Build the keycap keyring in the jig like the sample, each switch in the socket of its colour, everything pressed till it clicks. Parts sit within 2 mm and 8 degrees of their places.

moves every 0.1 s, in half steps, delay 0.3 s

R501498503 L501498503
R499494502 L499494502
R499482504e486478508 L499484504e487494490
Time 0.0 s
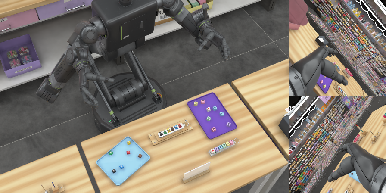C554 R458782458589505455455505411096t515488623i521606624m504606625r487607622l472604602e383844503 L572795522471510405404497529096t515512623i521394624m504394625r487393622l472396602e578861607

R498470506498500499500e478460513 L498470506498500499500e475486486
R497456507e474444518 L500456506e468474490
R498450506e477438515 L498450506e471464491
R500438504e479426511 L499440504e475452486
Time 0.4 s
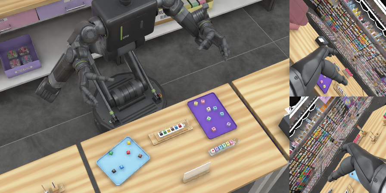C554 R458780458589505455455505411096t515488623i521606624m504606625r487607622l472604602e383842503 L572794522471510405404497529096t515512623i521394624m504394625r487393622l472396602e578860606

R501440503e482426508 L501440503e477450487
R501446503e486436509 L502448501e479454494
R502450501e489442511 L502452501e479456498
R502454501e489446511 L502454501e478458500
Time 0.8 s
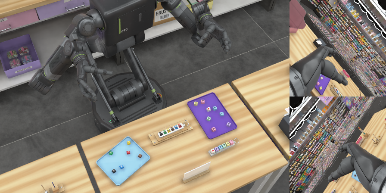C554 R458770458589504455455504411096t515488623i521606624m504606625r487607622l472604602e378830505 L571783523471509405404498529096t515512623i521394624m504394625r487393622l472396602e573853604

R502452501e490444509 L502450501e479456498
R502450501e490444509 L502452501e481456499
R502450501e493444508 L502452501e484454498
R502450501e493444506 L502452501e484456498
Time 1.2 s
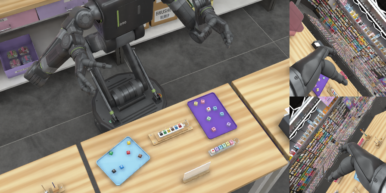C554 R458760458589504455455504411096t515488623i521606624m504606625r487607622l472604602e376818507 L571774523471509405404498529096t515512623i521394624m504394625r487393622l472396602e569845603

R502452501e493444506 L502452501e482454495
R502452501e493444506 L502454501e484456496
R502458501e493450508 L502458501e484458498
R502456501e493448506 L502456501e484458496
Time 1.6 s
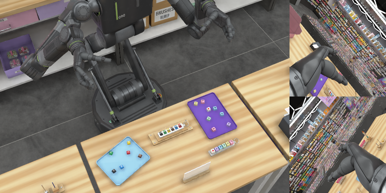C554 R458751458589504455455504411096t515488623i521606624m504606625r487607622l472604602e374807508 L571765523471509405404498529096t515512623i521394624m504394625r487393622l472396602e566836602

R502456501e493450506 L502458501e484460498
R502454501e494448504 L504456501e485458494
R504456501e494448504 L504458501e485458494
R504456501e494448504 L502458501e483458489
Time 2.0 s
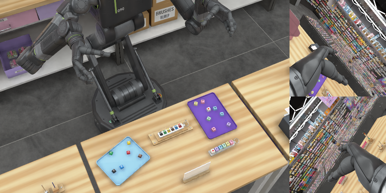C554 R458743458589504455455504411096t515488623i521606624m504606625r487607622l472604602e373797510 L571756523471509405404498529096t515512623i521394624m504394625r487393622l472396602e562828602

R502462501502500501500e493452506 L502464501502500501500e479464492
R502472501e492460510 L502472501e476472495
R501482503e491472507 L501482503e481484495
Re494488504 L501494503e487496495
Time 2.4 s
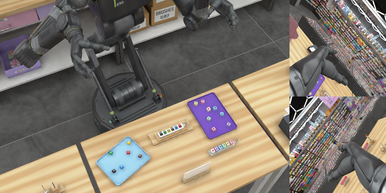C554 R458734458589504455455504411096t515488623i521606624m504606625r487607622l472604602e371787511 L572748522471509405404498529096t515512623i521394624m504394625r487393622l472396602e560820600

hold
R501496503
hold
hold
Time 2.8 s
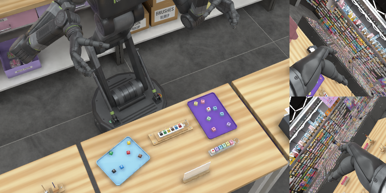C554 R458732458589505455455505411096t515488623i521606624m504606625r487607622l472604602e370781512 L572746522471510405404497529096t515512623i521394624m504394625r487393622l472396602e556816599

B501499499
B508495495
B519488488
B532479480
B542472474
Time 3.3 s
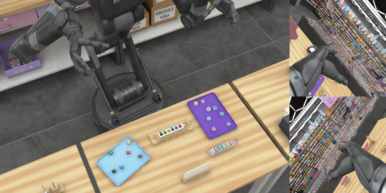C554 R458732458589505455455505411096t515488623i521606624m504606625r487607622l472604602e370781512 L571746522471510405404497529096t515512623i521394624m504394625r487393622l472396602e556816599

B549467469
R497502489500500500500 B552465467
B550466468
B545470471
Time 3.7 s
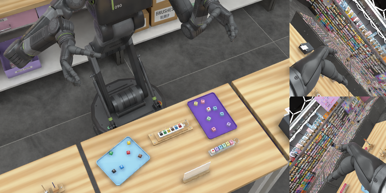C554 R449731442586505450449505414096t515488623i521606624m504606625r487607622l472604602e366781503 L567746500465510407406497535096t515512623i521394624m504394625r487393622l472396602e555816581

B537475475
B527482482
B515490491
R504494511
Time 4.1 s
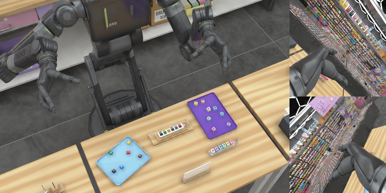C554 R434732418581505442442505419096t515488623i521606624m504606625r487607622l472604602e356781488 L556746465457510411410497543096t515512623i521394624m504394625r487393622l472396602e552816548

hold
hold
hold
hold
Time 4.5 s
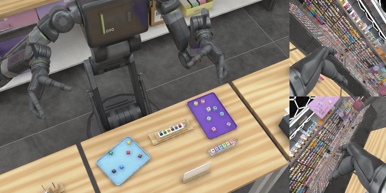C554 R430732413580505440440505420096t515488623i521606624m504606625r487607622l472604602e352781482 L553746457454510412411497545096t515512623i521394624m504394625r487393622l472396602e551816536

hold
hold
hold
hold
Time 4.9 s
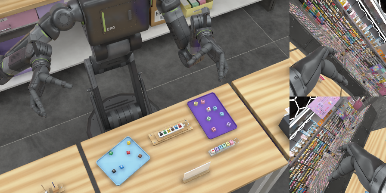C554 R430732414580505440440505420096t515488623i521606624m504606625r487607622l472604602e352781483 L553746458454510412411497545096t515512623i521394624m504394625r487393622l472396602e551816536

E502503
E512521
E530551
E549583
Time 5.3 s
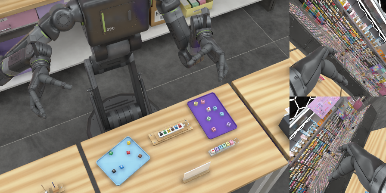C554 R430732414580505440440505420096t515488623i521606624m504606625r487607622l472604602e352781482 L553746458454510412411497545096t515512623i521394624m504394625r487393622l472396602e551816536

E560603
E560602
E546580
hold
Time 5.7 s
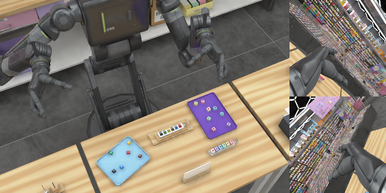C554 R430732414580505440440505420096t515488623i521606624m504606625r487607622l472604602e352781482 L553746457455510412411497545096t515512623i521394624m504394625r487393622l472396602e551816536

hold
hold
hold
hold
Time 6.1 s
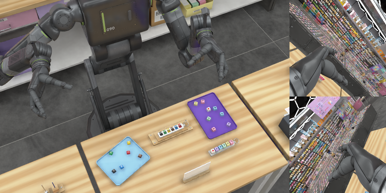C554 R430732414580505440440505420096t515488623i521606624m504606625r487607622l472604602e352781483 L553746457454510412411497545096t515512623i521394624m504394625r487393622l472396602e551816536

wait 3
Li498500500m500512501r500507501l500501500
Li496500500m500543488r500533498l502518507
Li495500500m501558464r502561474l505549500
Lm502542455r502554453l507562474
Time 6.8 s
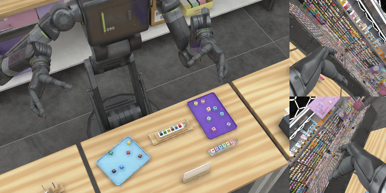C554 R430732414580505440440505420096t515488623i521606624m504606625r487607622l472604602e352781483 L553746457454510412411497545096t515512623i521394624m504394625r487393622l472396602e551816536

Li498500500m502519466r504529453l505542454
Lm501504486r502506473l503513462
Lm500502493r500501491l501500483
Lr500500495l501500494
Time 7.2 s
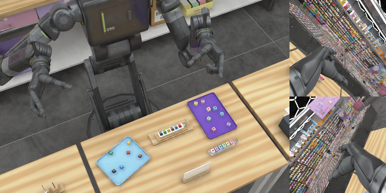C554 R430732414580505440440505420096t515488623i521606624m504606625r487607622l472604602e352781483 L553746457454510412411497545072t515512623i516396624m505454586r490458586l477457590e551816536

Rm500499500 Lm500500497l500500496
Ri498500500m500488501r500494501l500499500 Ll500500498
Ri496500500m500457488r500467498l502482507 Ll500500499
Ri495500500m502442464r502439474l505451500
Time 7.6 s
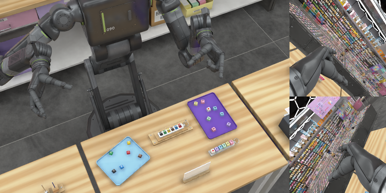C554 R430732414580505440440505420096t515488623i521606624m504606625r487607622l472604602e352781482 L553746457454510412411497545072t515512623i515394624m506457575r490460568l479461562e551816536

Rm502458455r502446453l507438474
Ri498500500m502482466r504471452l505458454
Rr502493474l503487462
Rm500498493r500499492l501500483
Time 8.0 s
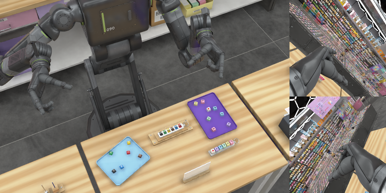C554 R430732414580505440440505420076t515488623i517605624m505552601r487554607l474567608e352781482 L553746457454510412411497545072t515512623i515394624m506456574r490460567l479461560e551816536

Rr500500495l501500494
R510498499499496497500t500505501i500495501r500501496l500500496 L502508501502502497500t500495501i500504501
R524500490498490492500t500510502i500490502l500500497 L504524497508504491500t500490502i500510502
R548506479498480483500t500512501i500488501 L506550494513508482500t500489501i500511501
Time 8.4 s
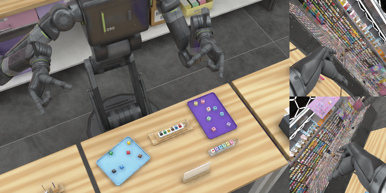C554 R430732414580505440440505420072t515488623i515605624m506544576r490539570l479539563e352781482 L553746457455510412411497545072t515512623i515394624m506456574r490460567l479461560e551816536

R579510469495468472500t500513500i500487500 L509580492521514471500t500487500i500513500
R608516467496458463500t500510500i500489500 L514608492527518465500t500490500i500511500
R629520474494448458500t500511500i500488500 L517628498531522460500t500489500i500512500
R638522491496442454500t500512500i500488500 L518634508531524462500t500488500i500512500
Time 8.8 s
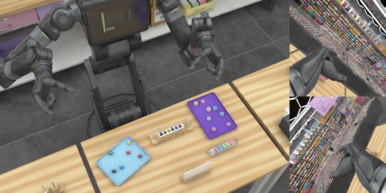C554 R435732411585498447448508415054t515499625i515593626m506543575r490540567l479539559e355784481 L553752457453519414413502548055t515501625i515406626m506456574r490460567l479461560e552817539

R638522511498438451500t500511500i500488500 L519634520531526465500t500489500i500512500
R630518530502436448500t500510500i500488500 L520632530529526468500t500490500i500512500
R621514545508434445500t500509500i500488500 L522632538530526471500t500491500i500512500
R600506554514436443500t500509500i500495500 L526628547529524473500t500491500i500505500
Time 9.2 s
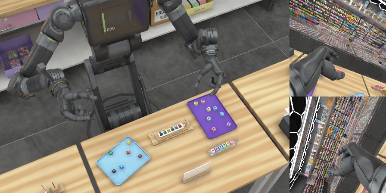C554 R460735408594472479483515403032t515513625i515578625m506543575r490540567l479539559e371797476 L556778457449547428422512562033t515487625i515422625m506456574r490460567l479461560e558820555

R575498554518440444500t500510500i500495500 L529624555528524475500t500497500
R546490544524446445500t500503499i500494499m500500499r500500499 L531620563527524476500t500496499i500506499m500500499r500499498l500500499
R522484535532448442500t500501500i500498500e493444464 L532616569528524479500t500499500i500502500m500501500r500500499
R503480523539450439500t500501499i500498499e513476477 L533604571527522481500t500498500m500501500
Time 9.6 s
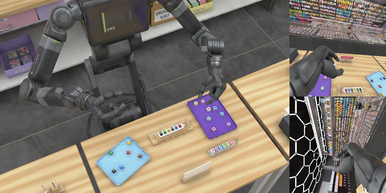C554 R482736418578440514531518407015t515525625i516567626m506543575r490540567l479539559e382802472 L560804465450570448436511576016t515476625i516433626m506456574r490460567l479461560e564819572

R490478510544452438500t500507499i500496499m500500499r500500499l500500499 L533592571523518483500t500494499i500504499m500500499
R474480492551456437500t500501500i499500500m500500501r499500500l500500501 L531572563520514486500t499499500i499500500m500499500l500500501
R462486474556462437500t500502500i500498500m500501500l500501500 L521552548515510490500t500496499i500504499m500499500l501500500
R451496456559466439500t500499501i500502501m500500501r500500501l500500501 L513530530508508493500t500500501i500498500m500500501
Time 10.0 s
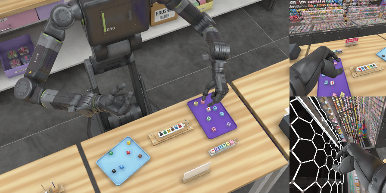C554 R485733424543412518566517427010t515528624i516562625m506543574r490540566l479539559e382794466 L567826478454583469450505586013t515474624i516435625m506457574r490460566l479461559e568815587

R447508443563470441500 Li500498500
R447520436565472445500
R448534429568472444500
R450548426569474447500
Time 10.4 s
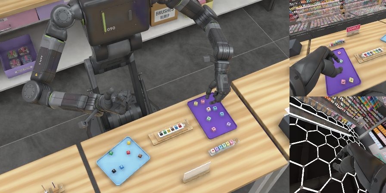C554 R476730417502401488587508452007t515531624i516562625m506543574r490540566l478539560e388799467 L571836487458588479456500590009t515471624i516437625m506456574r490460566l479461559e570811595

R454562426571476448500e514528520
R461574430571478451500e506518515
R468588434576478451500
R473598441575478453500
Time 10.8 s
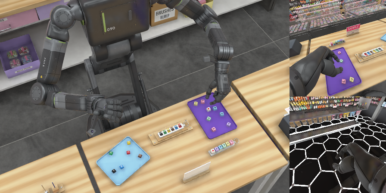C554 R466738401475420445595493469008t515530625i516563626m506543574r490540566l478539560e393807472 L571836487458588479456500590010t515471625i516435625m506457574r490460566l479461559e570811595

R480606450577478454500
R488616461577480454500
R493620468578480455500 L499498502
R499624481579482457500
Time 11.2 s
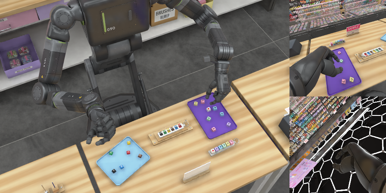C554 R460757388467466412594476475008t515530625i516563626m506543574r490540566l478539560e393810474 L571836487458588479456500590010t515471625i516435625m506457574r490460566l479461559e570811595

R500624491580484460500e474484497
R504626505580488460500e474484497
R506626515582490461500e479486497
R507624525583492462500
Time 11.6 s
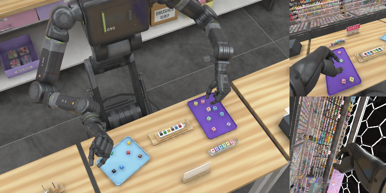C554 R459783382477523405588463470008t515530625i516563626m506543574r490540566l478539560e390809475 L571836487458588479456500590010t515471625i516435625m506457574r490460566l479461559e570811595

R506620533585492463500
R504612541586496466500
R500606548588498467500
R499596555587500468500
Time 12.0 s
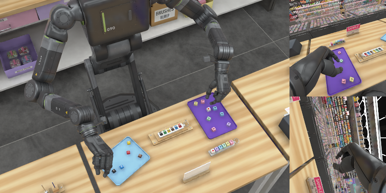C554 R461809385495572430580462454008t515530625i516563626m506543574r490540566l478539560e386807475 L571836487458588479456500590010t515471625i516435625m506457574r490460566l479461559e570811595

R494582559587502468500
R494568559584504469500
R493550553576506471500
R493532544561506477500
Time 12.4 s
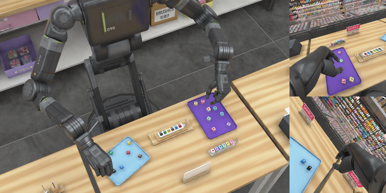C554 R462830396514597480574476437008t515530625i516563626m506543574r490540566l478539560e384806475 L571836487458588479456500590010t515471625i516435625m506457574r490460566l479461559e570811595

R493518533544504483500
R495506520529502489500
hold
hold
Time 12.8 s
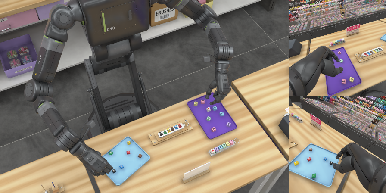C554 R461839408531592524569496428008t515530625i516563626m506543574r490540566l478539560e385808476 L571836487458588479456500590010t515471625i516435625m506457574r490460566l479461559e570811595

hold
hold
hold
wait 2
R497498501 L497496501
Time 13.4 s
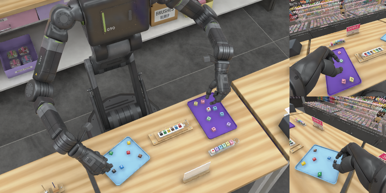C554 R461840410534588532569500427008t515530625i516563626m506543574r490540566l478539560e386808476 L571836487458588479456500590010t515471625i516435625m506457574r490460566l479461559e570811595

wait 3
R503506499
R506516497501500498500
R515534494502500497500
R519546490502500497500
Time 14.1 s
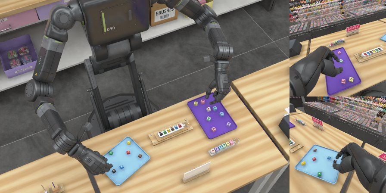C554 R461840410534588532569500427008t515530625i516563626m506543574r490540566l478539560e386808476 L571836487458588479456500590010t515471625i516435625m506457574r490460566l479461559e570811595

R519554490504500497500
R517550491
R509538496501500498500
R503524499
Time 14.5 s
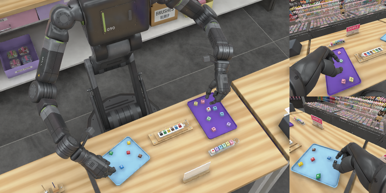C554 R464847408536587533569500427008t515530625i516563626m506543574r490540566l478539560e389809476 L571836487458588479456500590010t515471625i516435625m506457574r490460566l479461559e570811595

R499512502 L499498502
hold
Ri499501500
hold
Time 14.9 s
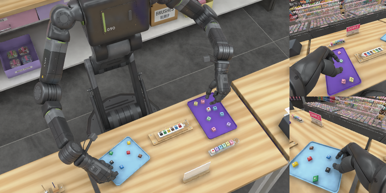C554 R465854407536587534569500427008t515530625i516563626m506543574r490540566l478539560e394811475 L571836487458588479456500590010t515471625i516435625m506457574r490460566l479461559e570811595

Rt499499500
R500498500
R500492500
R498482503
R494468506
R491466508
R491474508
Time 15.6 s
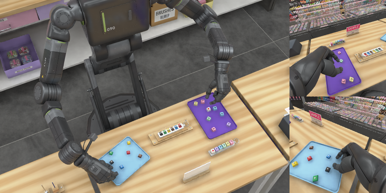C554 R465854407536587534569500427008t515530625i515563626m506543574r490540566l478539560e394811475 L571836487458588479456500590010t515471625i516435625m506457574r490460566l479461559e570811595

R493484508
R497492505
hold
hold
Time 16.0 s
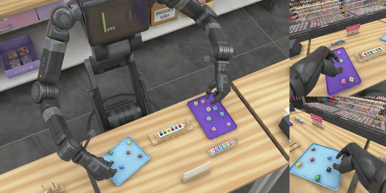C554 R464849409536587534569500427008t515530625i515563626m506543574r490540566l478539560e391810476 L571836487458588479456500590010t515471625i516435625m506457574r490460566l479461559e570811595

hold
R497498510
R493498521
R486498538499502502500
R482498548499504502500
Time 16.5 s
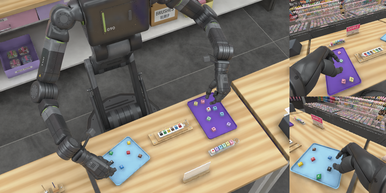C554 R464848409536587534569500427008t515530625i515563626m506543574r490540566l478539560e390810476 L571836487458588479456500590010t515471625i516435625m506457574r490460566l479461559e570811595

R485498547
R489498535499502502500
R495498518
R499498506500500500500
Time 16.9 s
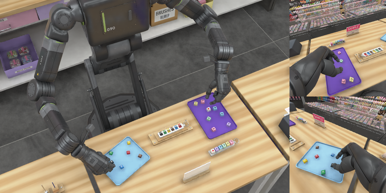C554 R462848415536587533568500426008t515530625i515563626m506543574r490540566l478539560e385812480 L571836487458588479456500590010t515471625i516435625m506457574r490460566l479461559e570811595

hold
hold
hold
R502504497
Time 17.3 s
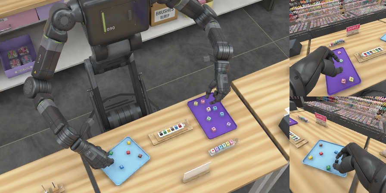C554 R461848420536588532567500426008t515530625i515563626m506543574r490540566l478539560e381813484 L571836488458588479456500590010t515471625i516435625m506457574r490460566l479461559e570811595

R504510493
R506518490
R506524490
R506524494
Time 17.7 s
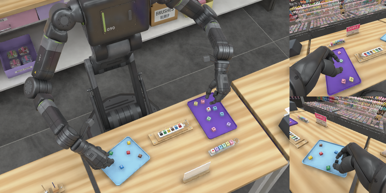C554 R461848419536587533567500426008t515530625i515563626m506543574r490540566l478539560e382813483 L571836487458588479456500590010t515471625i516435625m506457574r490460566l479461559e570811595

R501518498
R500508500
hold
hold
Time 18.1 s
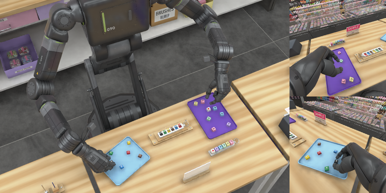C554 R462853417536587533567500426008t515530625i515563626m506543574r490540566l478539560e384814483 L571836487458588479456500590010t515471625i516435625m506457574r490460566l479461559e570811595

hold
Rt500506500i501494500 L500502500500502500500
L502506501501508498500
Rt500506500i501494500 L503508499503524495500
Rt500502499i500498499 L503508499503542490500t500498499i500501500
Rt501506498i501493498m500500499r500500499l501500499 L502510497503560486500t500495499i500502500m500500499
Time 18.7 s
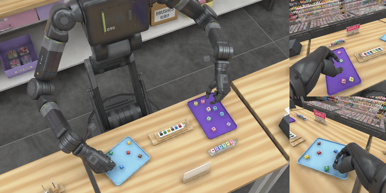C554 R462853417536587533567500426007t515531625i515562626m506543574r490540566l478539560e385814483 L571836487458588479456500590010t515471625i516435625m506457574r490460566l479461559e570811595

Rt501510496i501490496m500500497r500500497l501500497 L502512497503574483500t500491498i500506499m500500497r500499498l500500498
Rt501512496i502488496 L503514495499580481500t499500500i500499500m500499500r500499500l500500501
Rm500500497r500500497l501500497 L504518497497582480500t500503501i500499501m500500501r500500501l500500501
R497494501m500500497r500500497l501500497 L503522499495582481500
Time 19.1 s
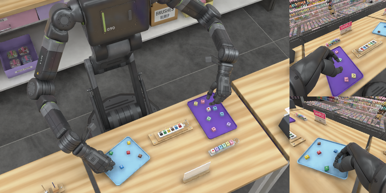C554 R462853418536587533567500426002t515534625i516558626m506543574r490540566l479539560e385814483 L572838488459591491479500598008t515469624i516436625m506457574r490460566l479461559e575807592

R497488501m500500497r500500497 L502522501492582482500t500502500
R499478502m500500497r500500497l500500498 L499518502489582482500
R503468504500502500500m500500497r500500497l500500498 L498514503486580483500
R516454512500506500500 L498510503486574485500
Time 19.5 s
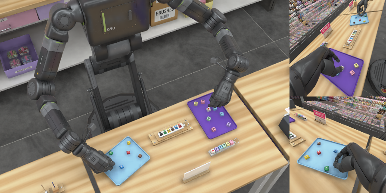C554 R462853417536587533567500426000t515535624i516557625m506544571r490540562l479539556e385814483 L573842488472595510532500595007t515469625i516436626m506456574r490460566l479461560e579804580

R536446525500508500500m500500497r500501498l500501498 L500508504486566488500
R568460547500510500500 L501508503491550492500
R591480563500512500500m500500497r499501498 L501508503493532496500
R603496570500514500500 L501504503497516498500
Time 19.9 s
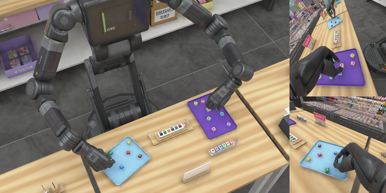C554 R463848418536587532566500425000t515535624i516557625m506544567r491540559l479539553e383813483 L574846488488598513575500566008t515469624i516437626m506457574r490460566l479461560e580803569

R604498568498514499500t502511496m500501498r500501499l500501499
R605498570498514499500
R603498570501514498500
R603498570501514498500t502511497r499502499l500501500
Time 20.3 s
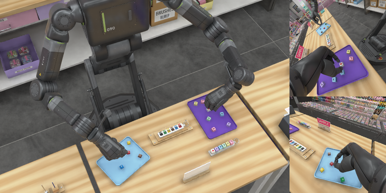C554 R479843428538588529560500420000t515535624i516557625m506544564r490541557l479540552e388817485 L574848488495599510589500545008t515469624i516437626m506457574r490460566l479461560e580803565

R602498567500514500500
R594504565500512500500
R581512555500512500500e559512517
R549524535e530504508
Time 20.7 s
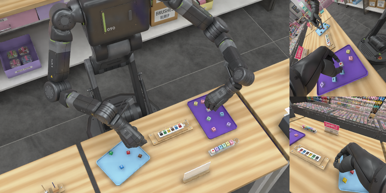C554 R499843441542587526552500415001t515535624i516557625m506545563r490542556l478541551e402823489 L574848488495599510589500545008t515469624i516437626m506457574r490460566l479461560e580803564

R519526515498506499500e509502505
R499518502
hold
R497500501500500500500
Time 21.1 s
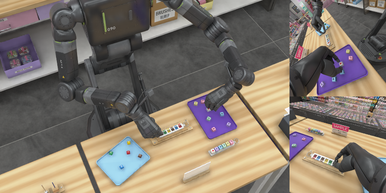C554 R515846451543587522546500411001t515535624i516557625m506545563r490543556l478542551e414826493 L575848488495599510589500545008t515469624i516437626m506457574r490460566l479461560e580803565

hold
hold
hold
hold
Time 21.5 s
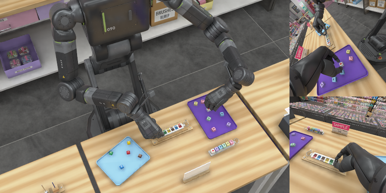C554 R516848451544587521544500410001t515535624i516557625m506545563r490543556l478542551e414827494 L574848488495599510589500545008t515469624i516437626m506457574r490460566l479461560e580803564

R496496500
hold
hold
hold
R497500501500506500500 L496504500
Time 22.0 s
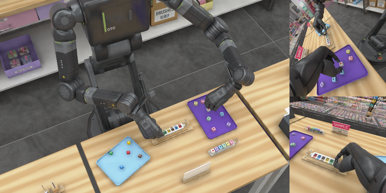C554 R516848451543587522545500410001t515535624i516557625m506545563r490543556l478542551e414827494 L574848488495599510589500545008t515469624i516437626m506457574r490460566l479461560e580803565

R497502501500512500500e501502503 L493512501
R498504503e496498495 L489522499
R499504502e491494488 L489528499
R497506501e493496492 L492526498
R498508499e497500498 L496520500
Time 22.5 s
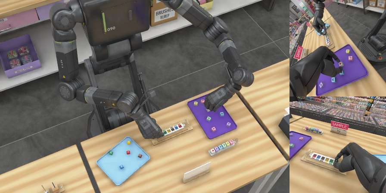C554 R516849451544587520540500408001t515535624i516557625m506545563r490543556l478542551e414827495 L574849488495599510589500545008t515469624i516437626m506457574r490460566l479461560e579803564

Re499502502
hold
hold
Li499500499
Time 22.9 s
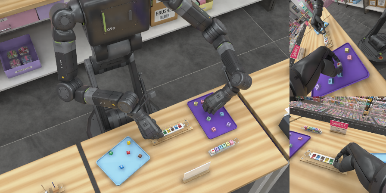C554 R516850451544587519540500408001t515535624i516557625m506545563r490543556l478542551e412826493 L573854488495599510589500545007t515469624i516437626m506457574r490460566l479461560e578805564

hold
R499500502
hold
Li500499501
Lt501501501
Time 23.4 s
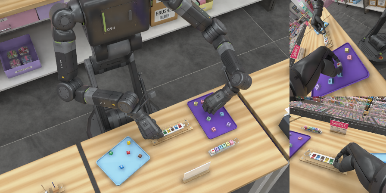C554 R516850451544587519540500408001t515535624i516557625m506545563r490543556l478542551e413827493 L573854488495599510589500545007t515469624i515438625m506456574r490460566l479461560e578805564

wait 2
R497502501t501506498i501494498 L499500502t500495500i500505500
Rt500499500i500499500 L499498502
Ri500501500 L497496501t500494500i501506500
R499500502t500499500i500502500 Lt501496499i501504499
R497496501t500499500i499503500 L497498501t501492497i501508497m500500498r500500498l500500499
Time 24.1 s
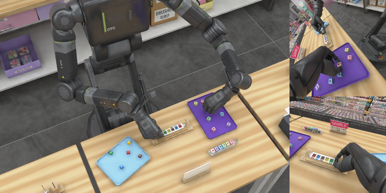C554 R516850451544587519540500408001t515535624i516557625m506545563r490543556l478542551e413827494 L573854488495599510589500545006t515468625i515438626m506457574r490460566l479461560e578805564

R497490501t500498500i499504500 Lt501488496i502512496m500500497r500500497l500500497
R497482501t500495500i499508500m500499504r500499504l501498502 Lt501487496i502512496m500500497l501500497
R499476502t500503500i500497500m500499512r500497510l501497509 Lm500500497r500500497
R498480503t500506500i500495500 L497492501m500500497r500500497l501499497
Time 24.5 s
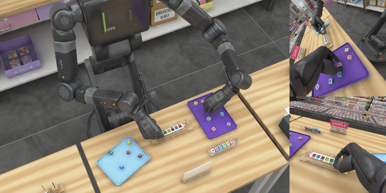C554 R516850451544588519540500408004t515533624i516559625m506545563r490543556l478542551e413827494 L573854488495599510589500545003t515467625i516440626m506456574r490460566l479461559e578805564

R499486502t500506500i500494500r500499506 L497488501m500500497r500500497
Rt500505500i501494500 L497480501
R498496499t500505500i501495500 L499478502m500500497r500500497l500500498
R497502501i501494500 L499482502
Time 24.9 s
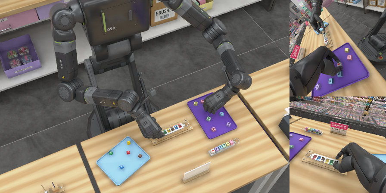C554 R516847452544588519540500408003t515534624i516560626m506543573r490540564l479539558e413826493 L573854488495599510589500545003t515466625i516441626m506456570r490460562l479461556e578805564

R497504501t500505500i500495500
R496508503t500504499i500495499m500500499r500500499l500500499 Lm500500497r499499498l500499498
R497512501t501509497i502491497m500500497r500500498l500500498
R496514503t500505498i501494498r500500497l501500497
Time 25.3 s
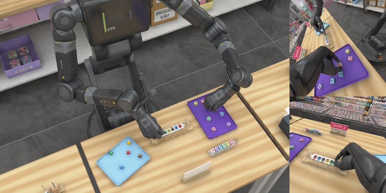C554 R516847451544587519540500408000t515540625i517554626m506544575r490540566l479539560e413826493 L573850488495599510589500545003t515466625i516441626m507456566r491460559l479460553e579804564

R496514503m500500497r500500497 Lt502488496m500499499r500498499l500499499
R495518504t501507498i501493498m500500497r500500497l501501498
R494522503t500507498m500500497r500501498l500501498
R494522503i501492497m500500497r500501498
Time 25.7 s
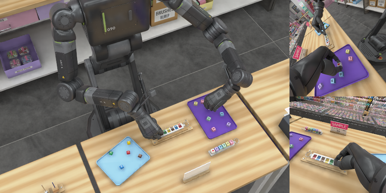C554 R516848452545587519540500408000t515542624i517551625m506544572r490540564l479539558e413826493 L573850488495599510589500545003t515466625i516441626m507456564r490459557l479459551e579804564

Rt499506498r500501498l500501498
hold
hold
hold
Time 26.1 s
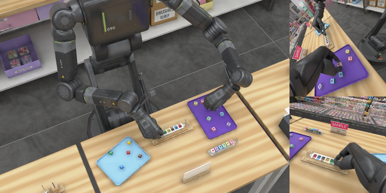C554 R516849452546587519540499408000t516543624i517552626m506544569r490541561l479540556e412827494 L573850488495599510589500545003t515466624i516441626m507455563r490458556l478458551e579804564

hold
L497498496
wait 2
L499498497
hold
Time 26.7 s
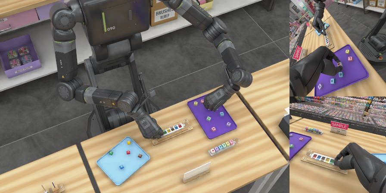C554 R516849452546587519540499408000t516543624i517552626m506544568r490541560l479541554e412827494 L573850488495599510589500545003t515466624i516441626m507455563r490458556l478458551e579804564

hold
R495504502 L498488499500496500500
R496490500 L495476497500492500500
R496480500501502503500 L480464486500478500500
R491472500500506500500 L458464476500464500500
R468470491500512500500t500507498i501491497m500500499 L437472465500448500500
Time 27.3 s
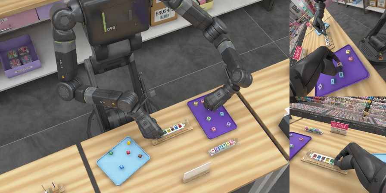C554 R516849452545587519540499408000t516543624i517553626m506544568r490541560l479541554e412827494 L573850488495599510589500545003t515466624i516441626m507455563r490458556l478458551e579804564

R442474481500518500500r500501499e467500502 L424482455500436500500
R415484471500526500500t501504498i501495498m500500501r500500501l501500501e447502509 L411490446500430500500
R400492466500532500500t501496499i500503499m500500505r500500502l500500502e439504519 L404494442500428500500
R394498464500536500500t500491500i499509500m500500506l500499505e439504527 L404498442500428500500e449548481
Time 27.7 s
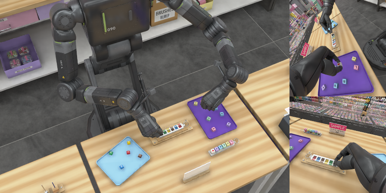C554 R514845451545587518537500407000t515542624i516552626m506544567r490541560l479541554e412827494 L567844483493599509578500563003t515466624i516441626m507455563r490458556l478458551e578805567

R393498463499538502500t500491500m500500506r500500502 L404498442500428500500
R394498464499536502500m500500502r500500502l501499503 L404498442500428500500
R393498463499536502500m500500501r500500502 L407498441500428500500
R393500463502536501500r500500502 L409498442500426500500
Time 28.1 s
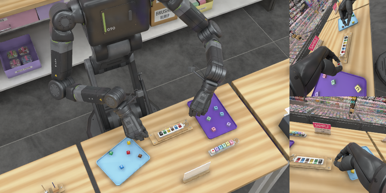C554 R497843445548588509518500402000t515538624i516555625m506544571r490541562l478540556e401827497 L550843473490599505541500591003t515466624i516441626m507455563r490458556l478458551e572812566

R396500464502536501500e451494523 L411498443500428500500
R409508470500532500500r500500502 L418498449498432499500
R425514474499530502500r500499501 L429502455499440497500e421510437
R456522484499522502500r500499501 L452508471501456498500e458498453
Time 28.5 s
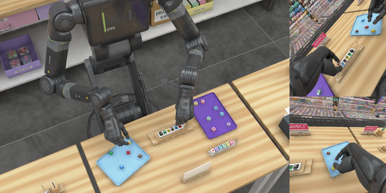C554 R476843437548588497493500400005t515532624i516561626m506544574r490541564l479539559e391827503 L532843461488599500495499600003t515466624i516441626m507455563r490458556l478458551e556822556

R482522495499514502500 L473512483501472498500e484494471
R500518500499506502500 L491510495500486500500e494498490
L500504500
hold
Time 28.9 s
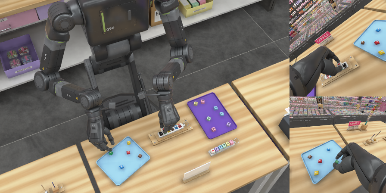C554 R461845431546588488474500403005t515532624i516561626m506544574r490540566l479539560e385827507 L517843452490599495457500590003t515466624i516441626m507455563r490458556l478458551e541825545

R501498503
hold
hold
hold
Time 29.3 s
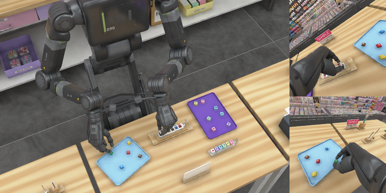C554 R461848431545588486472500404005t515532624i516561626m506544574r490540566l479539560e386827508 L516845451490599495452500588003t515466624i516441626m507455563r490458556l478458551e540825543

R503496502 L503500502
L504500505
hold
R502498501
L502500501
hold
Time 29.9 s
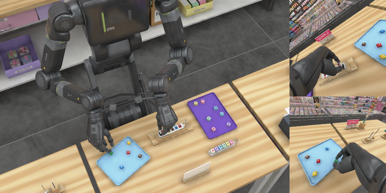C554 R461848431545588486472500404005t515532624i516561626m506544574r490540566l479539560e386827508 L517845452490599495452500588003t515466624i516441626m507455563r490458556l478458551e540825543

R501500498 L500502500
R501502494496502500500 L497504501e508498498
R500506488492502502500 L496508500e515494497
R497512485488502505500 L499508502e520492497
R496514486488500505500 L500506500e514494499
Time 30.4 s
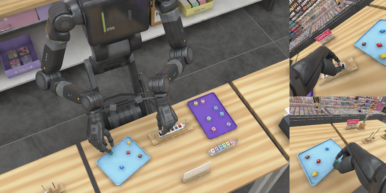C554 R461848431545588486472499404005t515532624i516561626m506544574r490540566l479539560e386827508 L517845452490599495452500588003t515466624i516441626m507455563r490458556l478458551e540825544

R499516493492500502500 L502506501
R499512497 L500506500
R501504494 L501504503
R500500491
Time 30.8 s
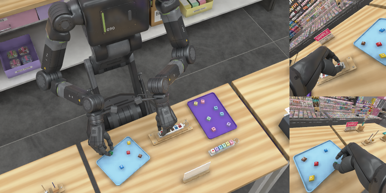C554 R461850428543588480471492405005t515532624i516561626m506544574r490540566l479539560e386828509 L516847451490599495452500588003t515466624i516441626m507455563r490458556l478458551e543824543

R501496489
R503494495
R504484500503500499500
R504478509508500498500
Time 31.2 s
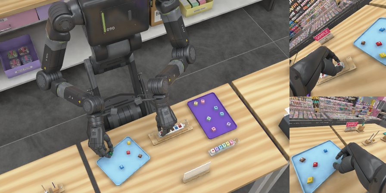C554 R461852426543588479471491405005t515532624i516561626m506544574r490540566l479539560e386828509 L516848451490599495452500588003t515466624i516441626m507455563r490458556l478458551e543824543

R505478516514500496500
R506484517514500496500
R505492512
hold
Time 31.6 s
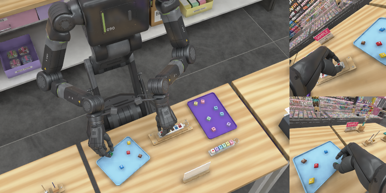C554 R461849427544588482471495405005t515532624i516561626m506544574r490540566l479539560e387828507 L516848451490599495452500588003t515466624i516441626m507455563r490458556l478458551e543824544

R501498503
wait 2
R499508497500502500500
R494520494500506500500
R494528494
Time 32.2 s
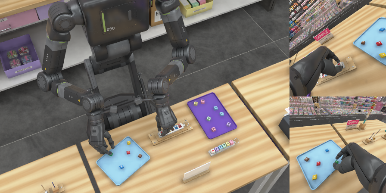C554 R462848429545588486471500404005t515532624i516561626m506544574r490540566l479539560e388828507 L516848451490599495452500588003t516466624i516441626m507455563r490458556l478458551e543824544

R497528498
R500516500
hold
R502500501
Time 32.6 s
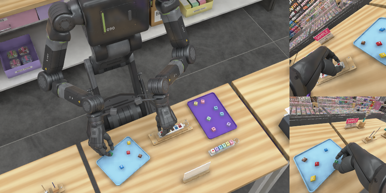C554 R461851428544588485468500405005t515532624i516561626m506544574r490540566l479539560e388828508 L516848451490599495452500588003t516466624i516441626m507455563r490458556l478458551e543824544

hold
hold
Lt503486495i502515494l500500501
Lt504477492i504523490m500500501r500499501
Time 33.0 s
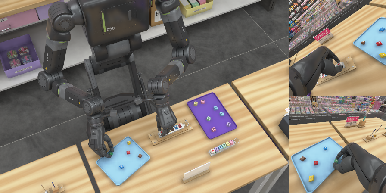C554 R461853428544588485468500405005t515532624i516561626m506544574r490540566l479539560e388829509 L516848451490599495452500588003t516466624i516441626m507455563r490458556l478458551e543824544

Lt504473489i505527487r500499500
Lt503472488m500500499
Li506527487m500500499
Ll500500499
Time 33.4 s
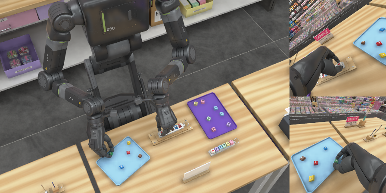C554 R461854428544588485468500405005t515532624i516561626m506544574r490540566l479539560e388829509 L516848451490599495452500588003t516466624i516441625m507455563r490458556l478458551e543824544

hold
L500498500500506500500
L500498500500514500500
L502502501500516500500
L501506503
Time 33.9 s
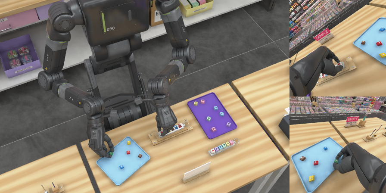C554 R461854428544588485468500405005t515532624i516561626m506544574r490540566l479539560e388829509 L516848451490599495452500588002t517465624i516441625m507455563r490457556l478458551e543824544

L501510503
R500498500 L500514504500502500500
L502516505
L502520505t501473489
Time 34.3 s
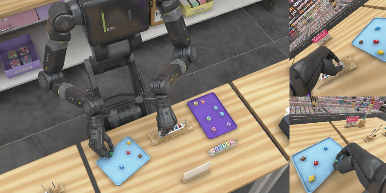C554 R461853428544588485468500405005t515532624i516561626m506544574r490540566l479539560e388829509 L516848451490599495459500591002t517465624i516441625m507455563r490457556l478458551e545823544

L502524505
L501528507
L501528507t502472488
hold
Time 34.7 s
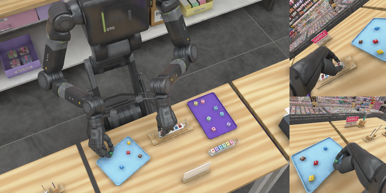C554 R461853428544588485468500405005t515532624i516561626m506544574r490540566l479539560e388829509 L516848452490599494460501592002t517465624i516441625m507455563r490457556l478458551e545823545

L502526505
hold
hold
L503514504504500500500t501477491i504524490
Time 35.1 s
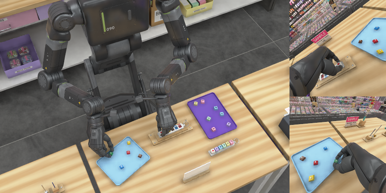C554 R461853428544588485468500405005t515532624i516561626m506544574r490540566l479539560e388829509 L516849452490599494460502592002t516465624i516441625m507455563r490457556l478458551e545824545

Rt499501501i500496500 L502506501t501484494i503517494
Rt500504501i501494500 L502504501t500494498i500506498
Ri501494500 L500502500t499500500i497500500
Rt500503499i500497499 Lt500501500i499499500
Rt500507497i501493497m500500499r500500499l500500499 L502498501t500502500i500499500
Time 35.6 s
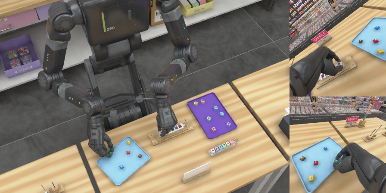C554 R461853428544588485468500405004t515532625i516559626m506544574r490540566l479539560e388829509 L516848452490599495460501592003t517465624i517440626m507455563r490457556l478458551e545823545

Rt501511496i502489496m500500497r500500497l500500497 L502490501502498501500t500502500i500498500
Rt501513496i502488496 L506478501504494500500t500505500i500495500m500500502r500501501l500501501
Rm500500497r500500497l501500497 L523472504510482503500t499506500i499493499r500500503
Rm500500497r500500497 L544474507515468506500t499502500i500499499m500501507r500502506l500501504
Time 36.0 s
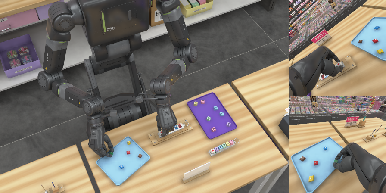C554 R461853428544588485468500405002t515534624i516557626m506544574r490540565l479539559e388829509 L516849452490599496460500592006t517468624i515438626m507455563r490457556l478458551e545823545

R502494501m500500497l501501498 L569480509517450510500m500501504r500501504l502502505
R502488501m500500497r500500497l500500498 L584488513517440514500m500501507r500503504l501501506e512486484
R502476501e495494488 L596494517514432515500m499500505r500502503l500500503e520486493
R503466502500496500500m500500497r500501497l500500498 L604496519510430515500m499500505r500501503l500500503
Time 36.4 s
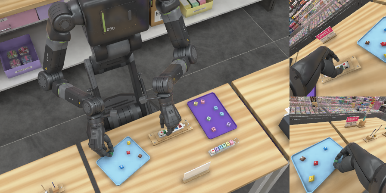C554 R461853428544588485468500405001t515534624i516556626m506544569r490540561l479539555e388829509 L522844453487599501447492585013t516472624i515433625m507456567r490458560l478460553e545822542

R522454510500488500500 L605498522506428515500
R544448520500480500500m500500497l500501498 L602500523499428513500m500500501r500500502
R575462533500470500500m500500497r499501498 L600500526493426508500r500499501
R600480542500464500500 L600500526489422503500
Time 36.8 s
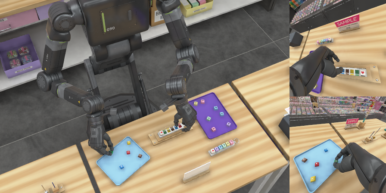C554 R461849428545588486470500405001t515534624i516556626m507544566r491541558l479540553e387828507 L540843455476597501417479553011t516471624i516435625m506457573r490460564l478461558e547820540

R615496549500460500500 L598500525485420498500
R617498550500460500500m500501499r500502499l500501499e551502471 L595500526483420493500e500506509
R616498551500460500500 L592498524483418486500e498504503
R614498550500460500500 L590498523484416480500e502496497
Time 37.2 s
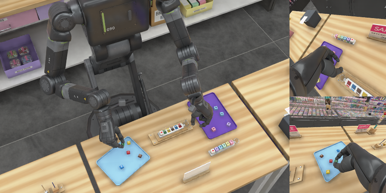C554 R476843434546588495489500401001t515534624i516556626m507544563r490542556l479540551e392827502 L559843459474595483403475508011t516471624i516435625m506457574r490460566l478461559e547821542

R614498550501458498500 L584502522485414473500e498492483
R613500548501460498500 L579504519488414468500e493488471
R605504545501462498500 L567510512494420467500
R594510541500466500500e550480464 L554512510498428467500
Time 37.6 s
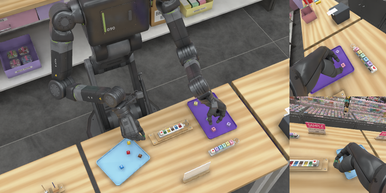C554 R499843444546589507516500401002t515534624i516556626m507545562r490543556l478541551e403828497 L578843463498593465411482458011t516471624i516435625m506457574r490460566l478461559e547822543

R560520527500476500500e521480466 L532518504501448473500
R525526512498486499500 L511520501502466480500
R501520503501494498500 L497514501
hold
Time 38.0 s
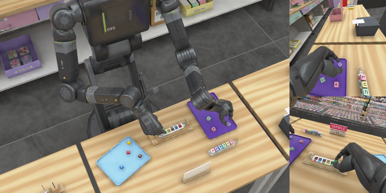C554 R519845453543589518539500408002t515534624i516556626m507545562r490543556l478541551e415825492 L592845466535589470440496420011t516471624i516435625m506457574r490460566l478461559e545819536

Rt503512497 L496498503500500500500
hold
hold
hold
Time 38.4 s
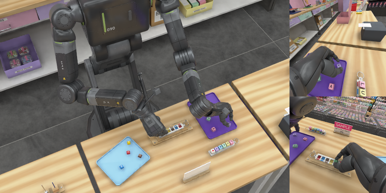C554 R520848454542588520543500410002t515534624i516557626m507545562r490543556l478541551e415824489 L592848466543586474449500414011t516471624i516435625m506457574r490460566l478461559e543817532

hold
R496498500 L497496501
hold
Rt501511496
L497498501
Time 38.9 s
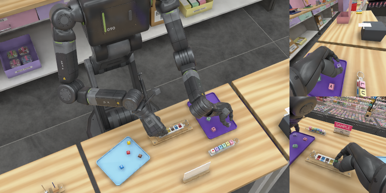C554 R520848453542588520543500410001t516535625i516557626m507545562r490543556l478541551e415824489 L592848466543586474449500414011t516471624i516435625m506457574r490460566l478461559e543817532

R499498502
hold
L501500503
R500500500500498500500 L503506504
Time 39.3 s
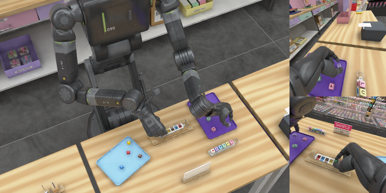C554 R520848453542588520543500410002t516535624i516557626m507545562r490543556l478541551e415824489 L592848466543586474449500414011t516471624i516435625m506457574r490460566l478461559e543817532

R500504500 L503516506
R500506500 L503526506
R499508502 L503526506
R499508502 L502522505
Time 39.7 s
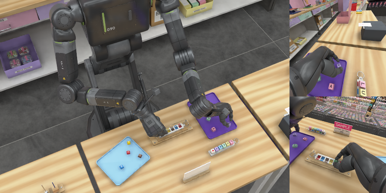C554 R520848453542588521543500410002t516535624i516557626m507545562r490543556l478541551e415824489 L593849466543586474449500414011t516471624i516435625m506457574r490460566l478461559e543817532

R499506502 L499512502
hold
L499502502t499500500
Rt500511497 Lt499500500
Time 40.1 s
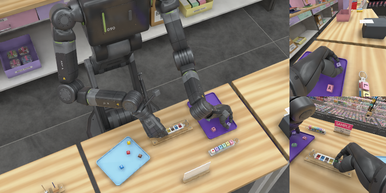C554 R520850453542588521543500410001t516535624i516557626m507545562r490543556l478541551e415824489 L593854467543586474449500414010t516471624i516435625m506457574r490460566l478461559e542818533

Lt499495499i500504499m500500499
Rt500509498i502491497 Lt500491498i501508498m500500497r500500497l501500497
R499502502t500503499i500497499 L499500502t500489497i501509497m500500497
Rt501500500i500501500 L499496502i501507498m500500497r500500497
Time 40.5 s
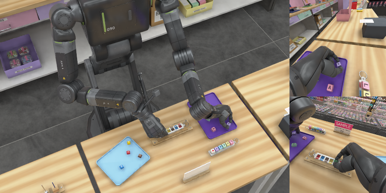C554 R520850453542588521544500410002t516534624i516557626m507545562r490543556l478541551e415824489 L593854467543586474449500414010t516470624i516435625m506457574r490460566l478461559e542818533

Rt501499500 Lm500500497r500500497l501500498
R497500501t501499499i500503500 Lt499497500i500503500m500500497l500500498
R497496501t500498499i499504500 Lt499500500i499500500m500500497r500500497l500500498
R499490502t500495500i499509500m500500502r500499501l500499501 Lm500500497r499499498l500499498
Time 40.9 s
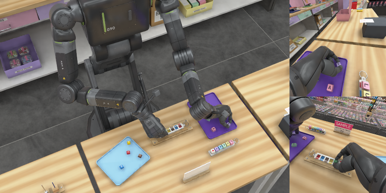C554 R520850453542588521544500410003t516533625i516557626m507545562r490543556l478541551e415824489 L593854467543587474449500414002t517465623i516439624m506457570r490460562l479461556e542818533

R500480504t499495500i498509500r500499502 Lt500498500i500502500m500499498
R499474506498500499500t499503500i500496500m499498512r500497510l501498509
R499478506t499506500i500495500 L499494502m500500501r500499500
R498488503i501493500r500499507 L499488502t500497499i500504499
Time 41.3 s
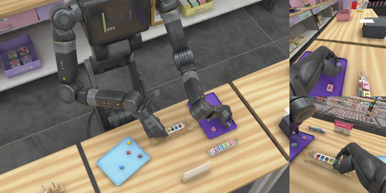C554 R520849453542588521544501410010t516529624i516563625m507545563r490543556l478541551e415824489 L593854467543586474449500414004t516466623i515438624m506456566r490459559l479460554e542818533

R499494502t500505500i501494500 L499482502l500500501
Rt500504500i501494500 L499478502t500497499
R499500502t500504500i501493500 L499482502
R499504502t500504500
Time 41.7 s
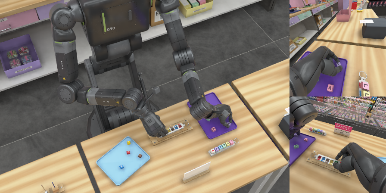C554 R520846454542588520544500410002t515534624i516559626m506543574r490540566l479539560e415824489 L593853467543586474449500414003t516466624i515439625m506456567r490458559l479460553e542818533

R499510502t500505500i500496499
R497512501t500505500
R496514503t500503499i500496499m500500499
R496514503t501505498i501494498m501500498r500500498l500500498
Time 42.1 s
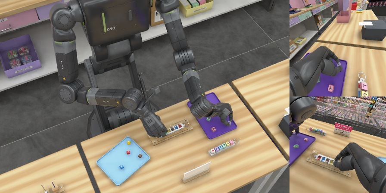C554 R520847454542588520543500410000t515538625i517552626m506543575r490540566l479539560e415824489 L593850467543586474449500414003t516466624i515439625m506456567r490458559l478460554e542818533

R495518504t500505498i501492498m501500497r500500497
R495520504t500506498i501491497m500500497r500500497l500500497
R494520506m500500497r500500497
Rm500500497l501501498
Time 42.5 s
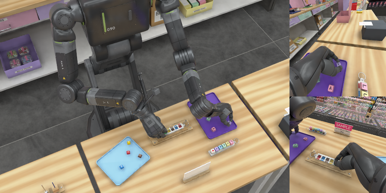C554 R520849454543588520544499410000t516541624i517551626m506543573r490540565l479539559e414824490 L593850467543586474449500414003t516466624i515439625m506456567r490458559l478460554e542818533

Rm500500497r500501498l500501498
hold
Rt500506498r500501498
R494510503m500501499 L500492500
R496496503 L499482502500504500500
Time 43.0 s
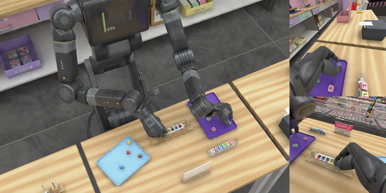C554 R520849454544588520544498410000t516541624i517551625m506543568r490541561l479540555e414824490 L593850467543586474449500414003t516466624i515439625m506456567r490458559l478460554e542818533

R495482502 L489470499500516500500
R493472501 L470464499500532500500
R474468497500504500500t501508498i502491497l501500499 L446464497500552500500e513526555
R446472490500506500500t501510497i502490497m500500499r500501499 L427476496500568500500e514532572
R413482483500510500500t501508497i501492497 L413486492500578500500t501496499i501505499e514530577
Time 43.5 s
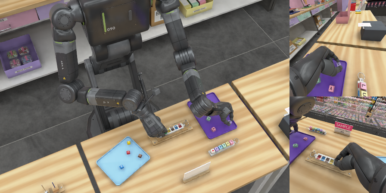C554 R520848454542588520544500410000t515541624i517551625m506544567r490541560l478540555e415824489 L593848467542587473446500416003t516466624i515439625m506456567r490458559l478460554e543818534

R394490477500514500500t500501498i499500499m500499503r500500502l500500502 L403494489500582500500t501495499i501506498m500499499r500500499l500500499e512524576
R382496473500516500500t500492500i498509500m500500506r500499505l500499504 L399496487498582499500t501496499i501505499e518516570
R380498474500516500500t500490501i499512500m500500506r499500504l500499503 L400498485498582499500e522508563
R385502476500514500500t500491501i499510500m500500502r499500503 L401500484500582500500t501495499e529502555
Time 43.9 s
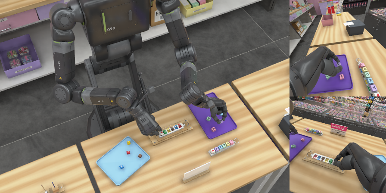C554 R511843452543588519540500408000t515541624i517551626m506544566r490542559l479540554e408824489 L580843465528587459417500444003t516466624i516439625m506456567r490458559l478460554e545824546

R395506478500514500500m500500502r500500502l500500502 L401498484499582502500t501494498i501506498m500500499r500499499l501499499e532496545
R424516485502512501500 L404498483499582502500t501493498i501507498m500500498r500499498e535490536
R459524491 L402498482499582502500t501492497i501508497l500499498e536484525
R489524499499504502500r500499501 L404498478500582500500t501491497i501509497e540478511
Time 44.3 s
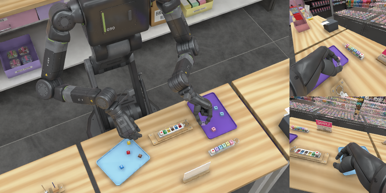C554 R489843447545588514530499405006t515532625i516561625m506544572r490541563l479539557e389822492 L560843461503587450400501496003t517466624i516440625m506455566r490458558l478460553e549826558

L407498478499582502500m500500499e542476498
R502506501r500499501 L413500479499578502500e541474489
R500500500 L419500480499574502500r500499499
L438504484499560502500
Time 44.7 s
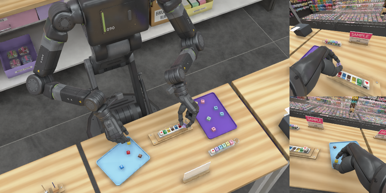C554 R479847444545588512525500403008t515530624i516563625m506544574r490541565l478539559e380820496 L540843458476587456412500548002t517465624i516440625m506455564r490458557l478458551e556823563

L464508487499542502500
L486512492500522500500
Lt500493498i501507498
Lt499496499i500504499
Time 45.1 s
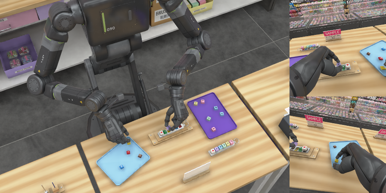C554 R479848444545589511524500403008t515530624i516563625m506544574r490540566l479539559e381821496 L523844455458587472445500583002t517465624i516440625m507455563r490457556l478458551e562819560

Lt499497500i500503499m500500501r500501501l501500501
L500498500m500500502r500501502l501501502
Lt501497499m500500503r500501503
R502502497 L497502496500504500500t501496499l500501502
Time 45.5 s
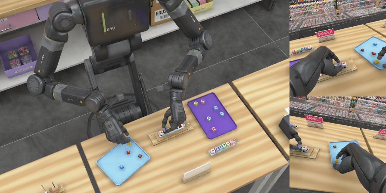C554 R479848444545589511525500403008t515530624i516563625m506544574r490540566l479539559e381821496 L521845455456587477453500588003t517465624i516440625m507455563r490457556l478458551e564817559

R503508490 L497506496500506500500
R503518486 L497508496
R502524485 L498508499
R500524491 L500508500
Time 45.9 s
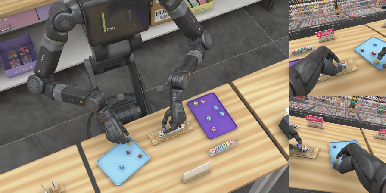C554 R479848444545589511525500403008t515530624i516563625m506544574r490540566l479539559e381821496 L521846454456587477453500589003t517466624i516440625m507456566r490458559l479459553e564817559

R500518496 L499506502
hold
hold
hold
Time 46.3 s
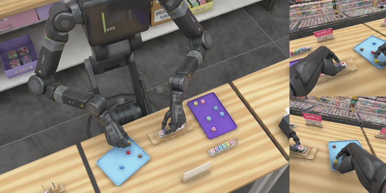C554 R479852441545589511525500403008t515530624i516563625m506544574r490540566l479539559e382821496 L521847454455587478455500589003t517466624i516439625m507456566r490458559l478460554e563817558

hold
hold
Lt500492498i501508498
Lt501489496i502512496m500500499r499500499l500499499
Lm500500498r499499498l500499498
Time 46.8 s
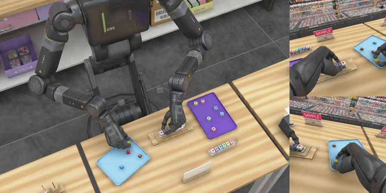C554 R479853441545589511525500403008t515530624i516563625m506544574r490540566l479539559e382821496 L521848454455587478455500589003t517466624i516439625m507456566r490458559l478460554e563818559

hold
Lm500500498r500499498
Ll500500499
hold
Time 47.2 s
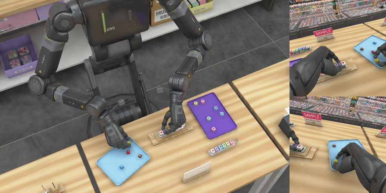C554 R479853441545589511525500403008t515530624i516563625m506544574r490540566l479539559e382821496 L521848454455587478455500589002t517465624i516440625m507456564r490457557l478459552e563818559

L500502500500502500500
L502506501
L501508503500504500500
L500512504500504500500t500487496i502512496m500499499
L498516503500506500500t500485495i502515495
L500518504t500482494i503518493
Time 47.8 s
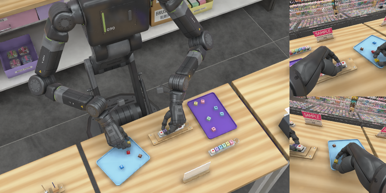C554 R479853441545589511525500403008t515530624i516563625m506544574r490540566l479539559e382821496 L521848454455587478456500590002t517465624i516441624m507456563r490457556l478459551e563817559

L500520504503504499500t501480493i504521492
L500524504503506499500t501477491i504523490
L498524503t500475489i504525488
hold
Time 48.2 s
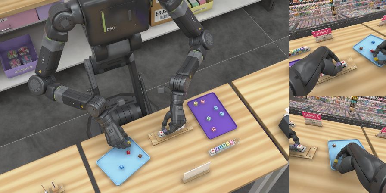C554 R479853441545589511525500403008t515530624i516563625m506544574r490540566l479539559e382821496 L521849454454586478459501591002t517465624i516440624m507455562r490457556l478459551e564817559

L495522504t499474489i501525489
hold
hold
L496512503t499477490i502523490
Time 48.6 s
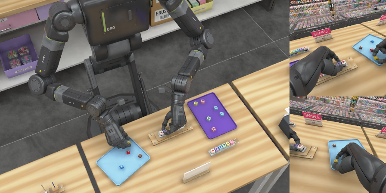C554 R479853442545589511525499403008t515530624i516563625m506544574r490540566l479539559e382821496 L521849454454586479461502592002t519464624i517441624m507455562r490457556l478459551e565817559

R501500498t500503500i500498500 L497504501t499484494i501516494
Rt500505500i500496500 L498502499t499495498i500506498
Rt500505500i500496500 L498502499t500501500i501500500
Rt500505500i500496500 L497500501t501501500i501499500
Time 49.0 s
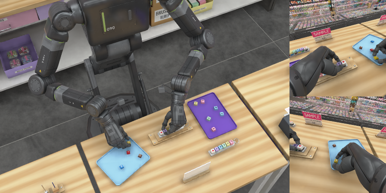C554 R479853442545589511525499403008t515530624i516563625m506544574r490540566l479539559e382821496 L521849454454586479461502592002t519464623i518440625m507455562r490457556l478459551e565816559

Rt500501500i500499500 L497496501t501501500i501498500
Rt501504498i501496498r500500499 L497486501503504502500t500502500i500498500
Rt501509497i502491497m500500497r500500497l500500498 L504474500505508503500t499506500i499495500m500501502r500501501l500501501
Rt501510497i502490497l501500497 L532468509512524502500t497506500i498494500m500502506r500500503l501501504
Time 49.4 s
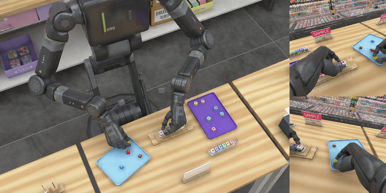C554 R480853441545589511525500403002t515535625i516560626m506544574r490540566l479539559e382821496 L521849454454587480461500592005t519466624i518439625m507455562r490457556l478459551e565816558

Ri501491497m500500497r500500497 L561472518518540501500t497502500i498500500m500502507r500502506l501501503
R501494503t501510497i501491497m500500497r500500497l501501498 L591480526523558497500m500501507r500501503l501501505
R502490501m500500497r500500497l501500498 L604490531523572492500i499502500m499500506r500503504
R500480500t501511497m500500497r500500497l500500498 L610494532520580488500t499500500m499499503r500502503l501501504
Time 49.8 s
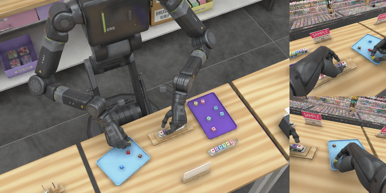C554 R479853441545589511525500403000t515536624i516558625m506544572r490540564l479539557e382821496 L522846455452587487467496594011t518471624i517434625m507456565r490458558l478460553e568813557

R502470501500498500500i501490497m500500497r500500497l500500498e495488484 L607494535513582485500m500500502r500501503l500500502
R513454505500496500500m500500497l500500498 L602494539504582481500r500500502l500500502
R533446511500492500500m500500497r500501498l500501498 L602494543495584481500m500500501
R565458523501490498500 L603496546485586482500r500499501
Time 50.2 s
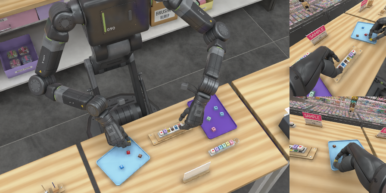C554 R480852441545589511525500403000t515536624i516558625m506544568r490540560l479540555e382821496 L541844461458588520508482598010t516471624i516435625m506457573r490461563l479461558e580798552

R594480532500488500500t501511496m500501497r499501499l500501499 L604496547477586485500r500499501
R612494538500488500500 L607496551467586489500
R614498539500488500500r500501499l500501499 L606498553463584493500m500500501
R612498538500488500500 L599504549461578501500
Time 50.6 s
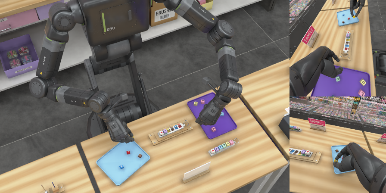C554 R486843443545588513529500404000t515536624i516558625m507544565r491541558l479541552e386820491 L562843469484592535556479580010t516471624i516435625m506457574r490460565l478461560e582791547

R609500538500488500500e595504489 L584510543462570506500
R599504533500488500500t501510497r499501499 L553520528470552508500
R581512527500490500500 L523524513480534507500
R550520517 L501518503491518504500
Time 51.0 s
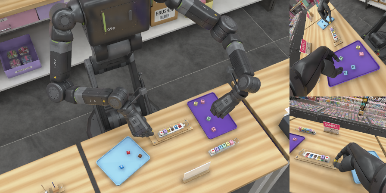C554 R507843450543589517536500407000t515536624i516558625m507545563r490542557l478542551e405824489 L583843478503599516590490543010t516471624i516435625m506457574r490460566l478461560e585788551

R520524509499496497500
R499516502
R495506502
R497500501500500500500
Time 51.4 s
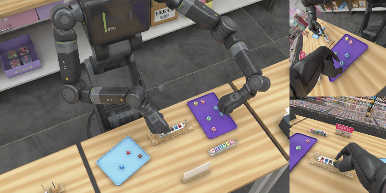C554 R524846456541589520542501409001t515536624i516558625m507545563r490542556l478542551e419824489 L590848481500600500598500519010t516471624i516435625m506457574r490460566l478461560e585789551

hold
hold
R497500501500504500500 L495504502
R496502500500508500500 L490510501
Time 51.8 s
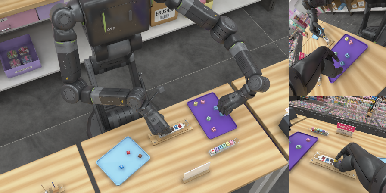C554 R524848456542588520543500410001t515536624i516558625m507545563r490542556l478542551e419824490 L590848481500600500598500518010t516471624i516435625m506457574r490460566l478461560e585789551

R495504502500508500500 L486522504500498500500
R496506500 L486528504
R497506501 L489526503
R497508501 L493518501
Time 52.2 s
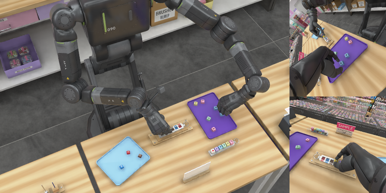C554 R524848456542589519541500409001t515536624i516558625m507545563r490542556l478542551e419825490 L590849481500600500598500519010t516471624i516435625m506457574r490460566l478461560e584790551

L496510503t499501501
hold
hold
L499502502t500496499i500504499m500500499r500500499l501500499
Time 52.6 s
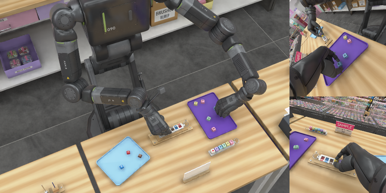C554 R524850456543589518540500408001t515536624i516558625m507545563r490542556l478542551e419825491 L588854481500600500598500519009t515470623i516435625m506457574r490460566l478461560e583792551

Lt501492498i501509498m500500497r500500497l501500497
Lt501490497i501510497
Rt501505498i501495498 Lt501492498i501507498m500500497r500500497l501500497
R497502501t500501500i500501500 L496496503m500500497r500500497l501500497
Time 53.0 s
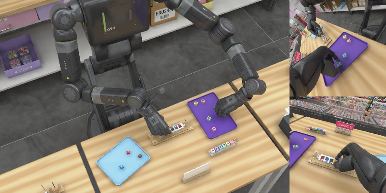C554 R524850456543589518540500408001t515536624i516558625m507545563r490542556l478542551e419825491 L588854481500600500598500519007t515469624i516437625m506457574r490460565l479461559e583792551

Rt500499500 Lm500500497
R497500501t500499500i499502500 L497496501t501493498i501506498m500500497r500500497l500500498
R499496502t500498499i499503500 Li501507498m500500497l500500498
R497492501t500498500i499504500 Lt501493498m500500497r500499497l500500498
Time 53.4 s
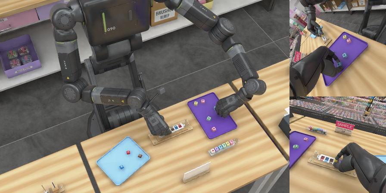C554 R524850456543589518540500408002t515535624i516558625m507545563r490542556l478542551e419825491 L588854482500600500598500519003t515466623i516440624m506457570r490460561l479461555e583792551

R499486502t500494500i499508500m500499504r500500503l501498502 L497496501
R499478502i499506500m500500505r500499504l501498503 Lm500500497l500499499
R499476502t500505500i500497500m500499511r500498509l501498508 L496494503t501492498m500499498r500499499l500499499
R499480502t500506500i500497500 L497490501
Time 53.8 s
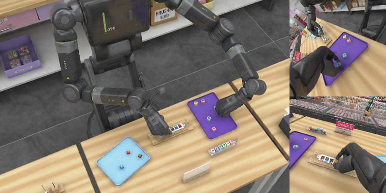C554 R524850456542589519540500408006t515532624i515562625m507545563r490542556l478542551e419825491 L588854481500600500598500519003t515466623i516440624m507457566r490460558l479461553e583792551

Ri500496500 L497484501
Rt500505500i500496500r500500502 L497478501m500499499r499499499l500499499
R497500501 L499478502
R497502501t500504500i500496500
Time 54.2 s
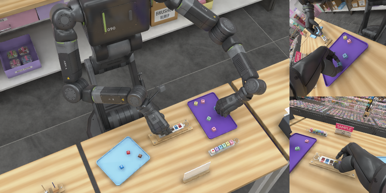C554 R524846456543589518540500408004t515534624i515562625m507544574r490540565l479539559e420825491 L588853481500600500598500519003t515466623i516440624m507456564r490458557l479460552e583792551

R497508501t500504500i500496500
R497510501t500504500i501496500
R496514503t500504500i501495500
R496514503i501495500
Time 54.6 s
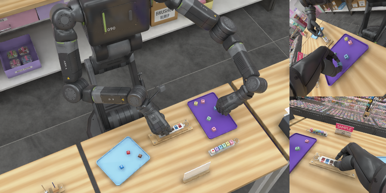C554 R524847456543589518540500408000t515539624i516558625m507544574r490540566l479539560e420825491 L588850482500600500598500519003t515466623i516440624m507455563r490458556l478459551e584791552

R496516503t500501500
R494518503t500505498i500496498m500500499r500500499l500500499
R494520503t500508497i501494497m500500497r500500497l500500498 L497498501
Rl500500497
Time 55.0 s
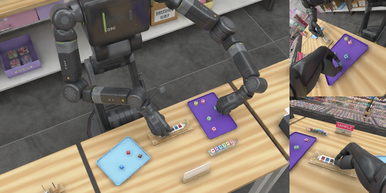C554 R524849456543588518540500408000t515542625i517554626m507544574r490540566l479539560e419825491 L588850482500600500598500519003t515466623i516440624m507455563r490458556l478459551e584791552

Rt499507498i501492498m500500497r500500497
Rm500500497r500500497l501500498
hold
R496516503t498507498i501493497m500500497r500501498l500501498 L498496499
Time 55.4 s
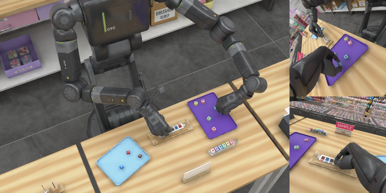C554 R524849456544588518540499408000t517543624i517554625m507544571r490540563l479539557e419825492 L588850482500600500598500519003t515466623i516440624m507455563r490458556l478459551e584791552

R496504503 L498486499500498500500
R497490501 L495474497500492500500e511488513
R497476498 L478466490500476500500
R489466496t498505498i501492497e495490484 L455464482500456500500
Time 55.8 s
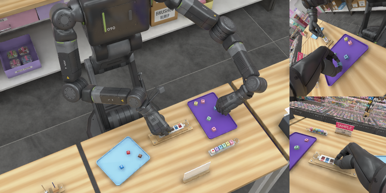C554 R524849456544588518540499408000t517543624i517553626m507544568r490540561l479540555e419825492 L588850482500600500598500519003t515466623i516440624m507455563r490458556l478459551e584791552

R461462483t501507497r500501499e469488478 L428472473500438500500
R428468469500498500500m500500499l500500499 L412480469500426500500
R400476453t501503498i500497498m500500501r500500501l501500501 L399492464500418500500
R389482449500496500500t501494500i500504500m500500502r500498503l501499503 L395494459500416500500
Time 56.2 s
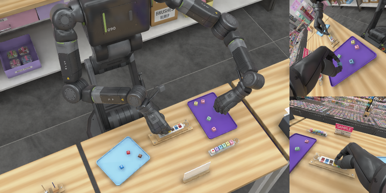C554 R523845455543589518540500408000t514544624i517553625m507544567r490541560l478540554e419825490 L583845479500600500593500538003t515466623i516440624m507455563r490458556l478459551e586790557

R386486445t501488500i499509500m500498505r500498504l501498503 L392498460500418500500e487528511
R390486447501496498500t500488501r500498503l500498503 L396498460500420500500e472548493
R390486447m500499504r500500502l500500502 L398498461499420502500e456562475
R388486446500496500500t500497500r500500502 L397496458497416501500
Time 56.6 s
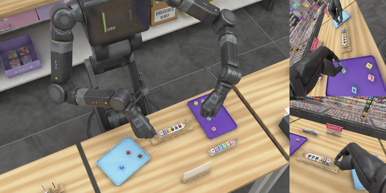C554 R505841447542589519541500409000t515541624i516555625m507544569r490540562l479540556e405822486 L565843472501600501561499579003t515466623i516440624m507455563r490458556l478459551e587792565

R391486448l500501501 L396498457498414499500
R400488453500498500500m499501501r500501501l500500501 L397498458498416499500
R424490464i500501500r500501501 L407498461500420500500
R449492476 L420500467500428500500
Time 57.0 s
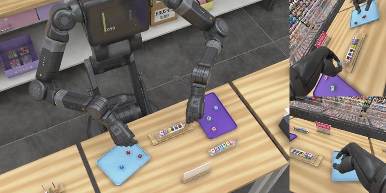C554 R484838436542589520543500410007t515531624i516563625m507542573r490539565l479539559e386816484 L545843464500600500513500599003t515466623i516440624m507455563r490458556l478459551e580802561

R476494489500498500500 L444508478501446498500
R492498498 L467514489501464498500
L489512499501482498500
R503498504
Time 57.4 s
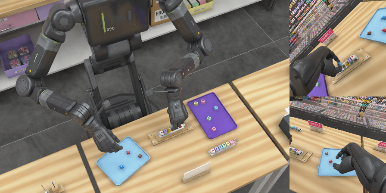C554 R470837430542588520543500410008t515531624i516563625m506543574r490540566l478539559e375809484 L528843457499600500464500593003t515466623i516440624m507455563r490458556l478459551e562815547

hold
hold
hold
hold
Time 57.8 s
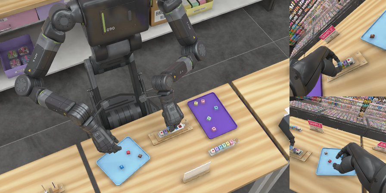C554 R470837429542588521544500410008t515531624i516563625m506543574r490540566l478539559e374808484 L525845456500600500453500588003t515466623i516440624m507455563r490458556l478459551e554818543

hold
R503498504
L503498502
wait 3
L499504502
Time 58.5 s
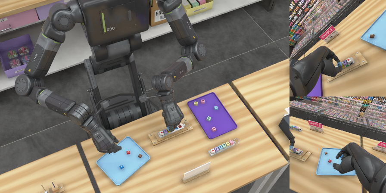C554 R470837429542588521544500410008t515531624i516563625m506543574r490540566l478539559e374808484 L525845456500600500453500588003t515466623i516440624m507455563r490458556l478459551e555818543

L496508500500502500500
L496510500
L499506502
L501506503
L501506503
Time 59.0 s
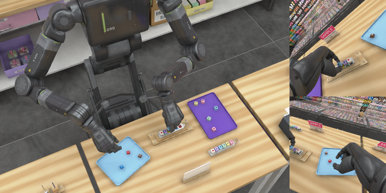C554 R470837430542588521544500410008t515531624i516563625m506543574r490540566l478539559e374808484 L525846456500600500453500589003t515466623i516440624m507455563r490458556l478459551e554818543

hold
hold
hold
Lt500490497i501511497r500499500
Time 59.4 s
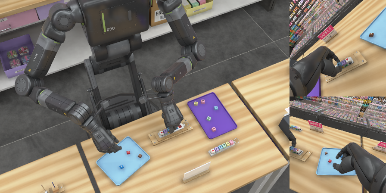C554 R470837430542588521544500410008t515531624i516563625m506543574r490540566l478539559e374808484 L525848455500600500454500589003t515466623i516440624m507455563r490458556l478459551e554818543

Lt501481493i503519493m500500501l500500501
Lt502477490i504523490
Lt503476490i504524490
Lt504476490m500500499l501500499
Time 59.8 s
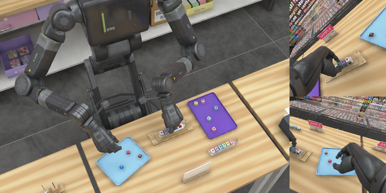C554 R470837430542588521544500410008t515531624i516563625m506543574r490540566l478539559e374808484 L525848455500600500454500589003t515466623i516440624m507455563r490458556l478459551e554818543

Lm500500499
Li502523489
L501500503500492500500
L501500503500476500500
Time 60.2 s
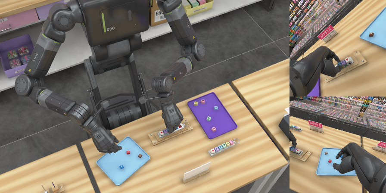C554 R470837430542588521544500410008t515531624i516563625m506543574r490540566l478539559e374808484 L525848455500600500454500589001t514465623i518441625m507455563r490457556l478459551e554818543

L501502503500472500500
L501506503500482500500
L500508504500494500500
L502512505
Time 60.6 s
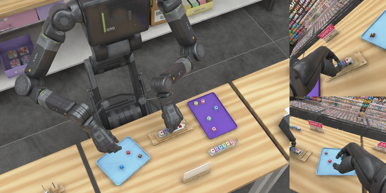C554 R470837430542588521544500410008t515531624i516563625m506543574r490540566l478539559e374808484 L525848456500600500449500586002t514465623i516442624m507455563r490457556l478459551e553819543

L502516505
L501520507
L501524507
L502526508
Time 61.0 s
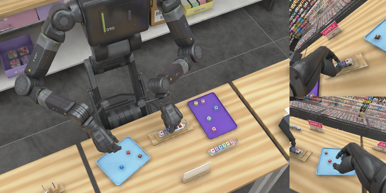C554 R470837430542588521544500410008t515531624i516563625m506543574r490540566l478539559e374808484 L525848455500600499442501581002t514465623i516441624m507455563r490457556l478459551e550820542

L502528508
hold
hold
L502514505
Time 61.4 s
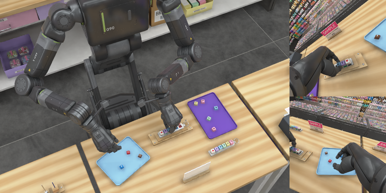C554 R470837430542588521544500410008t515531624i516563625m506543574r490540566l478539559e374808484 L525849456500600499442501581002t514465623i516441624m507455563r490457556l478459551e550820542

L501504503t503482493i503518493
L502502501t501494498i501507498e505496496
R504498500 Lt500501500i500499500
R511498501501504503500 L503502504t500501500
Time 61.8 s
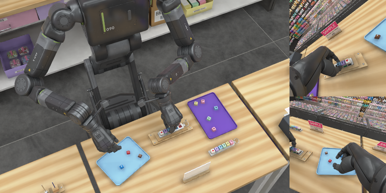C554 R470837430542588521544500410008t515531624i516563625m506543574r490540566l478539559e374809484 L525849456500600499442501581002t514464623i516441624m507455563r490457556l478459551e550820543

R518502501503508504500 L501498503t500501500i500498500
R532506500507522508500 L503486504501500503500t500502500i500498500
R544510499511536513500 L507474504503502506500t501506500i500495500m500500502r500501501l500501501
R561512502512552511500 L531464518508502514500t501506501i499494501r500500503l501502503
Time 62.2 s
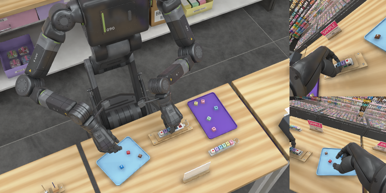C554 R471837430542589521543501410008t515531624i516563625m506543574r490540566l478539559e374809484 L525849456500600500442500581005t514467623i516439625m507455563r490457556l478459551e551819542

R568514502508562507500e603542501 L557466534512504520500t501502501i499499501m500501507r500502506l500502505
R570518505502568501500e606544516 L585474553510506526500m500500506r500501503
R566520505497570498500e603542528 L597482564508506530500r500503504l500500502
R553524507490564494500 L604486568502506529500m499499503r500502503l500499503
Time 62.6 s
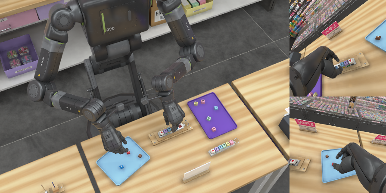C554 R480840429541590516518509402008t515531624i516564625m506543574r490540566l478539559e386814482 L528844457494600504443494582013t514472624i515433625m507455565r490458558l479460553e552818542

R542530507483558493500 L603488570498504529500r500501503
R522528506482542495500 L602490571491504525500m500500502r500500502l501500502
R507520504486526497500 L599488572486504522500m500500502l501500501
R496512503492512498500 L599490572479504518500r500499501l501500501
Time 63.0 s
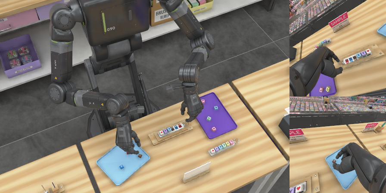C554 R492844429545589495475507403008t515531624i516564625m506543574r490540566l478539559e405822487 L545841469476597508448480583011t515471624i515435626m506455571r490461564l478460557e565815555

L596488570472504514500r500499501l500500501
L590490569468504512500m500501501
L580490561467504509500l500501501
L560492545474504506500m500501501
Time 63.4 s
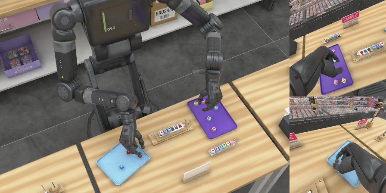C554 R494848429545587480460500408008t515531624i516564625m506543574r490540566l478539559e412826493 L565839482463593499454482587011t515471624i515435626m506455573r490460565l479460559e575809578

R498498499 L539494529481502501500
L518496513
L505498503496500500500
hold
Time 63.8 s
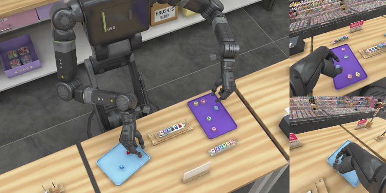C554 R494848429545587480460500408008t515531624i516564625m506543574r490540566l478539559e412826493 L579837493458589482457498590010t515471624i515435626m506457574r490460566l478461560e577801599

hold
hold
hold
hold
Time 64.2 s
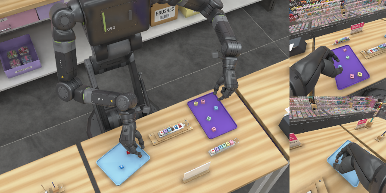C554 R494848429545587480460500408008t515531624i516564625m506543574r490540566l478539559e412826493 L580837493458588479457501590010t515471624i515435626m506457574r490460566l478461560e576801602

R497500498 L494500499
L492500498
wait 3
R496504495
R494508490
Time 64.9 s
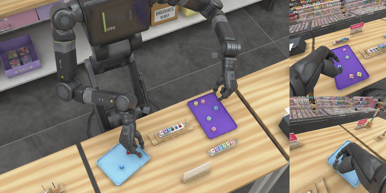C554 R494848429545587480460500408008t515531624i516564625m506543574r490540566l478539559e412826493 L580837493458588479457500590010t515471624i515435626m506457574r490460566l478461560e576801602

R493518487
R493524487
R496524491
R496518495
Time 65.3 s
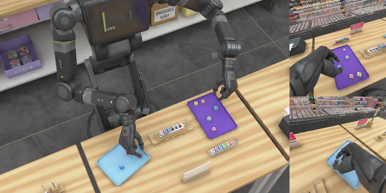C554 R493849428545587480460500408008t515531624i516564625m506543574r490540566l478539559e411826493 L580837493458588479457500590010t515471624i515435626m506457574r490460566l478461560e576801602

R498508499
hold
hold
Rt500502500i500498500 L497498496500502500500
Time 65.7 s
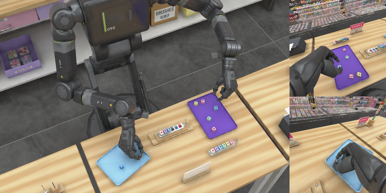C554 R493853426546587480460500408008t515531624i516564625m506543574r490540566l478539559e411826494 L580837493458588479457500590010t515471624i515435626m506457574r490460566l478461560e576801602

Rt500504500i500496500 L497500494498504499500
Rt500504500i500496500 L495500488497512496500
Rt500504500i500495500 L495500488494522494500
R498500499t500504500i500495500 L496500486493538492500
Rt500501500i500499500 L496502486492548491500
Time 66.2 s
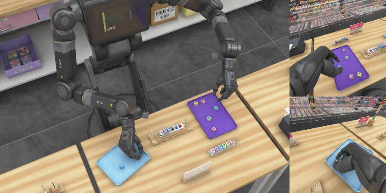C554 R493853426545587480460500408004t515533624i516561625m506543574r490540566l478539559e411826494 L580838493458588480458501591010t515471624i515435626m506457574r490460566l478461560e576801602

Rt500505498i501495498m500500499r500500499l501500499 L494502478492554491500
Rt501509497i502491497m500500497r500500497l501500497 L491504472492556491500
R498496499t501511496i502490496 L489506466492560491500
R497490501m500500497r500500497l501500497 L489506466491562488500
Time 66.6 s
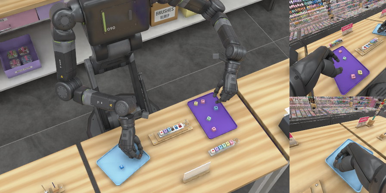C554 R493853426546587480460500408002t515535625i516559626m506543574r490540566l478539559e411826494 L579838490458590486483507598010t515471624i515435626m506457574r490460566l478461560e578801597

R498478499t501511496i501490496m500500497r500500497l501501497 L489506466491566488500
R501468503498494499500t501511497m500500497r500500497e494494485 L488506468491570488500
R512454511498484499500m500500497r500500497l500500498e491490479 L488508468493574487500
R526448524500472500500m500500497r500500497l500500498 L485510469492578486500
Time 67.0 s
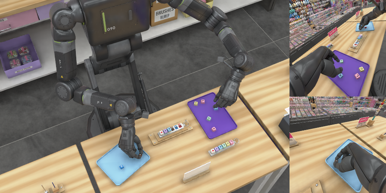C554 R493852426545587480460500408000t515536624i516558625m506544571r490540562l479539556e411826494 L578840484461592498523512597010t515471624i515435626m506457574r490460566l478461560e579803583

R552458546500458500500 L484508471491582483500
R572480564500450500500m500500497r500501498l500501498 L485510473488584484500
R586494576500446500500 L487510474486590483500
R588496577501446498500m500500497l500501499e522492485 L488510477484594484500
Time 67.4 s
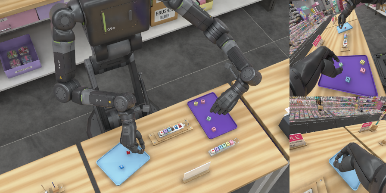C554 R496844429548587485471500404000t515536624i516558625m506544567r491540559l479540553e410825491 L576842479470595510567513573010t515471624i515435626m506457574r490460566l478461560e579802562

R589498578501444498500m500501498r499501499l500501499e527488481 L488508484481598485500
R587500574501446498500e530486480 L491508495479596488500
R580504570500450500500 L494508503478594490500
R567510561500456500500r500502499 L495508504478586494500
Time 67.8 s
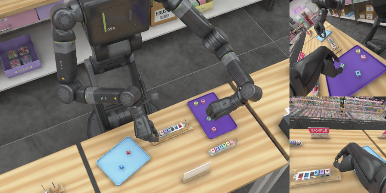C554 R513843444549587503506500400000t515536624i516558625m506544564r491541557l479541551e413824489 L574845474488598514597509522010t515471624i515435626m506457574r490460566l478461560e576796541

R543520538500466500500 L495508504483566497500e495486481
R519524515501478498500 L496506503489542499500e501484489
R501518503501490498500 L497504501494520499500
L497500501498508499500
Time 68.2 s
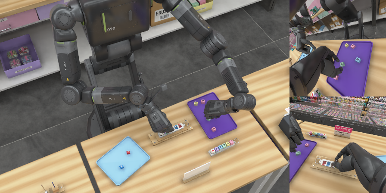C554 R528845457546587518537500407000t515536624i516558625m506545563r490542556l478541551e419822486 L574847474499600503593502462010t515471624i515435626m506457574r490460566l478461560e572792531

hold
hold
hold
hold
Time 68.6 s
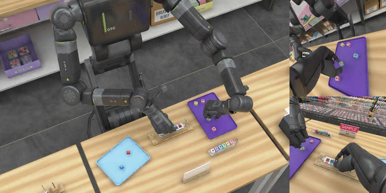C554 R529848458545587522544500410000t515536624i516558625m506545563r490543556l478541551e419821485 L574848474500600500586500450010t515471624i515435626m506457574r490460566l478461560e573790530

hold
L497496501
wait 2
R497500501500502500500 L495502504
R497502501500504500500 L493510505
R496504503500504500500 L489522508500498500500
R496506503 L490528506
R496508503 L491526504
R497508501 L495518502
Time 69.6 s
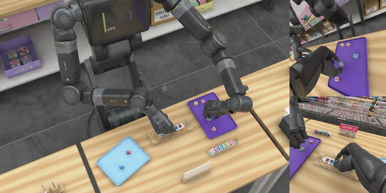C554 R529848457545587521543500410000t515536624i516558625m506545563r490543556l478541551e420821485 L574849474500600500587500450010t515471624i515435626m506457574r490460566l478461560e572790530

hold
L497502501
R499500502
hold
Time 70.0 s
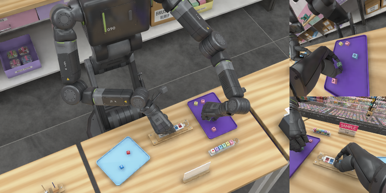C554 R529850458545587521542500409000t515536624i516558625m506545563r490543556l478541551e419822486 L572854475500600500587500451010t515471624i515435626m506457574r490460566l478461560e571792530

Lt501500500
Rt501506498i501495498 L499500502t501496500i501505500
R497502501t500501500i500500501 L499498502
Rt500499500i500501500 L499496502t500496500i501506500
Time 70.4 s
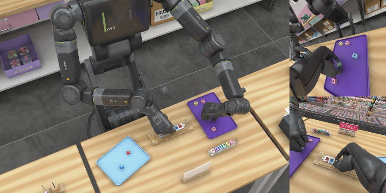C554 R529850458545587521542500409000t515536624i516558625m506545563r490543556l478541551e419822486 L572854475500600500587501451010t515471624i515436626m506457574r490460566l478461560e571792530

R497500501t500498500i500502500 Lt500496500i501506500
R499498502t500498500i499503500 Lt500499500i500502499
R497492501t500498500i499504500 Lt500495499i500506498m500500499r500500499l500500499
R497486501t500494500i499507500m500498503r500498504l500500502 L497498501t501491497i501509496m500500497r500500497l501500497
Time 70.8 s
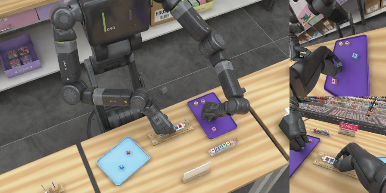C554 R529850458545587521542500409002t515535625i516558625m506545563r490543556l478541551e419822486 L572854475500600500587501451005t515468624i516439626m506457574r490460566l478461560e571792530

R497478501t500495500i499506500m500498505r500499503l500499503 Lt501488496i502511496
R496476503t500506500i500497501m500499511r500498509l501498508 L497494501m500500497r500500497l501499497
R497482501t500506500i500497501l501498507 L497490501t501488497i502511497m500500497r500500497l501499497
R497490501t500506500i501494500 L497484501m500500497
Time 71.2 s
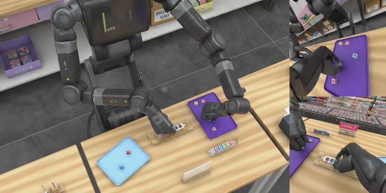C554 R529849458545587521542500409007t515531624i515563625m506544564r490542557l478541551e419822486 L573854475500600500587500451004t515467624i516441625m506456573r490460565l479461559e571792530

Rt500505500i501493500m500501501 L497478501m500500497r500500497l500500498
R499500502t500505500i501493500 L497480501
R499502502t500505500i501493500 L499486502m500500497r500499497l500500498
R497506501t500505500i501494499
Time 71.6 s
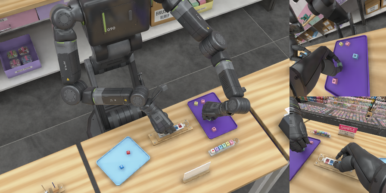C554 R529846458545587521542500409002t515535625i515561626m506543574r490540565l479539559e420821485 L573853475500600500587500451003t515466624i516441626m506456569r490460561l479460555e572792530

R497510501t500505499i501493498 Lm500500497r500499498l500499498
R496514503t500509497i501490497m500500498r500500498l500501498
R496514503t500508497m500500497r500500497l501500497
R494516503t500505498i501494498m500500497 Lm500499498r499499499l500499499
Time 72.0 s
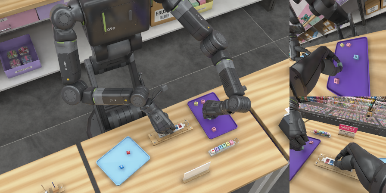C554 R529847458545587521542500409000t515540625i517554626m506544574r490540566l479539559e420821485 L573850475500600500587500451003t515466624i516441626m506456566r490459558l479460553e572792531

R494522503t501507498i501493498m500500497r500500497l500500498
R494522503t501509497i501492497m500500497r500500497l500500498 L497498501
Rt501511497m500500497r500501498l500501498
Rr500501498
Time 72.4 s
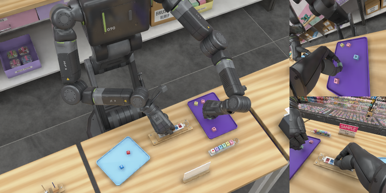C554 R529849458546586521542499409000t515541624i517550625m506544571r490540563l479539557e419822486 L573850475500600500587500451003t515466624i516441626m506456563r490459557l478459551e572792531

hold
hold
R494522503
hold
hold
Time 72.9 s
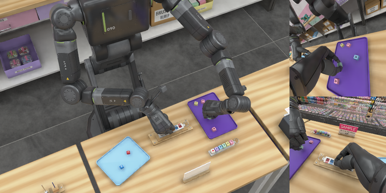C554 R529849458547586520542498409000t514540625i517550625m506544568r490541560l479540554e419822487 L572850475500600500587500451003t515466624i516441626m506455562r490458556l478458551e572792531

hold
R496506503 L501492498500498500500
R496490503e501494489 L499486497500492500500
R496478500 L497480498500476500500
R490470494i502490497 L489478499500458500500
R470470481500498500500i502491497m500500499 L481474496500440500500
R447478463500496500500l500501499 L473472494498428499500
R424486443500496500500t502505498i500496499m500500501r500500501l500500501 L465476489500422500500e520524566
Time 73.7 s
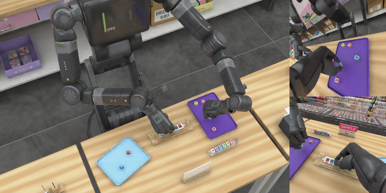C554 R529847458545587521542500409000t514541625i517551626m506544568r490541560l479540554e419821485 L573848474500600500590500456003t515466624i516441626m506455562r490458556l478458551e573792532

R414492433500494500500t501496499i498505500m500500505r500500503l500500503 L456482484500420500500
R408496430500494500500t501490499i498512500m500500506r500500504 L447490480500420500500
R408498430501492498500i498512500m500500505r499500503l500499504e419464473 L441494478500420500500t502489496r500499500
R408498430501494498500t500493500i499509499m500500503e420460475 L438496479499420502500
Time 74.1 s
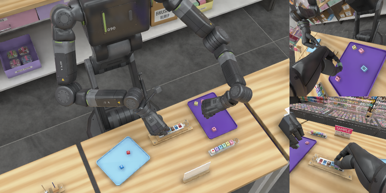C554 R520843452545587522543500410000t514541625i517551625m506544567r490541560l479541554e412819481 L569844473500600500600500499003t515466624i516441626m506455562r490458556l478458551e577796543

R407498429500494500500r500500502 L437498478499420502500
R408496430500494500500 L438498479500420500500
R408498430500492500500r500499501 L438498479500420500500
R408498430500492500500r500499501 L437498478500420500500
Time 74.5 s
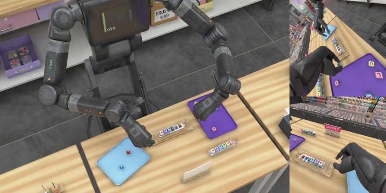C554 R503843438544587524547500412006t515531624i515561625m506544574r490541564l478539559e396813476 L558843469500600500587500549003t516466624i516441626m506455562r490457556l478458551e578802554

R409500433500494500500 L438500476500420500500
R420504439500494500500 L441498478500420500500
R433514451 L446498479500420500500
R459520470500496500500 L449498481499420502500
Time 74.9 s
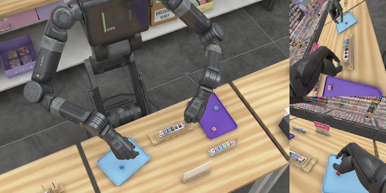C554 R486843425543587526551500414008t515530624i515563625m506544574r490540565l478539559e385805473 L547843464501600500550499586003t516466624i516441626m506455562r490457556l478458551e574807559

R481524489 L454500483500420500500
R497516501 L467502489500424500500
L476506493499432497500
L488510498499450497500
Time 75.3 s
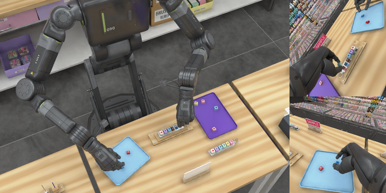C554 R472845414542587527554500416008t515530624i515563625m506544574r490540566l478539559e380801473 L536843460500600500501500600003t516466624i516441626m506455562r490457556l478458551e564816554

R503498504 L492510498501470498500
L498506499500486500500
L501502503500494500500
hold
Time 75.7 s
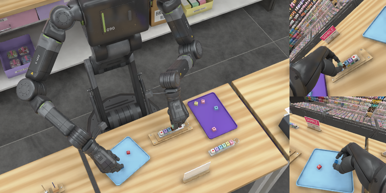C554 R472848414542587528554500416008t515530624i515563625m506544574r490540566l478539559e380802473 L530844458500600500458500591003t516466624i516441626m506455562r490457556l478458551e550822549

hold
hold
hold
hold
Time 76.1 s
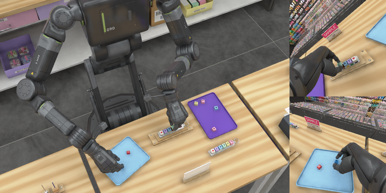C554 R472848414542587528554500416008t515530624i515563625m506544574r490540566l478539559e380802473 L530845457500600500452500588003t516466624i516441626m506455562r490457556l478458551e548823548

R503496504 L503498504
hold
L503498504
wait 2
R503502499 L496502503500504500500
R503508495500498500500 L495506502500506500500
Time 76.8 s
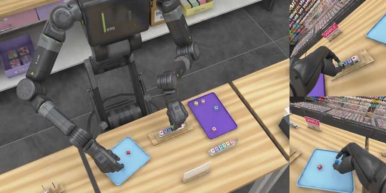C554 R472848414542587527554500416008t515530624i515563625m506544574r490540566l478539559e380802473 L530845458500600500452500588003t516466624i516441626m506455562r490457556l478458551e548823548

R505518491 L495510502500506500500
R505522491 L499508502
R505522496 L501506503
R503516499 L501506503
R501508503
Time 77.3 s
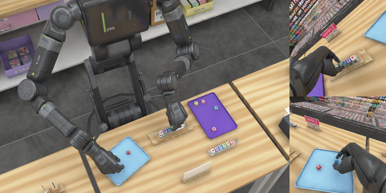C554 R473850413542587528555500417008t515530624i515563625m506544574r490540566l478539559e382802473 L529846457500600500454500589003t516466624i516441626m506455562r490457556l478458551e548823548

hold
hold
hold
Lt502482494i503519493m500500501l500500501
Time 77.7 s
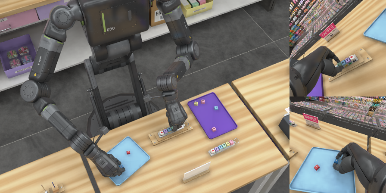C554 R473853412542587528555501417008t515530624i515563625m506544574r490540566l478539559e384804473 L529848457500600500455500589003t516466624i516441626m506455562r490457556l478458551e548824549

Lt503474489i505527487
Lt503473489
Lt503472489i504527487l501500500
Ll501500499
Lt503472488
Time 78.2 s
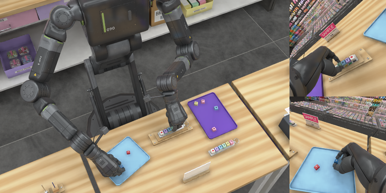C554 R473853412542587528555501417008t515530624i515563625m506544574r490540566l478539559e384804473 L529848457500600500455500589003t516466624i517442626m506455563r490457556l478458552e548824549

hold
L501502503
L500506504500498500500
L502510505
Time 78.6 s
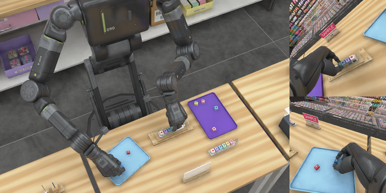C554 R473853412542587528555500417008t515530624i515563625m506544574r490540566l478539559e384804473 L529848457500600500455500589002t516466624i517442626m506455563r490457556l478458551e548824549

L502514505
L502518505
L501522507
L502524508
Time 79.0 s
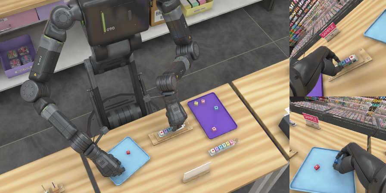C554 R473853412542587528555500417008t515530624i515563625m506544574r490540566l478539559e384804473 L529848457500600499454501589002t515466624i517442626m506455563r490457556l478458551e548824549

L502526508
L502528508
hold
hold
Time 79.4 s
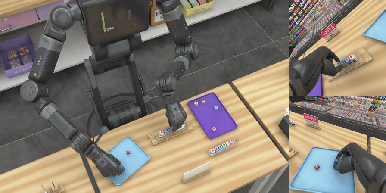C554 R473853412542587528555500417008t515530624i515563625m506544574r490540566l478539559e384804473 L529848458500600499454501589002t515465624i517442626m506455563r490457556l478458551e548824550

L502516505t503476490i504526488m500500499
Rt500502500i500498500 L503506502t502483494i502519493
Rt500505500i500496500 L502504501t500494498i501507498m500499500
Ri500496500 L503502502t501500500i501500500m500500501
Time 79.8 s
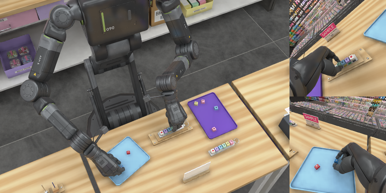C554 R473853413542587528555500417008t515530624i515563625m506544574r490540566l478539559e384804473 L529849458500600498454502589002t515465624i517441626m506455563r490457556l478458551e548824550

Rt500504500i500495500 L503502504t501501500i501498500
Rt500499500i500497500 L503498504i500498500
Rt501504499i501496499m500500499 L503488504499496502500t500501500i500498500
Rt501509497i501493497m500500497r500500497l501500498 L505476507498494503500t500505500i500494500m500501501r500501501l500501501
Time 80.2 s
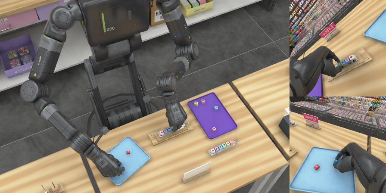C554 R473853412542587528555500417003t515534624i516560626m506544574r490540566l478539559e384804473 L529848457500600500454500589005t515467624i517440626m507455563r490457556l478458551e548824549

Rt501511497i501492497 L518470526496484507500t500507500i499493499m500502504r500502504l501503503
Rt501511497i502491497m500500497r500500497l501500497 L536470550493472512500t500502500i499498499m500500506r500501503l501502505
R501494503m500500497r500500497 L554482576488458516500i499501500m500500506r500501507
R501488503i502490497m500500497l501500498 L565492592482450520500m500500503r500501505l500500502
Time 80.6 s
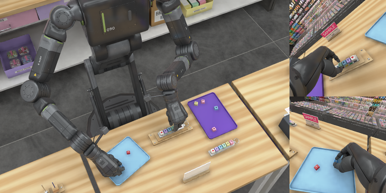C554 R473853412542587528555501417001t515535624i516558625m506544572r490540564l479539558e384804473 L530846458499600499452500587010t515471624i517436626m507456564r490458557l478459551e548824549

R501476503m500500497r500500497l500500498 L570500599480448519500i499501500m500500502r500501505l500500502
R504466505t501510497m500500497l500500498 L570500599479446518500m500500502r500500502
R518452517m500500497r500501497l500500498 L568500600477446517500r500500502l500500502
R537446532500502500500m500500497l500501498 L564502598478446515500m500500502r500500501
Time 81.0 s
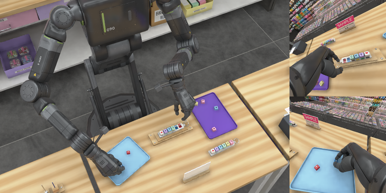C554 R473852412542587528555501417000t515536624i517558625m506544569r490540561l479539555e383804473 L539843472489599489429500571011t515471624i516435626m507456570r490460564l479461556e549827562

R565460552498504499500 L557508590478450511500m500500502l501500502e474494612
R587482570500506500500m500501497r500501498l500501498 L548516573480456507500
R599498581500506500500 L529524546484468505500
R600498579500508500500 L512526520489478503500
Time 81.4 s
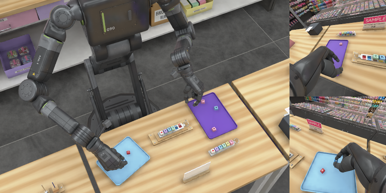C554 R478844416542587527554500416000t515536624i517558626m506544565r490541558l479540553e382802472 L552843490486594469409500542011t515471624i515435625m507457573r490460566l478461558e546828585

R598500578500508500500r499501499l500501499 L501518503
R600500579500506500500e572536515
R598500578500506500500e576534515
R600498579500506500500 L500500500
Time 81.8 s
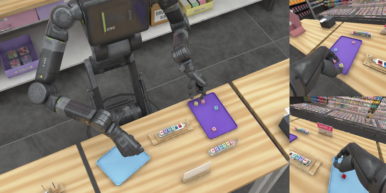C554 R496843431543587525550500414001t515536624i517558626m507545563r490541556l478541551e390807473 L557847497490590457403500523011t515471624i515435625m507457574r490460566l479461559e540828599

R599498581500508500500
R596498579500506500500
R590506573500506500500
R578512565500506500500
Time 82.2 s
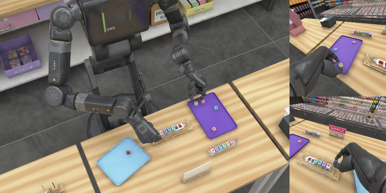C554 R515843446544587524547500412001t515536624i517558626m507545563r490542556l478542551e405815476 L557848497490590457403500522011t515471624i515435625m507457574r490460566l479461559e539828599

R550522542t503510497r500501500
R520526518
R502522501e498502503
hold
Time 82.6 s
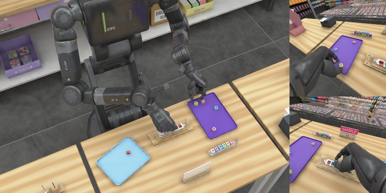C554 R532844459545587522543500410001t515536624i517558626m507545563r490542556l478542551e421820483 L557848497490590458403500522011t515471624i515435625m507457574r490460566l479461559e539828599

hold
hold
R498498499
hold
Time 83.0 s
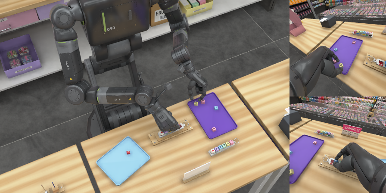C554 R533848460545587521543500410001t517535624i517557625m507545563r490543556l478542551e424821485 L557848497490590457403500522011t515471624i515435625m507457574r490460566l479461559e539828599

hold
R496498495 L497498498
L495498497
hold
Rt501511497i501490496
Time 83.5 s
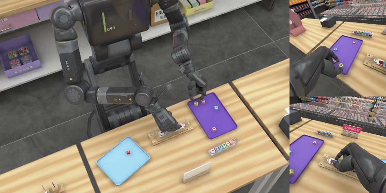C554 R533848460545587521543500410001t517535624i517557625m507545563r490543556l478542551e424821485 L557848497490590457403500522011t515471624i515435625m507457574r490460566l479461559e539828599

hold
hold
R496502500500502500500 L500504496
R494504499 L503512495
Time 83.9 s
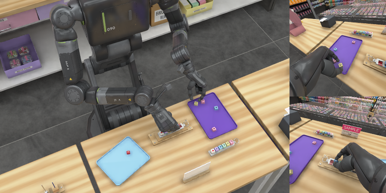C554 R533848460545587521543500410001t516536624i517557625m507545563r490543556l478542551e423821485 L557848497490590458403500522011t515471624i515435625m507457574r490460566l479461559e539828599

R495506497 L504522493
R497506498 L504526493500498500500
R498508499 L501524494
R498510499 L499518497
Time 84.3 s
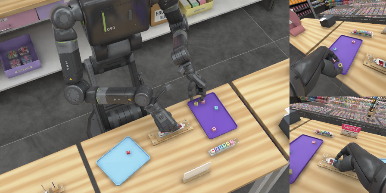C554 R533848460545587521542500409001t516536624i516557625m507545563r490543556l478542551e423821485 L557850496490590458403500523011t515471624i515435625m507457574r490460566l479461559e539828599

L498510499
hold
Rt500511496
Lt499500500
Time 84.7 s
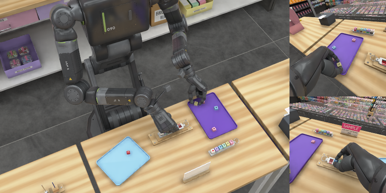C554 R532850459545587521542500409001t516536624i516557625m507545563r490543556l478542551e423821486 L558854496491590457402500522011t515471624i515435625m507457574r490460566l479461559e537829599

hold
hold
hold
R500500500 Li500501500
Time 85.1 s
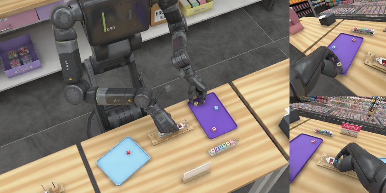C554 R532850459545587521542500409001t516536624i516557625m507545563r490543556l478542551e423821486 L558854496491590457402500522011t516471624i515435625m507457574r490460566l479461559e537829599

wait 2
R500502500t500505498i500495498 L498500499t499496500i500505500
Rt501500500i500499500 L498498499
Rt500499500i500501500 Li501505500
R498500499t500499500i500502500 Lt500496500i501505500
R498496499t500498500i500503500 Lt500496500i501505500
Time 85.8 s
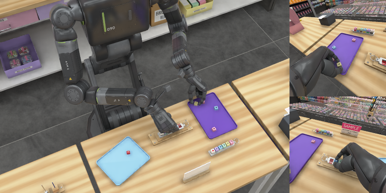C554 R533850460545587521542500409001t515535624i516557625m507545563r490543556l478542551e423821486 L558854496491590457402500522008t515470624i515437626m507457574r490460566l479461559e537829599

R498490499t500498500i499503500 Lt500497499i500503499
R500482500t500495500i499507500m500499504r500499504l500499503 Lt501493498i501507497m500500498r500500498l500500499
R500476500t500503500i500499500m500498512r500497510l501497509 Lt501491497i501509496m500500497r500500497l500500497
R501480503t500505500 L500494500t501494498i501505498m500500497
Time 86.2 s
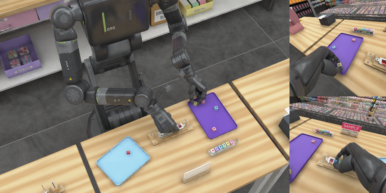C554 R532850460545587521542500409005t515533624i516560625m507545563r490543556l478542551e423821486 L558854496490590457402500522004t515468625i516441626m507456574r490460566l479461559e537829599

R500488500i500496500 L500490500t500496499i500503499m500500497r500500497l501500497
Rt500505500i500496500 L498482499m500500497r500500497l501499498
Rt499504500i500496500 L498478499m500500497e512498495
R498502499t499504500i500496500 L498482499r500499498l500499499
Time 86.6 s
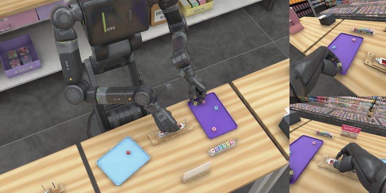C554 R533847460545587521542500409002t515535624i516560625m507543574r490540565l479539559e423821485 L558853496490590457402500522004t515467624i516441625m507456571r490460563l479461557e537829599

R498504499t500504500i501496500
R497510501t500504500i500496500
R497512501i500496500
R497516501t500502499i500498499
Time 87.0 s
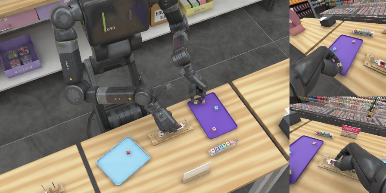C554 R533847460545587521542500409000t515539624i516556625m507543575r490540566l479539559e424821485 L558850496491590457402500522004t515468624i516441625m507456568r490460561l479460554e539828598

R497516501t501507498i501494498m500500498r500500499l500501499
R496518500t500508497i501493497m500500497r500500497l501500498
R495520502m500500497l501500497
R496520500t499506498m500500497r500500497l501500497
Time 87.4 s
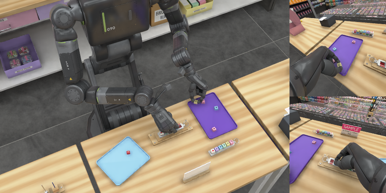C554 R533849460545587521542500409000t515542624i516553625m507543574r490540566l479539559e423821486 L558850496491590457402500522004t515468624i516441625m507456568r490459560l479460554e539828598

Rt499507498i501493498m500500497r500501497
Rt499508497i501492497m500500497l500501498
hold
Rt499507498i501493498m500501498r500501498l500501499
Rt499508497i501492497m500501498l500501499
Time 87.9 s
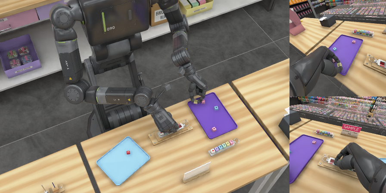C554 R533849460546586520542499409000t516543624i516553625m507543569r490540561l479539556e423822486 L558850496491590457402500522004t515468624i516441625m507456568r490459560l479460554e539828598

hold
Rt499507498i501493498 L501500494
hold
hold
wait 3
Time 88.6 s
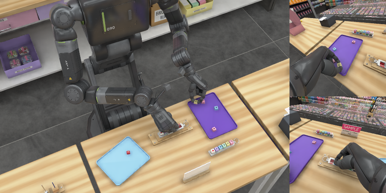C554 R533849460546586520542499409000t516543624i516553626m507544566r490541559l478541554e423822486 L558850495491590457402500522004t515468624i516441625m507456568r490459560l479460554e539828598

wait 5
R496504500 L501490498500502500500
R498490499 L500482496500504500500
R497480496 L497476489500512500500
R491472495t499506498i501492497m500500501e496490486 L489474482500520500500
R468470484500504500500t500507497e475492484 L482472471500528500500
R443474470500506500500i501491497m499500500e452494482 L474472460500534500500
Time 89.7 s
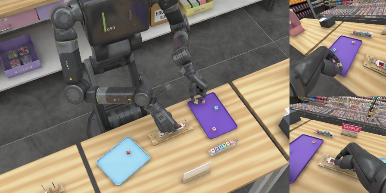C554 R533848460545587521542500409000t516545624i516553626m507544566r490541559l478541554e423822486 L558848495490590457403500523004t515468624i516441625m507456568r490459560l479460554e540828598

R417486456500510500500t500503498i501495498m500500501r500500501l501499501e432496487 L466480446500538500500
R404494451500510500500t500494500i500503499m500499504r500499504l500500502 L460490436500540500500
R397498447500512500500t499488500i499509499m500498505r500500504l500499505 L456496432500538500500
R397498447500512500500t500488500i499509500m500500502r500500504l500499504 L454498431500538500500t501494498i501505499m500500499r500499499l500500499
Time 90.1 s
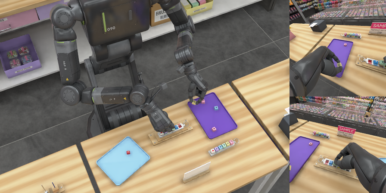C554 R526843456546587519539500408000t516544624i516554626m506544567r490541559l479541554e419820483 L554844489482590460409500541004t515468624i516441625m507456568r490459560l479460554e546827594

R395498446499512502500m500500502r500500502 L454498431500538500500t501493498i501506498m500500498r500499498
R398498449499512502500t500497500m500500502r500500502l500500501e412478497 L456498432500538500500t501492498i501507498m500500497l500499498
R397500447499512502500m500500502 L458498435500538500500i501509497r500499498
R398500449502512501500m500500502r500499501 L463498440499538502500t501490497m500499498r499499498l500499498
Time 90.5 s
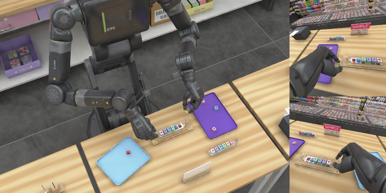C554 R507843446547587516532500405005t515532624i516562625m506543571r490541564l478539558e403819482 L546843477473590466422500563004t515467624i516441625m507456567r490459560l479460554e551826584

R409506453502510501500 L468502450499534502500i502510497
R425512462500508500500 L475504463497530501500t501489497i502511497m500499498r500499498
R454522476499506502500 L484508475498522499500t501491497i502509497r500499499
R480524491499504502500 L492510486500514500500t501492498i501508498
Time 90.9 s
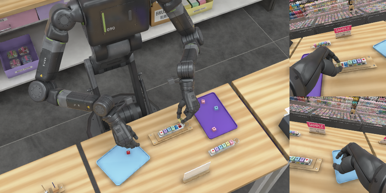C554 R487843436547587512524500403008t515531624i515563625m506543574r490540566l478540559e387815482 L538843465465590475441499580003t515467624i516441625m507455564r490458557l478458552e555825572

R497518501 L497508494500506500500t500496499i500504499m500500501
R501508503500502500500 Lm499501502r500501502l501501501
Lm499501503l501501502
Lr500501502
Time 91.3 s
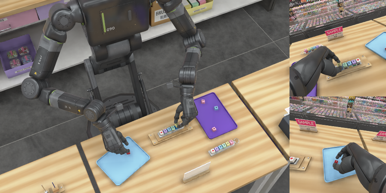C554 R479847432547588510521500402008t515531624i515563625m506543574r490540566l478540559e379812484 L535845460462590480452500588004t515467624i516441626m507455563r490457556l478458551e557823566

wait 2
L501498503
R503496502 L500498504
hold
R501496503 L500498504
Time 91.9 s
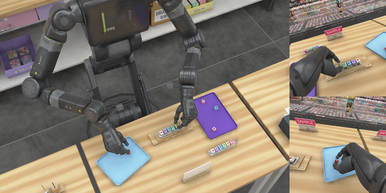C554 R479848432547588510520500402008t515531624i515563625m506543574r490540566l478540559e380813485 L535845460462590479452500588004t515467624i516441626m506456566r490458559l479459553e557823566

R499498502
hold
hold
R501504498 L498502499
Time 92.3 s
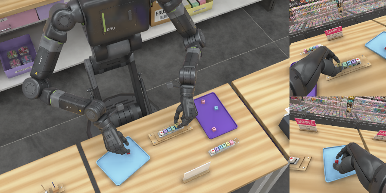C554 R479848432547588510520500402008t515531624i515563625m506543574r490540566l478540559e380813485 L535845460462590479452500588004t515467624i516441626m506456566r490458559l479459553e557823567

R501508494 L497506498500498500500
R501518489500502500500 L497508498
R502522488 L497508501
R501524494 L499508502
R501518498 L499506502
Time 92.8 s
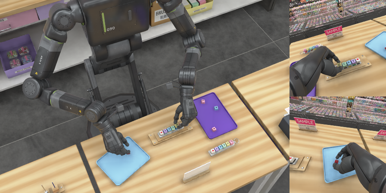C554 R479849431547588510520500402008t515531624i515563625m506543574r490540566l478540559e380813485 L534846460462590479452500588004t515467624i516441626m506456566r490458559l479459553e556824567

hold
hold
hold
Lt501494499i501507498m500500502r500500501l500500501
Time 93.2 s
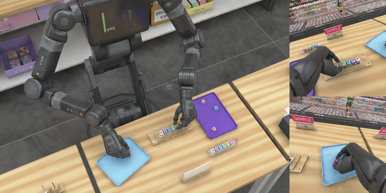C554 R480853430547588510519500402008t515531624i515563625m506543574r490540566l478540559e381814486 L534848460462590479452500587004t515467624i516441626m506456566r490458559l479459553e556824567

Lt502489497i502511496m500500501r499500500
Lt502488496i502513495m500500499r500499499l500499499
Lt501487496m500500497r500499498
Li502513496r500499498l500499498
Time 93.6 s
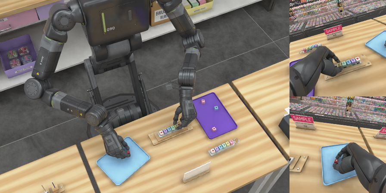C554 R480853430547588510519500402008t515531624i515563625m506543574r490540566l478540559e382815486 L534848460462590479452500587003t515467624i516441626m506456567r490458559l479459553e556824567

Lt501487496m500499498r500500498
hold
L499502502500502500500
L499506502500504500500
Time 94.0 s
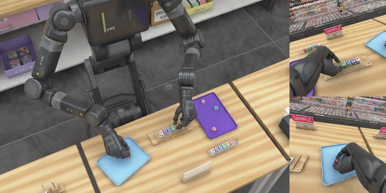C554 R480853430547588510519500402008t515531624i515563625m506543574r490540566l478540559e382815486 L534848460462590479452500587003t516467624i516442626m506456564r490457557l478458552e556824567

L501510503500506500500
L501514503500506500500t501484495i502516494r500499499
L498516503502506501500t502481493i503518492
L498520503502504501500t501478492i503521491
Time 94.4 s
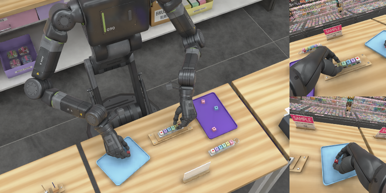C554 R480853430547588509519500402008t515531624i515563625m506543574r490540566l478540559e382815486 L534848460462590479453500588003t516467624i516442626m506455563r490457556l478458551e556824567

L500522504502504501500t501476491i504523490
L499524506503504499500t502474489i505526488m500500499
L497526505t502472488i506527487
L497526505504502500500
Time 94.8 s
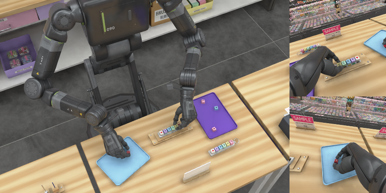C554 R480853430547588509519500402008t515531624i515563625m506543574r490540566l478540559e382815486 L534849460461590480456501590003t517466624i516442625m506455563r490457556l478458551e557823567

Lt501473489
hold
hold
R501500498 L498514503t501477491i505523490
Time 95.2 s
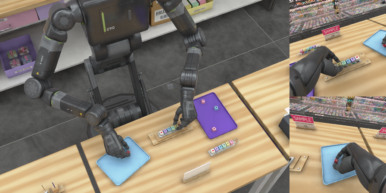C554 R479853430547588509519500402008t515531624i515563625m506543574r490540566l478540559e382815486 L534849460460589480457502590002t517466624i516442625m506455562r490457556l478458551e557823568

Rt500502500i500497500 L499504502t500484495i503517494
Rt500504500i500495500 L500502500t500495498i501506498
Ri500495500 Lt500501500i500499500
Rt500503500i501495500 L499502502t500501500
Rt500499500i500499500 L499498502t501501500i500498500
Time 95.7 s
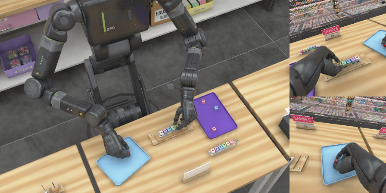C554 R480853430547588509519500402007t515531624i515563625m506543574r490540566l478540559e382815486 L534848460460590481458501591003t517466624i516442625m506455562r490457556l478458551e558823567

Rt500504499i501495498m500500499 L499486502501498498500t500502500i499498500
Rt501509497i502491496m500500497r500500497l501500498 L503474506503492499500t500505500i499494500m500500502r500501501l500501501
Rt501510497 L519468524505478498500t499506500i500493499r500500503l500500503e506496510
Rt501510497i501492497m500500497r500500497l501501497 L537470548510464499500t499501500i500498500m500501507r500501505l500501504e505500528
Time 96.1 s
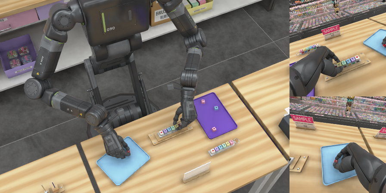C554 R480853430547588509519500402003t515533624i516558626m506543574r490540566l478540559e381815486 L534849460460590482458500591006t517468624i516439626m506455562r490457556l478458551e558823567

R499494502t501510497m500500497r500500497 L555482574512448500500t499499500m500501508r500503505
R501488503i501491497m500500497r500500497l500500498 L564492586509438500500t499498500r500502505l501502504
R499478502m500500497r500500497l500500498 L568498596507432499500m500499503r500501504
R502470501t501510497m500500497r500500497l500500498 L570498597503430499500m500500502r500500502l501501503
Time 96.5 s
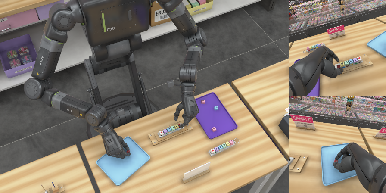C554 R480853429547588510519500402001t515534624i517557625m506543571r490540563l479540557e381814486 L537844464464591480446497584014t516473624i515433625m506455566r490457559l478459554e558823569

R512456507500498500500m500500497l500501498e503486483 L570500597500430500500m500500502r500500502
R529446514500494500500m500500497r500501498l500501498 L569502594497430498500r500500502
R556458531500490500500 L562508585494434494500m500500501l500500501
R584480547500488500500m500501498l500501498 L551516572492440493500e453510554
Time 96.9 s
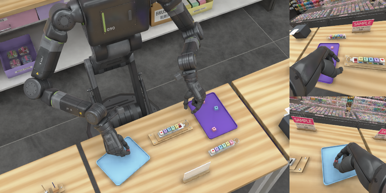C554 R480850430547588510519500402001t515535624i516557625m507543568r490540559l479540554e381814485 L550843481474592470417494555011t516471624i515435626m506456572r490460564l479461558e554825582

R599496556500488500500m500501498r499501499 L532524545492456493500
R602498555500490500500 L513526521496472495500m500500501
R600500554500490500500 L501520503497486496500
R600500554500488500500t502510497r500502499e583516499
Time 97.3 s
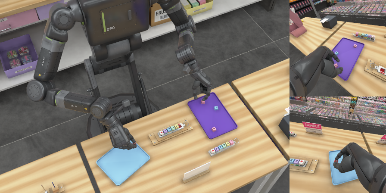C554 R489843435547588512525500403001t515535624i516557625m507544565r490541557l478541552e387814482 L563844496491591459401497515011t516471624i515435626m506456574r490460566l479461559e546826595

R599500556500488500500e583510499
R599498556500488500500 L500498500
R599498556500488500500
R597500552500488500500
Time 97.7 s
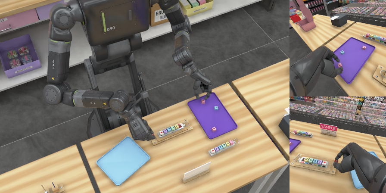C554 R508843446546588515532500405001t515535624i516557625m507545563r490542556l478542551e403819482 L565848499499590456400500502011t516471624i515435626m506456574r490460566l479461560e541828597

R587506549500490500500
R571514540500492500500
R542522524498494499500
R516524509499496497500
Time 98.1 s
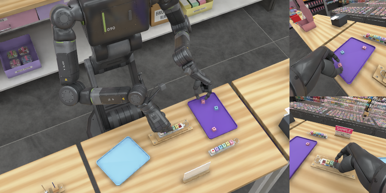C554 R528843457544588519539500408001t516535624i516557625m507545563r490543556l478542551e420820483 L565848499499590456400500502011t516471624i515435626m506456574r490460566l479461560e541828597

R499518502501498498500
hold
hold
hold
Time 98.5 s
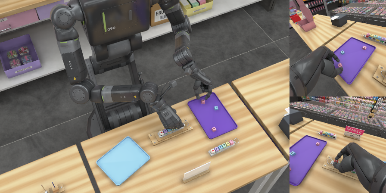C554 R538847462543588521543500410001t516535624i516557625m507545563r490543556l478542551e428820486 L565848499499590456400500502011t516471624i515435626m506456574r490460566l479461560e541828597

R497500496500504500500 L503504499
R496502495500506500500 L504512497
R496506495500506500500e497500501 L506522497
R497508498 L506528497
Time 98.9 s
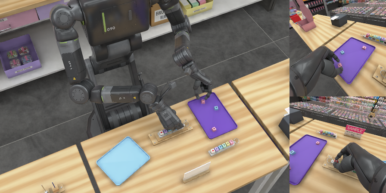C554 R538848462543588521544500410001t516535624i516557625m507545563r490543556l478542551e428820486 L565848499499590456400500502011t516471624i515435626m506456574r490460566l479461560e541828597

R497508498 L505524498
R498508499 L501518498
R497506501 L498508499
hold
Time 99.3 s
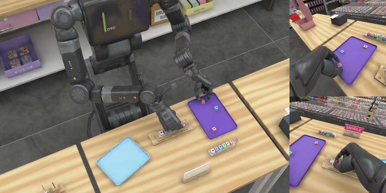C554 R537849462544588520541500409001t516535624i516557625m507545563r490543556l478542551e428821486 L566852499499590456400500502011t516471624i515435626m506456574r490460566l479461560e541828597

L497502501
R498500499
hold
Lt499500500
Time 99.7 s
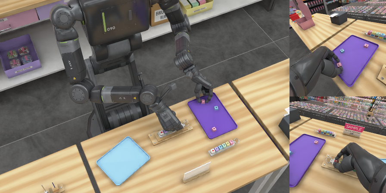C554 R537850462544588520541500409001t516535624i516557625m507545563r490543556l478542551e428821487 L567854498499590456400500502011t516471624i515435626m506456574r490460566l479461560e541828598

Rt501508498i501493498 Lt499498500i500504499
Rt500503499i500498499 L498500499t499496500i500506500
R498502499t500499500i500501500
R498500499t500498500i500501500 L498498499t499495500i500504500
R498498499t500498500i500502500 Lt500496500i501506500
R498494499t500498500i499503500 Lt500497499i501504499
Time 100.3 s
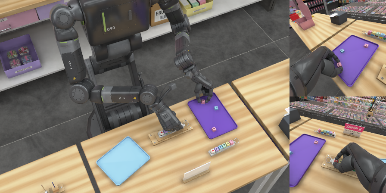C554 R537850462544588520541500409001t516535624i516557625m507545563r490543556l478542551e428821487 L567854499499590455400500502008t516470624i515438625m506456574r490460566l479461560e541828598

R498490499t500496500i499506500m500500502r500499501l500499501 Lt500493498i501508497m500500498r500500498l500500498
R500482500i499506500m500499505r500499502 Lt501491497i502510496m500500497r500500497l501500497
R499476502t500502501i500499501m499499511r500498510l501497509 Lt500494498i501505498m500500497r500500497
R499478502t500505500r500498509 L498494499t500495499i500504499m500500497r500500497l501499497
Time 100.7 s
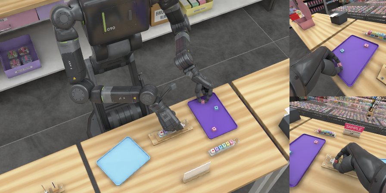C554 R537850462544588520541500409005t515532624i516560625m507545563r490543556l478542551e428821487 L567854499499590456400500502005t515468625i516441626m506456574r490460566l479461560e541828598

R499486502i500495500 L498490499m500500497r500500497
Rt500505500i501493500 L498482499t500496499m500500497
R498498499i501494500 L498478499i501505498m500500497r500499498l500500499
R497502498t500503500i501494500 L498482499
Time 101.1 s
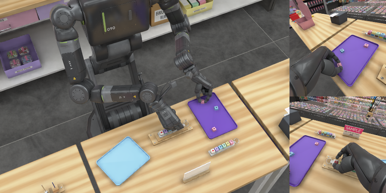C554 R537847462544588520541500409006t515532625i516562626m506543573r490540564l479539558e428820486 L566854499499590456400500502004t515468624i516442625m506456571r490460563l479461556e541828598

R497504498t499504500i500494499
R498510499t499505500
R498512499
R497516501t500502499i500498499
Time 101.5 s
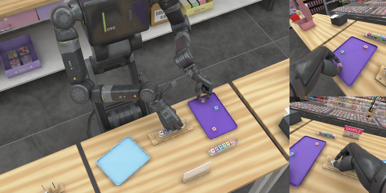C554 R537846462544588520541500409000t516537624i517555626m506543574r490540566l479539560e428820486 L566851499499590456400500502005t515469624i516442625m507456567r490459560l479460554e541828597

R497514501t501506498i501492498m500500498r500500499l500500499
R495518502t501506498m501500497r500500497l500500498
R494520503t500507498i501491497m501500497l501500497 L498498499t501494498i500503499
R494520503m500500497r500500497
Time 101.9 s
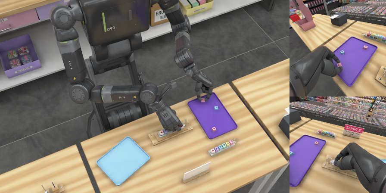C554 R537848462544588520541500409000t515540625i517552626m506543574r490540566l479539560e428821487 L567850499499590456400500502005t515469624i516442625m507456567r490459560l479460554e541828597

Rt499505498m500500497r500500497l501501498
Rm500500497r500501498l500501498
Rr500501498 Lt501496499i501505499
hold
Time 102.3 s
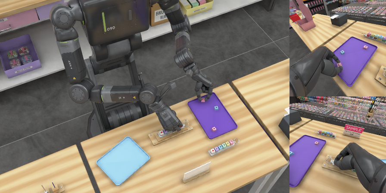C554 R537849462545587519541499409000t516542624i517552626m506544571r490540563l479539557e428821487 L566850499499590456400500502004t515468624i516441625m507456567r490459560l479460554e541828597

Rt500505498m500500499r500501499l500501499
hold
L497498496
L498498495
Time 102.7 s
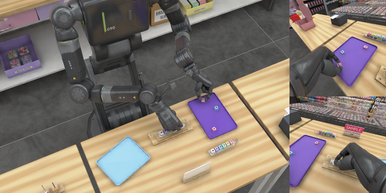C554 R537849462545587519541499409000t516542624i516552626m506544568r490541560l479540555e428821487 L566850499499590456400500502004t516468624i516441626m507456567r490459560l479460554e541828597

Le507498495
hold
hold
hold
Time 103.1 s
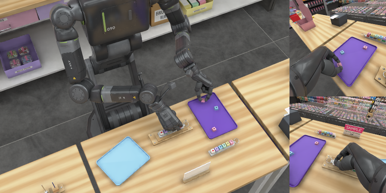C554 R537849462545587519541499409000t516542623i516552626m506544567r490541560l479541554e428821487 L566850498499590456400500502004t516468624i516441626m507456567r490459560l479460554e541828597

R495504502 L498492499
R496490500 L498484499500504500500
R496478500 L495476493500512500500
R490470497 L491472488501522498500
R471468486t500507498i502491497m500500499r500500499l500500499e475490479 L484470480500532500500
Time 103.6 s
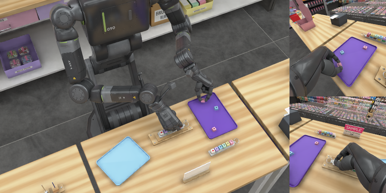C554 R537849462545587519541499409000t516542623i516552626m506544567r490541560l479541554e428821487 L566850498499590456400500502004t516468624i516441626m507456567r490459560l479460554e542828596

R444470473 L477470471500538500500
R418476458500498500500t500500499i501499499m500500501r500500501l501499501 L468478455500540500500
R403484452t499486501i498514501m500500505r500498503l501499504 L458490444500542500500
R396490448500498500500t500477501i498524500m500500506r500497504l500500503 L456498439500542500500
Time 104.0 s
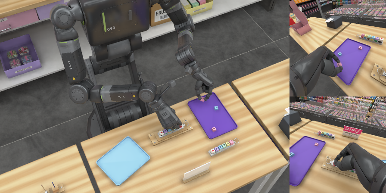C554 R535845461544588520541500409000t516541624i517551626m506544567r490541560l479541554e427820485 L565846496494590456401500514004t516468624i516441626m507456567r490459560l479460554e546826597

R395490450t500479501i498523500m500500506r500498503l500500503 L455498438500542500500i500506498e531492460
R398490449499498502500m500500502r500500502 L455496438500540500500t500495499i501507498m500500499r499499499l500499499e530492455
R398488449m500500501 L454498440500540500500t500493498i501508497m500500498r499499498e527492451
R398488449r500501501l500499501 L455498438499542502500t500492498i501509497m500500497r500499498l500499498
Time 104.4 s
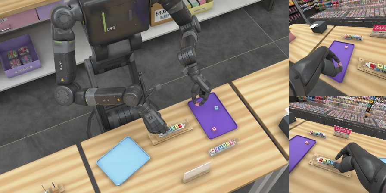C554 R518841453544588520541500409009t515529625i516564626m507543571r491539562l479540557e411819481 L558843487482590460409500541004t516468624i516441626m507456567r490459560l479460554e553824591

R395490450500498500500r500501501e405458490 L456498439499542502500t501490497r500499498
R395490450r500501501l500499501 L458498444500540500500t501489497i501510497m500499498r500499498l500499498
R398490449500498500500r499501501l500500501 L461500451500540500500
R408490455 L469500457497538501500i502511496
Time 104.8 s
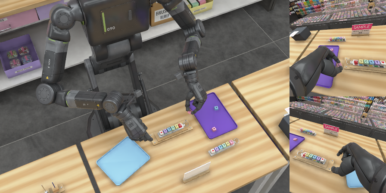C554 R499839443543588520542500409028t515517625i515577626m506543574r491539564l479540558e393814479 L549843475472590467423500564004t516468624i516443625m507456565r490458558l478459553e558823582

R419490461r500500501 L477502467497534501500m500500499r500500499
R441492471 L487508479499524502500
R460494482499498502500 L492510489500516500500t501491497i501508497
R482498492 L497508496t501494499i501505499
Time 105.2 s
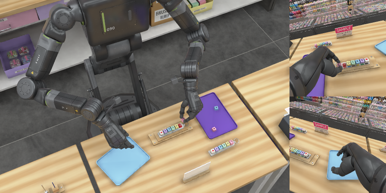C554 R479838434543588520543500410028t515517625i515577626m506543574r490540566l478539560e376805478 L541843465464590475442500582004t516467624i516442625m507455563r490457556l478458551e562821572

Lt501495499i501504499m500501502r500500501l501501501
Lm500501503r500501502l501501502
Lt500496499r500501502
Li500505498m500500502r500500502l500501502
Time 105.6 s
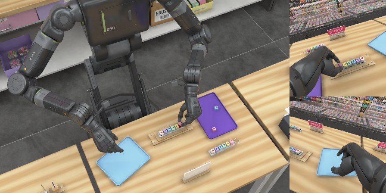C554 R470837429542588520544500410028t515517625i515577626m506543574r490540566l478539560e370800479 L539845462461590480453500588004t516468624i516442625m507455563r490457556l478458551e563819569

hold
hold
L500498504
hold
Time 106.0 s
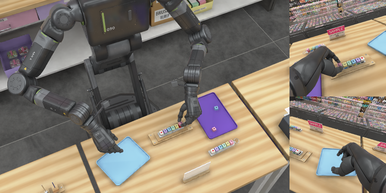C554 R470837429542588520544500410028t515517625i515577626m506543574r490540566l478539560e370800479 L539845462461590480453500588004t516468624i516442626m507456566r490458558l479459553e563819569

hold
R499498502
hold
hold
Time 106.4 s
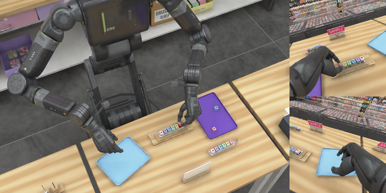C554 R470837429542588520544500410028t515517625i515577626m506543574r490540566l478539560e370800479 L539845463461590480453500588004t516468624i516442625m507456566r490458559l478460554e563819570

L498502499500502500500
L496506495500504500500
L496508495
L498508499
L500506500
L501506503
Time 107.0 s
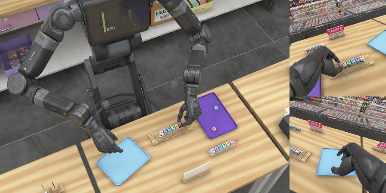C554 R470837429542588520544500410028t515517625i515577626m506543574r490540566l478539560e370800479 L538846462461590480454500589004t516468624i516442625m507456566r490458559l478460554e563819569

hold
hold
hold
Lt501493498i501506498m500500501r500501500
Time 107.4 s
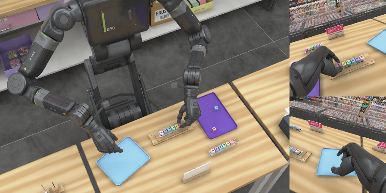C554 R470837429542588520544500410028t515517625i515577626m506543574r490540566l478539560e370800479 L538848462461590480455500589004t516468624i516442625m507456566r490458559l478460554e563820569

Lt501489497i502510497m499500500r500500499l501500499
Lt501487496i502512496m500500498r500500498l500499498
hold
Li502512496m500499497r500499498
Ll500499499
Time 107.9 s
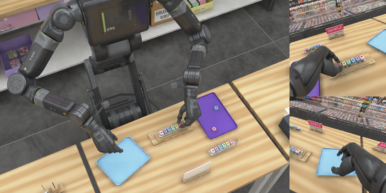C554 R470837429542588520544500410028t515517625i515577626m506543574r490540566l478539560e370800479 L538848462461590480455500589003t516467624i516442625m506456566r490458559l479460553e563820570

hold
L500502500500502500500
L499506502
L499508502
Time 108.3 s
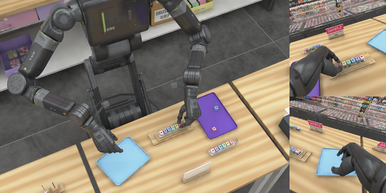C554 R470837429542588520544500410028t515517625i515577626m506543574r490540566l478539560e370800479 L538848462461590480455500589003t516467624i517442625m506455563r490457557l478458551e563820570

L498512503500502500500t502485495i502515494
L498516503500504500500t502482494i503518493
L500520504t502480493i503520492
L500522504502504501500t502477491i503523490
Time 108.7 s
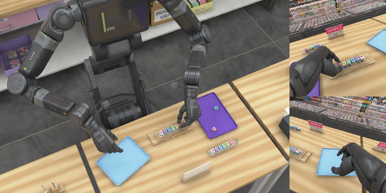C554 R470837429542588520544500410028t515517625i515577626m506543574r490540566l478539560e370800479 L538848462461590480456500590004t516467624i517442625m506455563r490457556l478458551e563819570

L497524505502504501500t501474490i501526488
L495526504503504499500t501474489i502527487
hold
hold
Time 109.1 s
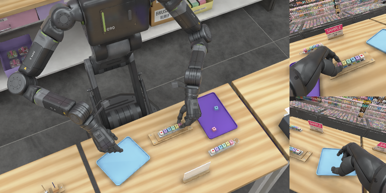C554 R470837430542588520544499410028t515517625i515577626m506543574r490540566l478539560e370800479 L538849462460589480458501591003t518466624i517442625m506455563r490457556l478458551e564819570

hold
hold
L499514502
L499504502t500480493i503521491
L500502500t500493498i501507498
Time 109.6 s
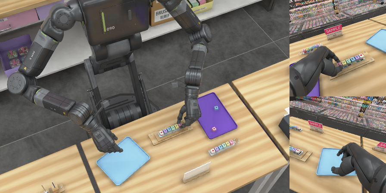C554 R470837430542588520544499410028t515517625i515577626m506543574r490540566l478539560e370800479 L538849462460589480459502591003t518466624i517442625m506455563r490457556l478458551e564819570

Lt500501500i499500500
L497500501t500501500i499499500
L499498502t500501500i499498500
L499488502503500502500t500501500i500498500
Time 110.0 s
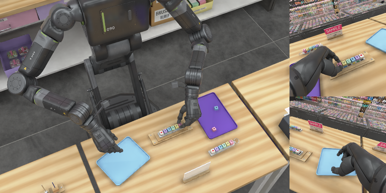C554 R470837429542588520544500410028t515517625i515577626m506543574r490540566l478539560e370800479 L539849462460590481459501591003t518467624i518442626m506455563r490457556l478458551e564819570

L505476503508500502500t500505500i499493500m500500502r500501501l500501501
L524466514513500505500t499506500i499492499m500499504r500502504l500500503
L548462529518500508500t498501500i499497499m500501505l500501504
L571470549522500510500t498505500i499495500m500502507r500503504l501502506
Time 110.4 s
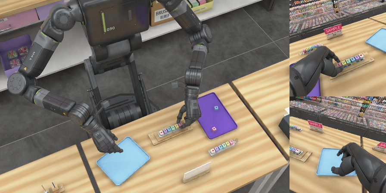C554 R470837429542588520544500410028t515517625i515577626m506543574r490540566l478539560e370800479 L538848462460590482459500591007t518469624i516439626m506455563r490457556l478458551e564819569

L587478561520500509500t498509500i499491500r500501505l501502503
L593486568512498507500t499510500i500491500m500500505l500500502
L593486571i500494500m500500502r500499503l500500502
L591486572496498500500m500500502
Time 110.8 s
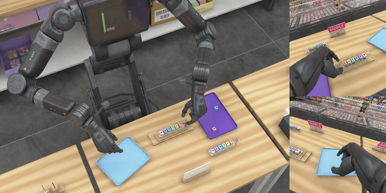C554 R470837429542588520544500410028t515517625i515577626m506543574r490540566l478539560e370800479 L546842467456589492459488590014t516473624i515433625m506456569r490460561l478459556e571813570

L589484571488498498500r500500502
L582486567481498496500l501501501
L572488559478498494500
L553492544479498493500
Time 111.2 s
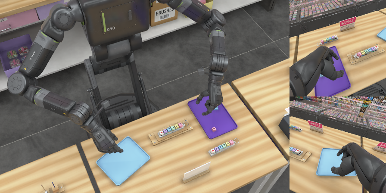C554 R471837429542588520544500410028t515517625i515577626m506543574r490540566l478539560e370800479 L564840480453588495458483589028t515483624i515423625m506457573r490460565l478460559e579804583

L534494529485498494500
L515496513492500498500
L506498506497500498500
hold
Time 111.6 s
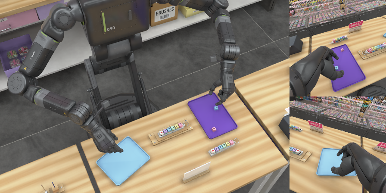C554 R471837430542588520544500410028t515517625i515577626m506543574r490540566l478539560e370800479 L578837491456588483457496590028t515483624i515423625m506457574r490460566l479461560e581795600

hold
hold
hold
L498498499
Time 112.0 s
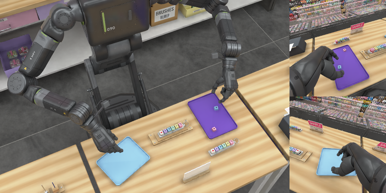C554 R470837429542589520544500410028t515517625i515577626m506543574r490540566l478539560e370800479 L580837493458588479457500590028t515483624i515423625m506457574r490460566l479461560e581793603

L497498498
hold
hold
hold
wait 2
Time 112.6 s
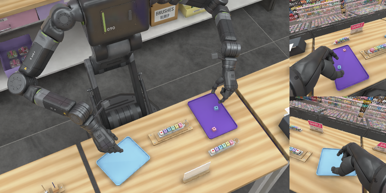C554 R471837429542589520544500410028t515517625i515577626m506543574r490540566l478539560e370800479 L580837493458588479457500590028t515483624i515423625m506457574r490460566l479461560e581793603

hold
hold
hold
hold
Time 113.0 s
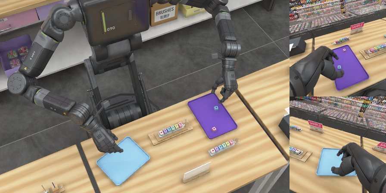C554 R471837429542589520544500410028t515517625i515577626m506543574r490540566l478539560e370800479 L580837493458588479457500590028t515483624i515423625m506457574r490460566l479461560e581793603

hold
hold
hold
hold
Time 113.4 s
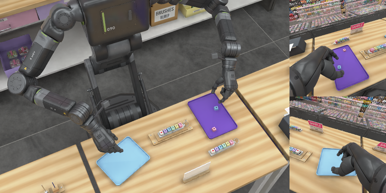C554 R471837429542589520544500410028t515517625i515577626m506543574r490540566l478539560e370800479 L580837493458588479457500590028t515483624i515423625m506457574r490460566l479461560e581793603

done
